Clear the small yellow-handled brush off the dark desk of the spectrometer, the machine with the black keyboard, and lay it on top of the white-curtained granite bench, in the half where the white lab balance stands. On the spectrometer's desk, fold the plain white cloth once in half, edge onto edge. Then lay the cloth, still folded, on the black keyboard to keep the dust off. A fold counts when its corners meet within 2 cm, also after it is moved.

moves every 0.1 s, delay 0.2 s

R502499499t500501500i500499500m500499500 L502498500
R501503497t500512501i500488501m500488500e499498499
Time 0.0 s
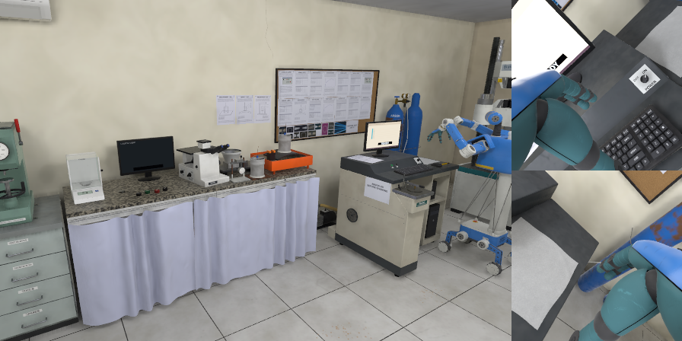C516 R999658999500600500451500587096t515488623i521606624m504606625e999627999 L935651999500600500549500413096t515512623i521394624m504394625e968658963

R500509492500498500500t500512501i500486501e500494498
R499520485500497500500t500514501i500487500m500488500e497498498
R497531477500495500500t500512500i500488500m500488500
R496539473500494500500t500512500i500488500m500488500
R496541472500494501500t500512500i500488500m500488500
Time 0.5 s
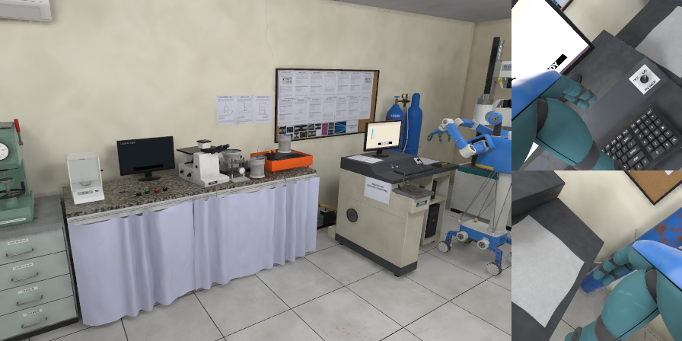C516 R999664999500600500448500586073t515503625i521589625m504592625e999626999 L935651999500600500549500413096t515512623i521394624m504394625e968658963

R496541471500494501500t500511500i500495500m500488500
R496542471500494500500t500503500i500495500m500495500
R497543474500495500500t500502500m500496500
R497544478500497500500t500499500i500499500m500499500
R498546481500498500500t500507499i500496499m500496499
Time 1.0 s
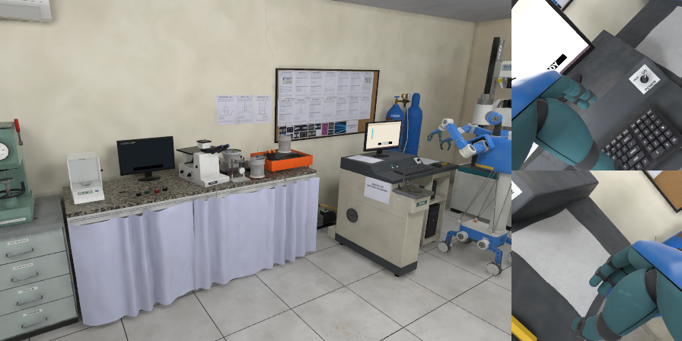C516 R999687999500600500439500579045t515517625i521576625m504576625e999635999 L935651999500600500549500413096t515512623i521394624m504394625e968658963

R499545485t500501500i500499500m500499500
R500539488t500506499i500495499m500497499
R500527492t500499500i500501500m500501500
R501515495 L502498499
R501505499
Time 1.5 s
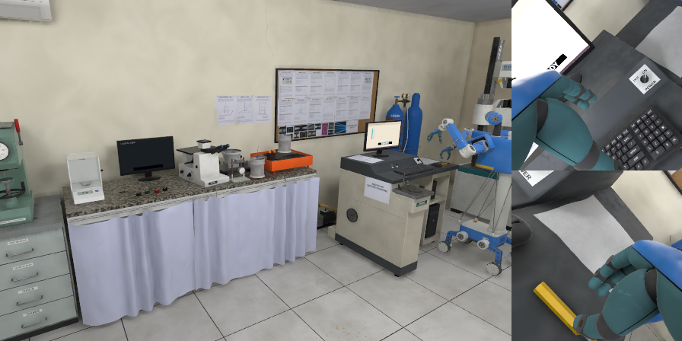C516 R999710999500600500437500578036t515521624i521572625m504573625e999648999 L935651999500600500549500413096t515512623i521394624m504394625e968658963

Re500504500
hold
hold
hold
hold
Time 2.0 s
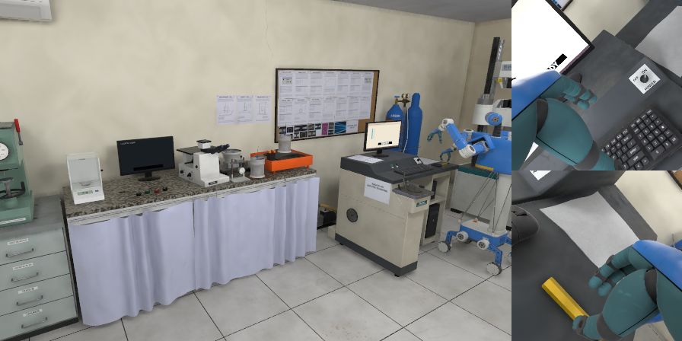C516 R999712999500600500437500578040t515519624i521574625m504574625e999649999 L935650999500600500549500413096t515512623i521394624m504394625e968658964

R502499499
R503498499
hold
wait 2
R501499499500502501500
R501500498500505501500
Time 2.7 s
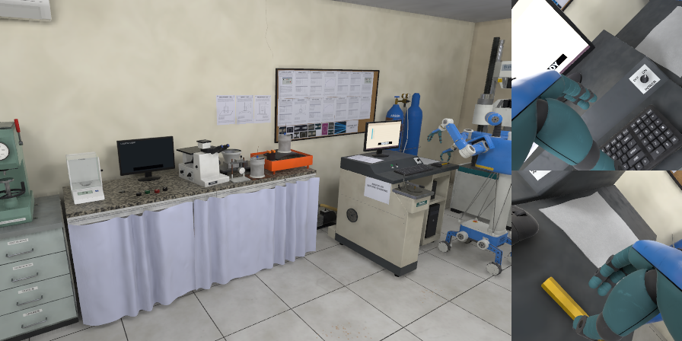C516 R999712999500600500437500578040t515519624i521574625m504574625e999649999 L935651999500600500549500413096t515512623i521394624m504394625e968658964

R501501496500508500500
R500503496500510500500
R500509497500508500500
R501515498500504500500
R502515499500502500500
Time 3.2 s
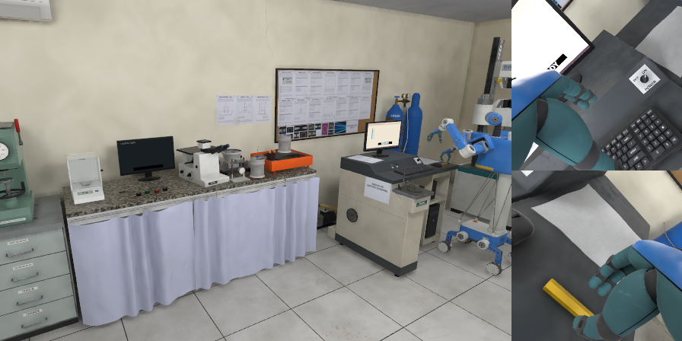C516 R999714999500600500448500585040t515519624i521574625m504574625e999651999 L935651999500600500549500413096t515512623i521394624m504394625e968658964

R502513499
R502510500
R501508500
R501504500
hold
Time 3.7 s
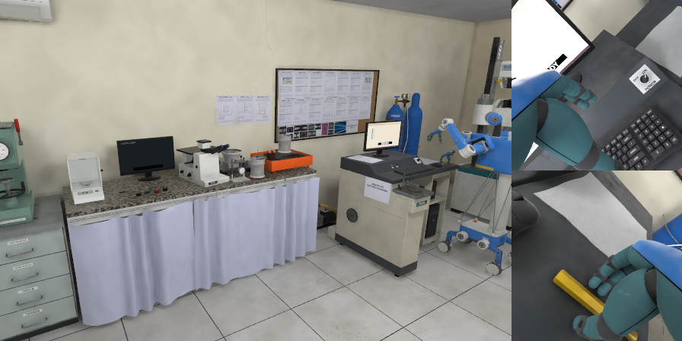C516 R999721999500600500449500586040t515519624i521574625m504574625e999655999 L935651999500600500549500413096t515512623i521394624m504394625e968658964

hold
R502498500t500504500i500496500m500496500 L501499500
R502496500
Rt500504500m500496500
R501497500t500503500i500496500m500496500
Rt500503500m500496500
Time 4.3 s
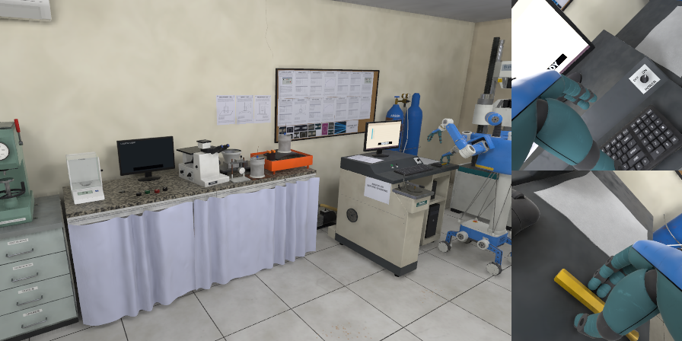C516 R999721999500600500449500586033t515523624i521571625m504571625e999655999 L935651999500600500549500413096t515512623i521394624m504394625e968658964

Rt500503500i500497500m500496500
Rt500503500i500497500m500496500
Rt500503500i500497500m500496500
Rt500504500i500497500m500496500
Rt500498500i500497500m500496500
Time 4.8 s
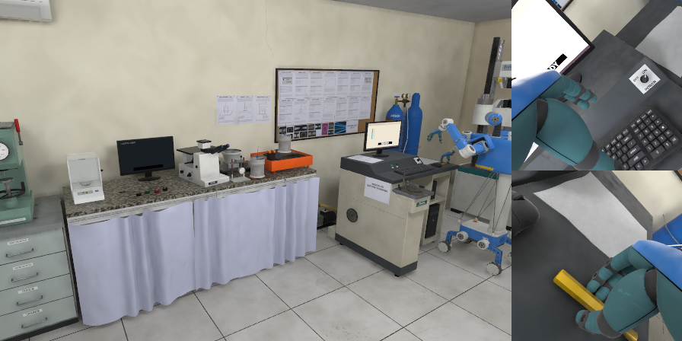C516 R999720999500600500449500586023t515527624i521565625m504564625e999654999 L935651999500600500549500413096t515512623i521394624m504394625e968658964

Ri500497500m500496500
Rt500497500i500497500m500496500
Ri500496500m500495500
Rm500495500
Ri500496500m500495500
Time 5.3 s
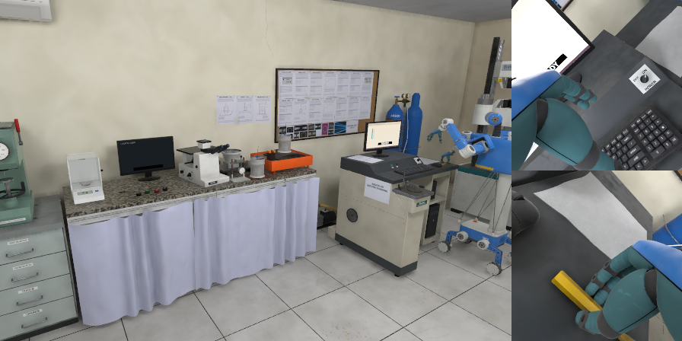C516 R999720999500600500449500586019t515526624i521561625m504558625e999654999 L935651999500600500549500413096t515512623i521394624m504394625e968658964

Ri500496500m500495500
R501497500i500496500m500499500
R502491500i500496500m500501500
R502483500i500496500
R501473500i500495500
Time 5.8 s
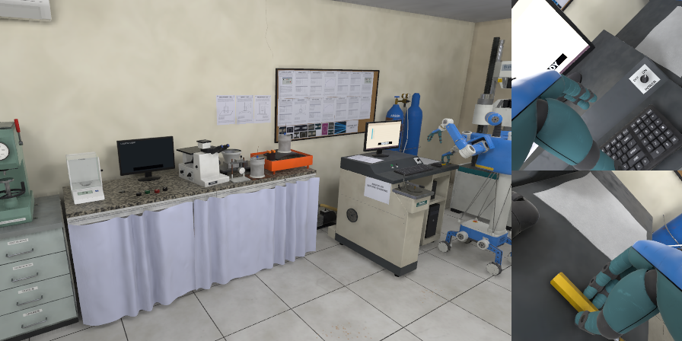C516 R999719999500600500449500586015t515525624i521555625m504554625e999654999 L935651999500600500549500413096t515512623i521394624m504394625e968658964

R501467502t500506499i500499499m500497499
R502465509t500506500i500498500m500495500e508484505
R502467518t500506500m500496500e512488508
R502468528t500505500e518485511
R503470536500501500500t500505501e521485512
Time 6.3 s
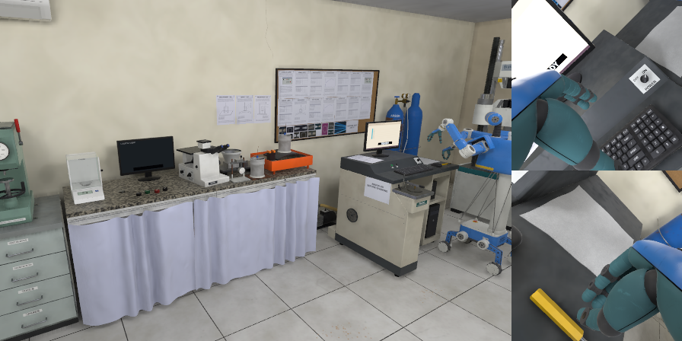C516 R999704999500600500449500586006t515531624i521551626m504551626e999646999 L935651999500600500549500413096t515512623i521394624m504394625e968658964

R503471539t500504501
R503473537500501500500t500505500
R502478529t500507500
R501485519t500507500
R501492509t500503500i500499500
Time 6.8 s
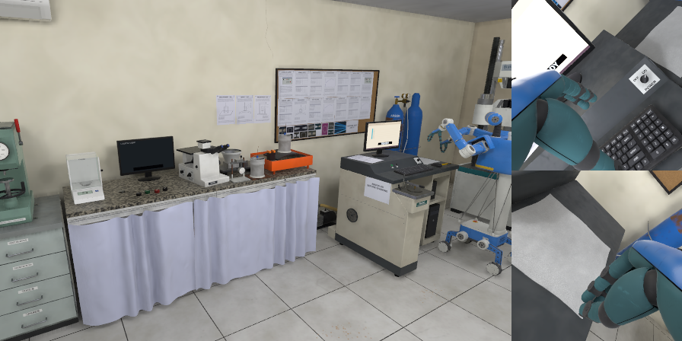C516 R999690999500600500450500587000t515538625i521551626m504550625e999639999 L935651999500600500549500413096t515512623i521394624m504394625e968658964

Rt500507497i500495498m500498499
Rt501509496i499493497m500497498
Rt501510496i499493497
R502499498t501506498i499495498m500499499
R502500491500501500500t501499500i500502500m500506501
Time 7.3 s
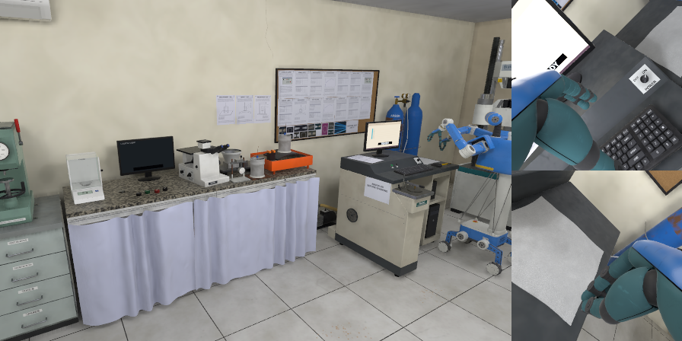C516 R999689999500600500450500587000t515542624i521550625m504549624e999638999 L935651999500600500549500413096t515512623i521394624m504394625e968658964

R502501481500502500500t500486500i501515501m500517502
R502504467500503500500t500478500i501522500m500518500
R503508457500504500500i500520500m500518500
R503516458500504500500t500489500m500511500
R502526465
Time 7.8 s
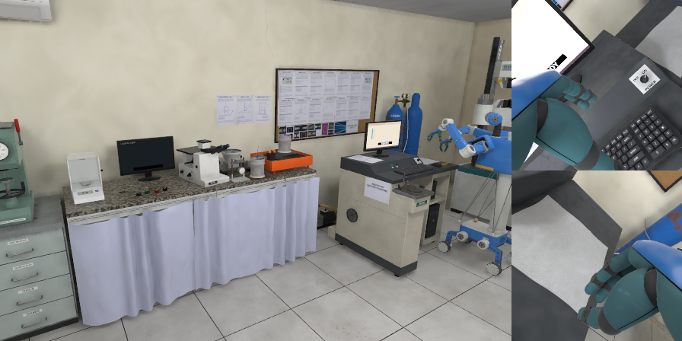C516 R999691999500600500454500589031t515523624i522570626m504568625e999638999 L935651999500600500549500413096t515512623i521394624m504394625e968658964

R502536476500501500500
R502541484m500501500
R502536490
R502525494
R502512497
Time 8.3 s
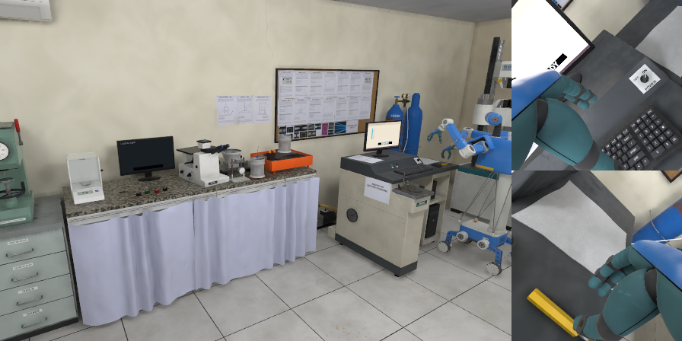C516 R999707999500600500456500590040t515519624i521574626m504574625e999645999 L935651999500600500549500413096t515512623i521394624m504394625e968658964

hold
hold
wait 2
R501501497500502500500e495496496
R501504495500504501500e492493493
R500510495500504501500e490492490
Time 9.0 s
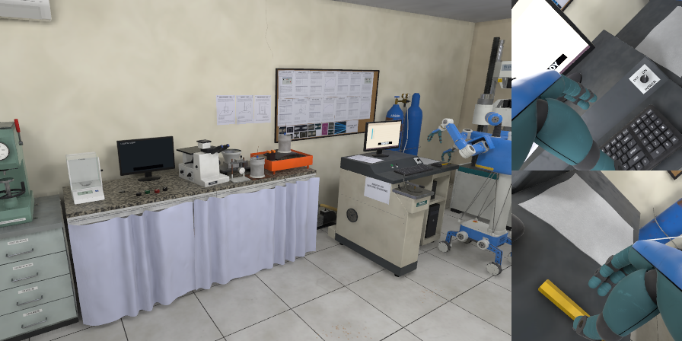C516 R999712999500600500456500590040t515519624i521574626m504574625e999648999 L935651999500600500549500413096t515512623i521394624m504394625e968658964

R501517497
R501515499500501500500
R501511500
R502509500
R502507499
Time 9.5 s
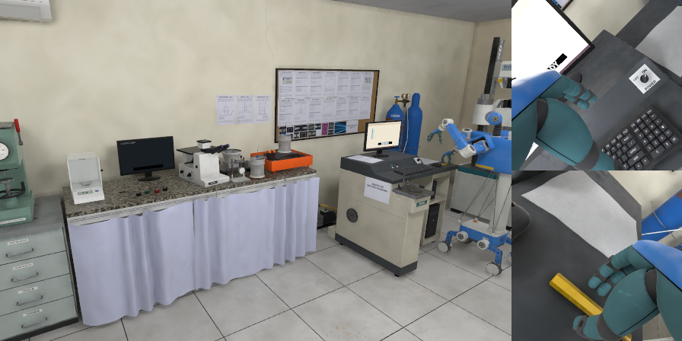C516 R999718999500600500460500592040t515519624i521574626m504574625e999647999 L935651999500600500549500413096t515512623i521394624m504394625e968658963

R501503499
hold
hold
hold
R501500500t500505500i500494500m500495500
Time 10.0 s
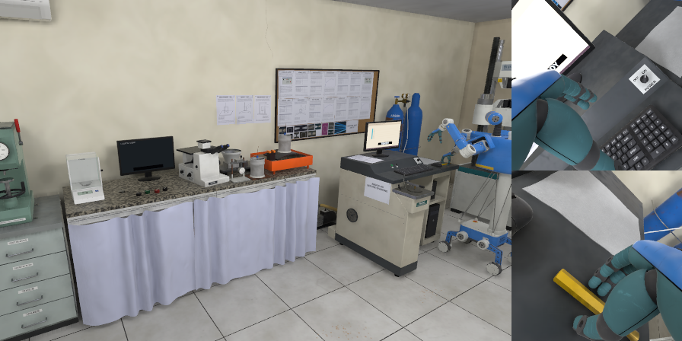C516 R999721999499600500461499592040t515519624i521575626m504574625e999649999 L935651999500600500549500413096t515512623i521394624m504394625e968658963

R501498500
Ri500494500m500495500
Rt500503500i500494500m500495500
Rt500503500i500494500m500495500
Rt500503500i500494500m500495500
Rt500504500i500494500m500495500
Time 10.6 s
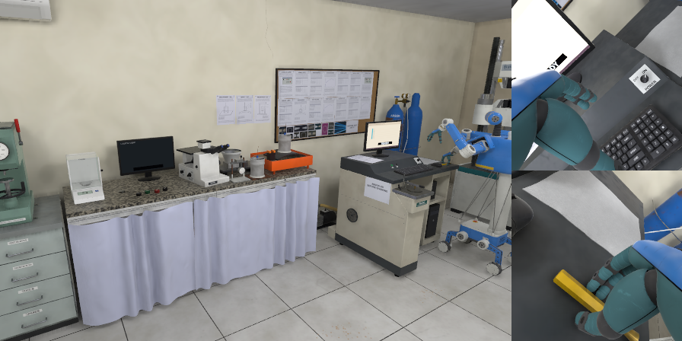C516 R999721999500600500461500592026t515525624i521566626m504566625e999649999 L935651999500600500549500413096t515512623i521394624m504394625e968658963

Rt500504500i500494500m500495500
Rt500504500i500493500m500495500
Rt500504500i500493499m500495500
Rt500499500i500498499m500494500
Rt500504499i500496498m500499499
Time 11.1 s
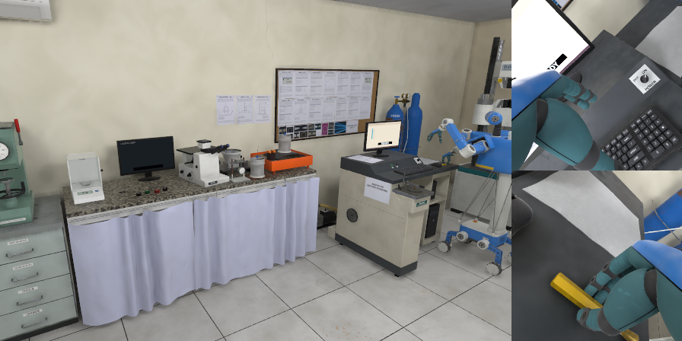C516 R999721999500600500461500592015t515529625i521558626m504559626e999649999 L935651999500600500549500413096t515512623i521394624m504394625e968658963

Rt501510497i500495498
Rt501514496i499493498m500499498
hold
Rt501511498m500497499
R502498499t502512497i500491497
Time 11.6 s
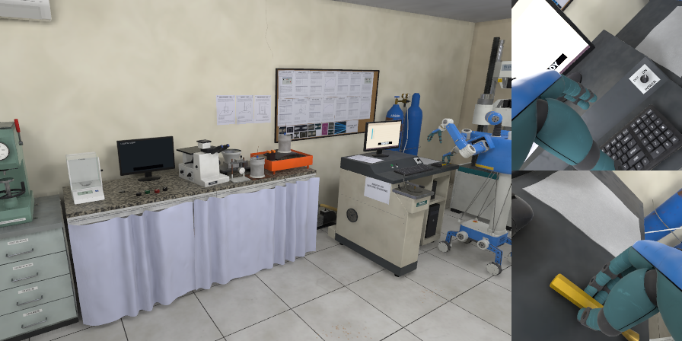C516 R999721999500600500461500592014t515530624i521557626m504559625e999649999 L935651999500600500549500413096t515512623i521394624m504394625e968658963

R502493499t502513497m500496499
R501486500t502513496
R501477500m501496498
R502470501
R502466506500499500500
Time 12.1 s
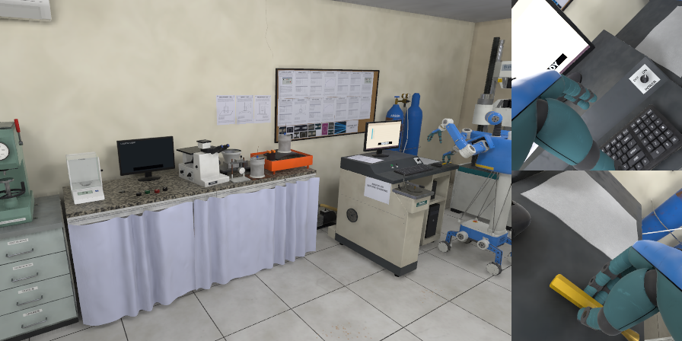C516 R999716999500600500461500592013t515530624i522557626m504559625e999646999 L935651999500600500549500413096t515512623i521394624m504394625e968658963

R501464515500498500500
R501465529500497500500
R502467542500496500500
R502469548500495500500
R502470547500494500500
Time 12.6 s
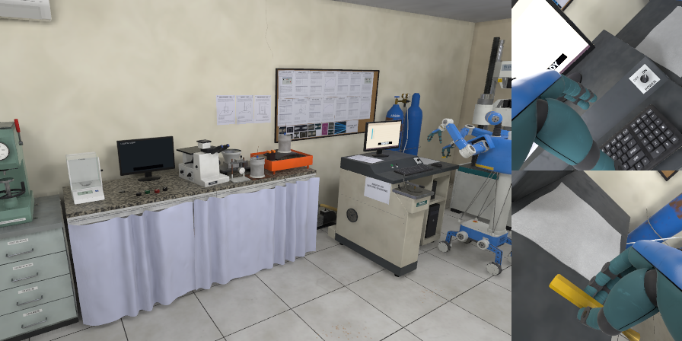C516 R999699999500600500457500590013t515530624i522557626m505559625e999636999 L935651999500600500549500413096t515512623i521394624m504394625e968658963

R502476537
R501483525500497500500
R500491512
hold
hold
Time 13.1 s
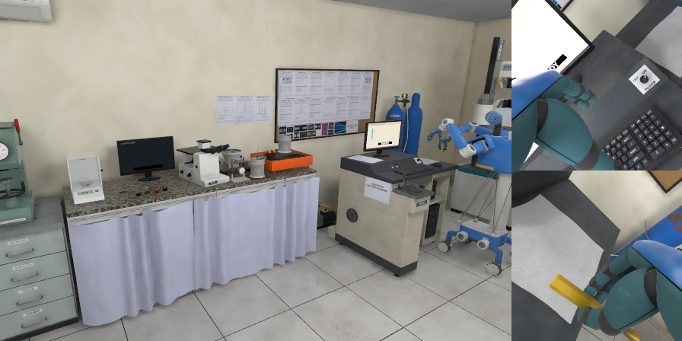C516 R999689999500600500450500587013t515530624i522557626m505559625e999632999 L935651999500600500549500413096t515512623i521394624m504394625e968658963

hold
hold
B499503500
B496509500
B493517500
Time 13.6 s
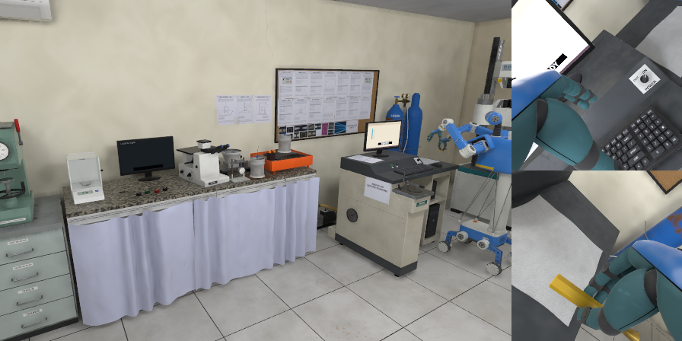C516 R999689999500600500451500587013t515530624i522557626m505559625e999632999 L935651999500600500549500413096t515512623i521394624m504394625e968658963

B491524501
R498498495501500500500 B488531501
Rt503514497 B486536501
B484542500
B481548501
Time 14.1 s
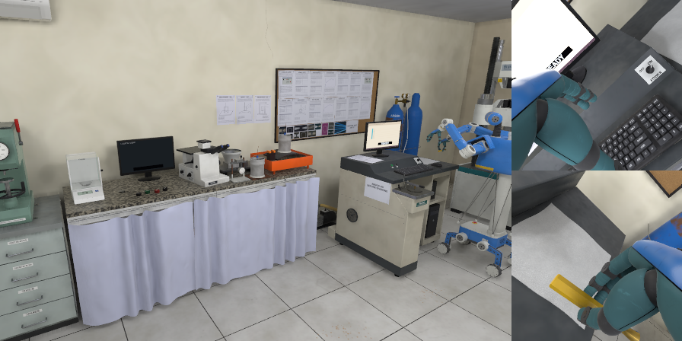C516 R995689999500600500450500587013t515530624i522557626m505559625e999632999 L927650999500600500549500413096t515512623i521394624m504394625e959658952

B479552501
B478556501
B476560501
B475563501
B473567501
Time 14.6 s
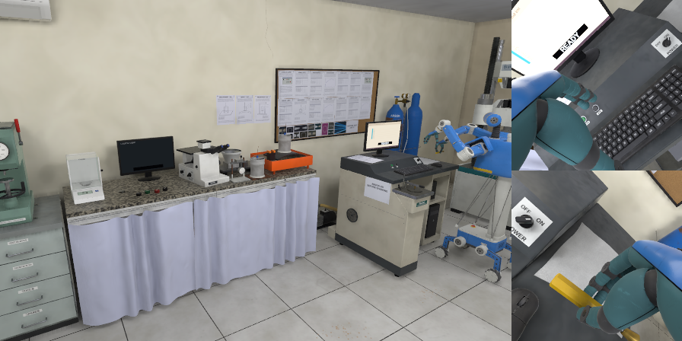C516 R975689999500600500450500587013t516530625i522557626m505559625e999632999 L907650999500600500550500413096t515512623i521394624m504394625e941658928

B473568501
B473569501
B473569502
B473569502
B473569501
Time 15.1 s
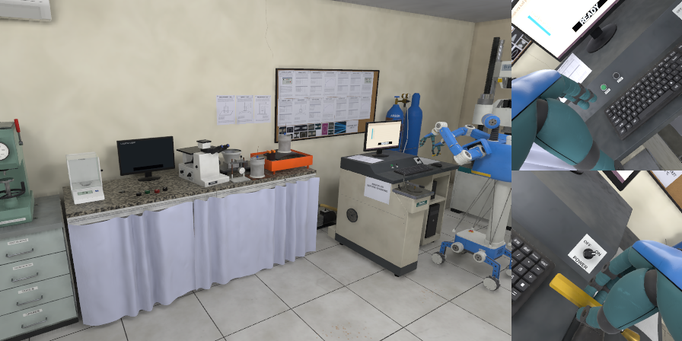C516 R953689999500600500450500586013t516530625i522557626m505559625e999632999 L885651977500600500550500413096t515512623i521394624m504394625e922658904

B474567501
B474564501
B475561501
B477557501
B480552501
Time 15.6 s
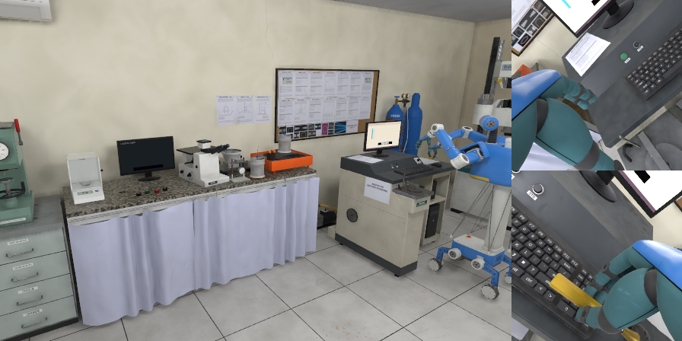C516 R927689999500600500449500586013t516530625i522557626m505559625e999632999 L860651944500600500550500414096t515512623i521394624m504394625e894658868

B481548501
B483543501
B485537501
B488531501
B490525500
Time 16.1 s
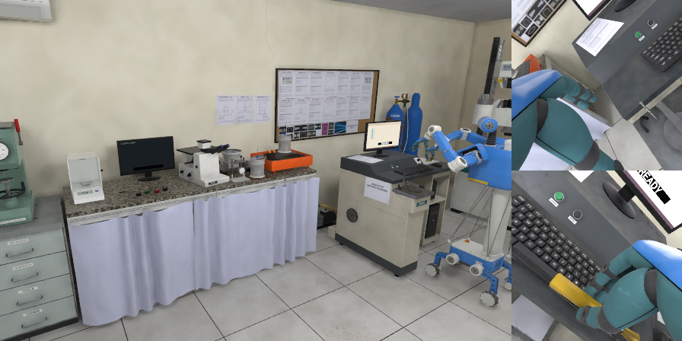C516 R910689999500600500449500586013t516530625i522557626m505559625e997632999 L843651923500600500551500414096t515512623i521394624m504394625e878658847

B493518500
B496511500
hold
Rt501514495m500497499 B500503500
B500508500
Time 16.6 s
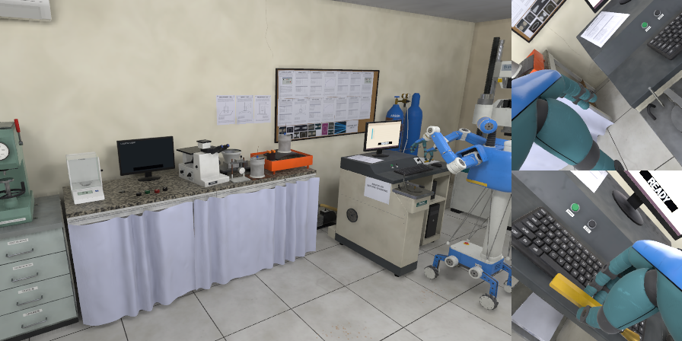C516 R905689999500600500449500586013t516530625i522557626m505559625e992632999 L838651916500600500551500414096t515512623i521394624m504394625e873657840

B500514500
B500520500
B500526500
B500532500
B500537500
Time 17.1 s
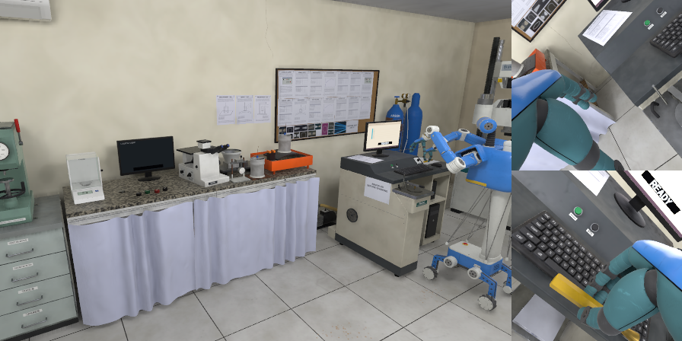C516 R901689999499600500449500586013t515530624i522557626m505559625e986632999 L834650914500600500551500414096t515512623i521394624m504394625e869658837

B500541500
B500546500
B500550500
B500554500
B500558500
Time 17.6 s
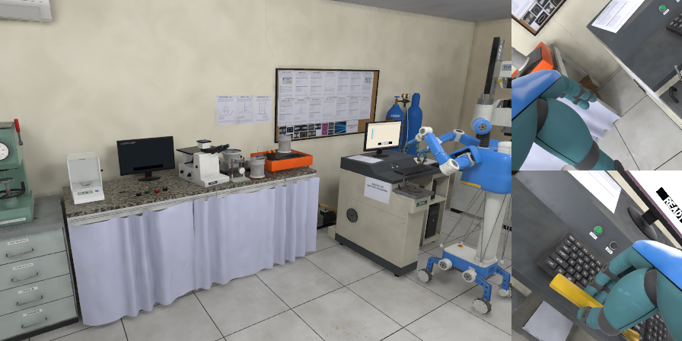C516 R879689988500600500449500586013t515530624i522557626m505559625e964632999 L813650901500600500551500414096t515512623i521394624m504394625e847658824

B500563500
B500566500
B500568500
B500571500
B500573500
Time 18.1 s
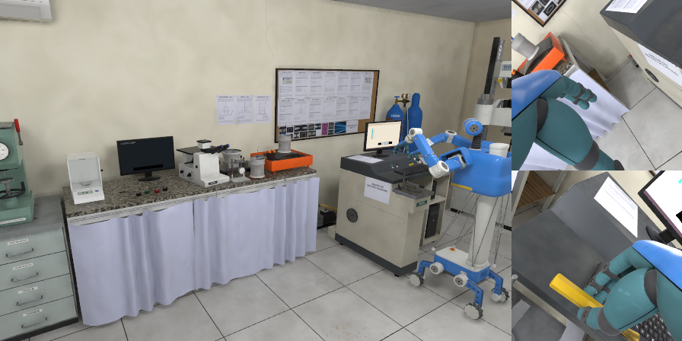C516 R854689973500600500449500586013t515530624i522557626m505559625e942632995 L787650886500600500551500414096t515512623i521394624m504394625e824658811

B500575500
B500575500
B500576500
B500577500
B500577500
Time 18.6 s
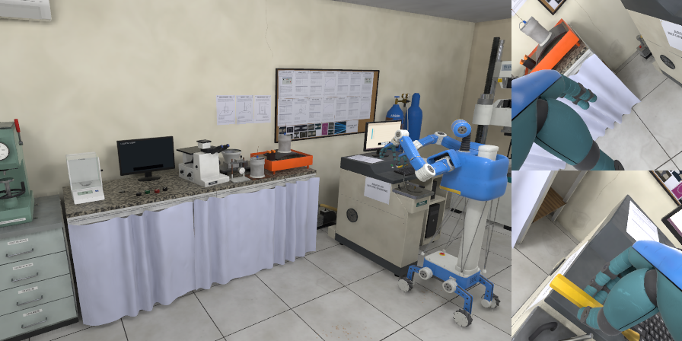C516 R820689953500600500449500586013t515530624i522557626m505559625e909632976 L753651866500600500551500414096t515512623i521394624m504394625e792658791

B500576500
B500576500
B500573500
B500572500
B500571500
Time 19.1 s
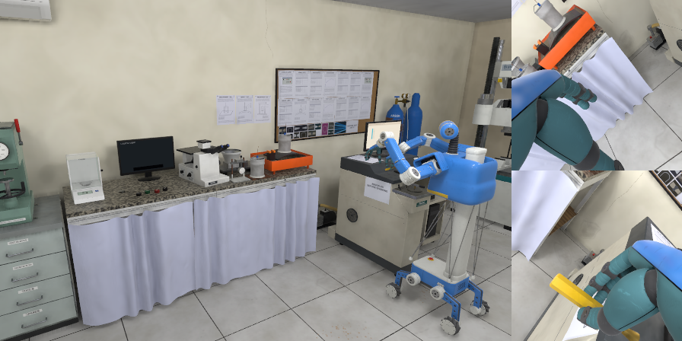C516 R782689931500600500449500586013t515530624i522557626m505559625e868632952 L715651843500600500551500414096t515512623i521394624m504394625e750658767

B500568500
Rt503514496 B500564500
B500562500
B500557500
B500554500
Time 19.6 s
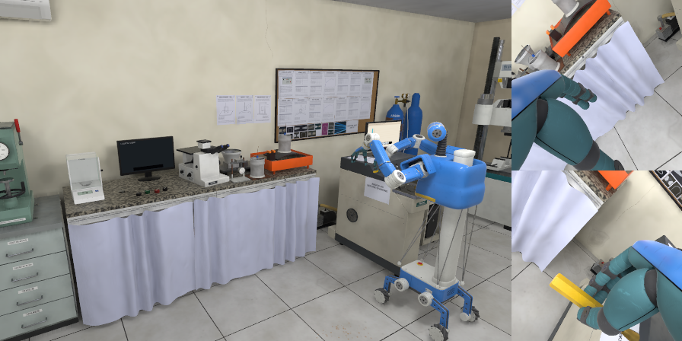C516 R754689915500600500449500586013t516530624i522557626m505559625e843632937 L688651827500600500551500414096t515512623i521394624m504394625e725658752

B500549500
B500545500
B500539500
B500535500
B500529500
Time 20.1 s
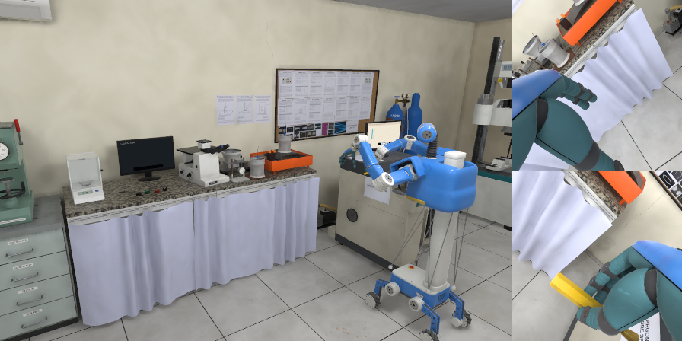C516 R730689900500600500449500586013t516530624i522557626m505559625e817632921 L663651813500600500551500414096t515512623i521394624m504394625e698658736

B500524500
B500518501
B500513501
B500507500
B500503499
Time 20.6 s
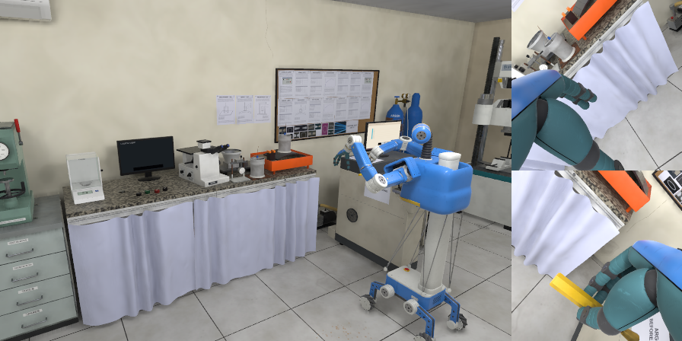C516 R720689894500600500449500586013t516530624i522557626m505559625e806632915 L653651806500600500551500414096t515512623i521394624m504394625e688658730

B501503500
B502505500
B504509500
B506512500
B508516500
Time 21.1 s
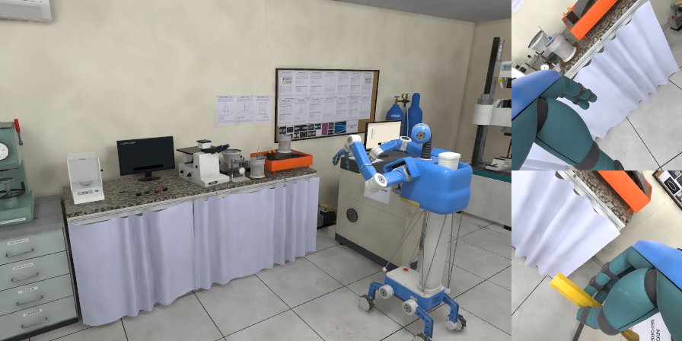C516 R718689894499600500449500586013t516530624i522557626m505559625e803632914 L652650807500600500551500414096t515512623i521394624m504394625e685658730

B510518500
B511521500
B513524500
B514528500
B515530500
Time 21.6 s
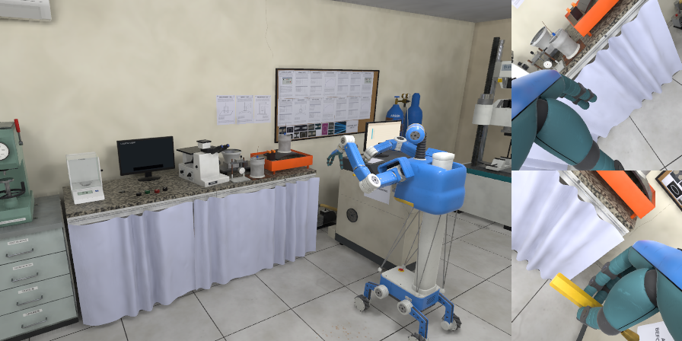C516 R706689893500600500449500586013t516530624i522557626m505559625e792632914 L639651806500600500551500414096t515512623i521394624m504394625e674658729

B517533500
B519536500
B520539500
B521541500
B522544500
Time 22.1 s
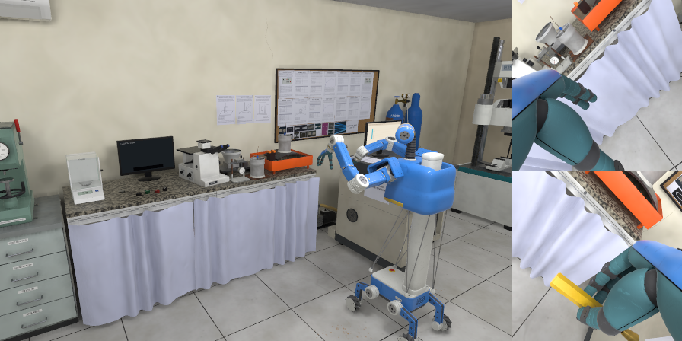C516 R686689892500600500449500586013t516530624i522557626m505559625e772632912 L620651805500600500551500414096t515512623i521394624m504394625e654658728

B523546500
B525549500
B527552500
B527554500
B528555500
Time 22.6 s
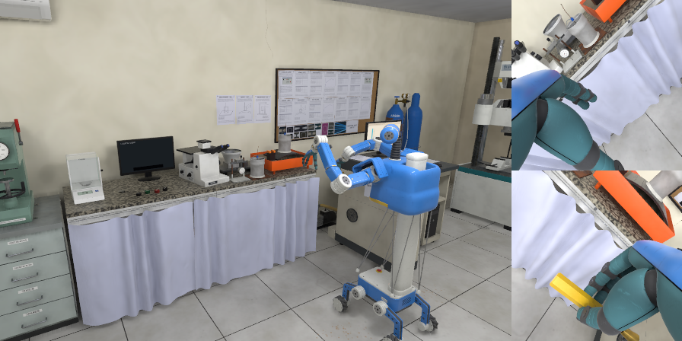C516 R662689890500600500449500586013t516530624i522557626m505559625e750632911 L595650803500600500551500414096t515512623i521394624m504394625e633658726

Rt501514496 B529557500
B530559500
B531560500
B532562500
B532564500
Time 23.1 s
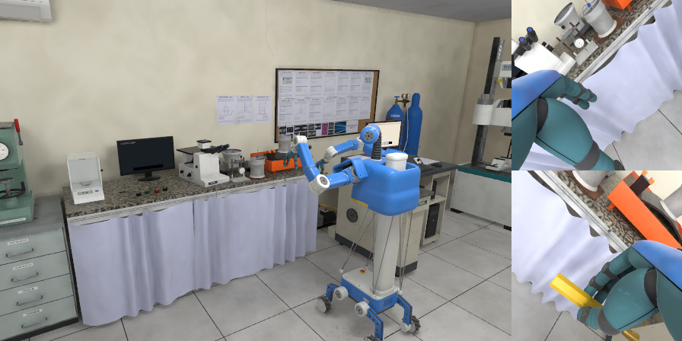C516 R624689888500600500449500586013t515530624i522557626m505559625e710632908 L558651800500600500551500414096t515512623i521394624m504394625e592658724

B532565500
B534566500
B535567500
B535569500
B535569500
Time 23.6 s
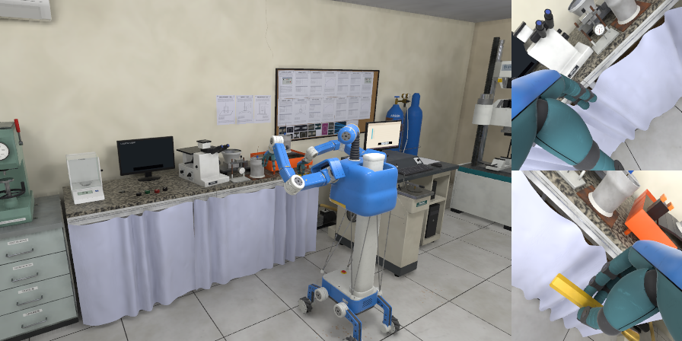C516 R586689885500600500449500586013t515530624i522557626m505559625e671632906 L519650798500600500551500414096t515512623i521394624m504394625e554658722

B535569500
B536570500
B536571500
B537571500
B536572500
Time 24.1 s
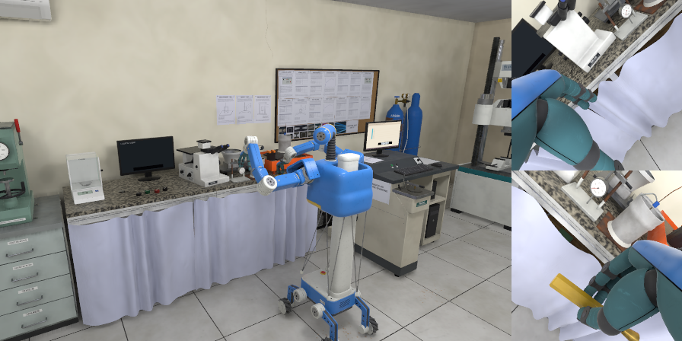C516 R545689883500600500449500586013t515530624i522557626m505559625e631632904 L478651795500600500551500414096t515512623i521394624m504394625e513658719

B536571500
B536571500
B536570500
B535569500
B535569500
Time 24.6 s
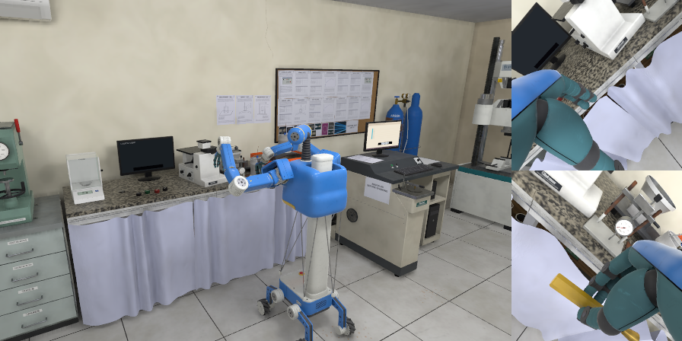C516 R503689880500600500449500586013t515530624i522557626m505559625e589632901 L436651793500600500551500414096t515512623i521394624m504394625e471658716

B534568500
B534567500
B533565500
B534566501
B532563500
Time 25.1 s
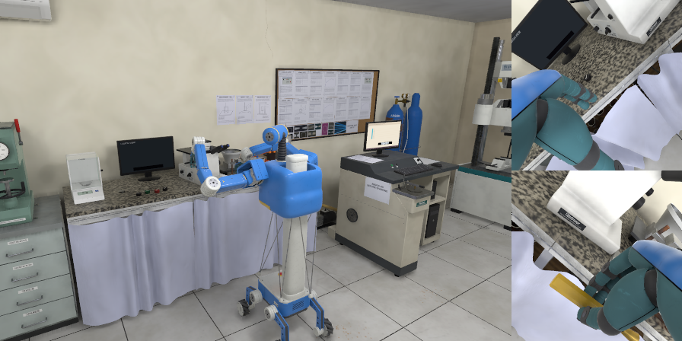C516 R463689878500600500449500586013t515530624i522557626m505559625e549632898 L396651790500600500551500414096t515512623i521394624m504394625e431658714

B532562500
B531561500
B530560500
B529558500
B528554500
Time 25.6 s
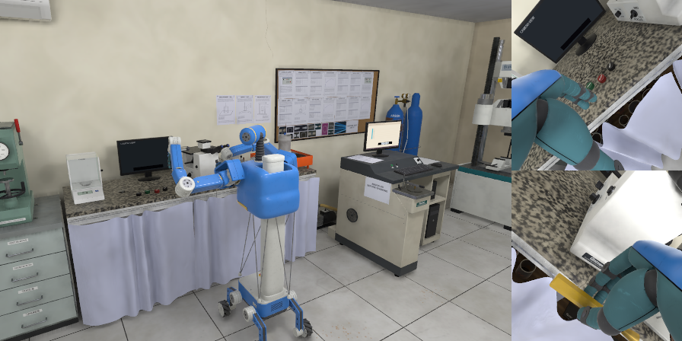C516 R427689875500600500449500586013t515530624i522557626m505559625e513632896 L360650788500600500551500414096t515512623i521394624m504394625e395658711

B527552500
B526551500
B525548500
B523546500
B522544500
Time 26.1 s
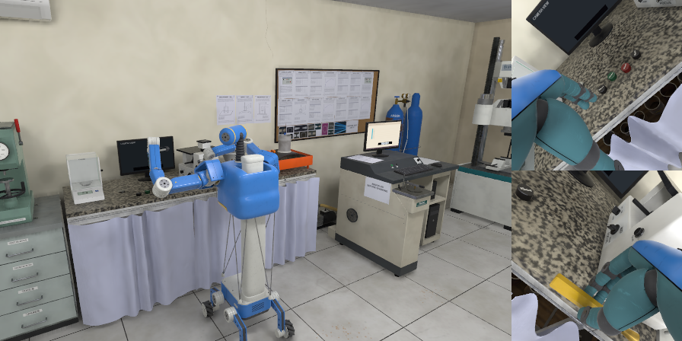C516 R396689873500600500449500586013t515530624i522557626m505559625e482632894 L329651786500600500551500414096t515512623i521394624m504394625e364658709

B521541500
B520538500
B518535500
B517533500
B515530500
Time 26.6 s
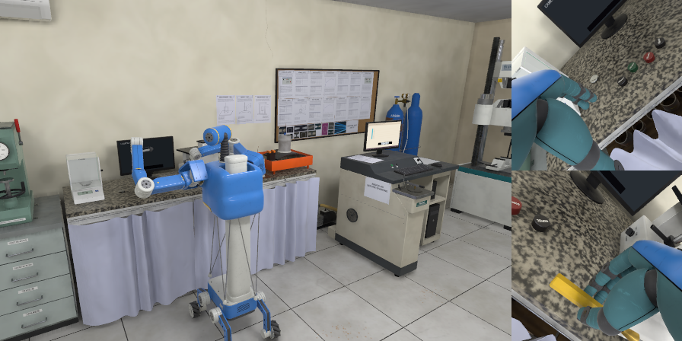C516 R374689872500600500449500586013t515530624i522557626m505559625e462632893 L307651784500600500551500414096t515512623i521394624m504394625e344658708

B514527500
B512524500
B511521500
B509518500
B508515500
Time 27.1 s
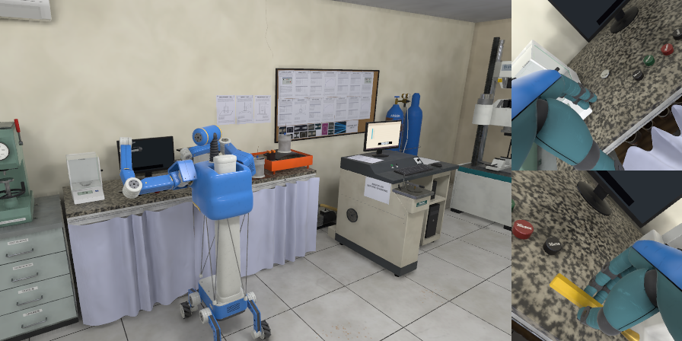C516 R356689871500600500449500586013t515530624i522557626m505559625e443632892 L290651783500600500551500414096t515512623i521394624m504394625e325658707

B506512500
B504508500
B502505500
hold
hold
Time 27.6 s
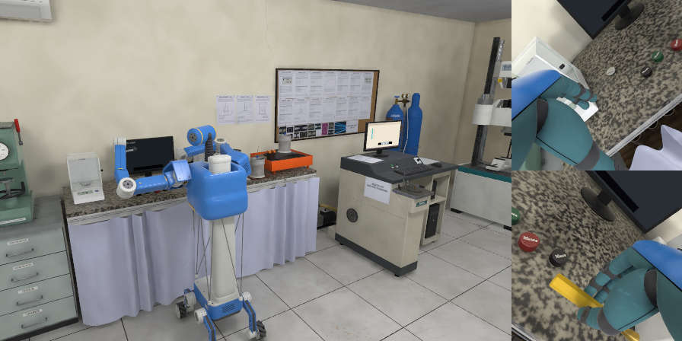C516 R350689871500600500449500586013t515530624i522557626m505559625e437632891 L283651783500600500551500414096t515512623i521394624m504394625e318658707

hold
hold
hold
hold
R497506502
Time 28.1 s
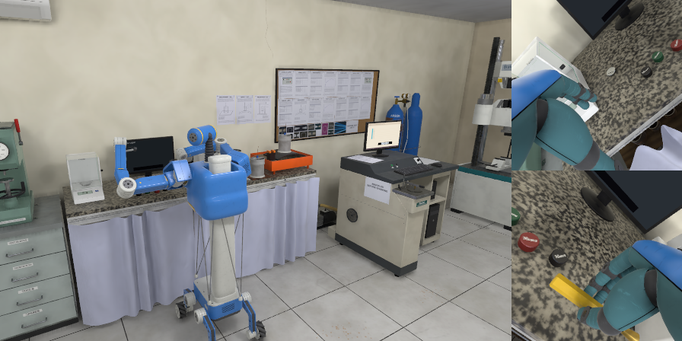C516 R351689871500600500449500586013t515530624i522557626m505559625e437632891 L284650783500600500551500414096t515512623i521394624m504394625e318658707

R493514505
R486526509
R481535512t503514496i499492497
R481540512
R485539510
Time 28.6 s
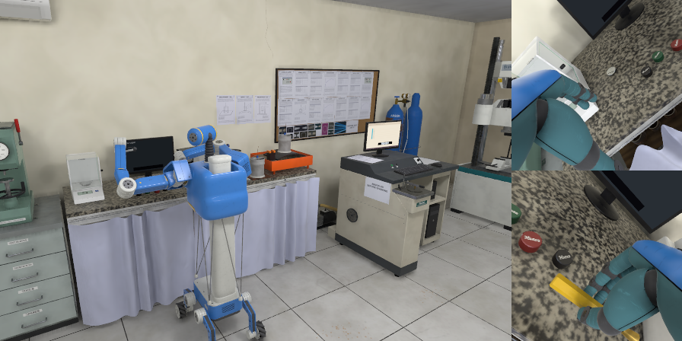C516 R345699874500600500449500586013t516530624i522557626m505559625e432638891 L284651783500600500551500414096t515512623i521394624m504394625e318658706

R492537506
R498534502
R501525500
R502517500
R502510500
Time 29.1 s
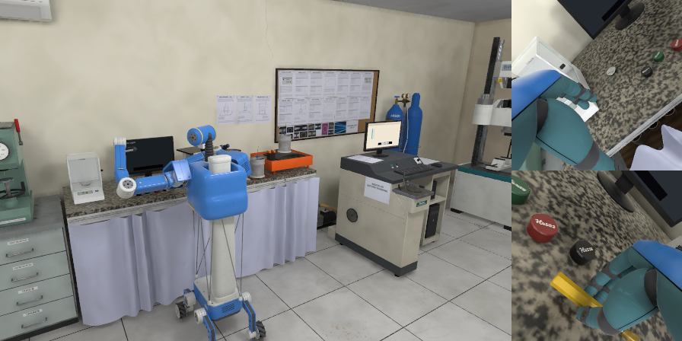C516 R340718877500600500449500586013t516530624i522558626m505559625e428648890 L284651783500600500551500414096t515512623i521394624m504394625e318658706

R502508499
hold
hold
hold
R501500500t501511497i499493498m500498499 Lt500495501i500505501m500506500
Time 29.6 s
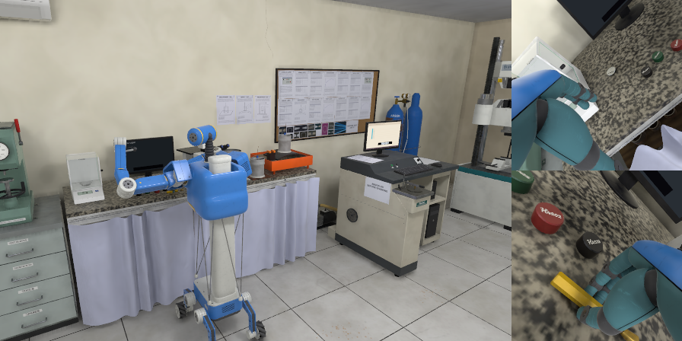C516 R340721877499600500449499586013t516530624i522558626m505559625e427650890 L284650783500600500551500414096t515512623i521394624m504394625e318658707

R501499499t500504499i500498499m500499499 Lt500489501i500512501m500512500
Rt500499500i500501500m500501500 Lt500488501i500514501m500512500
Rt500497500i500503500m500503500 Lt500487500i500511500m500512500
Rt500495500i500505500m500505500 Lt500488500i500511500m500512500
R502498500t500485500i500519500m500515500 Lt500488500i500511500m500512500
Rt500484500i500522499 Lt500488500i500511500m500512500
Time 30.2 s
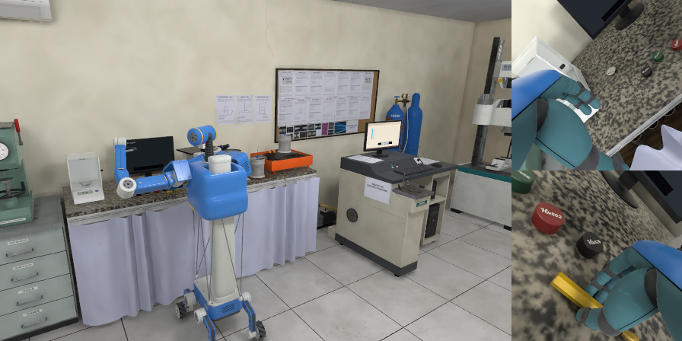C516 R340721877500600500449500586017t516528624i521559625m505561625e427650890 L284651783500600500551500414071t515496624i521411626m504410625e318658707

Rt500489500i499520498 Lt500496500i500501500m500501500
Rt500501500i500505499e499499499 Lt501485498i500508499m500504499e496506505
Ri500496501e498499499 Lt500497500i500504500m500504500e491512510
Lt500499500i500503500m500502500e489515514
Rt499502500i500496501 Lt500488498i500510498m500506499e489514515
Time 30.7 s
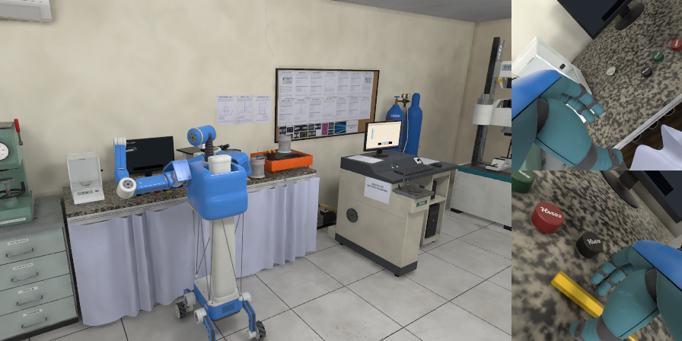C516 R340721877500600500449500586048t516515624i521581624m505575625e428650890 L284651783500600500551500414042t516480624i521424625m504421625e317660708

Lt500501500i500499500m500501500e489515516
Li500497500e489515517
Li500495501m500499501e489514518
Le490513518
L502499501e490512519
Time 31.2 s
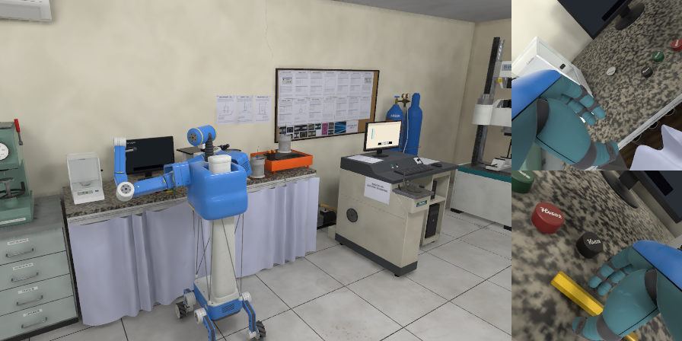C516 R340721877500600500449500586043t515518624i521576626m505575625e428650890 L284651783500600500551500414039t515479624i521425625m504425625e311668717

R501497499 L504500508e493507513
R501494499 L507503516e496501507
R501489500 L510505527
R502487500 L512507536
R502487500 L513508541
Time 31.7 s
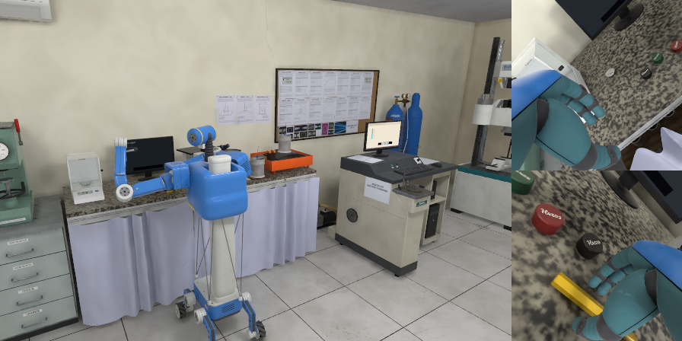C516 R340720877500600500449500586042t515518624i521576626m505575625e428649890 L285652788500600500551500414041t515481624i521425625m504425626e308670723

R502486500 L514509542
R501486500 L514509542
R501486499 L513509542
R502486499 L513509542
R502485500 L514509542
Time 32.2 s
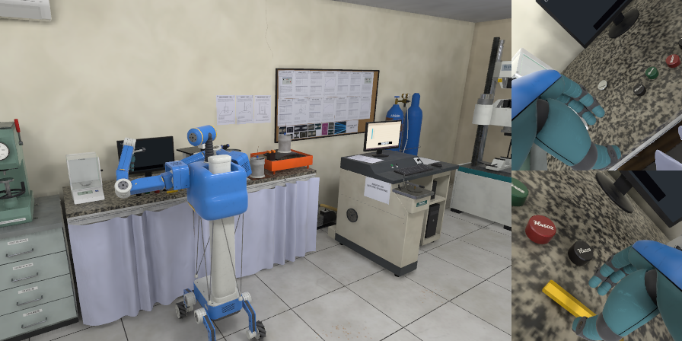C516 R340714877500600500449500586042t515518624i521576626m505575625e428646890 L291657807500600499551499414041t515481624i521425625m504425626e306664726

R503486500 L515509542
R504486501 L515509541
R506489502 L513507531e508450506
R507492502e505500503 L510504518e505471505
R508494501 L509502513e498492509
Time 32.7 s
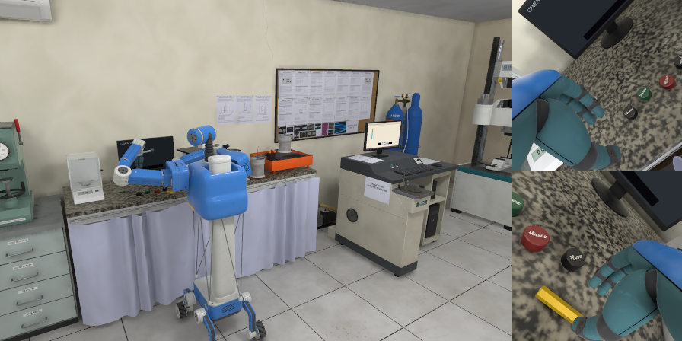C516 R341707878500600500449500586042t515518624i521576626m505575625e430641890 L298663831500600499551499414041t515481624i521425625m504425626e307637730

R507494502 L509503512e490511514
R506494503 L509503513e486520518
R511492504 L512505515
R524488509 L524509523
R537484515 L536513529
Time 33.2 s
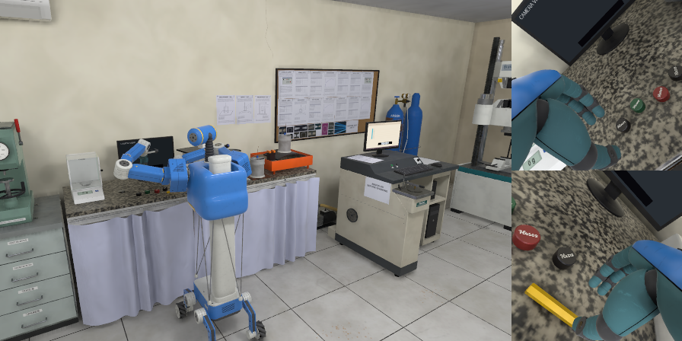C516 R344704879500600500449500586042t515518624i521576626m505575625e433641892 L302665837500600500551500414041t515481624i521425625m504425626e304639736

R546483519 L543514533
R549483520 L545515532
R548483519 L545515531
R547482518 L544516530
R547482518 L543516529
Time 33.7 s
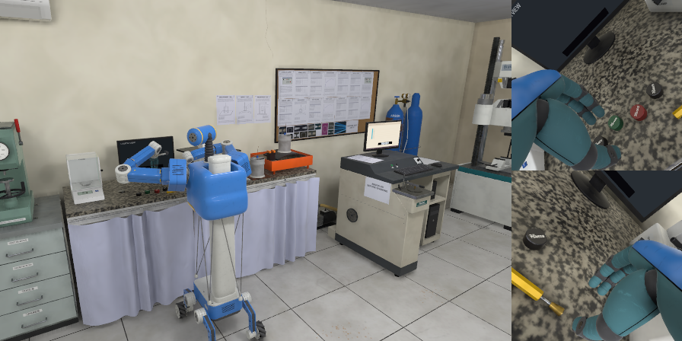C516 R364696887499600500449499586042t515518624i521576626m505575625e457635899 L321674853500600500551500414041t515481624i521425625m504425626e296654765

R547483519 L542516529
R546483518 L542516529
R542484517 L539514527
R533487513 L531511520
R522491508 L520506513
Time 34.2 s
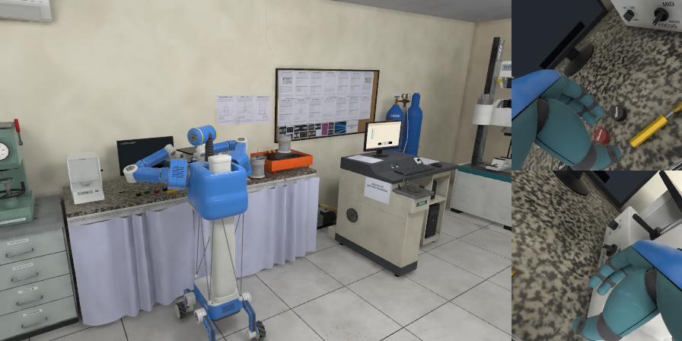C516 R388688896499600500449499586042t515518624i521576626m505575625e484631898 L344683868500600500551500414041t515481624i521425625m504425626e301661793

R510495502 L508502505
L501500500500500500500
Rm499501500
Rm499501500
Rm499501500
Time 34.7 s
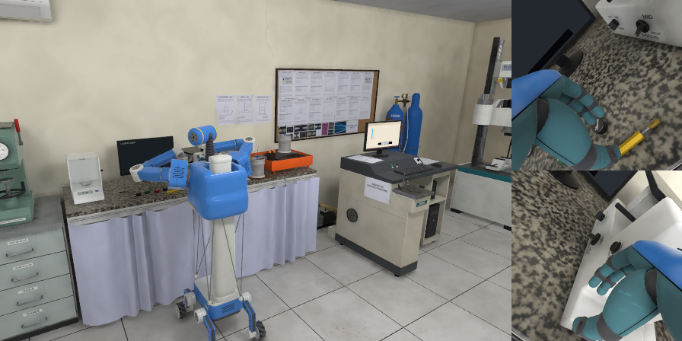C516 R396685899500600500448500586042t515518624i521576626m505575625e491630896 L351685873500600500551500414041t515481624i521425625m504425626e303662799

hold
L501498499
Rm499501500
L502498499
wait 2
Rm499502500 L501498500
B500499500
B498497500
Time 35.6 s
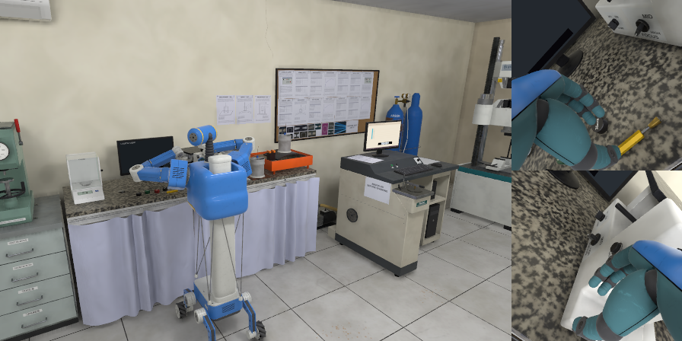C516 R396685899500600500448500586042t515518624i521576626m504575625e491630896 L351685873500600500551500414041t515481624i521425625m504425626e303662799

B496493500
B495490500
B494487500
B492484500
Rm501499500 B490480500
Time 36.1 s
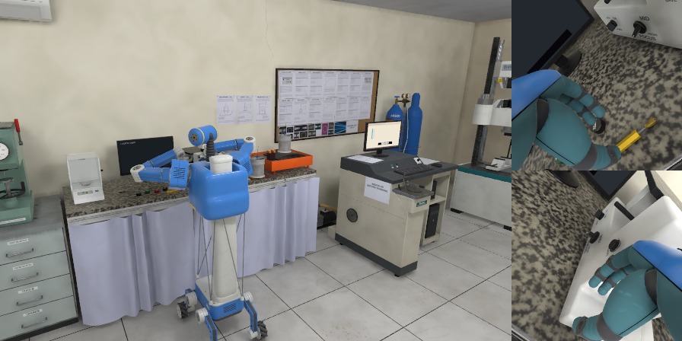C516 R399685899500600501449500586043t515518624i521576626m503577625e495630896 L354685873500600500551500414041t515481624i521425625m504425626e308662800

B488478500
B486475500
B485472500
B484469500
B482466500
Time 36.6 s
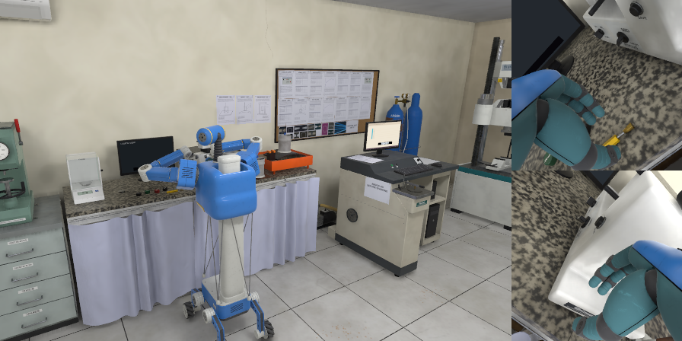C516 R413685900500600500449500586043t515518624i521576626m504576625e509630897 L368685874500600500551500414041t515481624i521425625m504425626e321662800

B481463500
B480460500
B478458500
B476455500
B476453500
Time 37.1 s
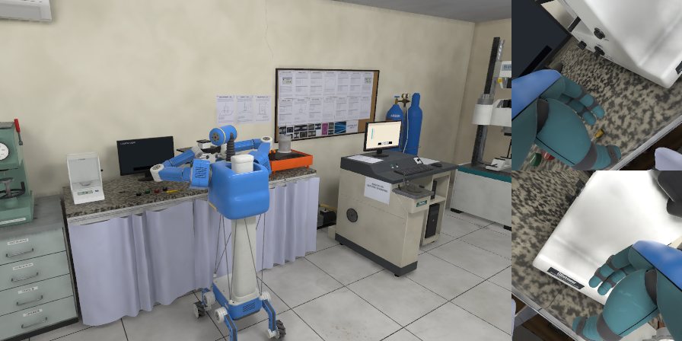C516 R433685902500600500449500586043t515518624i521576626m504576625e526630898 L388685875500600500551500414041t515481624i521425625m504425626e338662801

B475451500
B473449500
B472447500
B471444500
B470442500
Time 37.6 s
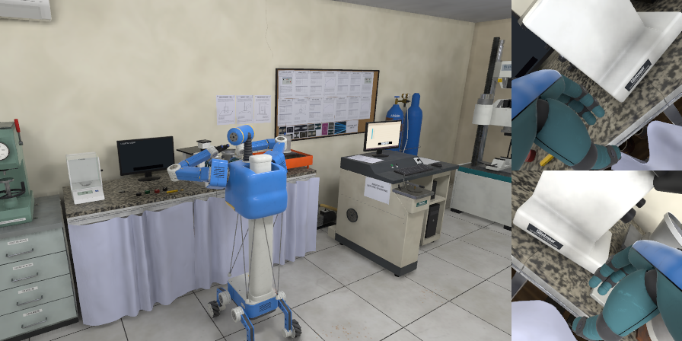C516 R462685903500600500449500586043t515518624i521576626m504576625e554630899 L417685877500600500551500414041t515481624i521425625m504425626e367662803

B469440500
B468439500
B468437500
B467436500
B466434500
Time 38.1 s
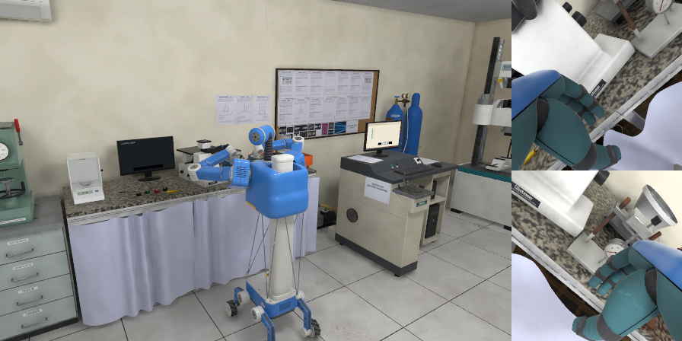C516 R497685905500600500449500586043t515518624i521576626m504576625e589630901 L452685879500600500551500414041t515481624i521425625m504425626e401662804

B465434500
B465433500
B464431500
B464431500
R501499500 B464430500
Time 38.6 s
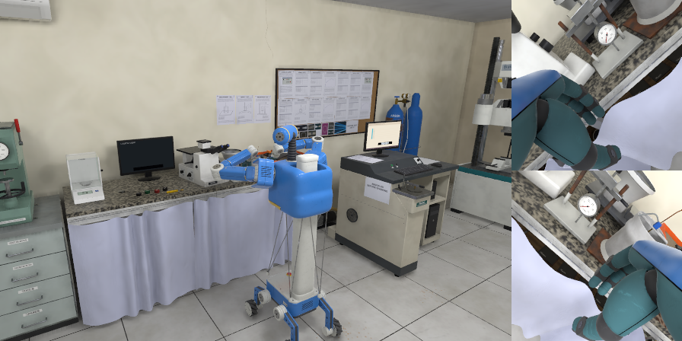C516 R540685907500600500449500586043t515518624i521576626m504576625e636630904 L495685881500600500551500414041t515481624i521425625m504425626e448662807

B464431500
B463429500
B464430500
B464430500
B463429500
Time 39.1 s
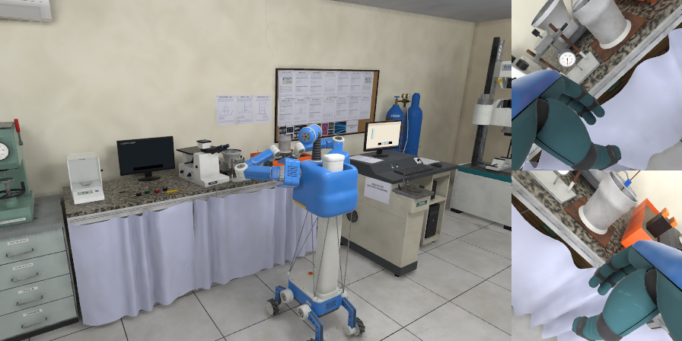C516 R578685910500600500449500586043t515518624i521576626m504576625e669630906 L533685883500600500551500414041t515481624i521425625m504425626e481662809

B464430501
B464431500
B464431500
B464432500
B465432500
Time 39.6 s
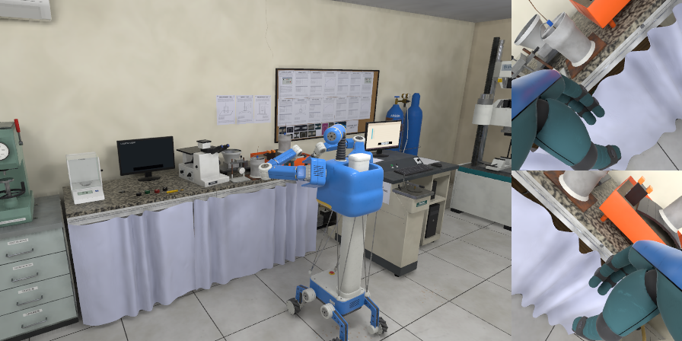C516 R623685912500600500449500586043t515518624i521576626m504576625e719630908 L578685886500600500551500414041t515481624i521425625m504425626e531662812

B465433500
B466434500
B467436500
B468437500
L500499499 B468439500
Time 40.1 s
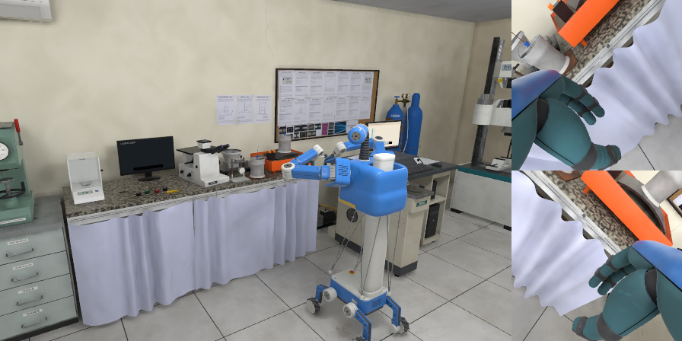C516 R663685914500600500449500586043t515518624i521576626m504576625e758630911 L618685888500600500551500414041t515481624i521425625m504425626e570662814

B469440500
B470442500
B471444500
B471446500
B473449500
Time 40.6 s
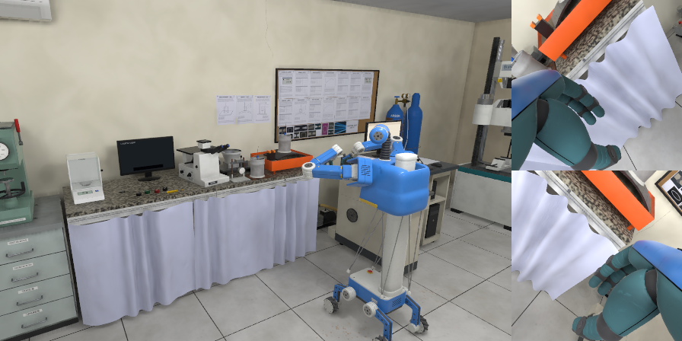C516 R694685916500600500449500586043t515518624i521576626m504576625e786630912 L650685890500600500551500414041t515481624i521425625m504425626e599662815

B475451500
B476453500
B476455500
B478458500
B480460500
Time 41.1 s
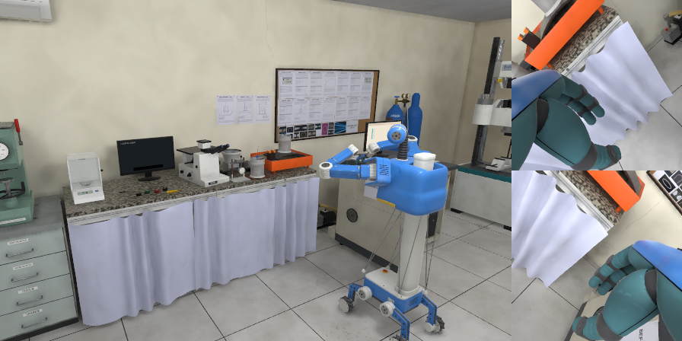C516 R727685918500600500449500586043t515518624i521576626m504576625e822630914 L682685892500600500551500414041t515481624i521425625m504425626e634662817

B481463500
B482466500
B483469500
B485472500
B487474500
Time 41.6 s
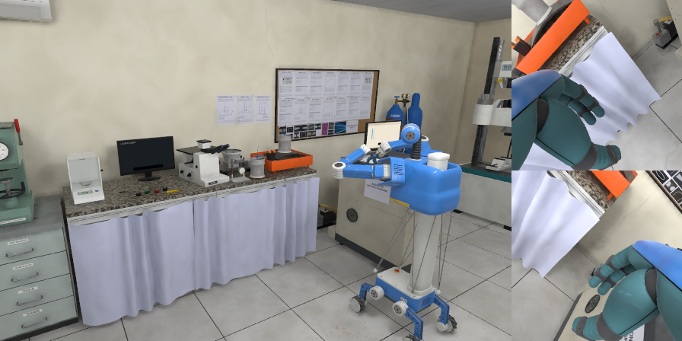C516 R747685919500600500449500586043t515518624i521576626m504576625e840630915 L702685893500600500551500414041t515481624i521425625m504425626e652662818

B489477500
B490480500
B491484500
B493487500
B495490500
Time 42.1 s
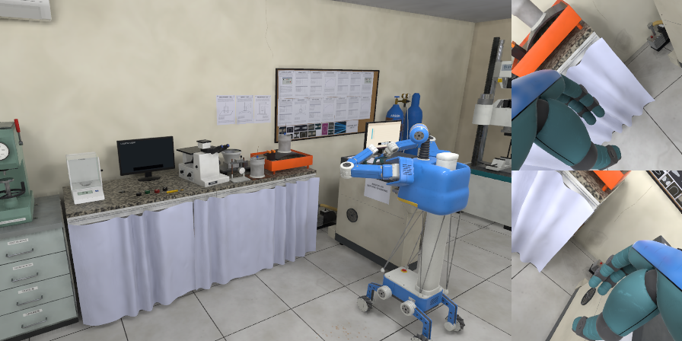C516 R760685920500600500449500586043t515518624i521576626m504576625e854630916 L715685894500600500551500414041t515481624i521425625m504425626e667662819

B497493500
hold
B499498500
B500496500
B500490500
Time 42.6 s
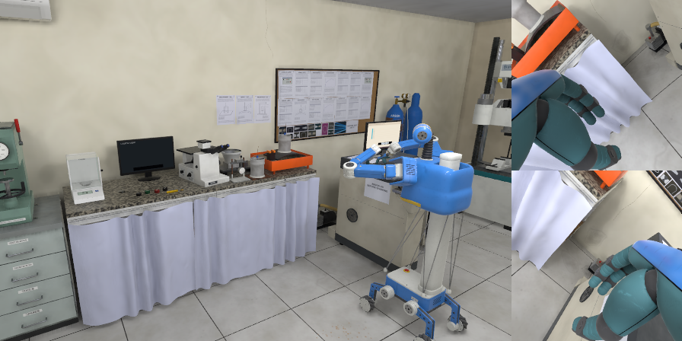C516 R765685920500600500449500586043t515518624i521576626m504576625e859630917 L720685894500600500551500414041t515481624i521425625m504425626e672662819

B500485500
B500479500
B500475500
B500470500
B500466500
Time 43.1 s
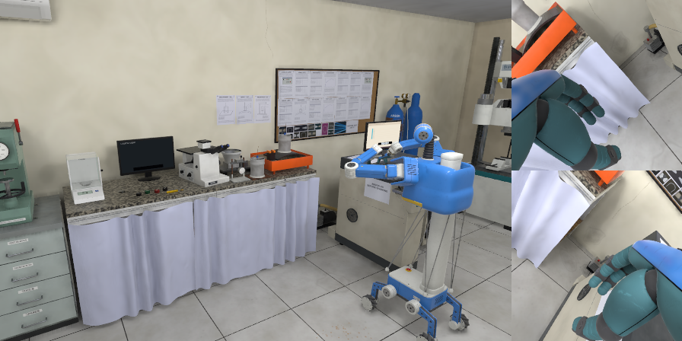C516 R770685923500600500449500586043t515518624i521576626m504576625e865630919 L725685897500600500551500414041t515481624i521425625m504425626e677662823

B500461500
B500457500
B500451500
B500447499
B500444499
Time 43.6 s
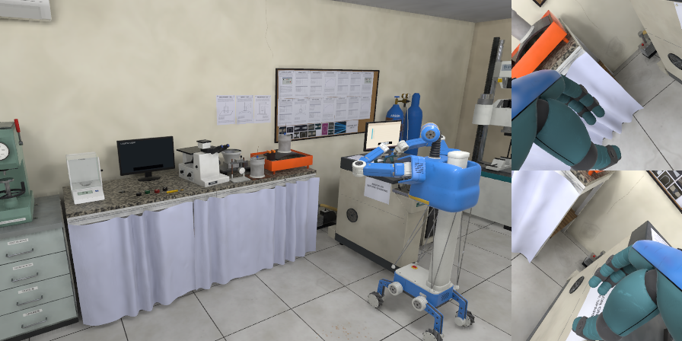C516 R787685934500600500449500586043t515518624i521576626m504576625e881630929 L742685907500600500551500414041t515481624i521425625m504425626e693662832

B500441500
B500438500
B500435499
B500431499
B500429500
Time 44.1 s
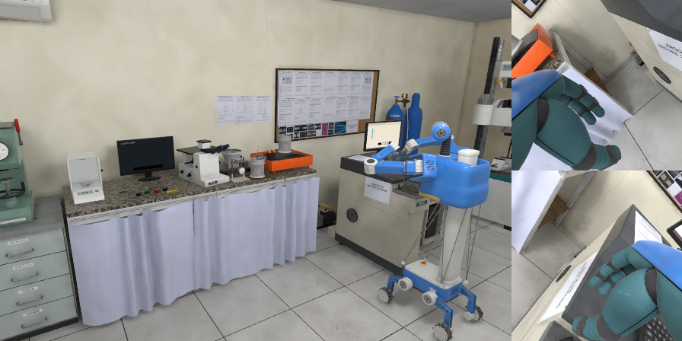C516 R817685951500600500449500586043t515518624i521576626m504576625e913630948 L772685925500600500551500414041t515481624i521425625m504425626e725662851

B500427500
B500426499
B500424499
B500424500
B500423500
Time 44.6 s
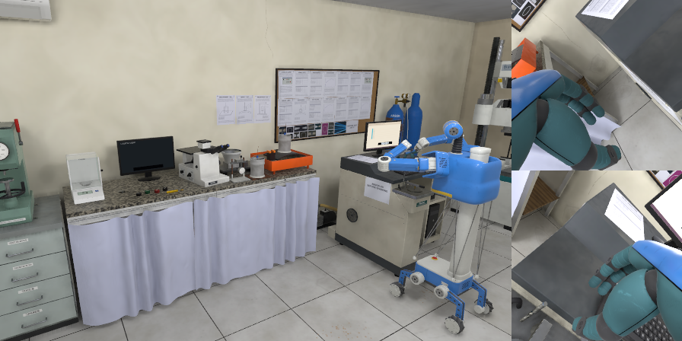C516 R851685971500600500449500586043t515518624i521576626m504576625e946630967 L806685945500600500551500414041t515481624i521425625m504425626e758662871

B500422499
B500423499
B500423500
B500423500
B500425499
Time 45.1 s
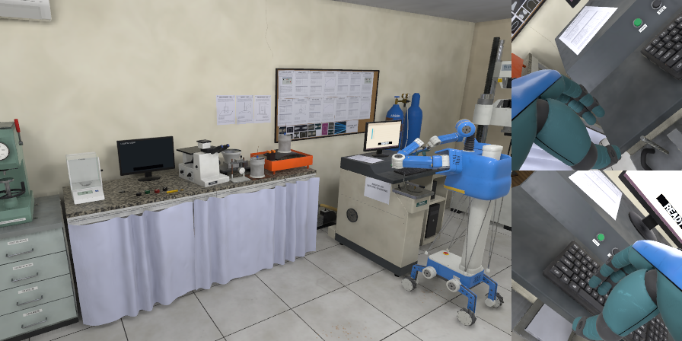C516 R886685992500600500449500586043t515518624i521576626m504576625e981630988 L841685965500600500551500414041t515481624i521425625m504425626e793662892

B500427499
B500428500
B500430500
B500433499
B500435499
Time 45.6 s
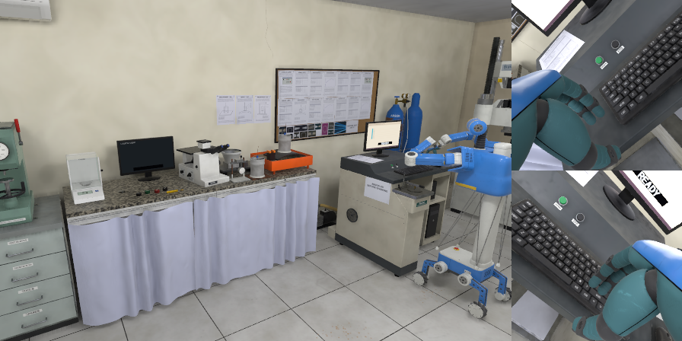C516 R920685999500600500449500586043t515518624i521576626m504576625e999630999 L875685985500600500550500414041t515481624i521425625m504425626e826662911

B500438500
B500442500
B500446500
B500449499
B500453499
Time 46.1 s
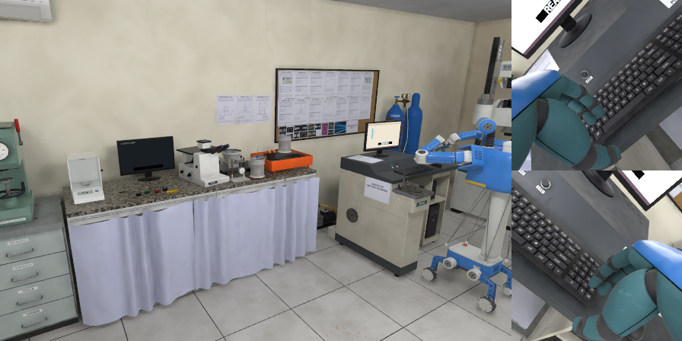C516 R948685999499600500450500586043t515518624i521576626m504576625e999630999 L903685999500600499550500414041t515481624i521425625m504425626e854662928

B500457500
B500462500
B499466500
B500471500
B500476500
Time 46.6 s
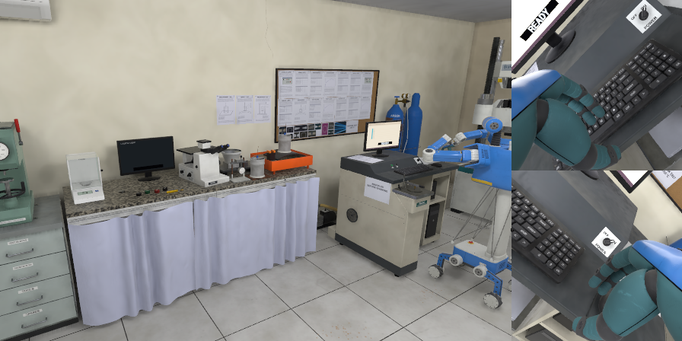C516 R966685999500600500450500586043t515518624i521576626m504576625e999630999 L920685999500600499550500413041t515481624i521425625m504425626e870662937

B500481499
B500486500
B500492500
hold
hold
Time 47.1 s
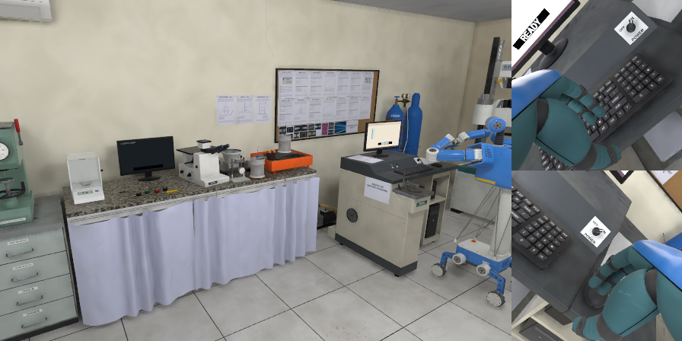C516 R975685999499600500450500586043t515518624i521576626m504576625e999630999 L930685999500600499550500413041t515481624i521425625m504425626e881662943

hold
hold
hold
hold
hold
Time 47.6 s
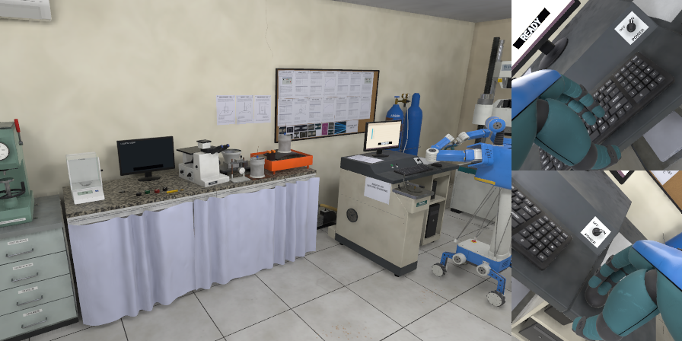C516 R974685999500600500450500586043t515518624i521576626m504576625e999630999 L929685999500600500550500413041t515481624i521425625m504425626e881662943

hold
hold
hold
B506497500
B515491500
B527484501
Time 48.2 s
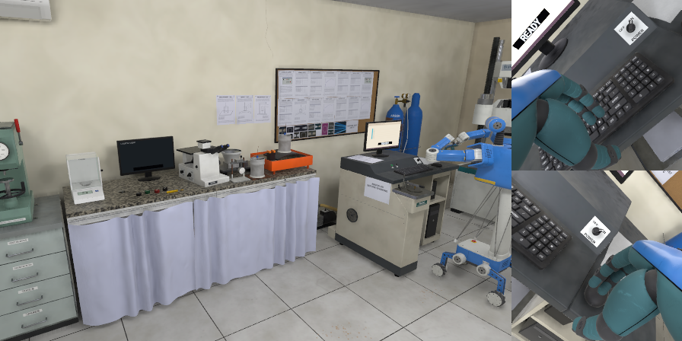C516 R975685999500600500450500586043t515518624i521576626m504576625e999630999 L929685999500600500550500413041t515481624i521425625m504425626e881662943

B536478501
B545473501
B552469501
B556466501
B557466501
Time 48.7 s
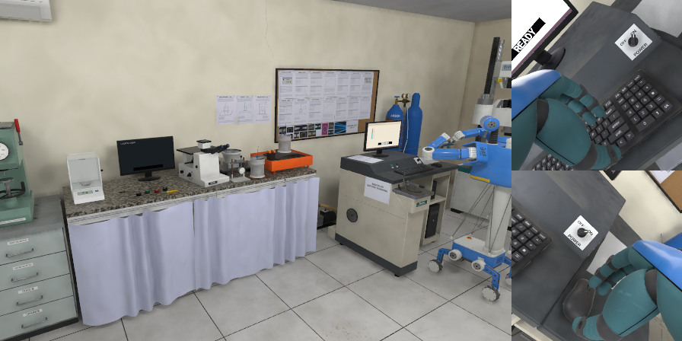C516 R974685999500600500450500586043t515518624i521576626m504576625e999630999 L929685999500600500550500414041t515481624i521425625m504425626e882662961

B556467501
B553469501
B548471501
B541475501
B531481501
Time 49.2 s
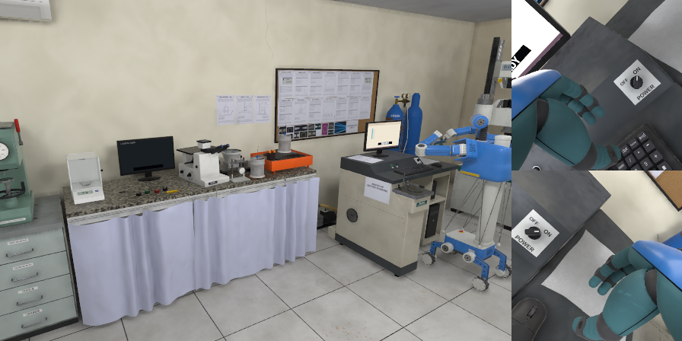C516 R975686999500600500449500586043t515518624i521576626m504576625e999630999 L930685999500600499551499414041t515481624i521425625m504425626e882662994

B521488501
B510494500
hold
hold
hold
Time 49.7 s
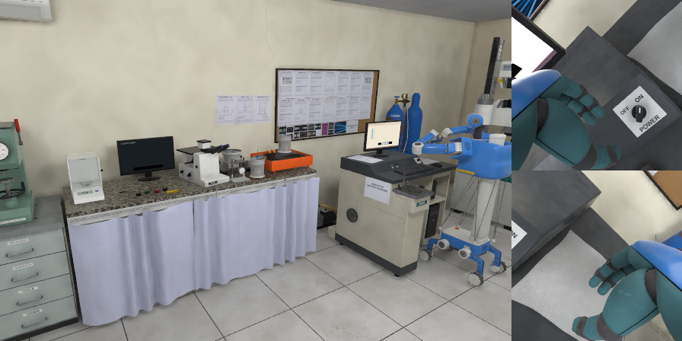C516 R975686999500600500449500586043t515518624i521576626m504576625e999630999 L930685999500600499551499414041t515481624i521425625m504425626e882662999

hold
hold
hold
hold
hold
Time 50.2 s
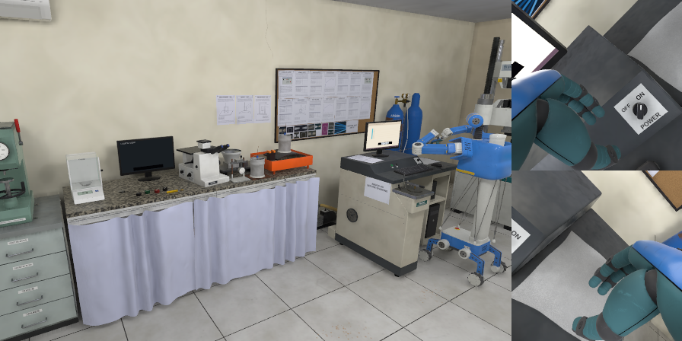C516 R974686999500600500449500586043t515518624i521576626m504576625e999630999 L929685999500600500551500414041t515481624i521425625m504425626e882662999

hold
hold
R505500507t500491500i500509500m500509500 L506501507t500510500i500491500m500491500
R511502516 L513502516e508494518
R520505528500499500500 L523504528500499500500e515487530
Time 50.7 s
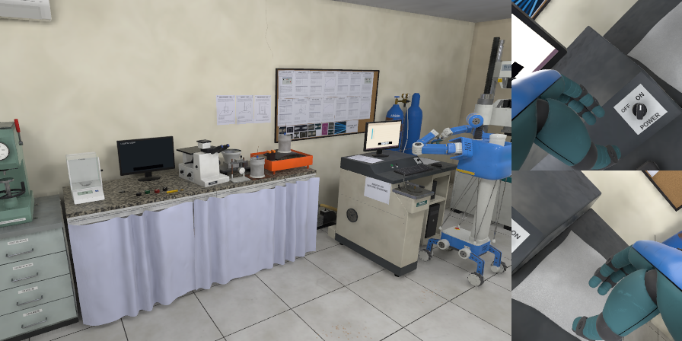C516 R975685999500600500449500586047t515516624i521578626m504578625e999630999 L930685999500600500551500414045t515483624i521423626m504423626e883662999

R526506537m500502500 L531506537t500503500
R530507543500498500500 L535507543501498500500
R530508543 L535509543
R525510541 L530510542501499500500
R519513539500499500500 L524514540501499500500
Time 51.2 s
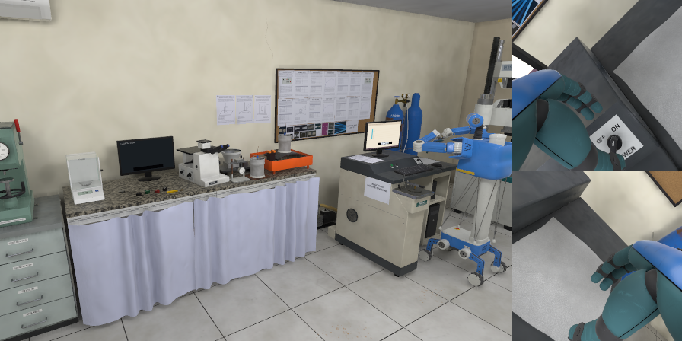C516 R986689999500600500447500585060t515509624i521584626m504584625e999632999 L943689999500600499553499415060t515491624i521416625m504416626e892660999

R509520536 L512521536
R499528532 L501528532e517508514
R489535529501500500500e482517512 L490536529e512515507
R484537526e477517514 L483537526e509522504
R485531520 L484532519e508520503
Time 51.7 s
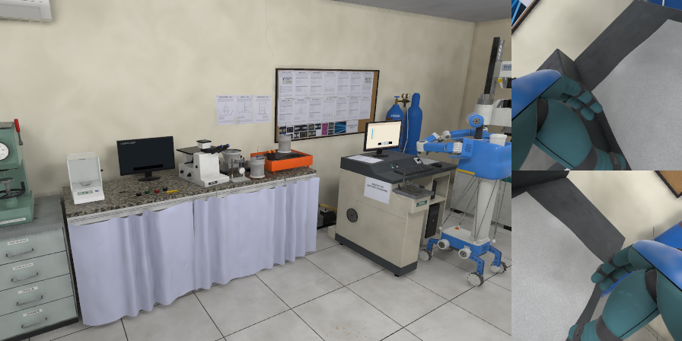C516 R992702999500600499446501584060t515509624i521584626m504584625e999640999 L951702999500600500554500416060t515491624i521416625m504416626e907664999

R490521512 L489522512501500500500
R495509505 L494510505
L498502500
hold
hold
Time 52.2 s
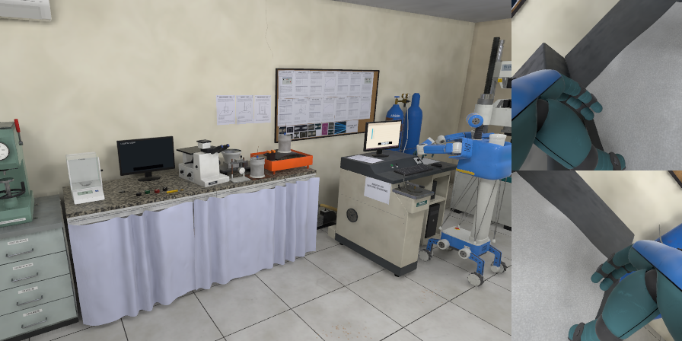C516 R988713999500600500446500584060t515509624i521584626m504584625e999645999 L947713999500600500554500416060t515491624i521416625m504416626e909670999

hold
hold
R498498498
L499498498
R498497498
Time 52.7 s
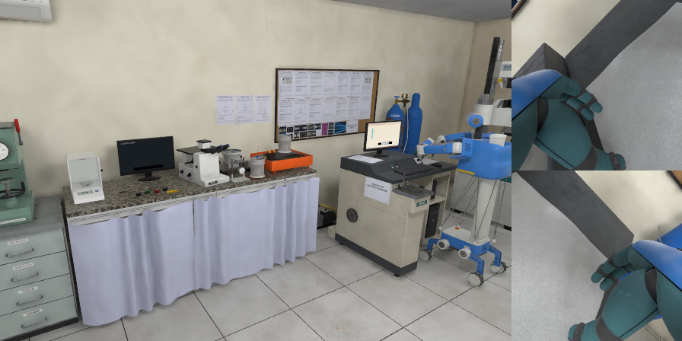C516 R987713999500600500446500584060t515509624i521584626m504584625e999645999 L947713999500600500554500416060t515491624i521416625m504416626e909670999

hold
hold
hold
R499505502 L498505502
R498512505501499501500 L497512505501499501500
R498517505 L497517504
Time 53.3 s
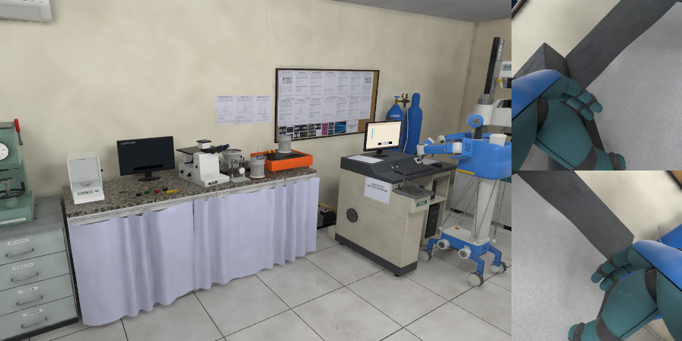C516 R987713999500600500446500584060t515509624i521584626m504584625e999645999 L946713999500600500554500416060t515491624i521416625m504416626e909670999

R499517502 L499517502
R499514499 L499514499
R500510498 L500510498
R500504498
hold
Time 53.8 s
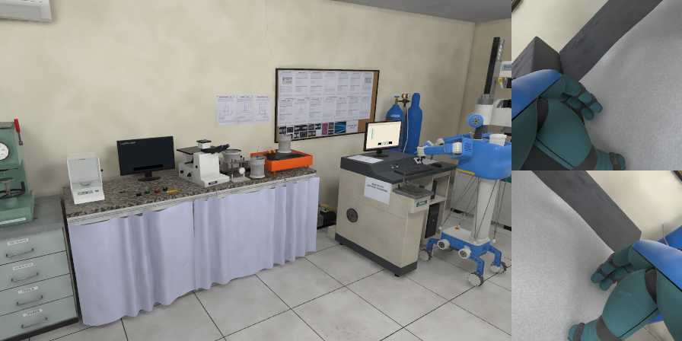C516 R986721999499600501445499584061t515509624i521584626m504584625e999649999 L945721999499600501555501416060t515491624i521416625m504416625e911674999

Rt501500500
L499503500
Rt501506500i500496500m500495500 Lt500494500i500505500m500505500
hold
Ri500495500m500495500 Li500505500m500505500
Rt500505500i500495500m500495500 Lt500495500i500505500m500505500
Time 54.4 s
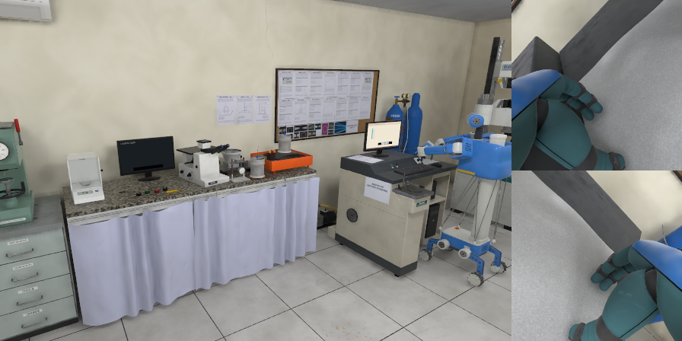C516 R986721999499600501445499584055t515511624i521582626m504581625e999649999 L946721999499600501554501416054t515489624i521419626m504419625e911674999

Ri500495500m500495500 Lt500495500i500505500m500505500
Rt500504500i500495500m500495500 Li500505500m500505500
Rt500504500i500494500m500495500 Lt500495500i500505500m500505500
Rt500504500i500494500m500495500 Li500505500m500505500
Rt500505500i500494500m500495500 Lt501495500i500505500m500505500
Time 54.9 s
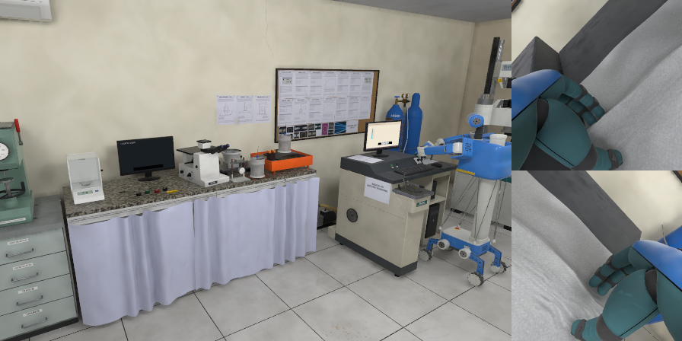C516 R986721999499600501445499584044t515515624i521575626m504574625e999649999 L946721999499600501554501416044t515485624i521426626m504426625e911675999

Rt500499500i500494500m500495500 Lt501500500i500506500m500505500
Ri500494500m500495500 Li500506500m500505500
Ri500494500m500495500 Li500506500m500505500
Ri500494500m500495500 Li500506500m500505500
Ri500494500m500495500 Li500505500m500505500
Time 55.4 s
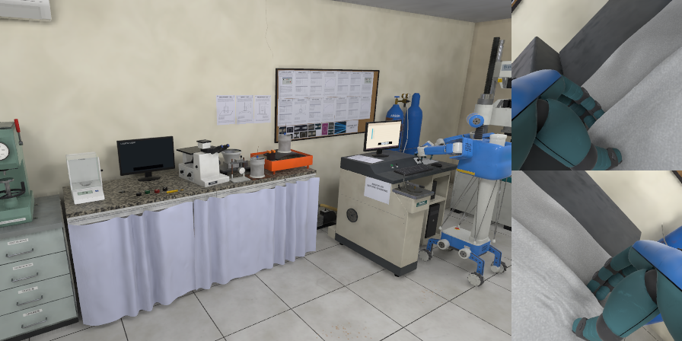C516 R986721999499600501445498584034t514516624i521566626m504566625e999649999 L945721999499600501554501416035t515485624i521435626m504434625e911674999

Ri500494500m500495500 Li500506500m500505500
Ri500494500m500495500 Li500505500m500505500
Ri500494500m500495500 Li500505500m500505500
Ri500494500m500495500 Li500505500m500505500
Ri500494499m500495500 Li500505500m500505500
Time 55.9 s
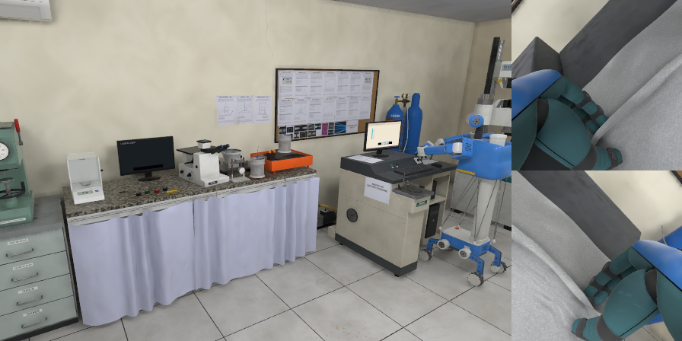C516 R986721999499600501445498584026t514516624i521556626m504558625e999649999 L945721999499600501554502416027t515485624i521443625m504442625e911674999

Ri500494499m500495500 Li500505500m500505500
Ri500495499m500495500 Li500505499m500505500
Ri500496499m500495500 Li500505499m500505500
Rm500496500 Lm500505500
Rt501508500m500500499 Lt500492500i500501500m500499500
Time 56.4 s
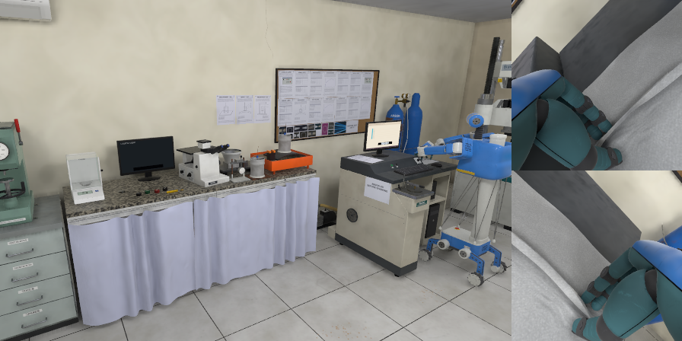C516 R986721999499600501445499584018t515516624i521549625m504550625e999649999 L945721999499600501554502416019t515485624i521451625m504450625e911674999

Rt501512499i499497499m500500499 Lt501487499i500504498m500500499
Rt501514498i499495498m500499499 L499503499t501484498i499506498m500501499
Rt501511499m500498500 Lm500503499
Rt500507499i500497499m500497500
Ri500497499 Lt500494500i500503499m500503500
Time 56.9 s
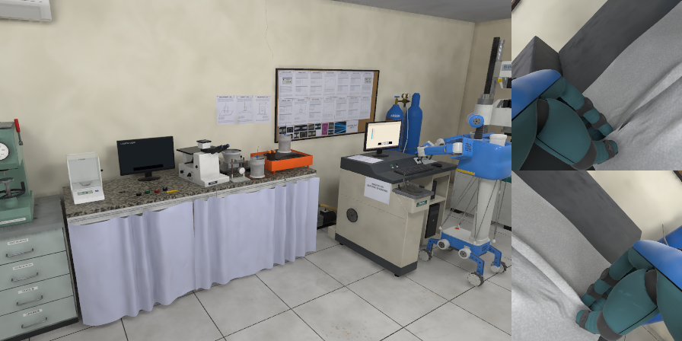C516 R986721999499600501445499584003t516527623i520544623m504547624e999649999 L946721999500600501554501416003t515473623i520456623m504453624e911675999

Rt500507499m500497499
Rt500507499 Lt500492499
hold
Rt500507499 Lt501492498
hold
R500501500t501510498i499495498m500498500 L498502500t501490498i499505498m500502499
R500497500t501513497i499493497m501497499 L498497500t501486496i499507497m500503498
R499491500t501514496 L498491500500500500500
R499484500i499492496m500497498 L499484500t501486496
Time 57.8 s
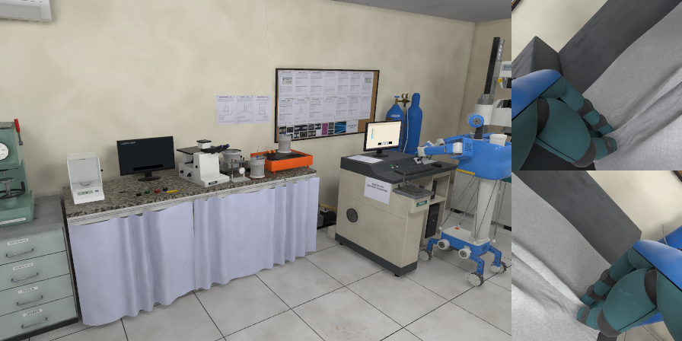C516 R986721999499600501445499584000t516530624i521544623m504545624e999649999 L946721999500600501554501416000t516471624i521456623m504456624e911674999

R500480498t501514496 L500480498500500500500
R501481497500500499500i497493497 L500481497499500500500t501486496
R500485498 L500485497
R499491499 L499491499
L499497499
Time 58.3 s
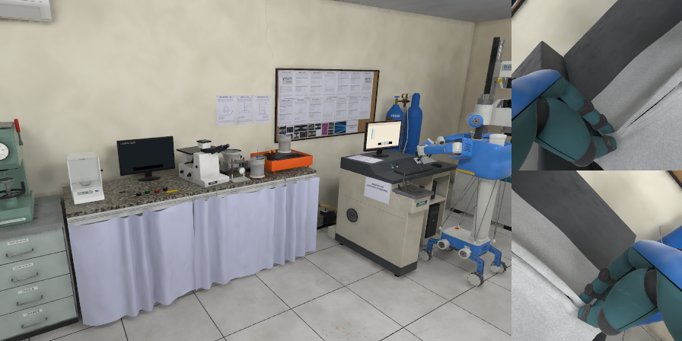C516 R986714999500600500445500584000t515532623i522544624m504544624e999646999 L945714999500600500554500416000t516470624i522456623m504456624e910671999

R500498499i500491496
hold
hold
Ri496494497
hold
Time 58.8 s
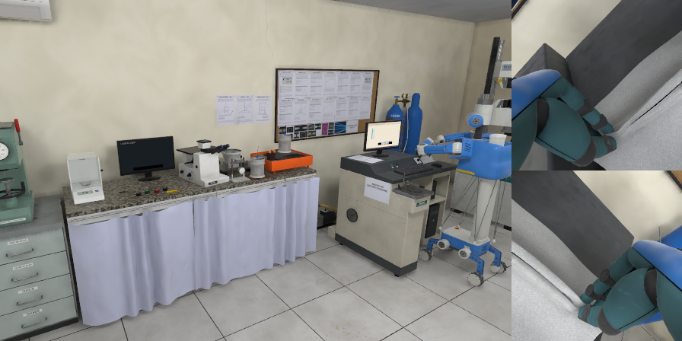C516 R986713999500600500445500584000t516532624i524543623m504544624e999645999 L945713999500600500555500416000t516470624i522456623m504456624e910670999

hold
Ri499492496
hold
R498494502 L497494502
R494487507 L494487507
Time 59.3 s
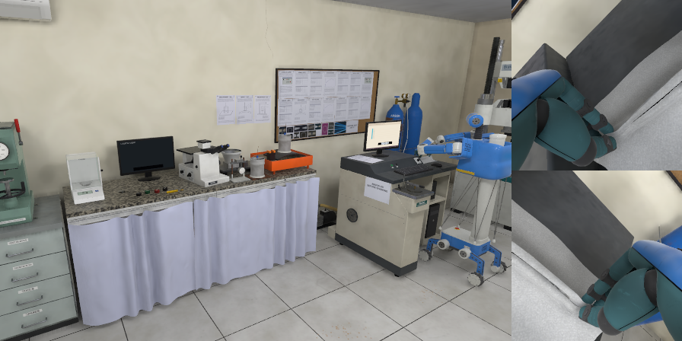C516 R986713999500600500445500584000t515533623i522545624m504544624e999645999 L945713999500600500555500416000t516470624i522456623m504456624e910670999

R489476514 L490476514
R485468520 L485467520e509478510
R482463525 L482463525e513473512
R480463527 L480464527
R480465529 L479466528
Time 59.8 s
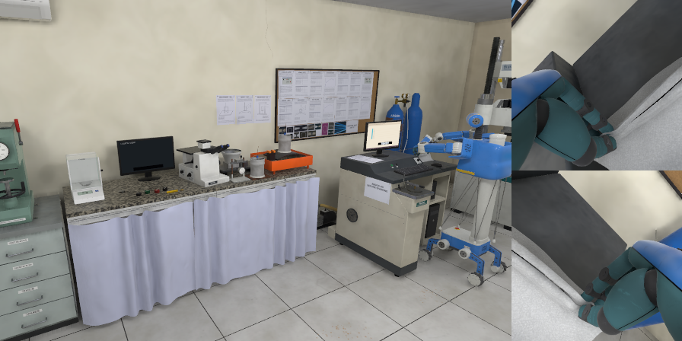C516 R983704999500600500446500584000t515533623i523544624m504544624e999643999 L942705999500600499555500416000t516470624i522456623m504456624e913665999

R479469529 L479468529
R484480521 L485480522
R493497509 L493496509
R505510493 L504510492
R514515479 L512515478501500500500
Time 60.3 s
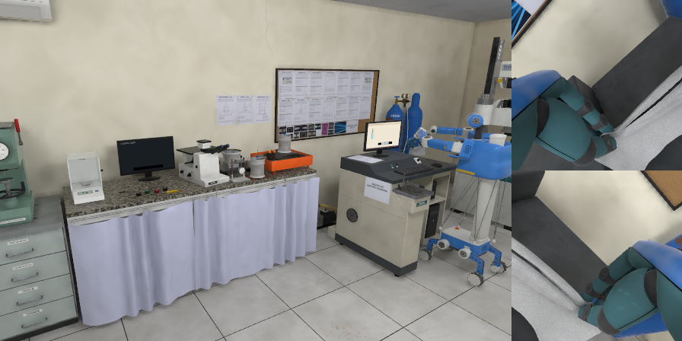C516 R973689999500600500445500584000t515533623i523544624m504544624e999641999 L932689999500600499555499416000t516470624i522456623m504456624e924653999

R519515469 L518516469
R521515466 L521515465
R522515465e530497493 L522516465e482514488
R522517466 L521517467e485512489
R520519469 L519519469
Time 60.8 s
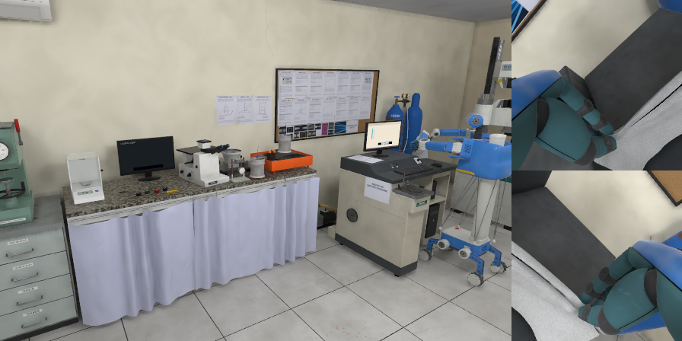C516 R979697999500600501445499584000t515533623i523544624m504544624e999642999 L938697999500600500554500416000t516470624i522456623m504456624e915660999

R519522470 L519522470
R518523472 L518523471
R516522474 L516522474
R515521476 L514521476
R514520476 L514521476
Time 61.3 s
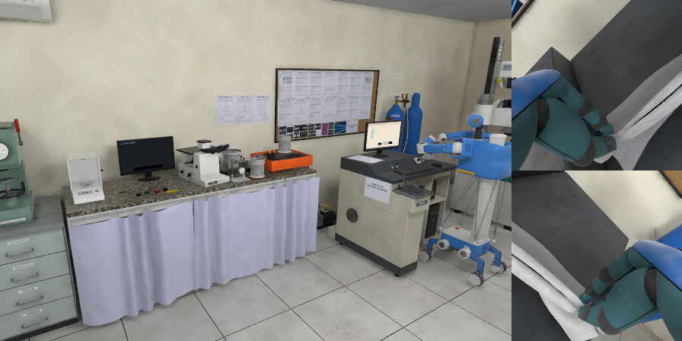C516 R990709999500600501445499584000t515533623i523544624m504544624e999643999 L949709999500600500554500416000t516470624i522456623m504456624e908670999

R513518479 L513518479
R511514483 L510514482
R507508489 L506509488
Le499498500
R500499498
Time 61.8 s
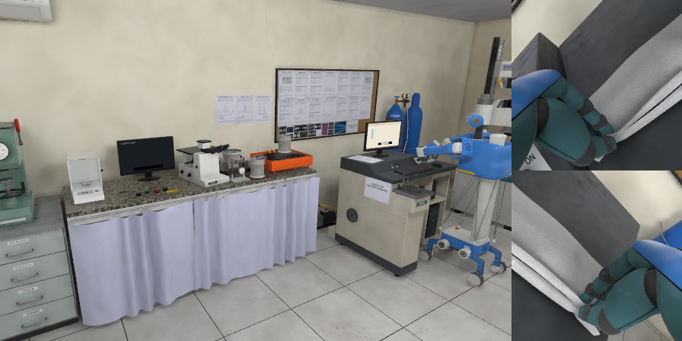C516 R997719999500600500445500584000t515533623i523544624m504544624e999645999 L956719999500600500554500416000t516470624i522456623m504456624e907677999

hold
L500499499
R500498498t501509498i497497499m501502500 L501498498t500489497i499502499m500498500
R501498497t500499500i498510502m500513502 L501498497t500499499i500489502m500486502
R502498496t500490501i499525502m500523502 L501498496t499508501i501477503m499476502
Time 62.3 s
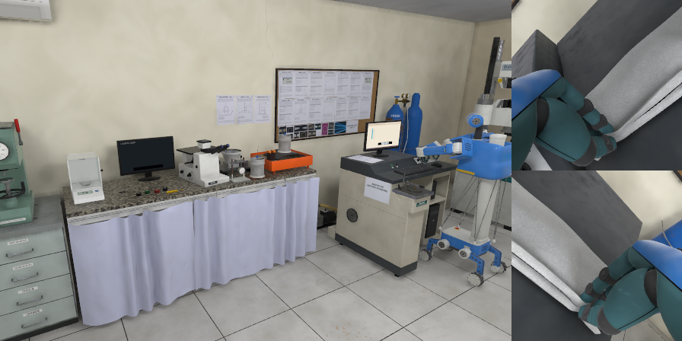C516 R997719999500600500445500584000t515533623i523545624m504545624e999645999 L956719999500600500555500416000t516470624i522456624m504456624e907675999

R502498496t500487501i500524502m500526502 L502498495t499511501i500477501m500474502
R501498496t500489501i500520499m500516500 Li499479499m501484500
R501498496m500508499 L502498496i499488499
R501498496t500498500i500504499m500502499 L502498496
R502497496 L502497496m500499500
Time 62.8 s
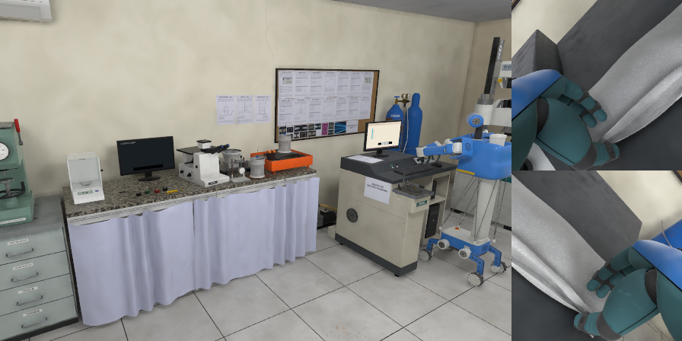C516 R998719999500600500445500584035t515521624i521571626m504572626e999645999 L957719999500600500554500416035t515479624i521430625m504428626e907676999

R502493495 L502494496
R502488495 L502489496
R501483496 L501483496
R501479497 L501479496
R500478497 L501478497
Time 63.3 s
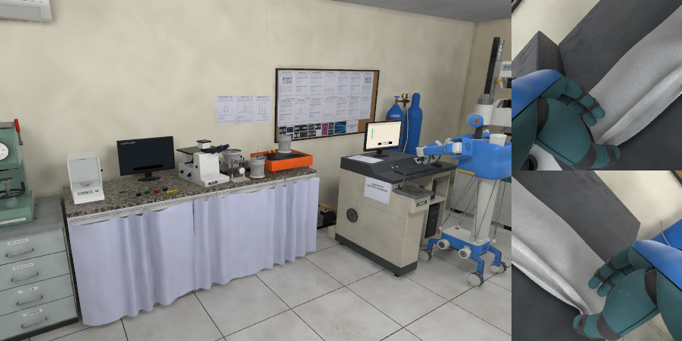C516 R999715999500600500445500584038t515520624i521573625m504573625e999643999 L958715999500600500554500416038t515480624i521427625m504427625e906674999

R500480498 L500480498
R500486499 L500486498
R500493499 L499493498
L499497499
hold
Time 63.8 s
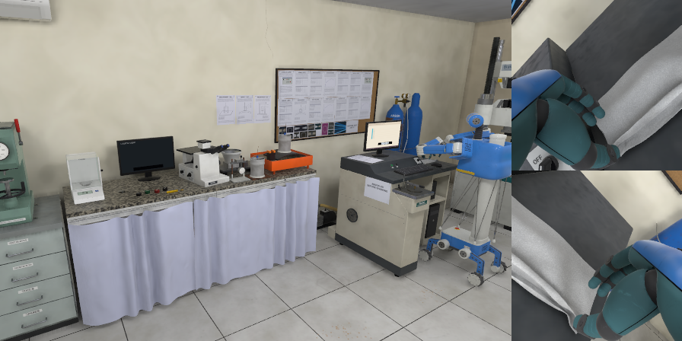C516 R999708999500600500445500584038t515520624i521573625m504573625e999640999 L958708999500600500554500416038t515480624i521427625m504427625e906671999

L500499499
R499503498500500501500 L500503498
R499509498501500501500 L501510498501500501500
R499517499502499501500 L501518498502499501500
R499523499502499502500e498508503 L501524497503499501500
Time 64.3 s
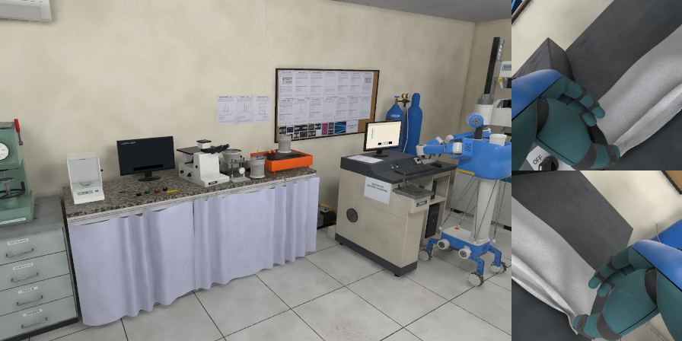C516 R999710999499600501445499584038t515520624i521573625m504573625e999641999 L958709999499600500554501416038t515480624i521427625m504427625e906672999

R499522499 L500522498
R499517499 L500517498501500501500
R500511499 L499511499
R500508498501500500500 L500509498
R500505498 L500505498
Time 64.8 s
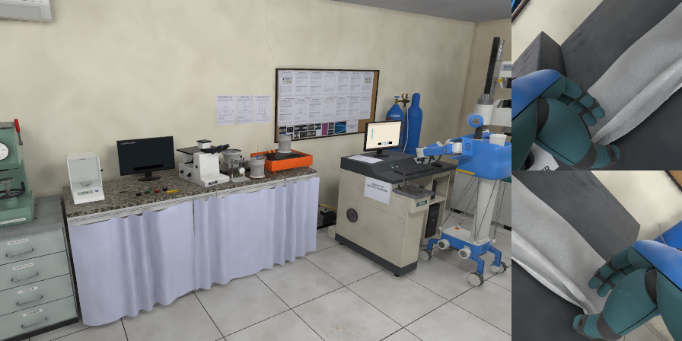C516 R999720999497600502445497583038t515520624i521573625m504573625e999644999 L959720999498600503555504417038t515480624i521427625m504427625e907677999

hold
Lt501500500
Lt501501500
Rt501502500i500498500m500498500 Lt501499500i500502500m500502500
Rt501505500i500495500m500495500 Lt501496500i500505500m500505500
Lm500505500
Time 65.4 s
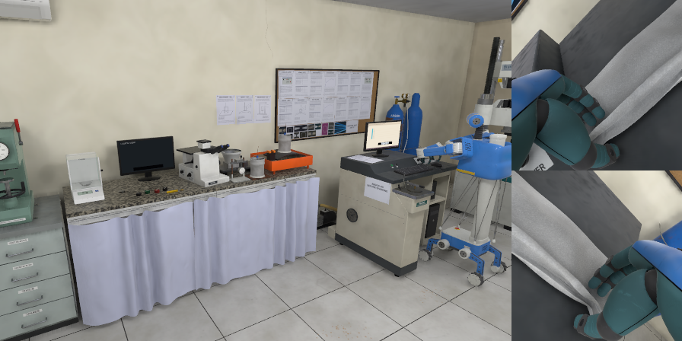C516 R999721999497600503445496583037t515521624i521573625m504573625e999645999 L959721999498600503555504417037t515479624i521427625m504427625e907678999

Ri500495500m500495500 Lt500496500i500505500m500505500
Rt500504500i500495500m500495500 Lt500496500i500505500m500505500
Rt500504500i500495500m500495500 Li500505500m500505500
Rt500505500i500495500m500495500 Lt500501500i500505500m500505500
Rt500505500i500495500m500495500 Li500505500m500505500
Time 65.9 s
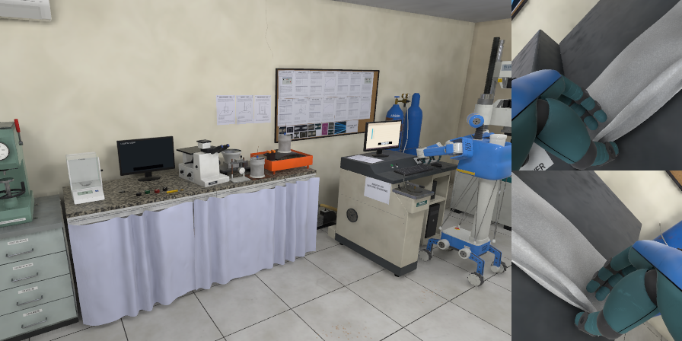C516 R999721999497600503445496583025t515524624i521565625m504565625e999645999 L959721999498600503555504417026t515476624i521435625m504435625e907678999

Rt500506500i500495500m500495500 Li500505500m500505500
Rt500506500i500495500m500495500 Li500505500m500505500
Rt500506500i500495500m500495500 Li500505500m500505500
Rt500507500i500495500m500495500 Li500506500m500505500
Rt500508499i500494500m500495500 Li500506500m500505500
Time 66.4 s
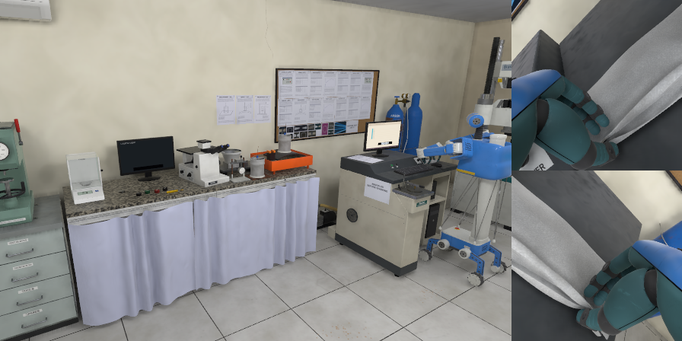C516 R999721999497600503445496583013t515529625i521557626m504557625e999645999 L959721999498600503555504417019t515477624i521443626m504443625e907678999

Rt500508499i500494500m500495500 Li500506500m500505500
Rt500508499i500494499m500495500 Li500506499m500505500
Ri500494499m500495500 Li500505498m500505500
Rt501504499i500497499m500499499 Lt500497500i500502499m499500500
Rt501511497i499492497m500497498 Lt501490499i500504499m500501499
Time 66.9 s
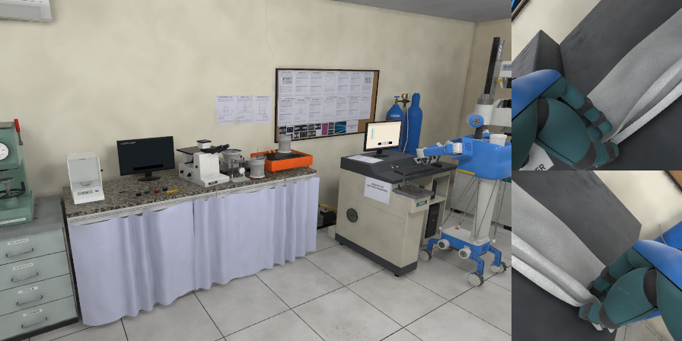C516 R999721999497600503445496583002t515534625i522552626m504551626e999645999 L959721999498600503555504417010t515477624i521452625m504451625e907678999

Rt502517494i498489495m501495497 Lt501484497i499507497m500502498
Rt502521493i498487495m501493497 Lt501482496i499510496m501504498
L499501500m500504499
Lt501487496
Lt501485496i498508496m500504499
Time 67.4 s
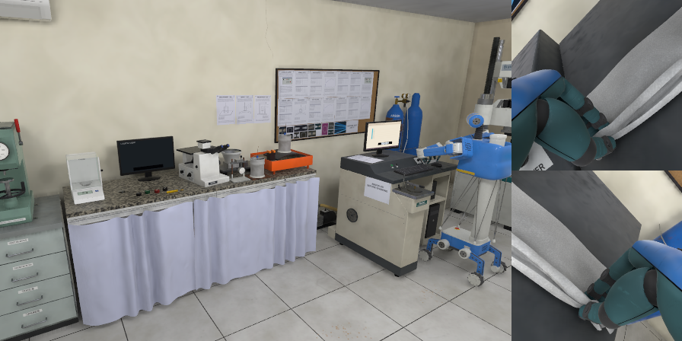C516 R999721999497600503445496583000t515534625i521549625m504550625e999645999 L959721999498600503555504417000t516470624i522455624m504454624e907678999

Lm501504499
Lm501504499
Lt501484495
Lt501484496
R500498500 L499498499
R500493500499500499500 L499493499499500499500e498492501
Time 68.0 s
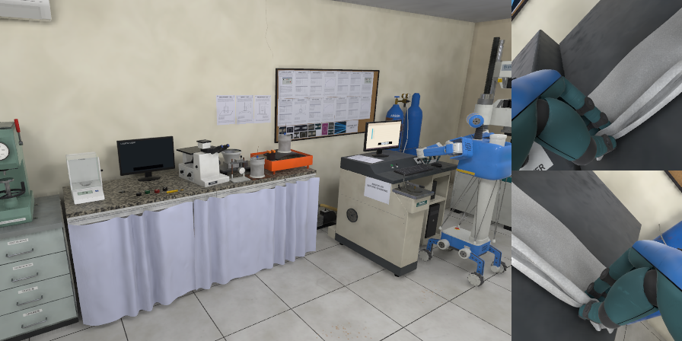C516 R999721999497600503445496583000t515534625i521549625m504550625e999645999 L959721999498600503555504417000t516469624i523455624m505455624e907678999

R500487500498500499500 L499487500e498489502
R500482499498500499500 L499482499499500499500e500491503
R500482498499500499500 L500481498498500499500
R499484498499500499500 L500484498
R499489498 L499490499499500499500
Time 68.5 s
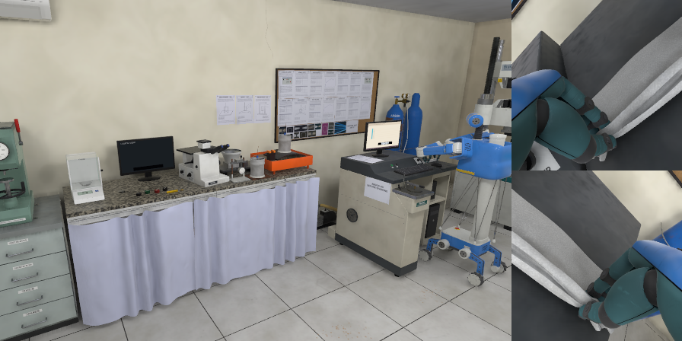C516 R999716999499600501445499583000t515534625i521549625m504550626e999642999 L959716999499600501555502417000t516468624i523454624m505455625e907674999

L499495499
hold
hold
hold
hold
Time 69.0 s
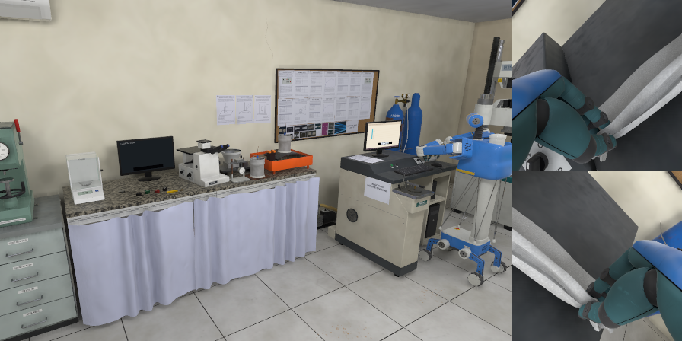C516 R999713999499600500445500583000t515534625i521549625m504550626e999641999 L959713999500600500555500417000t516468624i523454624m505455625e907673999

R500491499 L500492499
R500483499 L500483499
R500474499 L500474498
R500469498 L500470498
R499468498 L500468498
R499468499 L499469498
R500472499 L499473499
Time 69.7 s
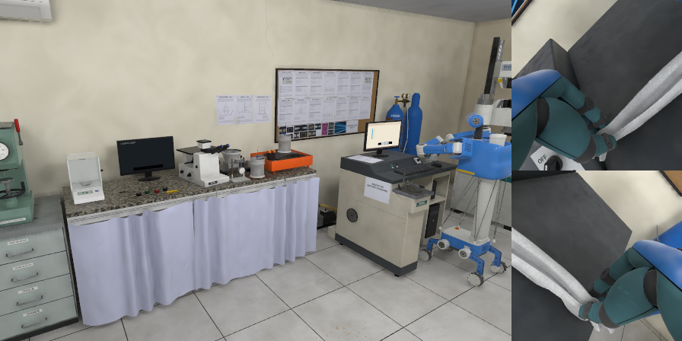C516 R999702999499600500445500583000t515534625i521549625m504550626e999637999 L959702999500600500555500417000t516468624i523454624m505455625e907668999

R500478498 L499479499e500486502
R500488498 L500487499
R499495499
hold
hold
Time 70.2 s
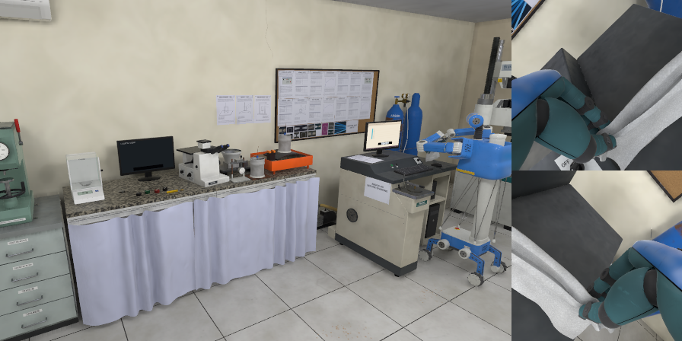C516 R999692999499600500445500583000t515534625i521549625m504550626e999634999 L959692999500600500555500417000t516468624i523454624m505455625e907662999

hold
R500498498
hold
hold
hold
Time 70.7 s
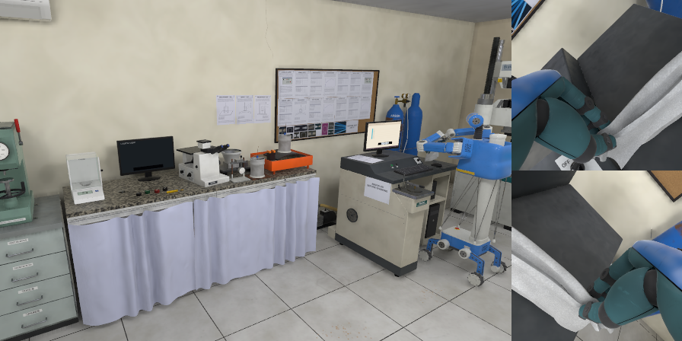C516 R999692999499600500445500583000t515534625i521549625m504550626e999634999 L959692999500600500555500417000t516468624i523454624m505455625e907662999

hold
hold
hold
hold
hold
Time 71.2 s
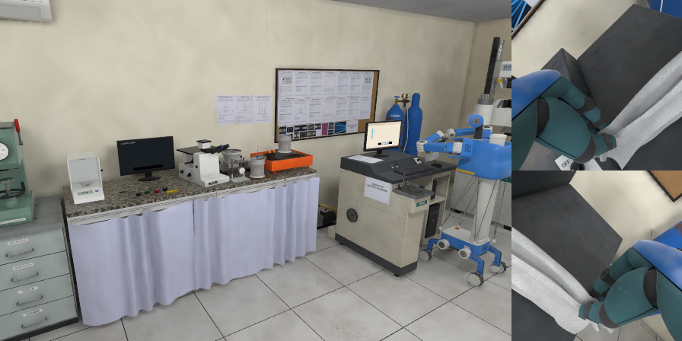C516 R999692999499600500445500583000t515534625i521549625m504550626e999634999 L959692999500600500555500417000t516468624i523454624m505455625e907662999

hold
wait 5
R495498506 L495498506
R489498516 L488498516
R481499529500501499500e476503515 L480498530500501500500
R475499538e468504518 L474499540
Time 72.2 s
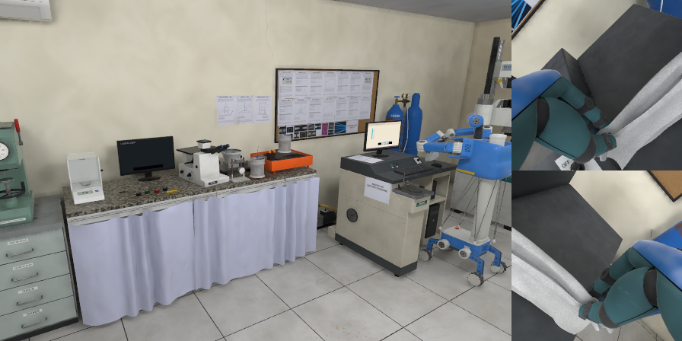C516 R998692999499600500445500583000t515534625i521549625m504550626e999635999 L958692999500600500555500417000t516468624i523454624m505455625e907662999

R472498543501502500500e463506519 L471499545501502500500
R472498545e461508518 L470499547501502500500
R472497544501502500500 L470497546501502500500
R472497543 L471497546
R474498541501501501500 L472498544501502500500
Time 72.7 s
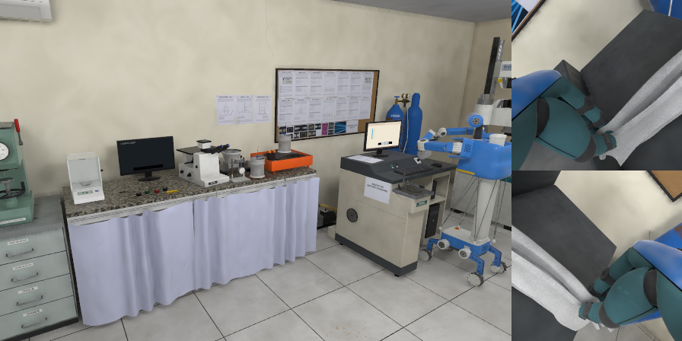C516 R985692999500600499447501585000t515534625i521549625m504550626e999638999 L944692999500600499553499415000t516468624i523454624m505455625e914658999

R476499538501501501500 L475499540
R483507527 L481507528
R490517514501501500500 L490518514
R501523497 L500524498
R509523482 L510523483
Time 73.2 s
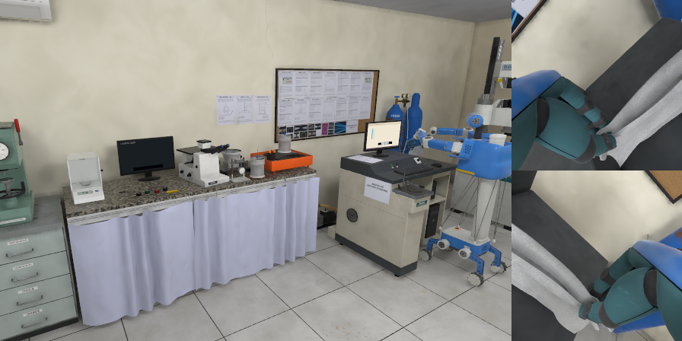C516 R974694999500600499448501586000t515534625i521549625m504550626e999644999 L932695999501600499551498414000t516468624i523454624m505455625e929656999

R515519474 L514520473e472518486
R517515471 L517516470
R518511470 L517512469
R518509470 L518509470
R518507470 L518507470500501500500
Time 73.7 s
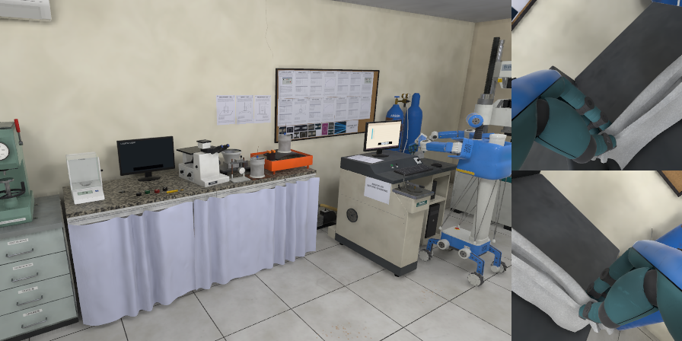C516 R979705999500600500449500586000t515534625i521549625m504550626e999645999 L938706999500600500551500414000t516468624i523454624m505455625e917665999

R518505470 L517505470
R516505472 L516505472
R513504477 L513504477
R508502485 L508502485
R503500493 L503500493
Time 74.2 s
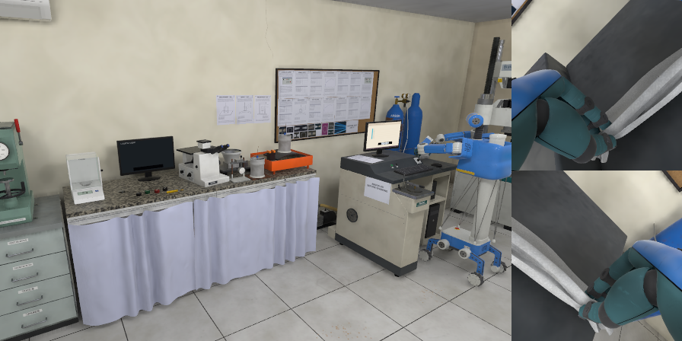C516 R988710999500600500449500586000t515534625i521549625m504550626e999644999 L947710999500600501551501414000t516468624i523454624m505455625e910670999

hold
hold
hold
R504500492 L504501493
R508503486e507497496 L508504486e497502497
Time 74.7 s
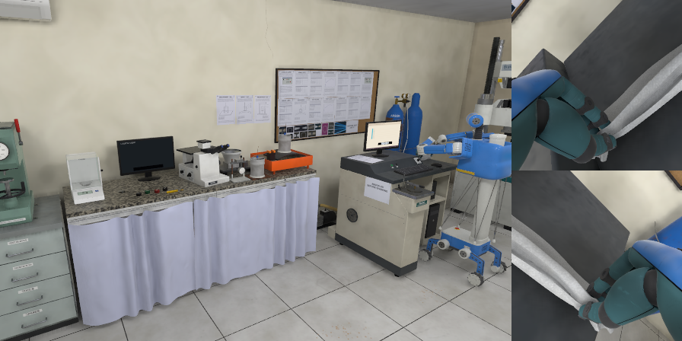C516 R989710999500600500449500586000t515534625i521549625m504550626e999644999 L948710999500600500551500414000t516468624i523454624m505455625e909671999

R512507480 L511507480e496505496
R513508478 L512508477e496507495
R513511478 L512511477e497509495
R511512480 L511513480
R509512482 L510512483
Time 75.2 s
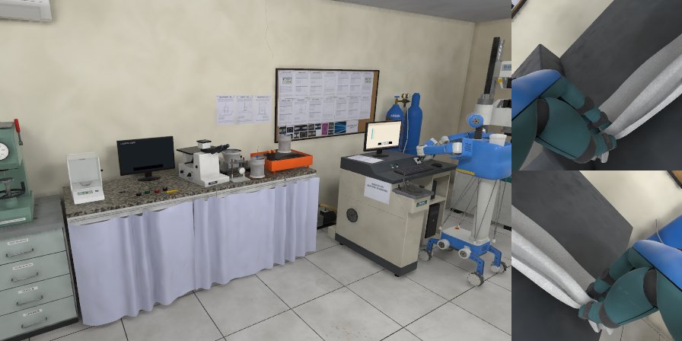C516 R994713999500600500449500586000t515534625i521549625m504550626e999643999 L952714999500600500551500414000t516468624i523454624m505455625e908673999

R508510485 L508510486
R505505491 L504505491
hold
hold
hold
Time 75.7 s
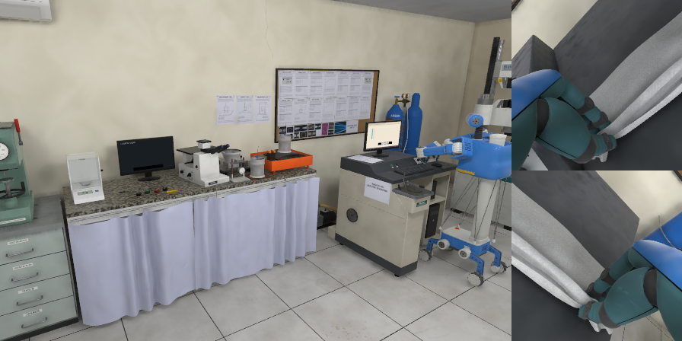C516 R998719999500600500449500586000t515534625i521549625m504550626e999644999 L957719999500600500551500414000t516468624i523454624m505455625e907677999

R500498497t502517494i499491496m500496498 L501498497t500487496i497506497m499501499
R502498495t501505498i500506501m500507500 L502498495t499497499i499495501m499489501
R503498494t500491499i500517501m500520501 L503498494t499508500i500478502m499478501
R503498494t500485499i499520500m500516499 L502498494t499513501i500476501m500477501
R502498495t500484500i499519499m500515499 L502498494i499481500m500486500
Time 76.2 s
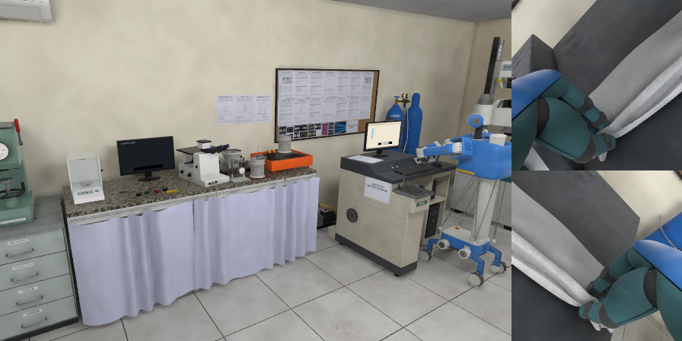C516 R999719999500600500449500586003t515536624i522553626m504554626e999644999 L957719999500600500551500414002t516467624i522450625m504449625e906677999

R502498495t500491500i500510499 L502498495i499490499m500491499
R502498495t500497500m500505500 L502498495t500502500m500495500
R502496494 L503497495m500497500
R502491495 L502491495
R501484496 L502484496
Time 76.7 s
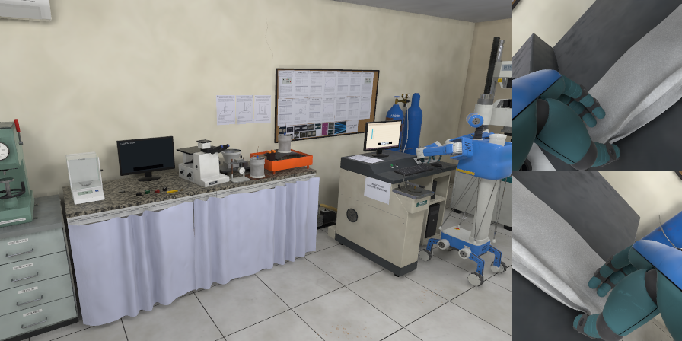C516 R999719999500600500449500586038t515520624i521574625m504573625e999643999 L958719999500600500551500414037t515480625i521427625m504428625e906677999

R500478498 L500478498
R498473500 L498473500
R495463505 L495463505e500479506
R493455509 L493456509e501472508
R494459509 L494460509
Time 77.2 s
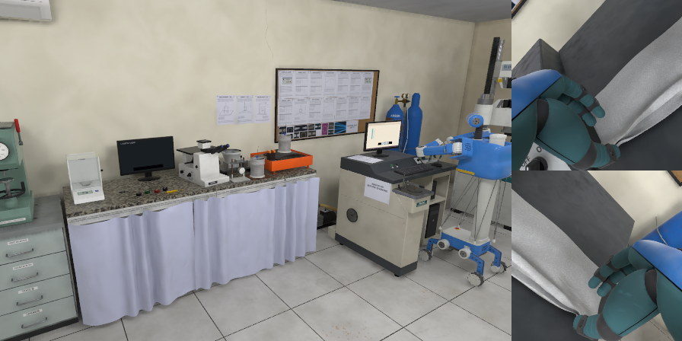C516 R999709999500600500449500586039t515520624i521574625m504573625e999639999 L959709999500600500551500414038t515480625i521426625m504427625e906672999

R495471506 L495471506
R497484502 L497484502
hold
hold
hold
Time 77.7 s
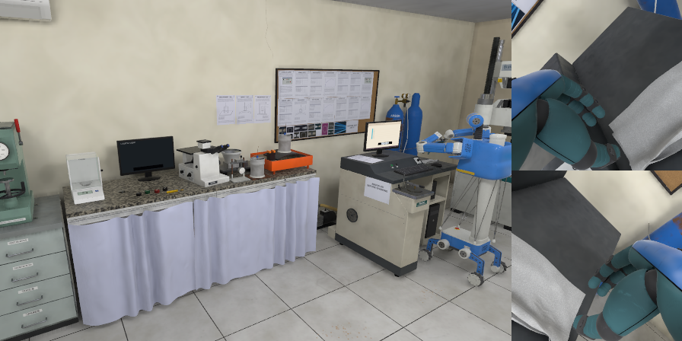C516 R998694999500600500449500586039t515520624i521574625m504573625e999635999 L956695999500600500551500414038t515480625i521426625m504427625e906664999

hold
R499506497499500501500t500505500i500495500m500496500 L502506498501499498500t500494500i500504500m500505500
R499514494498500503500 L505514497502499497500
R498525491497500505500i500495500m500496500 L509525496503500495500i500504500m500505500
R498531489497500506500t500501500i500499500m500500501 L511531496504500494500i499500500m500501500
R498533488497500506500t500506499i499496499m500498500e503510501 L511532496504500494500t501494499i500502500m500502500
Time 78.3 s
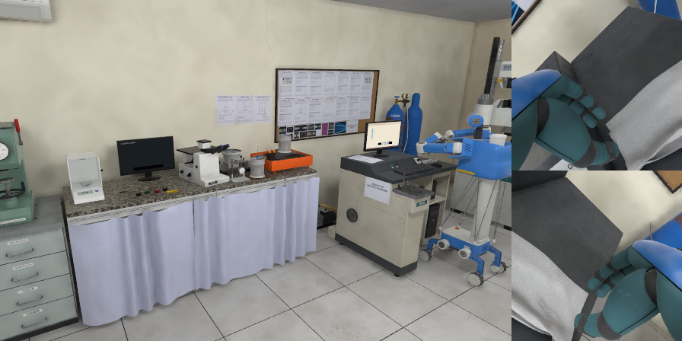C516 R997699999497600498449500586031t515524624i521569625m504570625e999637999 L958699999503600502551500414029t515475625i521430625m504431625e906669999

R498530490497500505500t500501500i500498500m500499500 L509530496503500495500t500500499i500502500m500501500
R498524493498500504500t500507499i500495499m500497499 L506524496502500496500t500501500
R499518496t500501500i500499500m500499500 L503519497
R500515498t500498500i500502500 L501515499
R500512499t500497501i500503501 L500513499
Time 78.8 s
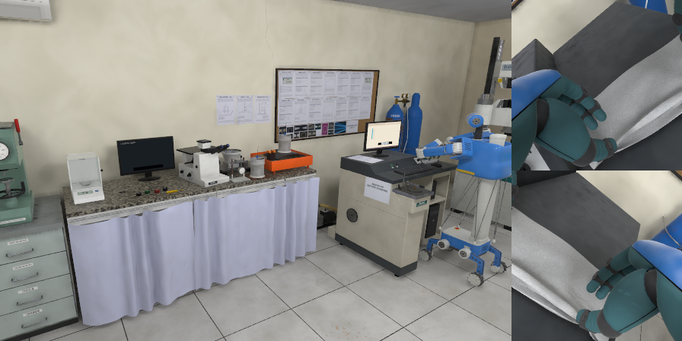C516 R996713999488599493449500586024t515528624i521566625m504568625e999642999 L963713999512599506551499414025t515473624i521432625m504433625e906678999

R500507499 L499507499501500500500
hold
R500499498
hold
Rt500506500i500494500m500495500 Lt500495500i500504500m500505500
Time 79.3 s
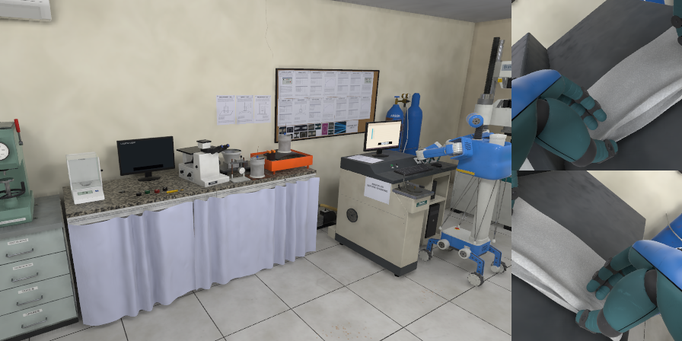C516 R996719999488599493449500586026t515527624i521568626m504568625e999644999 L963719999512599507551500414026t515474624i521432625m504433625e906682999

hold
R499500499t500505500i500494500m500495500 L500499499t500495500i500504500m500505500
Rt500505500i500494500m500495500 Lt500495500i500504500m500505500
Rt500504500i500494500m500495500 L500499498t500495500i500504500m500505500
R500498499t500504500i500493500m500495500 Lt500495500i500504500m500505500
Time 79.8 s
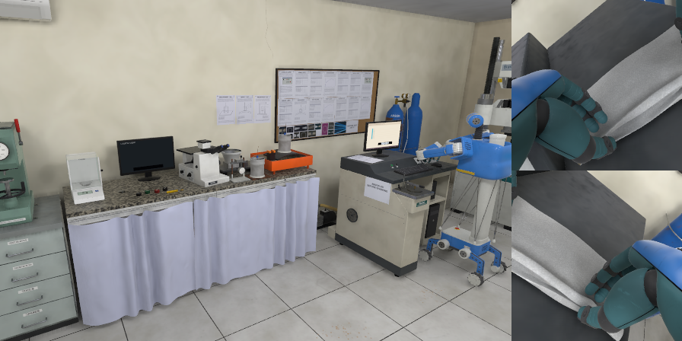C516 R996720999488599493449500586015t515532624i521562626m504563625e999645999 L963719999512599507551500414017t515469624i521436625m504438625e906682999

Rt500505500i500493500m500495500 Lt500495500i500504500m500505500
Rt500505500i500493499m500495500 Lt500495500i500504500m500505500
Rt500505500i500492498m500495500 L499499499t500495500i500505500m500506500
Rt500506500m500494500 Lt500495500i500505500m500506500
Rt500508499m500494499 Lt500494500i500505500m500506500
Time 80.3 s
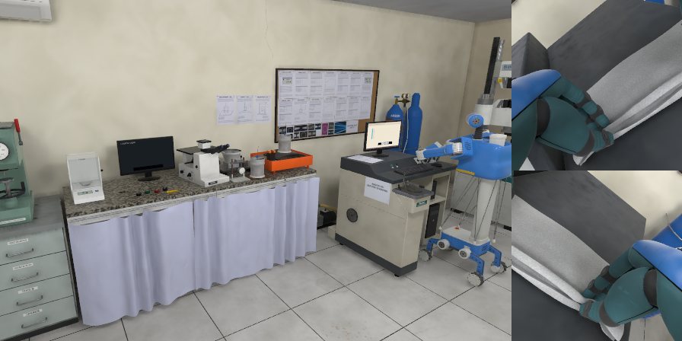C516 R996720999488599493449500586001t515538625i522552626m504554626e999645999 L963719999512599507551500414001t516461625i521443625m504446626e906682999

Rt500504498m500494499 Lt499494499i500506499
Rt500509497i499494498m500497498 Lt499497499i500507499
Rt501513496i498491497m500496498 Li500507498
Rt501515496i498491497m500497498 Lt500492497i499504498m501504497
Lt500487496i499506497m501505497
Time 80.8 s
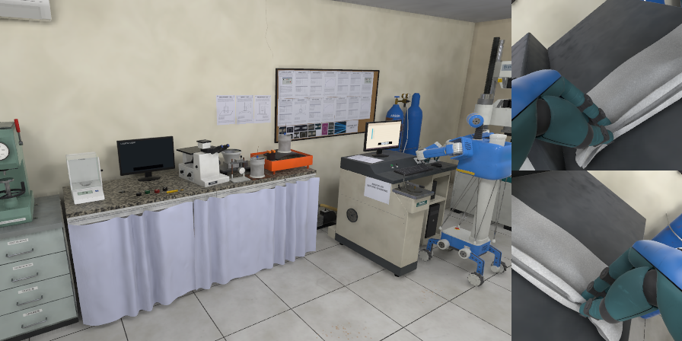C516 R996720999488599493449500586000t515537626i522550626m504551626e999645999 L963719999512599507551500414000t515461626i522447626m504451627e906682999

Lt500485495i499507497m501506497
Li499508497
R500498499t502516494i499490496m501496497 L500498499t500484495i499509497
R500493499t502518494i499489496m501495497 L500493499t501483494i499510496
R500487499t502519493 L500487499t501482494i499511496m500507496e499491503
R500481499i499489496 L500482498
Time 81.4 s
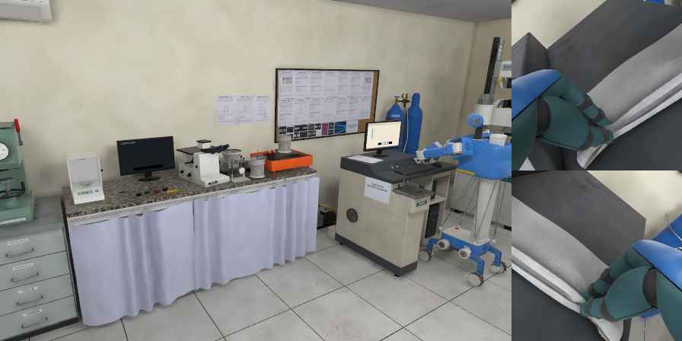C516 R996719999488599493449500586000t515538626i521550625m504551625e999644999 L963719999512599507551500414000t516460625i521447626m505451626e906682999

R500479498 L499479498
R500480498 L499480498
R499483498 L500483499
R500490499 L500490499
R500495499
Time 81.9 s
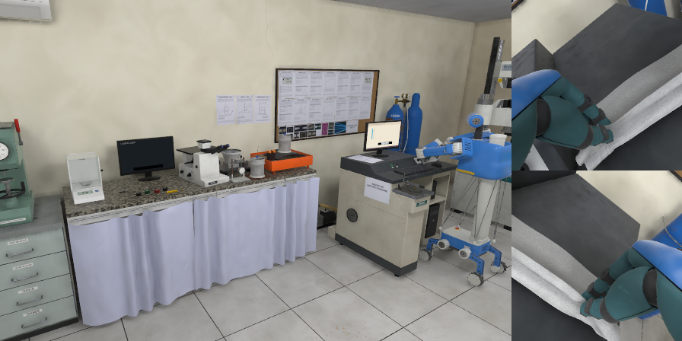C516 R996711999488599493449500586000t515538626i521550626m504551625e999641999 L963710999512599507551500414000t516459625i521446626m504451626e906677999

hold
hold
hold
R500490499 L499490498
R500481499 L499481498
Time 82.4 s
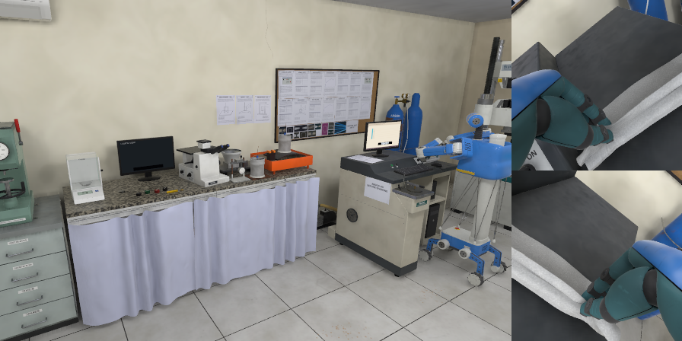C516 R996709999488599493449500586000t515538626i521550626m504551625e999640999 L963709999512599507551500414000t516459625i521446626m504451626e906676999

R500472498 L500472498
R500467498 L500467498
R500464498 L500464499
R499465499 L500465499e502480506
R499470499 L499470498e502482505
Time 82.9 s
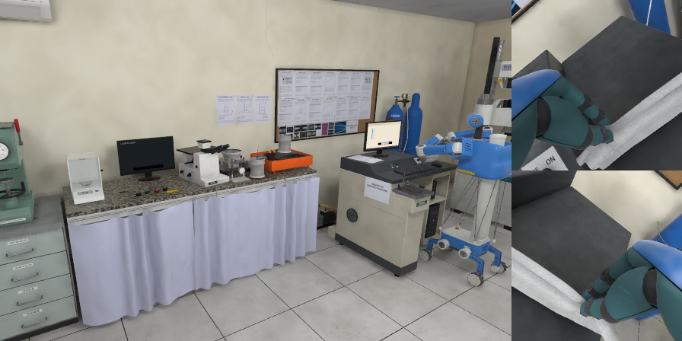C516 R996696999488599493449500586000t515538626i521550626m504550625e999636999 L963695999512599507551500414000t516459625i521446626m504451626e906670999

R499476499 L499476499e502486504
R500486498 L499487499e501493502
hold
hold
hold
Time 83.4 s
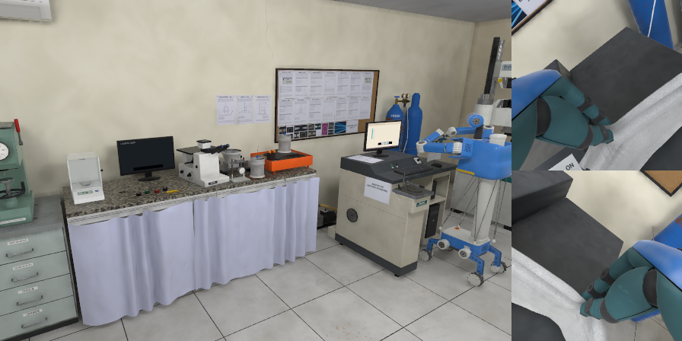C516 R996686999488599493449500586000t515538626i521550626m504550625e999633999 L963686999512599507551500414000t516459625i521446626m504451626e906664999

L500498498
hold
hold
hold
hold
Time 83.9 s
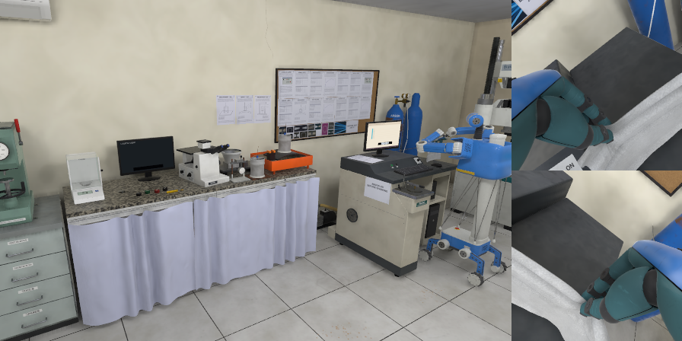C516 R996686999488599493449500586000t515538626i521550626m504550625e999633999 L963686999512599507551500414000t516459625i521446626m504451626e906664999

hold
hold
hold
hold
hold
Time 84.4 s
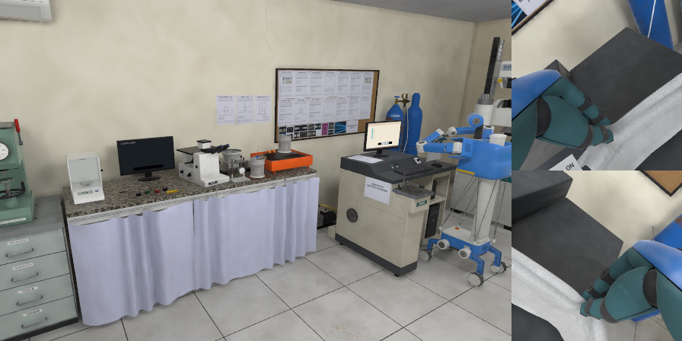C516 R996686999488599493449500586000t515538626i521550626m504550625e999633999 L963686999512599507551500414000t516459625i521446626m504451626e906664999

hold
hold
hold
hold
hold
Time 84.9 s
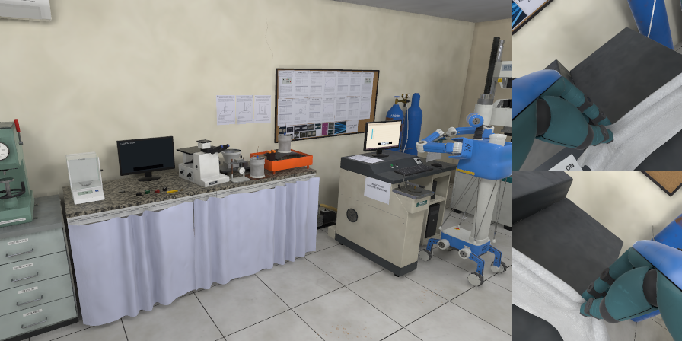C516 R996686999488599493449500586000t515538626i521550626m504550625e999633999 L963686999512599507551500414000t516459625i521446626m504451626e906664999

hold
hold
R494498507 L494499507
R488499518 L488499517
R479500531e474503517 L479499531
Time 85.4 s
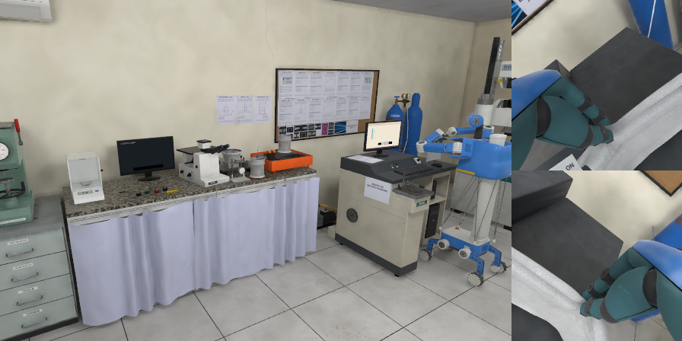C516 R996686999488599493449500586000t515538626i521550626m504550625e999633999 L962686999512599507551500414000t516459625i521446626m504451626e906664999

R473500541e467504520 L473500541
R469499547e460506522 L469500547
R470499547 L469499548
R470499547 L469498547
R471499546 L470499546
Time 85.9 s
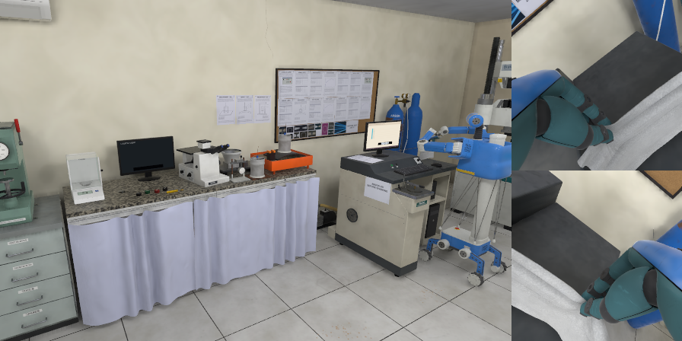C516 R983687999488599492449501586000t515538626i521550626m504550625e999636999 L949686999512599506551499414000t516459625i521446626m504451626e911660999

R472501543 L472501544
R476504537 L476505537
R487512519 L487512518
R500518498 L500518498
R512516480 L511516480e482517491
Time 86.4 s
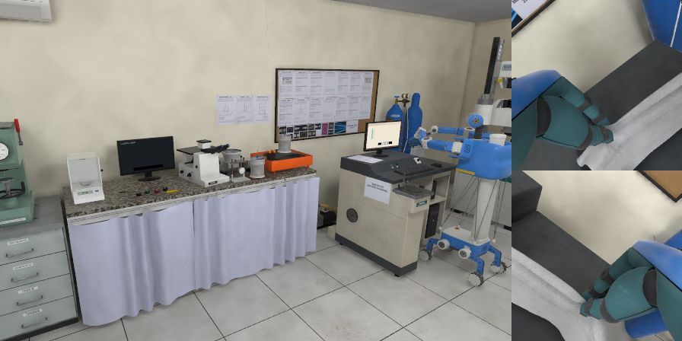C516 R970690999488599492449501586000t515538626i521550626m504551625e999642999 L937690999512599506551499414000t516459625i521446626m504451626e925656999

R518510470 L517511470e476515487
R519507467 L519507466
R519507467 L519507466
R519507467 L519508467
R519507468e525494491 L519508469
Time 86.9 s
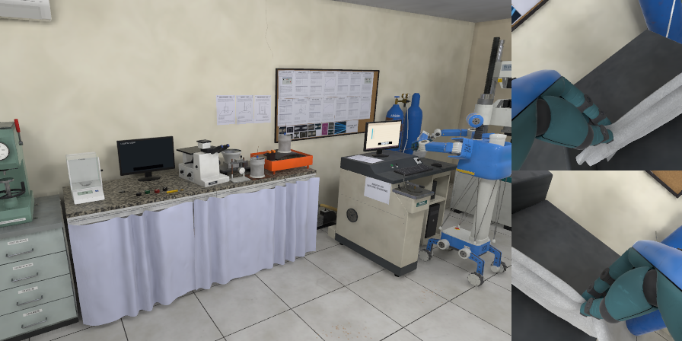C516 R978697999488599493449499586000t515538626i521550626m504550625e999642999 L945697999512599508552501414000t516459625i521446626m504451626e913665999

R519508469 L518509469
R518510469 L518510469
R517515470 L517514470
R515518474 L515518474
R512518479 L512519479e496510494
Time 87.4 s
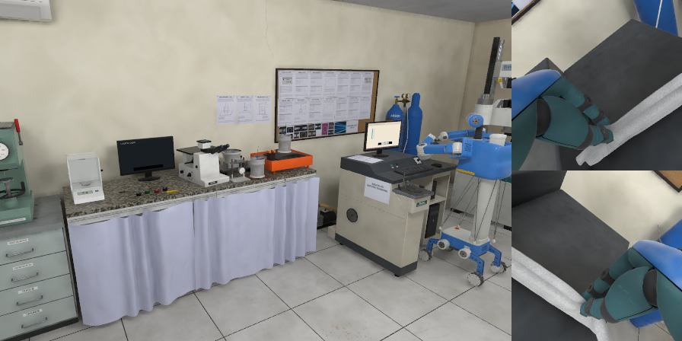C516 R987702999488599493449499586000t515538626i521550626m504550625e999640999 L954702999512599508552501414000t516459625i521446626m504451626e909670999

R508516485 L508516484e498508496
R505510491 L504509491
hold
hold
hold
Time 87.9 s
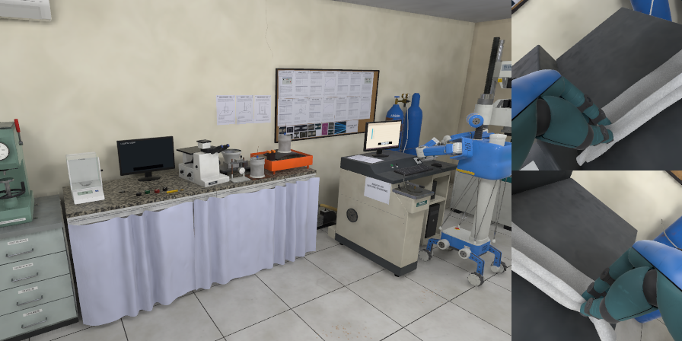C516 R992710999488599493449500586000t515538626i521550626m504550625e999642999 L958710999512599507552500414000t516459625i521446626m504451626e907676999

hold
R500504497 L501504496
R501510496 L502511494
R502515496 L503515494
R501515497 L502516495
R501515498 L501515496
R500512498 L500513496
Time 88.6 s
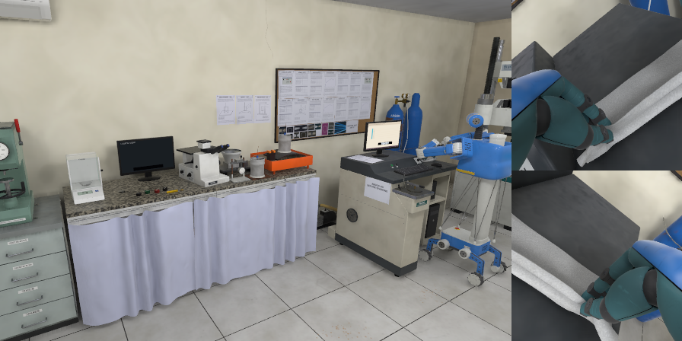C516 R992714999488599493449500586000t515538626i521550626m504550625e999643999 L959714999512599507551500414000t516459625i521446626m504451626e907678999

R500506498 L500506498
L500501498
R500499499
hold
R500498499 L499497499
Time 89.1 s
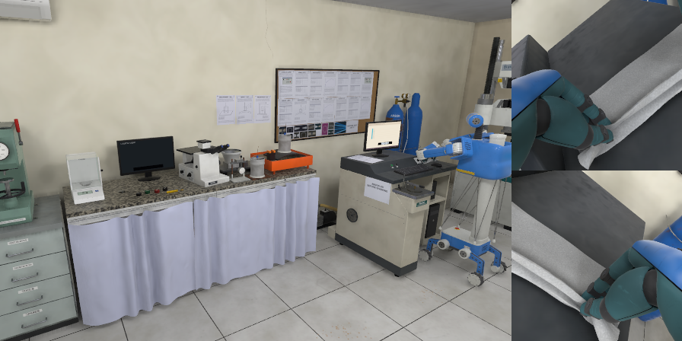C516 R992719999488599493449500586000t515538626i521550626m504550625e999646999 L960719999512599507551500414000t516459625i521446626m504451626e907681999

R499490499 L498490502
R499481501 L496481504
R497471504 L494472507
R494466508 L492466510e501480508
R490466513 L490466515e502477509
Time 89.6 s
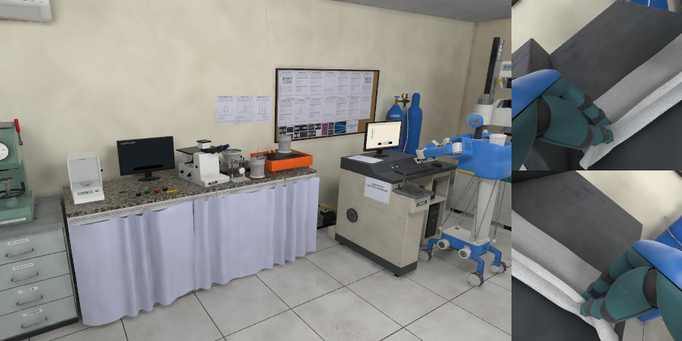C516 R992715999488599493449500586000t515538626i521550626m504550625e999645999 L959715999512599507551500414000t516459625i521446626m504451626e907680999

R487468518 L487468519
R486472521 L485473521
R486477522e482494507 L486478521
R486484521 L487484519
R487490519 L489490516
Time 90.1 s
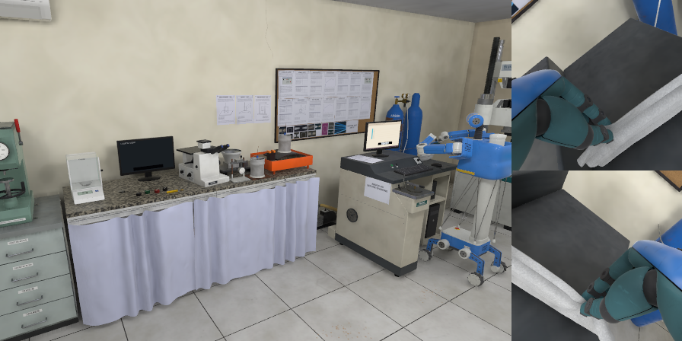C516 R987699999488599493449500586000t515538626i521550626m504550625e999640999 L953699999512599507551500414000t516459625i521446626m504451626e908669999

R488495516 L491495512
R490497514 L492497510
R494499508 L495498505
R498499502
hold
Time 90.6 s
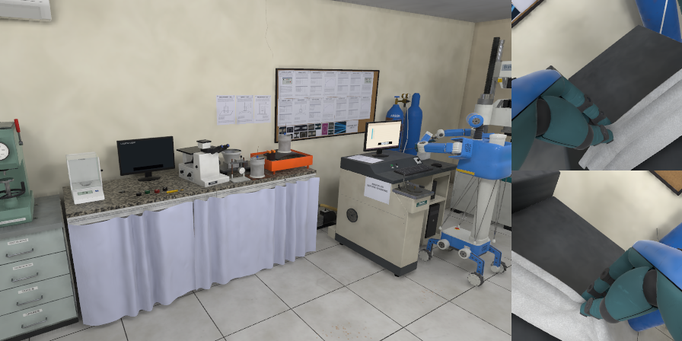C516 R981696999488599493449500586000t515538625i521550626m504550625e999640999 L948696999512599507551500414000t516459625i521446626m504451626e911666999

hold
R500498498
L499499499
hold
hold
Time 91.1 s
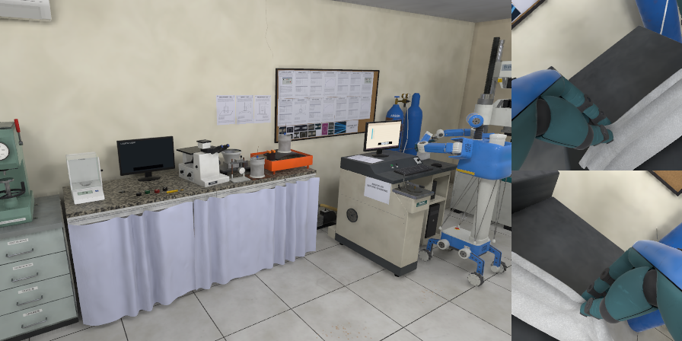C516 R981696999488599493449500586000t515538625i521550626m504550625e999640999 L948696999512599507551500414000t516459625i521446626m504451626e911666999

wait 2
R503502494 L503502494
R506506489 L506506489
R509508484 L509509483
R511509479 L511509479
R513513477 L512513477
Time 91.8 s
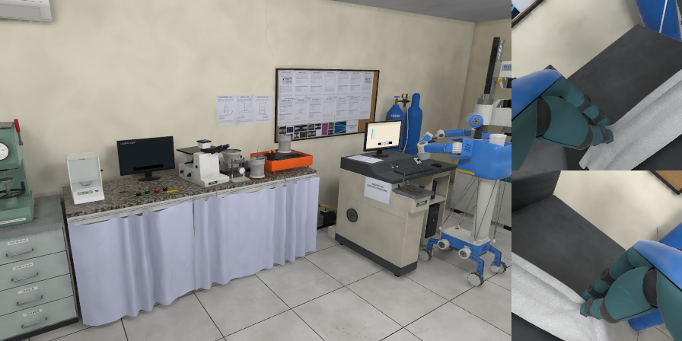C516 R982698999488599493449500586000t515538625i521550626m504550625e999640999 L950698999512599507551500414000t516459625i521446626m504451626e910668999

R513518477 L513517477e494511493
R512522479 L512523479
R511524482 L510525482
R508522486 L508523485
R506519489 L505518489
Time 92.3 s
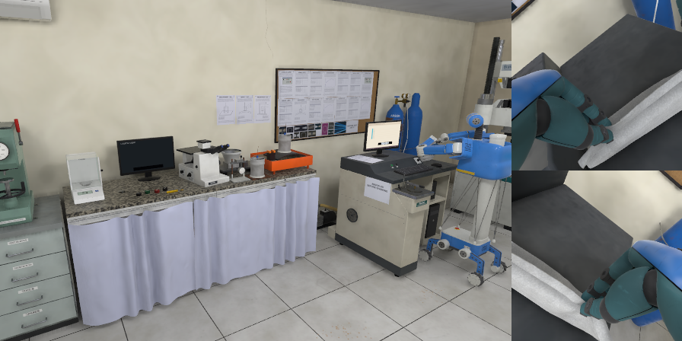C516 R989708999488599493449500586000t515538625i521550626m504550625e999643999 L956708999512599507551500414000t516459625i521446626m504451626e907675999

R503510493 L502510493
hold
hold
R500499499 L500498499
R500499498 L500499499
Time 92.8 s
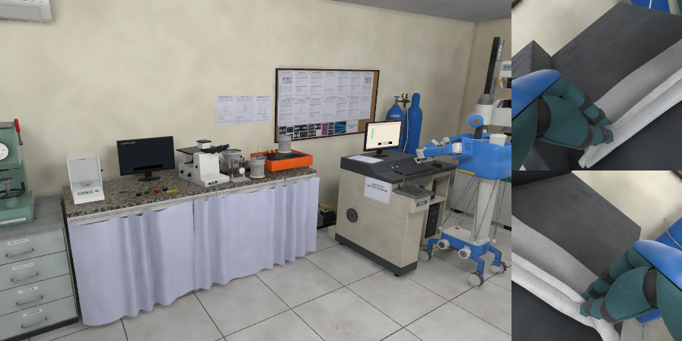C516 R991715999488599493449500586000t515538625i521550626m504550625e999645999 L958715999512599507551500414000t516459625i521446626m504451626e907678999

R502503495 L501502497
R504506492e502499499 L502506495
R504508492 L502508494
R502507493 L502508495
R502505496 L501505496
R500501498 L500501498
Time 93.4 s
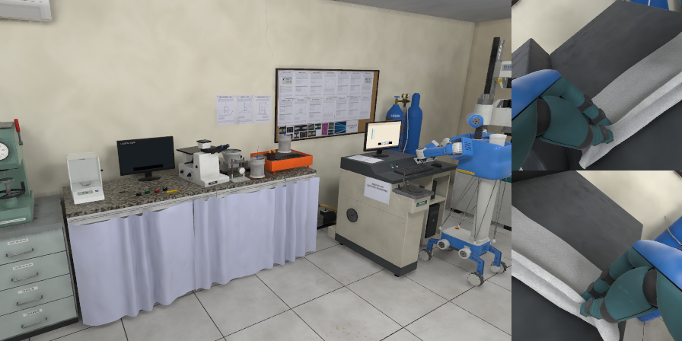C516 R992718999488599493449500586000t515538625i521550626m504550625e999645999 L959718999512599507551500414000t516459625i521446626m504451626e907680999

hold
hold
R500497498t502518494i499489496 L500498498t501483494m500506497
R501497497t501510496i500497498m500502499 L501497497t500492497i499504498m500499499
R501497497t501494499i500512501m500513500 L501497496t499508499i500490500m500485500
R501497496t500483499i500522500m500521501 L501497496t499519499i500482500m500479500
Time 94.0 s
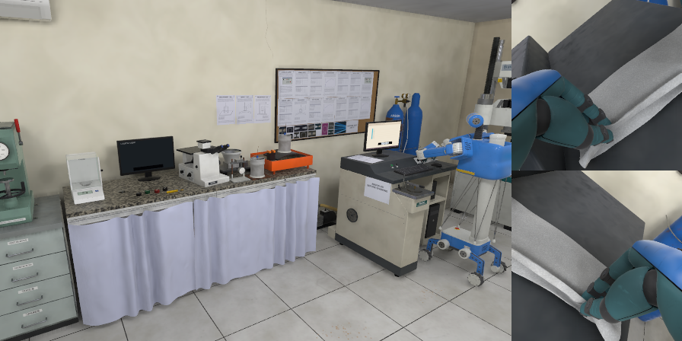C516 R992719999488599493449500586000t515538626i522550626m504551625e999645999 L959719999512599507551500414000t516459625i521446626m504451626e907681999

R501497496t501480499i499522500m500517500 L501497497t499522499i500481499m500479499
R501496496t500486500i499513499m500511500 L501496497t500514499i500488499
R501491497t500495500 L501491496t500506500i500496500
R501485497i500501500 L501486496i500499500
R502481496501500499500 L501481495499500501500
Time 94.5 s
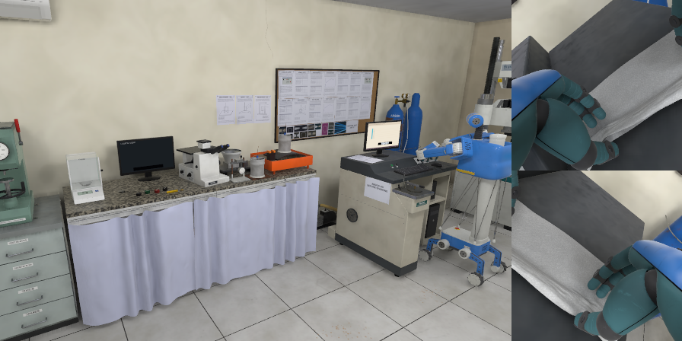C516 R993718999488599493449500586037t515521624i521573625m504572625e999644999 L960718999512599507551500414037t515479624i521427625m504427625e907680999

R504478495501500498500 L500478494499500502500
R506468495503500495500 L499468492497500505500e500476508
R508460494505500492500 L498460490495500508500
R508463493505500492500 L498463490495500507500
R507474495503500494500 L499474492497500505500
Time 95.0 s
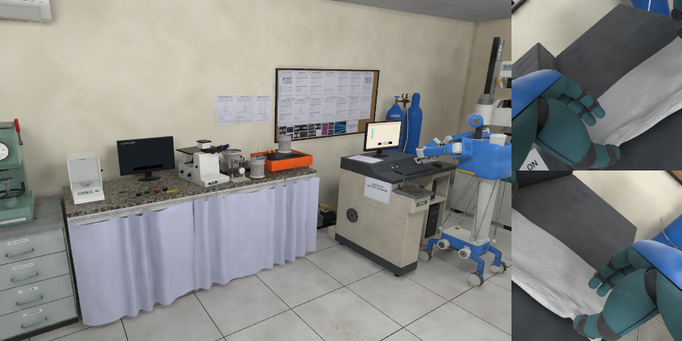C516 R995706999493600496449500586038t515520624i521574626m504573625e999638999 L960705999507600504551500414039t515480625i521427625m504426625e907671999

R503485497 L499486495498500503500
R500494499 L499494498
hold
hold
R500506500501500500500t500497500i500503500m500503500 L499506499501500500500t500502500i500497500m500497500
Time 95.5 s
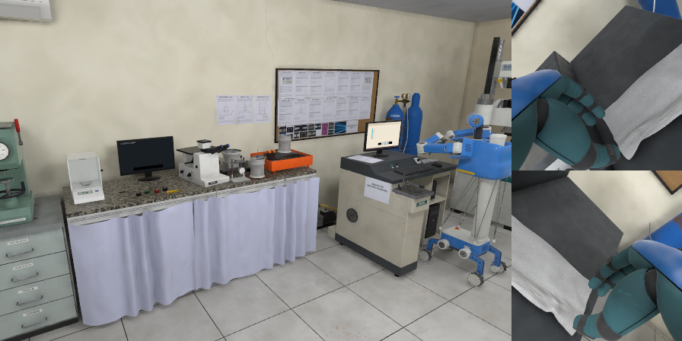C516 R998697999500600500449500586038t515520624i521574626m504573625e999635999 L959697999500600500551500414039t515480625i521427625m504426625e908666999

R500514501 L498515499
R499525503502500501500 L496526501502500501500t500502500
R499533505 L495533502
R500536505502500501500 L495537502502500501500
R500534504502500501500e494513506 L496534501502500501500
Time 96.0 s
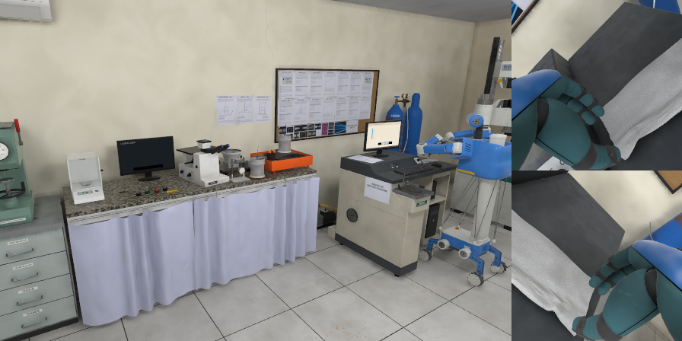C516 R998703999499600501449499586043t515518624i521576626m504576626e999638999 L958703999500600501551501414043t515482625i521424625m504424625e907670999

R499527501 L497526500502500501500
R500518500 L498518499
R500512499 L499513498e500503499
R500509498 L500509498e501502500
L500503499
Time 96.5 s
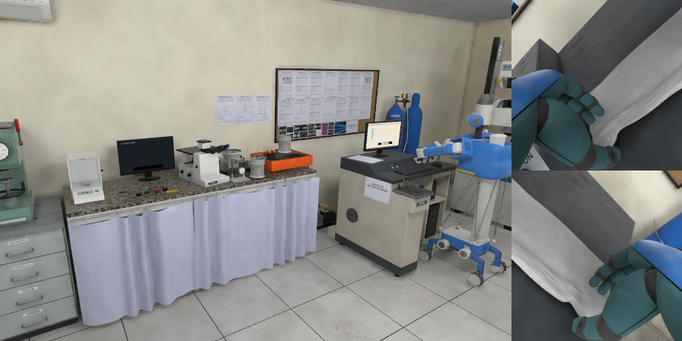C516 R998719999498600503449496586044t515518624i521577626m504576626e999644999 L956719999498600504551504414044t515482625i521424625m504423625e907678999

hold
Lt501501500
hold
Rt500505500i500494500m500495500 Lt501495500i500505500m500504500
L500502499t501495500
Ri500494500m500495500 Li500505500m500504500
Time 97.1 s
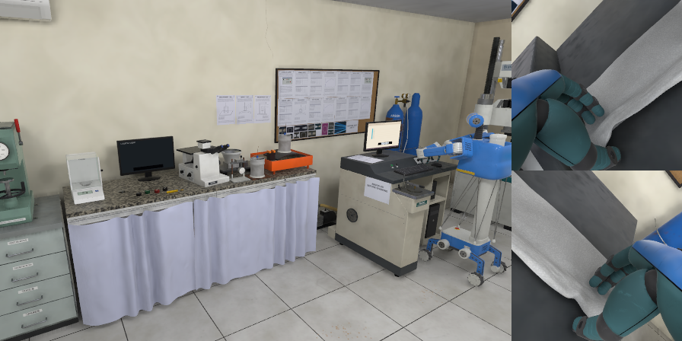C516 R998721999498600503449496586043t515518624i521577626m504576626e999645999 L956721999498600504551504414044t514482624i521424625m504423625e907678999

Rt501505500i500494500m500494500 Lt501495500i500505500m500504500
Ri500494500m500495500 Li500504500m500504500
Rt501505500i500494500m500494500 Lt501495500i500505500m500504500
Rt500505500i500494500m500494500 Lt501495500i500505500m500504500
Rt500505500i500494500m500494500 Lt501495500i500505500m500504500
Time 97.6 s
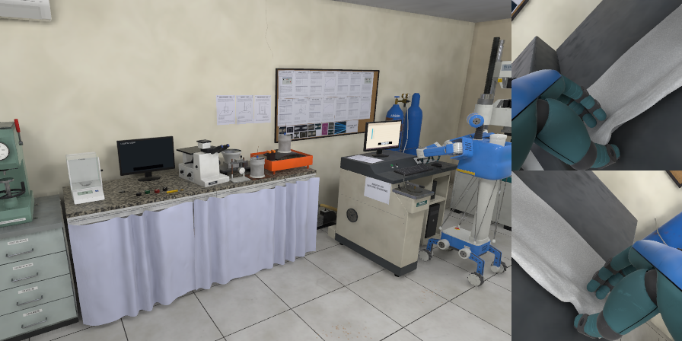C516 R998721999498600503449496586031t515522624i521567626m504568626e999645999 L957721999498600504551504414033t515479624i521431625m504430625e907678999

Rt500506500i500494500m500494500 Lt500494500i500505500m500504500
Rt500506500i500493500m500494500 Lt500494500i500505500m500504501
Rt500507500i500493500m500494500 Lt500493500i500505500m500504501
Rt500507499i500493499m500494499 Lt500493499i500505500m500505500
Rt500507500i500493499m500494500 Lt500493499i500505500m500506499
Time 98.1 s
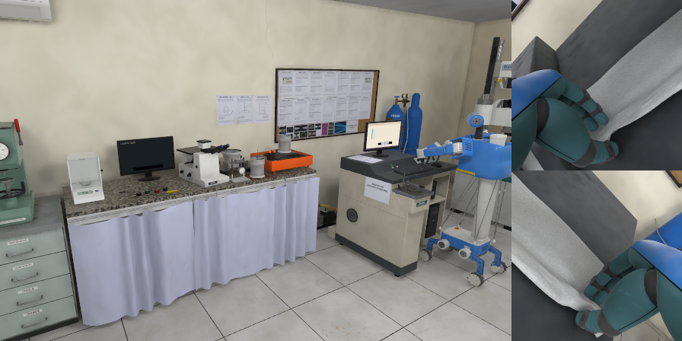C516 R998721999498600503449496586015t515528625i521557626m504558626e999645999 L957721999498600504551504414021t515474625i521440625m504436626e907678999

Rt500507500i500494499m500495500 Lt500493500i500505500m500506500
R500502500t500507500i500494499m500495500 Li500506500m500505500
Rt500509499m500495500 Lt500494500i500506500m500505500
Rt500510499 Lt500493500i500506499m500506500
Rt501509498m500498499 Lt500492499i500506498m500506500
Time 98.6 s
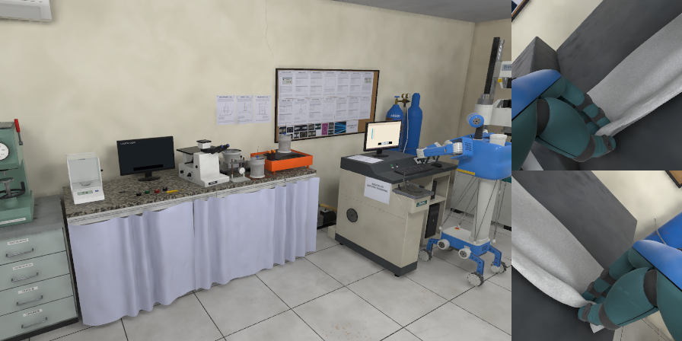C516 R998721999498600503449496586002t515533626i521549625m504550626e999645999 L957721999498600504551504414007t515468625i521447626m504445626e907679999

Rt501516495i499492497m500495497 Lt500490499m500506500
Rt502522492i498488495m500493496 Lt500490499m500505499
Rt502523492i498487494m501492496 Lt501489497i499505498m501503498
Lt502482494i498509496m501505497
Lt502477491i498513494m501507496
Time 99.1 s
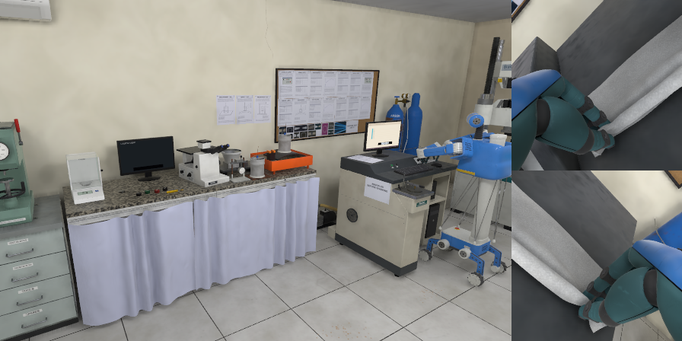C516 R998721999498600504449496586000t514535626i521550625m503549626e999645999 L957721999498600504551504414000t514464626i522450625m503451626e907678999

R500503499500500500500 Li498513495
hold
Ri497488495 Lt502478492
hold
R499502500t502522492 L498502499
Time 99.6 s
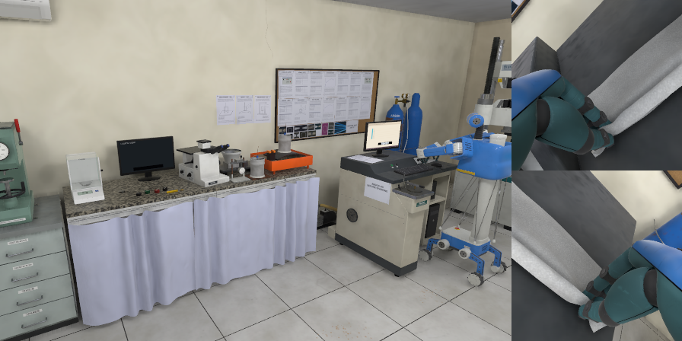C516 R998721999498600504449495586000t515535626i523549625m505549626e999645999 L957721999498600504551504414000t514463626i522451625m504451626e907678999

R499498501499500499500 L497498500499500500500
R499492502 L497492501
R498486502499500499500 L496486502498500499500
R498482502498500499500i499487495 L497482502
R499482501 L498482501499500499500
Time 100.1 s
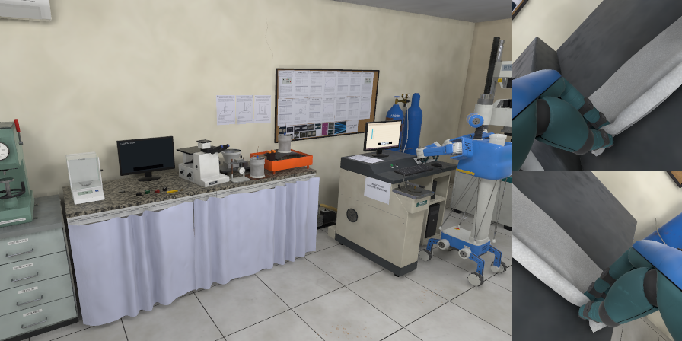C516 R997718999499600502449497586000t514535626i520550625m505549626e999644999 L956718999499600502551502414000t514463626i521451625m504451626e907677999

R499484501499500499500 L498485500499500499500
R499491500 L499491500
hold
hold
R500498499
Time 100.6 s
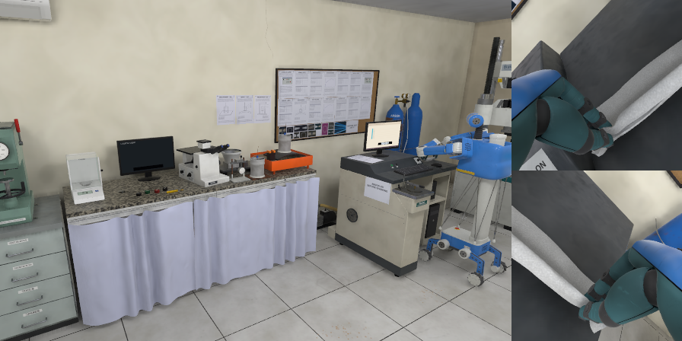C516 R997713999500600500449500586000t514534626i519548625m505549626e999642999 L956713999500600501551500414000t514463626i521451625m504451626e907674999

R500496499 L499497498
R500489499 L499489498
R499479499 L499479499
R499467499 L499467499
R500459498 L499459498e500476506
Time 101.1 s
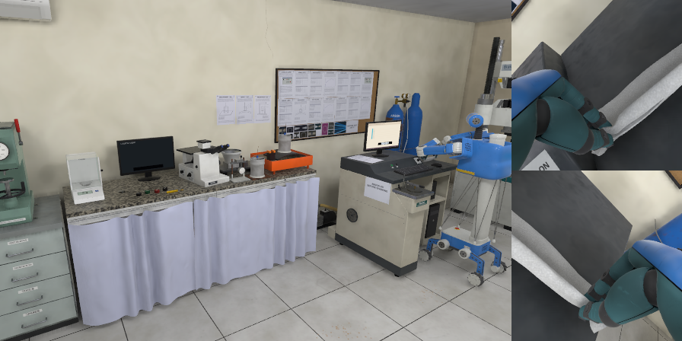C516 R997709999500600500449500586000t514534626i519548625m505549626e999640999 L955709999500600500551500414000t514463626i521451625m504451626e907673999

R504457493 L503458493
R509460485 L508460485
R516465474e517483484 L515465473e498478503
R520470464 L521469464e495465499
R520473459 L520473459e493455495
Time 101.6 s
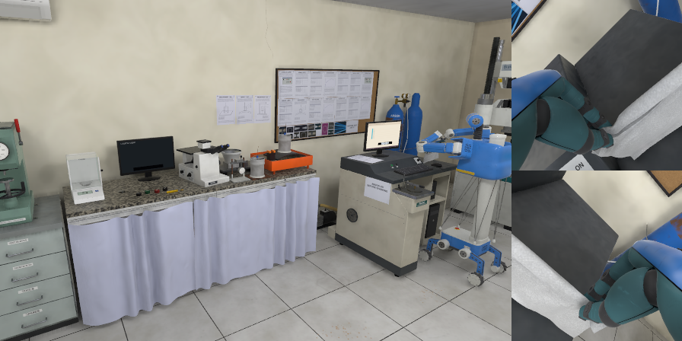C516 R999691999500600500449500586000t514534626i519548625m505549626e999634999 L958691999500600501551500414000t514463626i521451625m504451626e907664999

R515476459 L514476459e492453491
R500481462 L499482461e485459482
R483488465 L483488464e479466473
R466494467 L466495467e471482464
R456498468 L455498469e466496457
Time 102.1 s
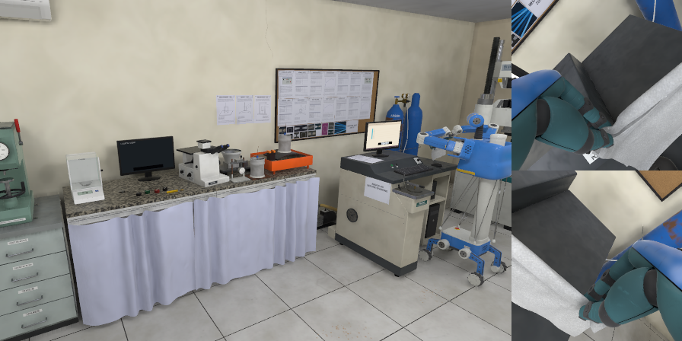C516 R999679999499600501449499586000t514534626i519548625m505549626e999628999 L962679999500600501551501414000t514463626i521451625m504451626e899640999

R451499469 L451499470e466502452
R452499469 L451499470
R453498469 L453498469
R455498469 L454499469
R454499469 L454499469
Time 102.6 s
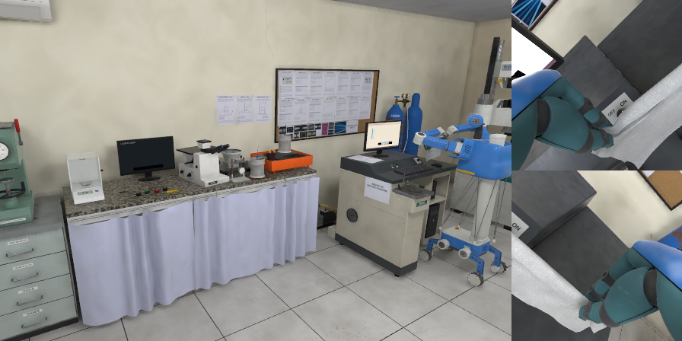C516 R979679999500600500449500586000t514534626i519548625m505549626e999625999 L938679999500600501551501414000t514463626i521451625m504451626e882640999

R454499470e438493504 L454499469
R454499470 L453498470
R455498470 L454498470
R455499470 L454498470
R455499470 L454499470
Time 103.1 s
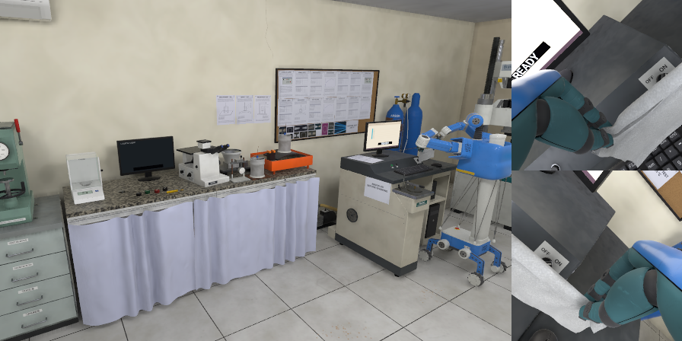C516 R956679999500600500449500586000t514534626i519548625m505549626e999622999 L915679999500600501551501414000t514463626i521451625m504451626e876639980

R455499470 L454498470
R455498471 L454498470
R455498472 L455498471
R456499472 L455498471
R456499472 L455498471
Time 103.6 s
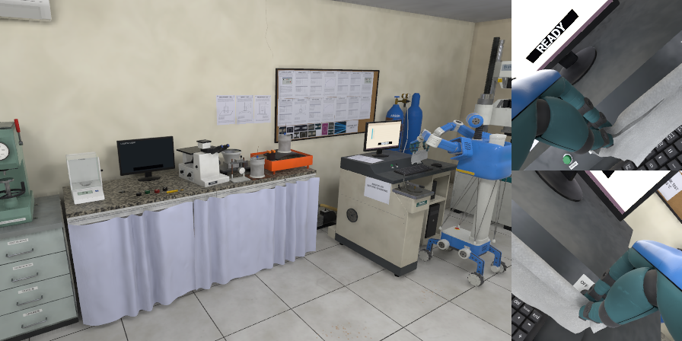C516 R931679999501600500449500586000t514534626i519548625m505549626e999622999 L890679999500600501551500414000t514463626i521451625m504451626e883632948

R456499474 L456499473
R461502485 L460502484
R466505498 L466505496
R476507511 L477507509
R487506518 L487507516
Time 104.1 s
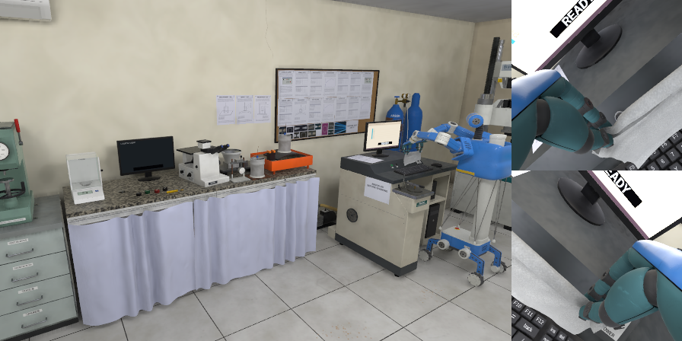C516 R907680999501600501449500586000t514534626i519548625m505549626e993625999 L865680999500600501551501414000t514463626i521451625m504451626e893626935

R496503514 L496503512
L501499504
hold
hold
hold
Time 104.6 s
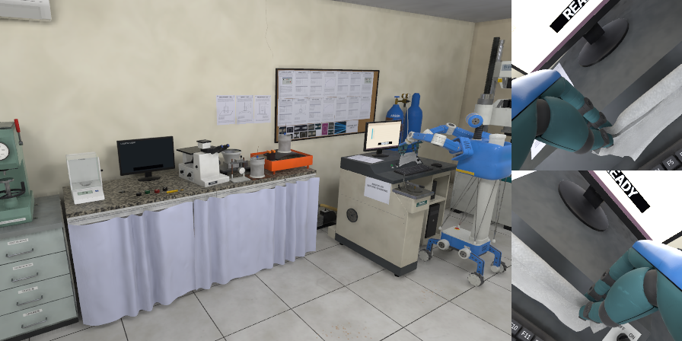C516 R903682999500600500449500586000t514534626i519548625m505549626e992627999 L861682999500600501551500414000t514463626i521451625m504451626e889629939

hold
hold
hold
R502498500
hold
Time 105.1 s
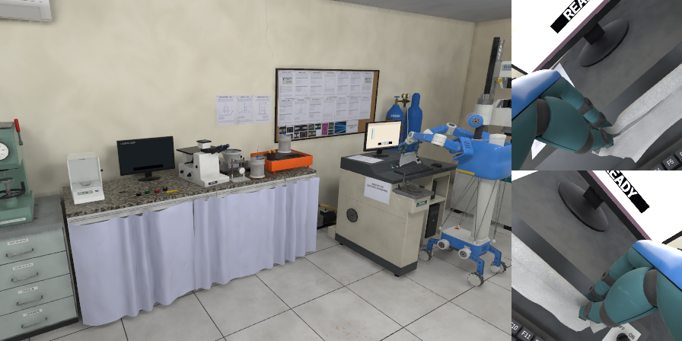C516 R903682999500600500449500586000t514534626i519548625m505549626e992627999 L861682999500600501551500414000t514463626i521451625m504451626e889629939

hold
hold
hold
hold
hold
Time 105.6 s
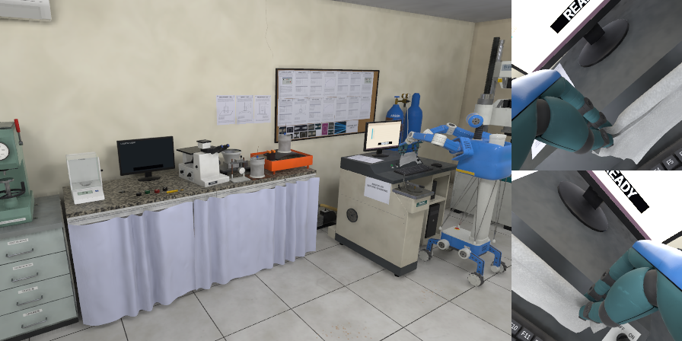C516 R903682999500600500449500586000t514534626i519548625m505549626e992627999 L861682999500600501551500414000t514463626i521451625m504451626e889629939

hold
hold
hold
hold
R501506500 L501502501
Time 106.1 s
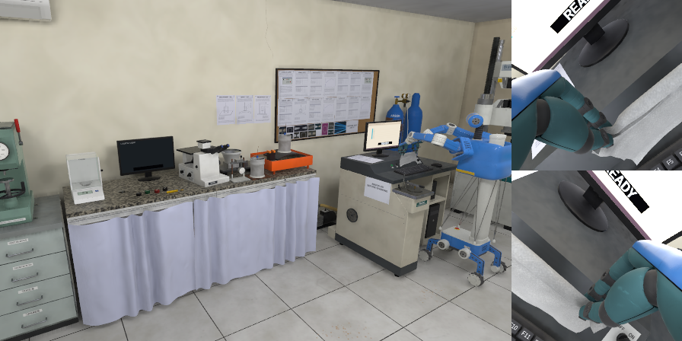C516 R903682999500600500449500586000t514534626i519548625m505549626e992627999 L861682999500600501551500414000t514463626i521451625m504451626e889629939

R501514501 L500507502
R500521503 L500511503
R499524503 L499512503
R499522503 L500511503
R501518500 L501508501
R505510494 L506505493
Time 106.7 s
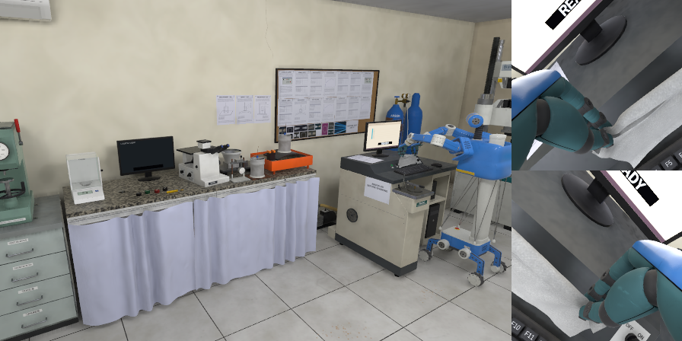C516 R902692999500600500448500586000t514534626i519548625m505549626e990632999 L860687999500600501551500414000t514463626i521451625m504451626e887631941

R510503487 L511501485
R514499481 L515499478
R516498478 L516499476
R515499479 L515499477
R512500484 L512500482
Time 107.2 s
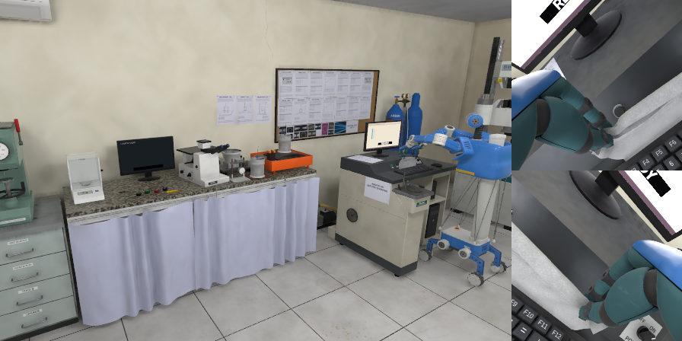C516 R904696999500600500449500586000t514534626i519548625m505549626e990632999 L864690999500600501551501414000t514463626i521451625m504451626e891627937

R506500493 L504502495
R501499501 L496502507
R498499506 L493503513
R497499506 L493503513
R499498504 L496501508
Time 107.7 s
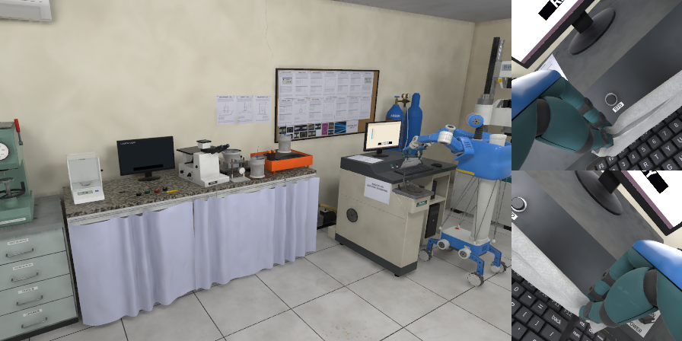C516 R908696999500600501449499586000t514534626i519548625m505549626e990631999 L867691999500600501551501414000t514463626i521451625m504451626e896624933

hold
hold
hold
hold
hold
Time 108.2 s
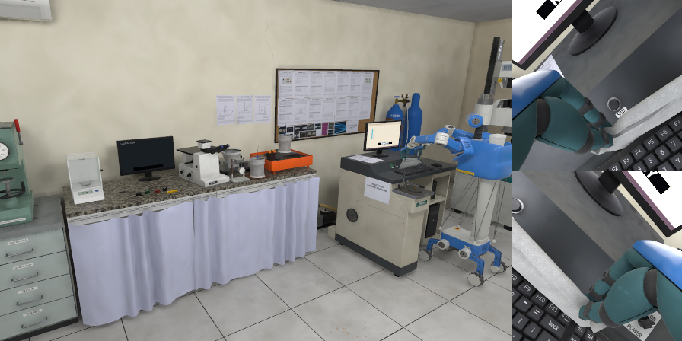C516 R907696999500600500448500586000t514534626i519548625m505549626e990632999 L865692999500600501551500414000t514463626i521451625m504451626e893626936

R502499500
R504499501
hold
hold
hold
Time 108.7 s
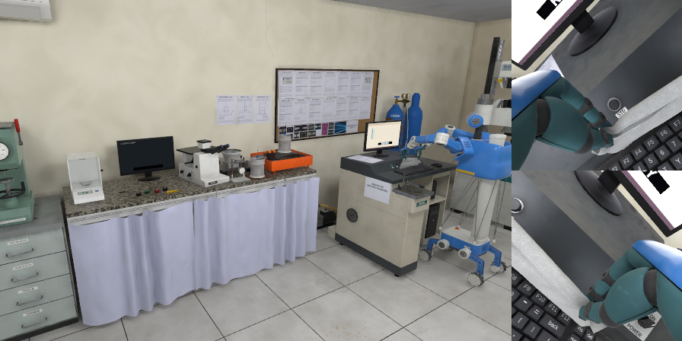C516 R907696999500600500449500586000t514534626i519548625m505549626e990631999 L865692999500600501551500414000t514463626i521451625m504451626e893626936

hold
R504500496 L504499494
R507501492 L508500488
R510501487 L512500482
R512501484 L514500478e517490485
R513502483 L515501476
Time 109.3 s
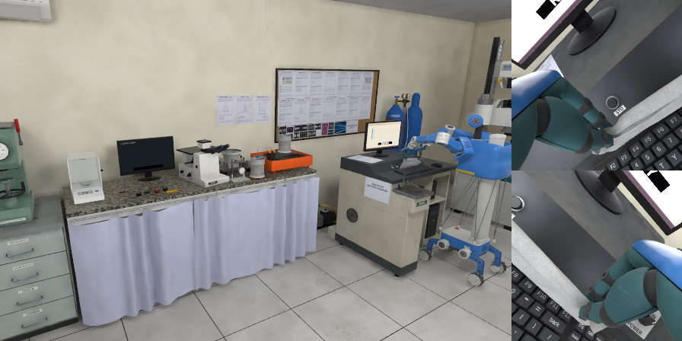C516 R909697999500600500449500586000t514534626i519548625m505549626e990631999 L866693999500600501551501414000t514463626i521451625m504451626e896624933

R512503484 L515501477
R510503487 L513501480
R508502490 L510500485
R506501494 L506500491
hold
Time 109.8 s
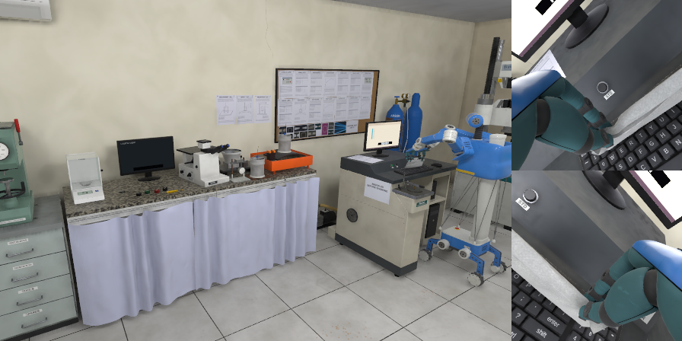C516 R913699999500600500449500586000t514534626i519548625m505549626e989631999 L873694999500600501551501414000t514463626i521451625m504451626e906618925

hold
hold
hold
R500497502 L499497503
R498496505 L496495508
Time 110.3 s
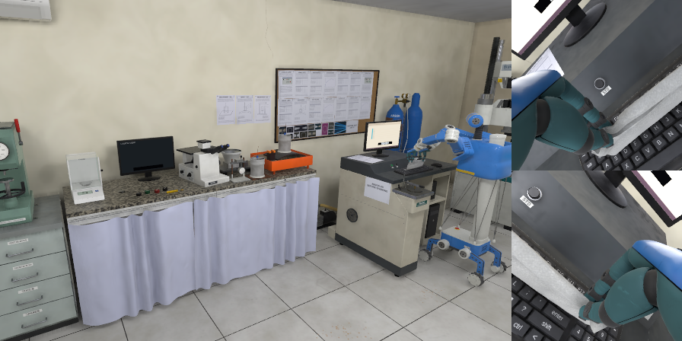C516 R914699999500600500449500586000t514534626i519548625m505549626e989631999 L874694999500600501551500414000t514463626i521451625m504451626e906618925

R496495509 L493495512
R496496510 L492496513
R495497511 L492497513
R495497511 L493497513
R496497510 L494497512
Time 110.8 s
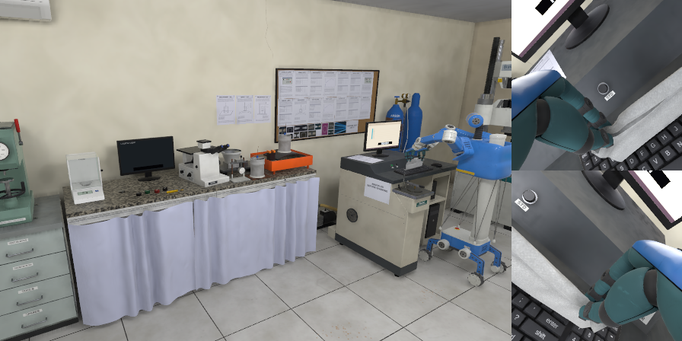C516 R912698999500600500449500586000t514534626i519548625m505549626e990631999 L871693999500600501551500414000t514463626i521451625m504451626e902620928

R497497509 L495497510
R499498506 L497498506
hold
L501498499
hold
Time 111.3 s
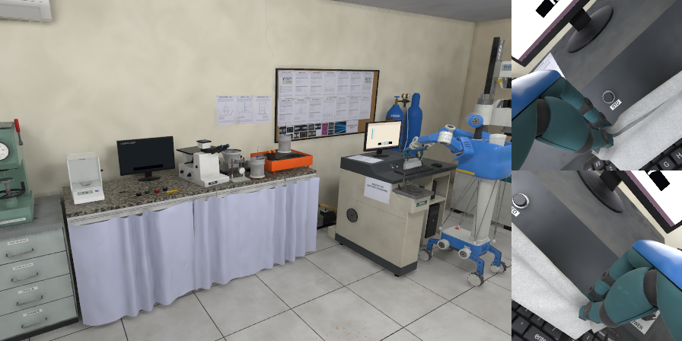C516 R909697999500600500449500586000t514534626i519548625m505549626e990631999 L868693999500600501551500414000t514463626i521451625m504451626e896624932

hold
hold
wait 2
R499493504 L499491503
R496487509 L495484509
R491486517 L491482516
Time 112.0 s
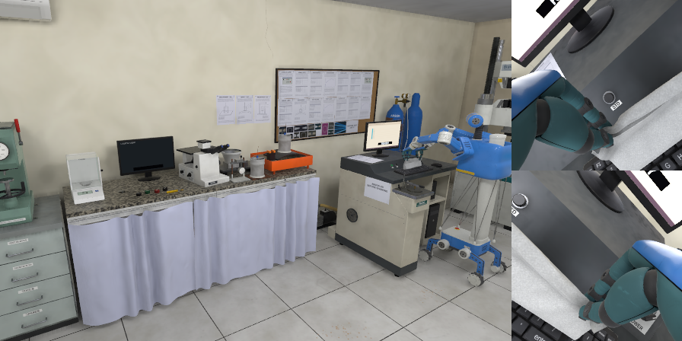C516 R909697999500600500449500586000t514534626i519548625m505549626e990631999 L868693999500600501551500414000t514463626i521451625m504451626e896624932

R488489522 L488485520
R487495524 L487492521
R489501522 L489499519
R494507514 L493505512
R499509505 L498508504
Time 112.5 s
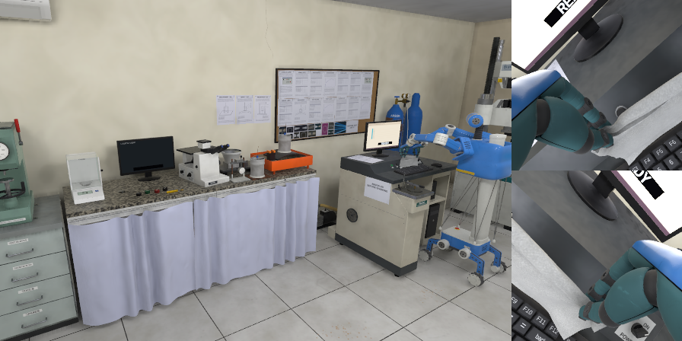C516 R903693999500600500449500586000t514534626i519548625m505549626e991631999 L862687999500600500551500414000t514463626i521451625m504451626e889629940

R505506495 L504506493
R509502488 L510502485
R513501483 L514501479
R515501479 L516503475
R516502477 L517505473
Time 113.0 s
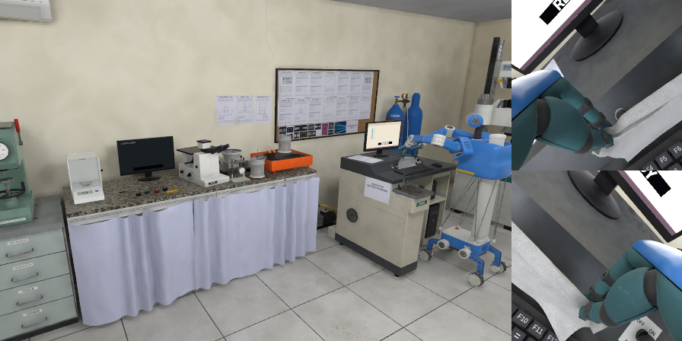C516 R904697999500600500449500586000t514534626i519548625m505549626e990632999 L863690999500600501551501414000t514463626i521451625m504451626e891628937

R516503477e497502497 L517506474
R514503480e497503497 L515505477
R511502485e497502497 L512503482
R506498494 L505500493
R501495503 L499497503
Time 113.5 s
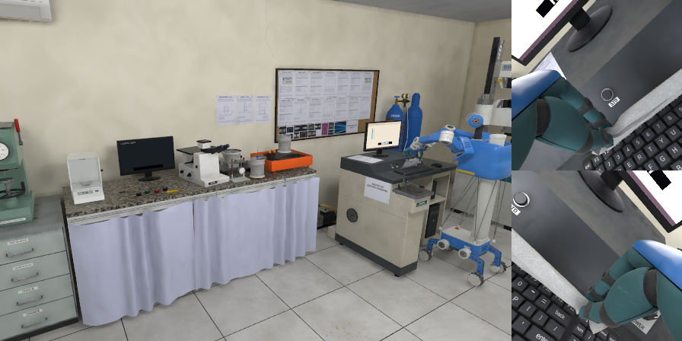C516 R910698999500600500449500586000t514534626i519548625m505549626e990632999 L869693999500600501551501414000t514463626i521451625m504451626e900621930

R497495508 L494496510
R495495511 L493496513
R495496511 L493496513
R495496511 L493496513
R496497510 L494497512
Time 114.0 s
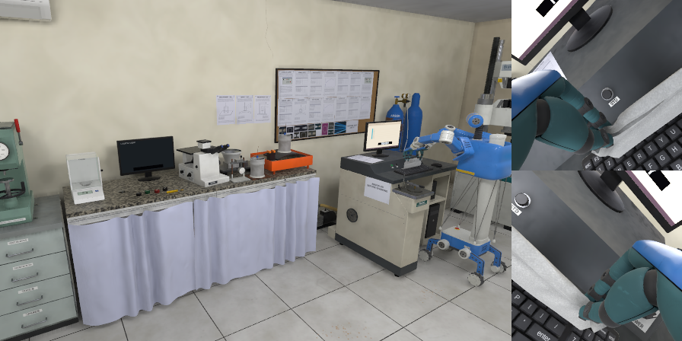C516 R910697999500600500449500586000t514534626i519548625m505549626e990631999 L869693999500600501551500414000t514463626i521451625m504451626e898622931

R496497509 L495498510
R498498506 L497498506
hold
L502498499
hold
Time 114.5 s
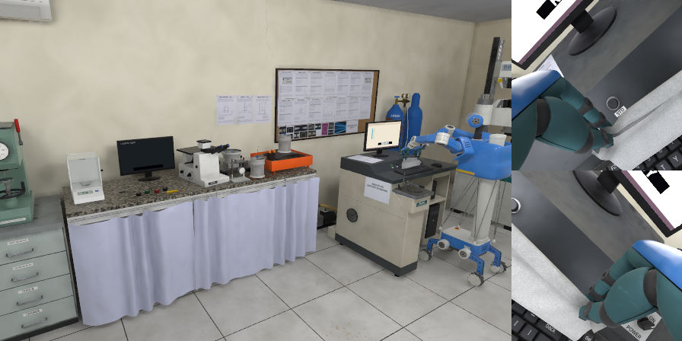C516 R907696999500600500449500586000t514534626i519548625m505549626e990632999 L865692999500600501551500414000t514463626i521451625m504451626e893626935

R503498499 L502499498
R505499496 L504500494
R507501491 L507502489
R510503487 L510505485
R512506484 L512508483
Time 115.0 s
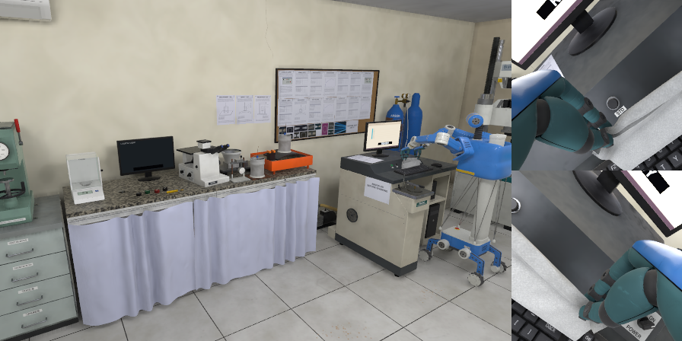C516 R907697999500600500449500586000t514534626i519548625m505549626e990632999 L866693999500600501551500414000t514463626i521451625m504451626e895625934

R512509483 L513513481
R512513484 L513517481
R511516485 L511521482
R510518486 L510522484
R509518488 L510522486
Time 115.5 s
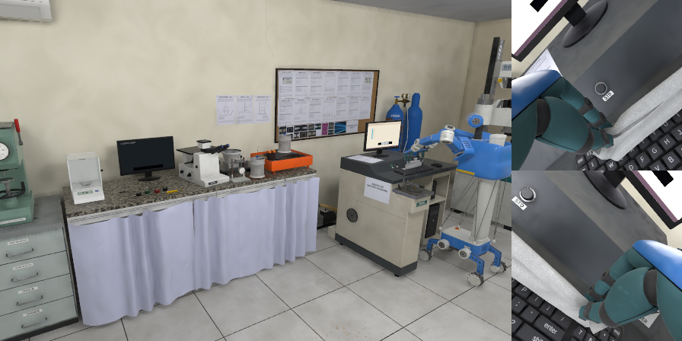C516 R912702999500600500449500586000t514534626i519548625m505549626e989633999 L871700999500600501551501414000t514463626i521451625m504451626e901620930

R508518489 L509521488
R507515492 L507518490
R506512494 L506514493
R504506496 L504507496
hold
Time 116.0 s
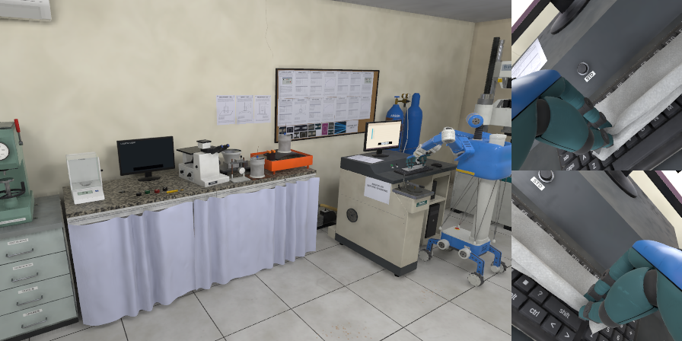C516 R916711999500600500449500586000t514534626i519548625m505549626e986637999 L875711999500600501551501414000t514463626i521451625m504451626e901619929

hold
hold
R500493503 L500491502e500502498
R498487506 L497483506
R496481509 L495475509
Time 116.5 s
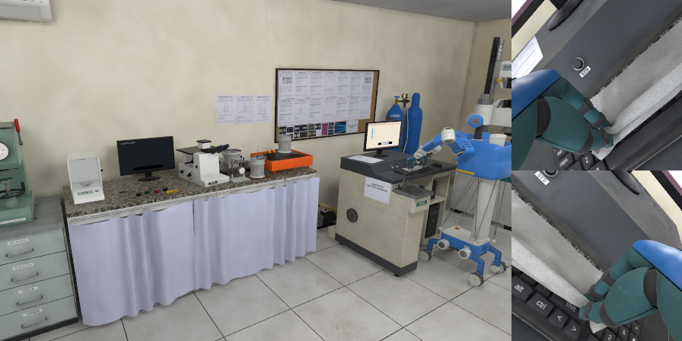C516 R916712999500600500449500586000t514534626i519548625m505549626e986637999 L875711999500600501551500414000t514463626i521451625m504451626e901620929

R495478511 L494471512
R493475514 L493469514
R492476516 L492471515
R492480516 L491475515
R492484516 L491480516
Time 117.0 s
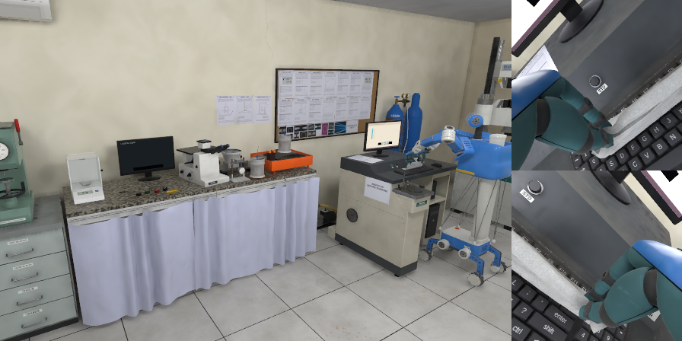C516 R912702999500600500449500586000t514534626i519548625m505549626e988633999 L872699999500600501551500414000t514463626i521451625m504451626e901620929

R493489514 L491487516
R493493513 L491494516
R494496512 L491497515
R496498510 L493498512
R499499506 L497500507
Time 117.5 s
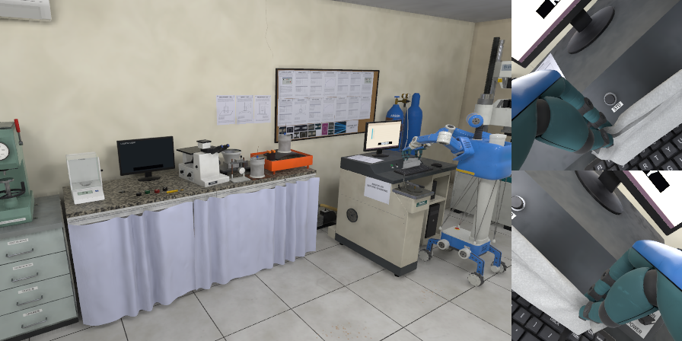C516 R907696999500600500449500586000t514534626i519548625m505549626e990631999 L866692999500600500551500414000t514463626i521451625m504451626e894625934

R501499501 L500502501
R503500498 L502503498
L503503497
R504501496 L504502495
R505501495 L505502493
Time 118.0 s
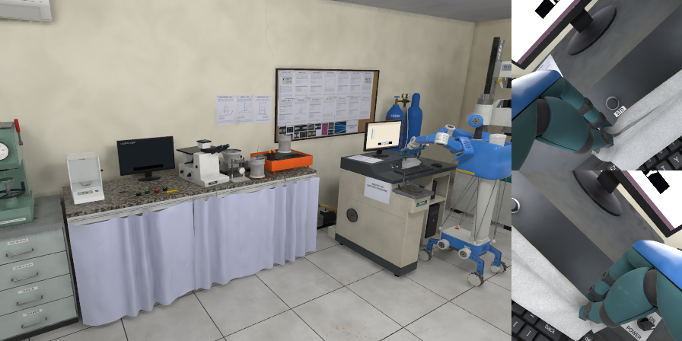C516 R907697999500600500449500586000t514534626i519548625m505549626e990631999 L865694999500600501551500414000t514463626i521451625m504451626e893626935

R506501493e498504499 L506501491
R507500493e498504499 L507501490
R507501493 L507501491
R505500494 L506501492
hold
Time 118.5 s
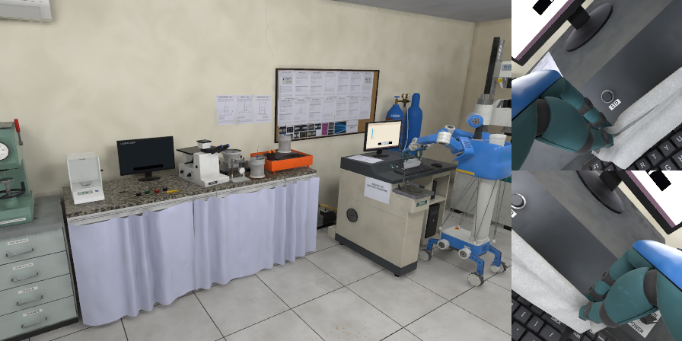C516 R909698999500600500449500586000t514534626i519548625m505549626e990632999 L867696999500600501551501414000t514463626i521451625m504451626e896624933

R502499499 L502499498
R502499500
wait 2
R502496500 L501490500
R501494501 L500483501
R499494504 L498483504
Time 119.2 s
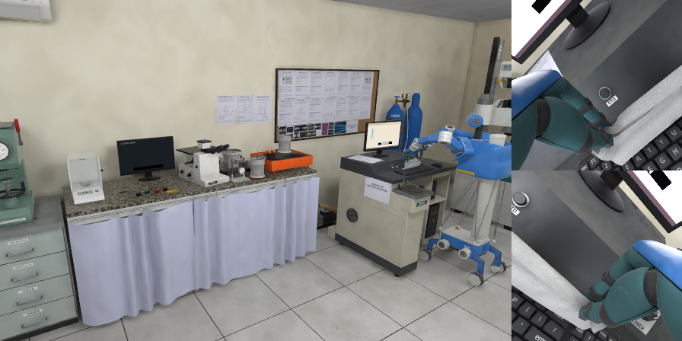C516 R909698999500600500449500586000t514534626i519548625m505549626e990632999 L868696999500600501551500414000t514463626i521451625m504451626e897623932

R498495506 L497488508
R497497508 L495493511
R497498508 L494496511
R499498506 L496498507
hold
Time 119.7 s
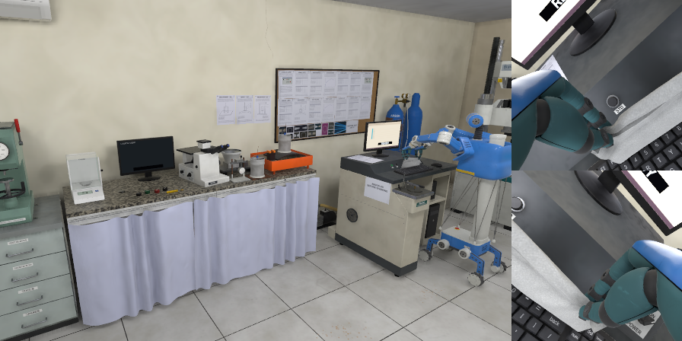C516 R908696999500600500449500586000t514534626i519548625m505549626e990632999 L866690999500600501551500414000t514463626i521451625m504451626e894625934

hold
hold
R502499500
hold
hold
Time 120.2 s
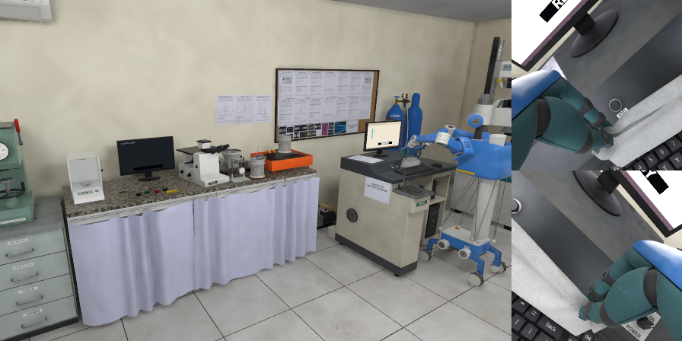C516 R907696999500600500448500586000t514534626i519548625m505549626e991631999 L865690999500600501551501414000t514463626i521451625m504451626e894625935

hold
hold
hold
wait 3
R503501499 L502502498
R503502499 L502507497
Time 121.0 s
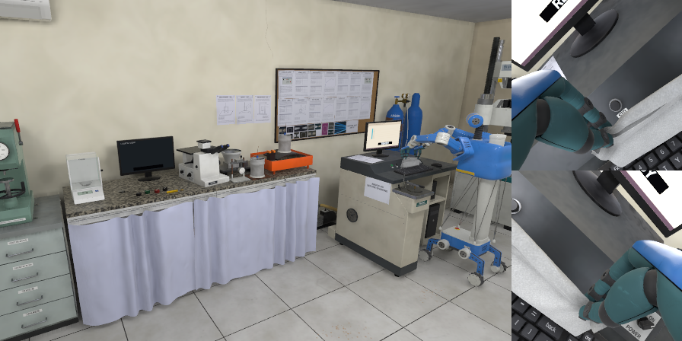C516 R907696999500600500448500586000t514534626i519548625m505549626e990632999 L865690999500600501551500414000t514463626i521451625m504451626e894625935

R504503497 L503510496
R504503496 L505510494
R506503493 L507510489
R508504490 L510510486
R511507486 L512512484
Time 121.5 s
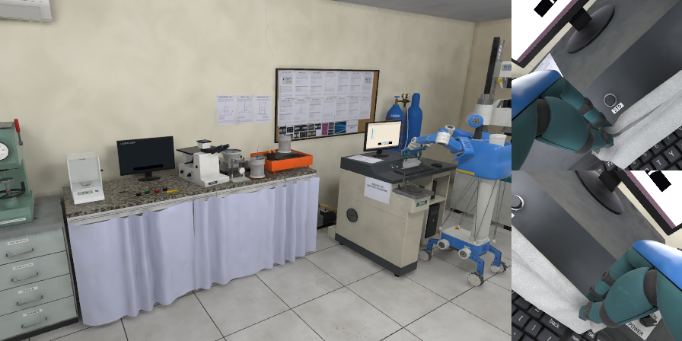C516 R908698999500600500449500586000t514534626i519548625m505549626e990632999 L867695999500600501551500414000t514463626i521451625m504451626e895624934

R512510484 L512515482
R512514483 L511518483
R511516484 L511520484
R510518486 L510521485
R509518488 L509519487
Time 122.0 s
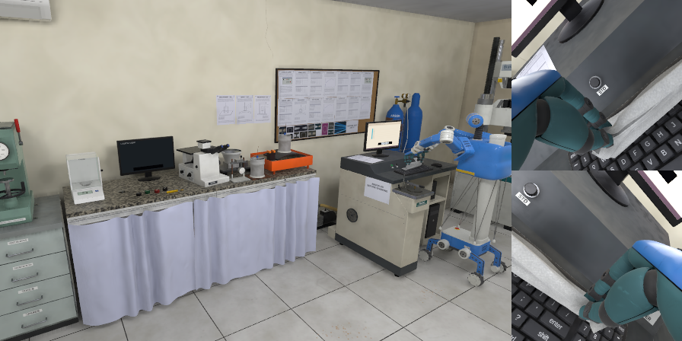C516 R912704999500600500448500586000t514534626i519548625m505549626e989633999 L871703999500600501551501414000t514463626i521451625m504451626e899621931

R508517490 L508516490
R506513493 L506511493
R504507496 L503505496
hold
hold
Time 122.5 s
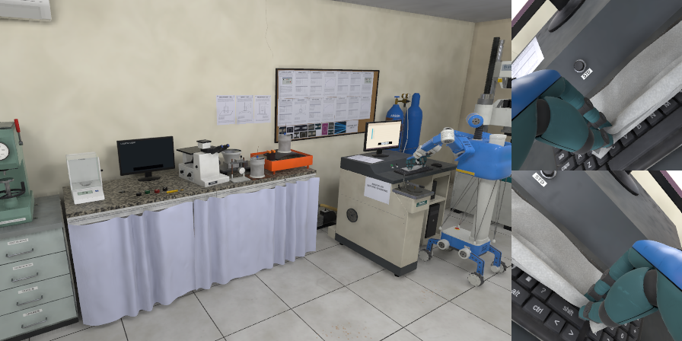C516 R915712999500600500449500586000t514534626i519548625m505549626e986638999 L874712999500600501551501414000t514463626i521451625m504451626e900620930

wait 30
R502498500t503521493i500490496m500494497 L502498499t503480493i499511495m500505497
R503497499t502510496i502501500m499504499 Lt502492496i500500499m500495499
R503496498t501494498i502519502m499516500 L502497498t501508498i500484501m500484500
Rt501487499i502524501m500519500 L503497498t501517499i499479501m501481500
R502497498t500483500i501522499m501514499 L503497498t501519500i499478500
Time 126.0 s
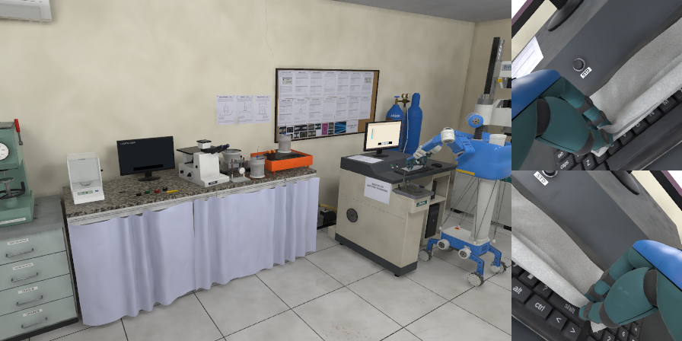C516 R916712999500600500449500586001t514535625i520549625m504552626e986638999 L874712999500600501551500414000t514463625i522449625m504448625e901620930

R502496498t500490500i500512498m500511499 L503496498t500511500i500488499m500489500
R502492498 L502492498i500496499
R503488498i500501500 L503488499
R503485498 L503484499
R502482499 L502481499e508497495
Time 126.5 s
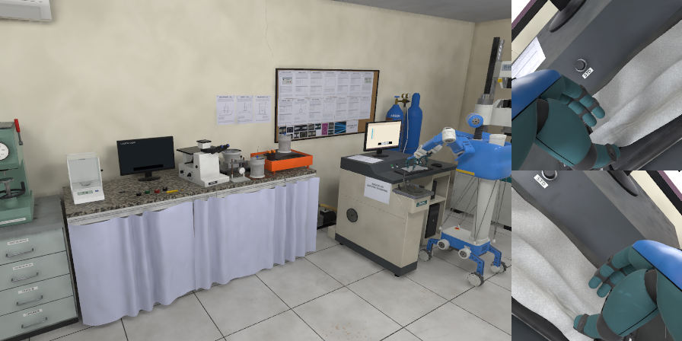C516 R916709999500600500449500586038t515520624i521574625m504573625e986636999 L875709999500600501551500414038t515480624i521427625m504427625e903618929

R501475500 L501475500
R501467501 L500468502
R500461502 L499462503
R500459502 L499459503
R500466502 L500466502
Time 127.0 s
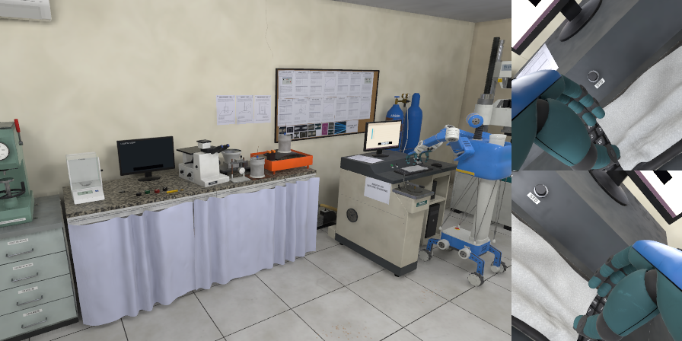C516 R916696999500600500448500586039t515520624i521574625m504573625e989629999 L875696999500600501551501414039t515480624i521427625m504426625e909615926

R501476501e502494499 L501476501
R501488501 L501488501
hold
hold
R501499499
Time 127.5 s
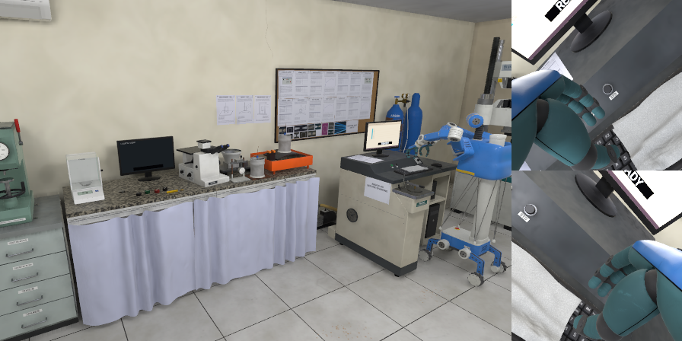C516 R916685999500600500449500586039t515520624i521574625m504573625e991625999 L874685999500600501551500414039t515480624i521427625m504426625e912614924

hold
hold
L503499500
R502498499 L504498501
hold
hold
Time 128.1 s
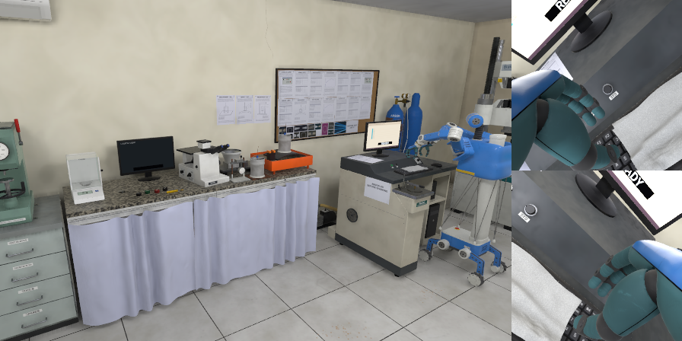C516 R916686999500600500449500586039t515520624i521574625m504573625e991625999 L874686999500600501551500414039t515480624i521427625m504426625e911614924

R502499499
hold
hold
hold
hold
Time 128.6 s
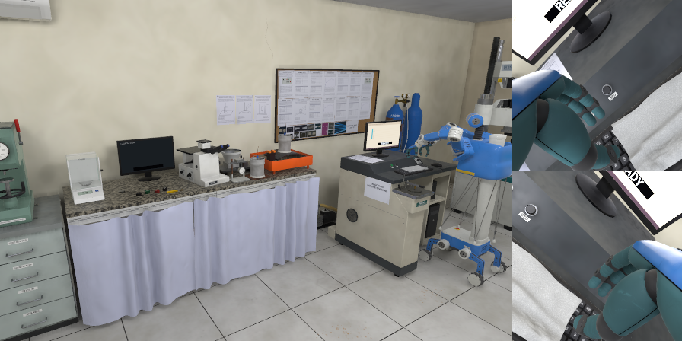C516 R916685999500600500449500586039t515520624i521574625m504573625e991625999 L875685999500600501551500414039t515480624i521427625m504426625e911614924

hold
hold
hold
hold
hold
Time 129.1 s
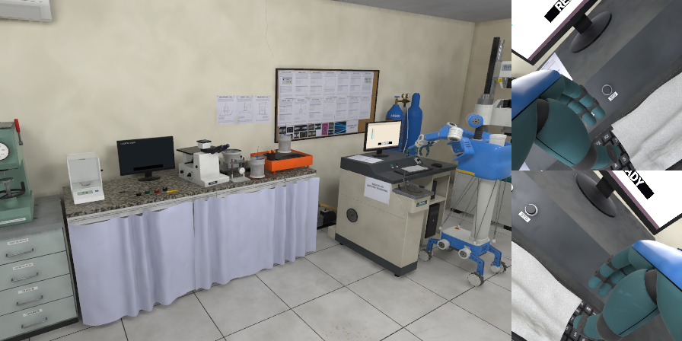C516 R916686999500600500449500586039t515520624i521574625m504573625e991625999 L875685999500600501551500414039t515480624i521427625m504426625e911614924

done
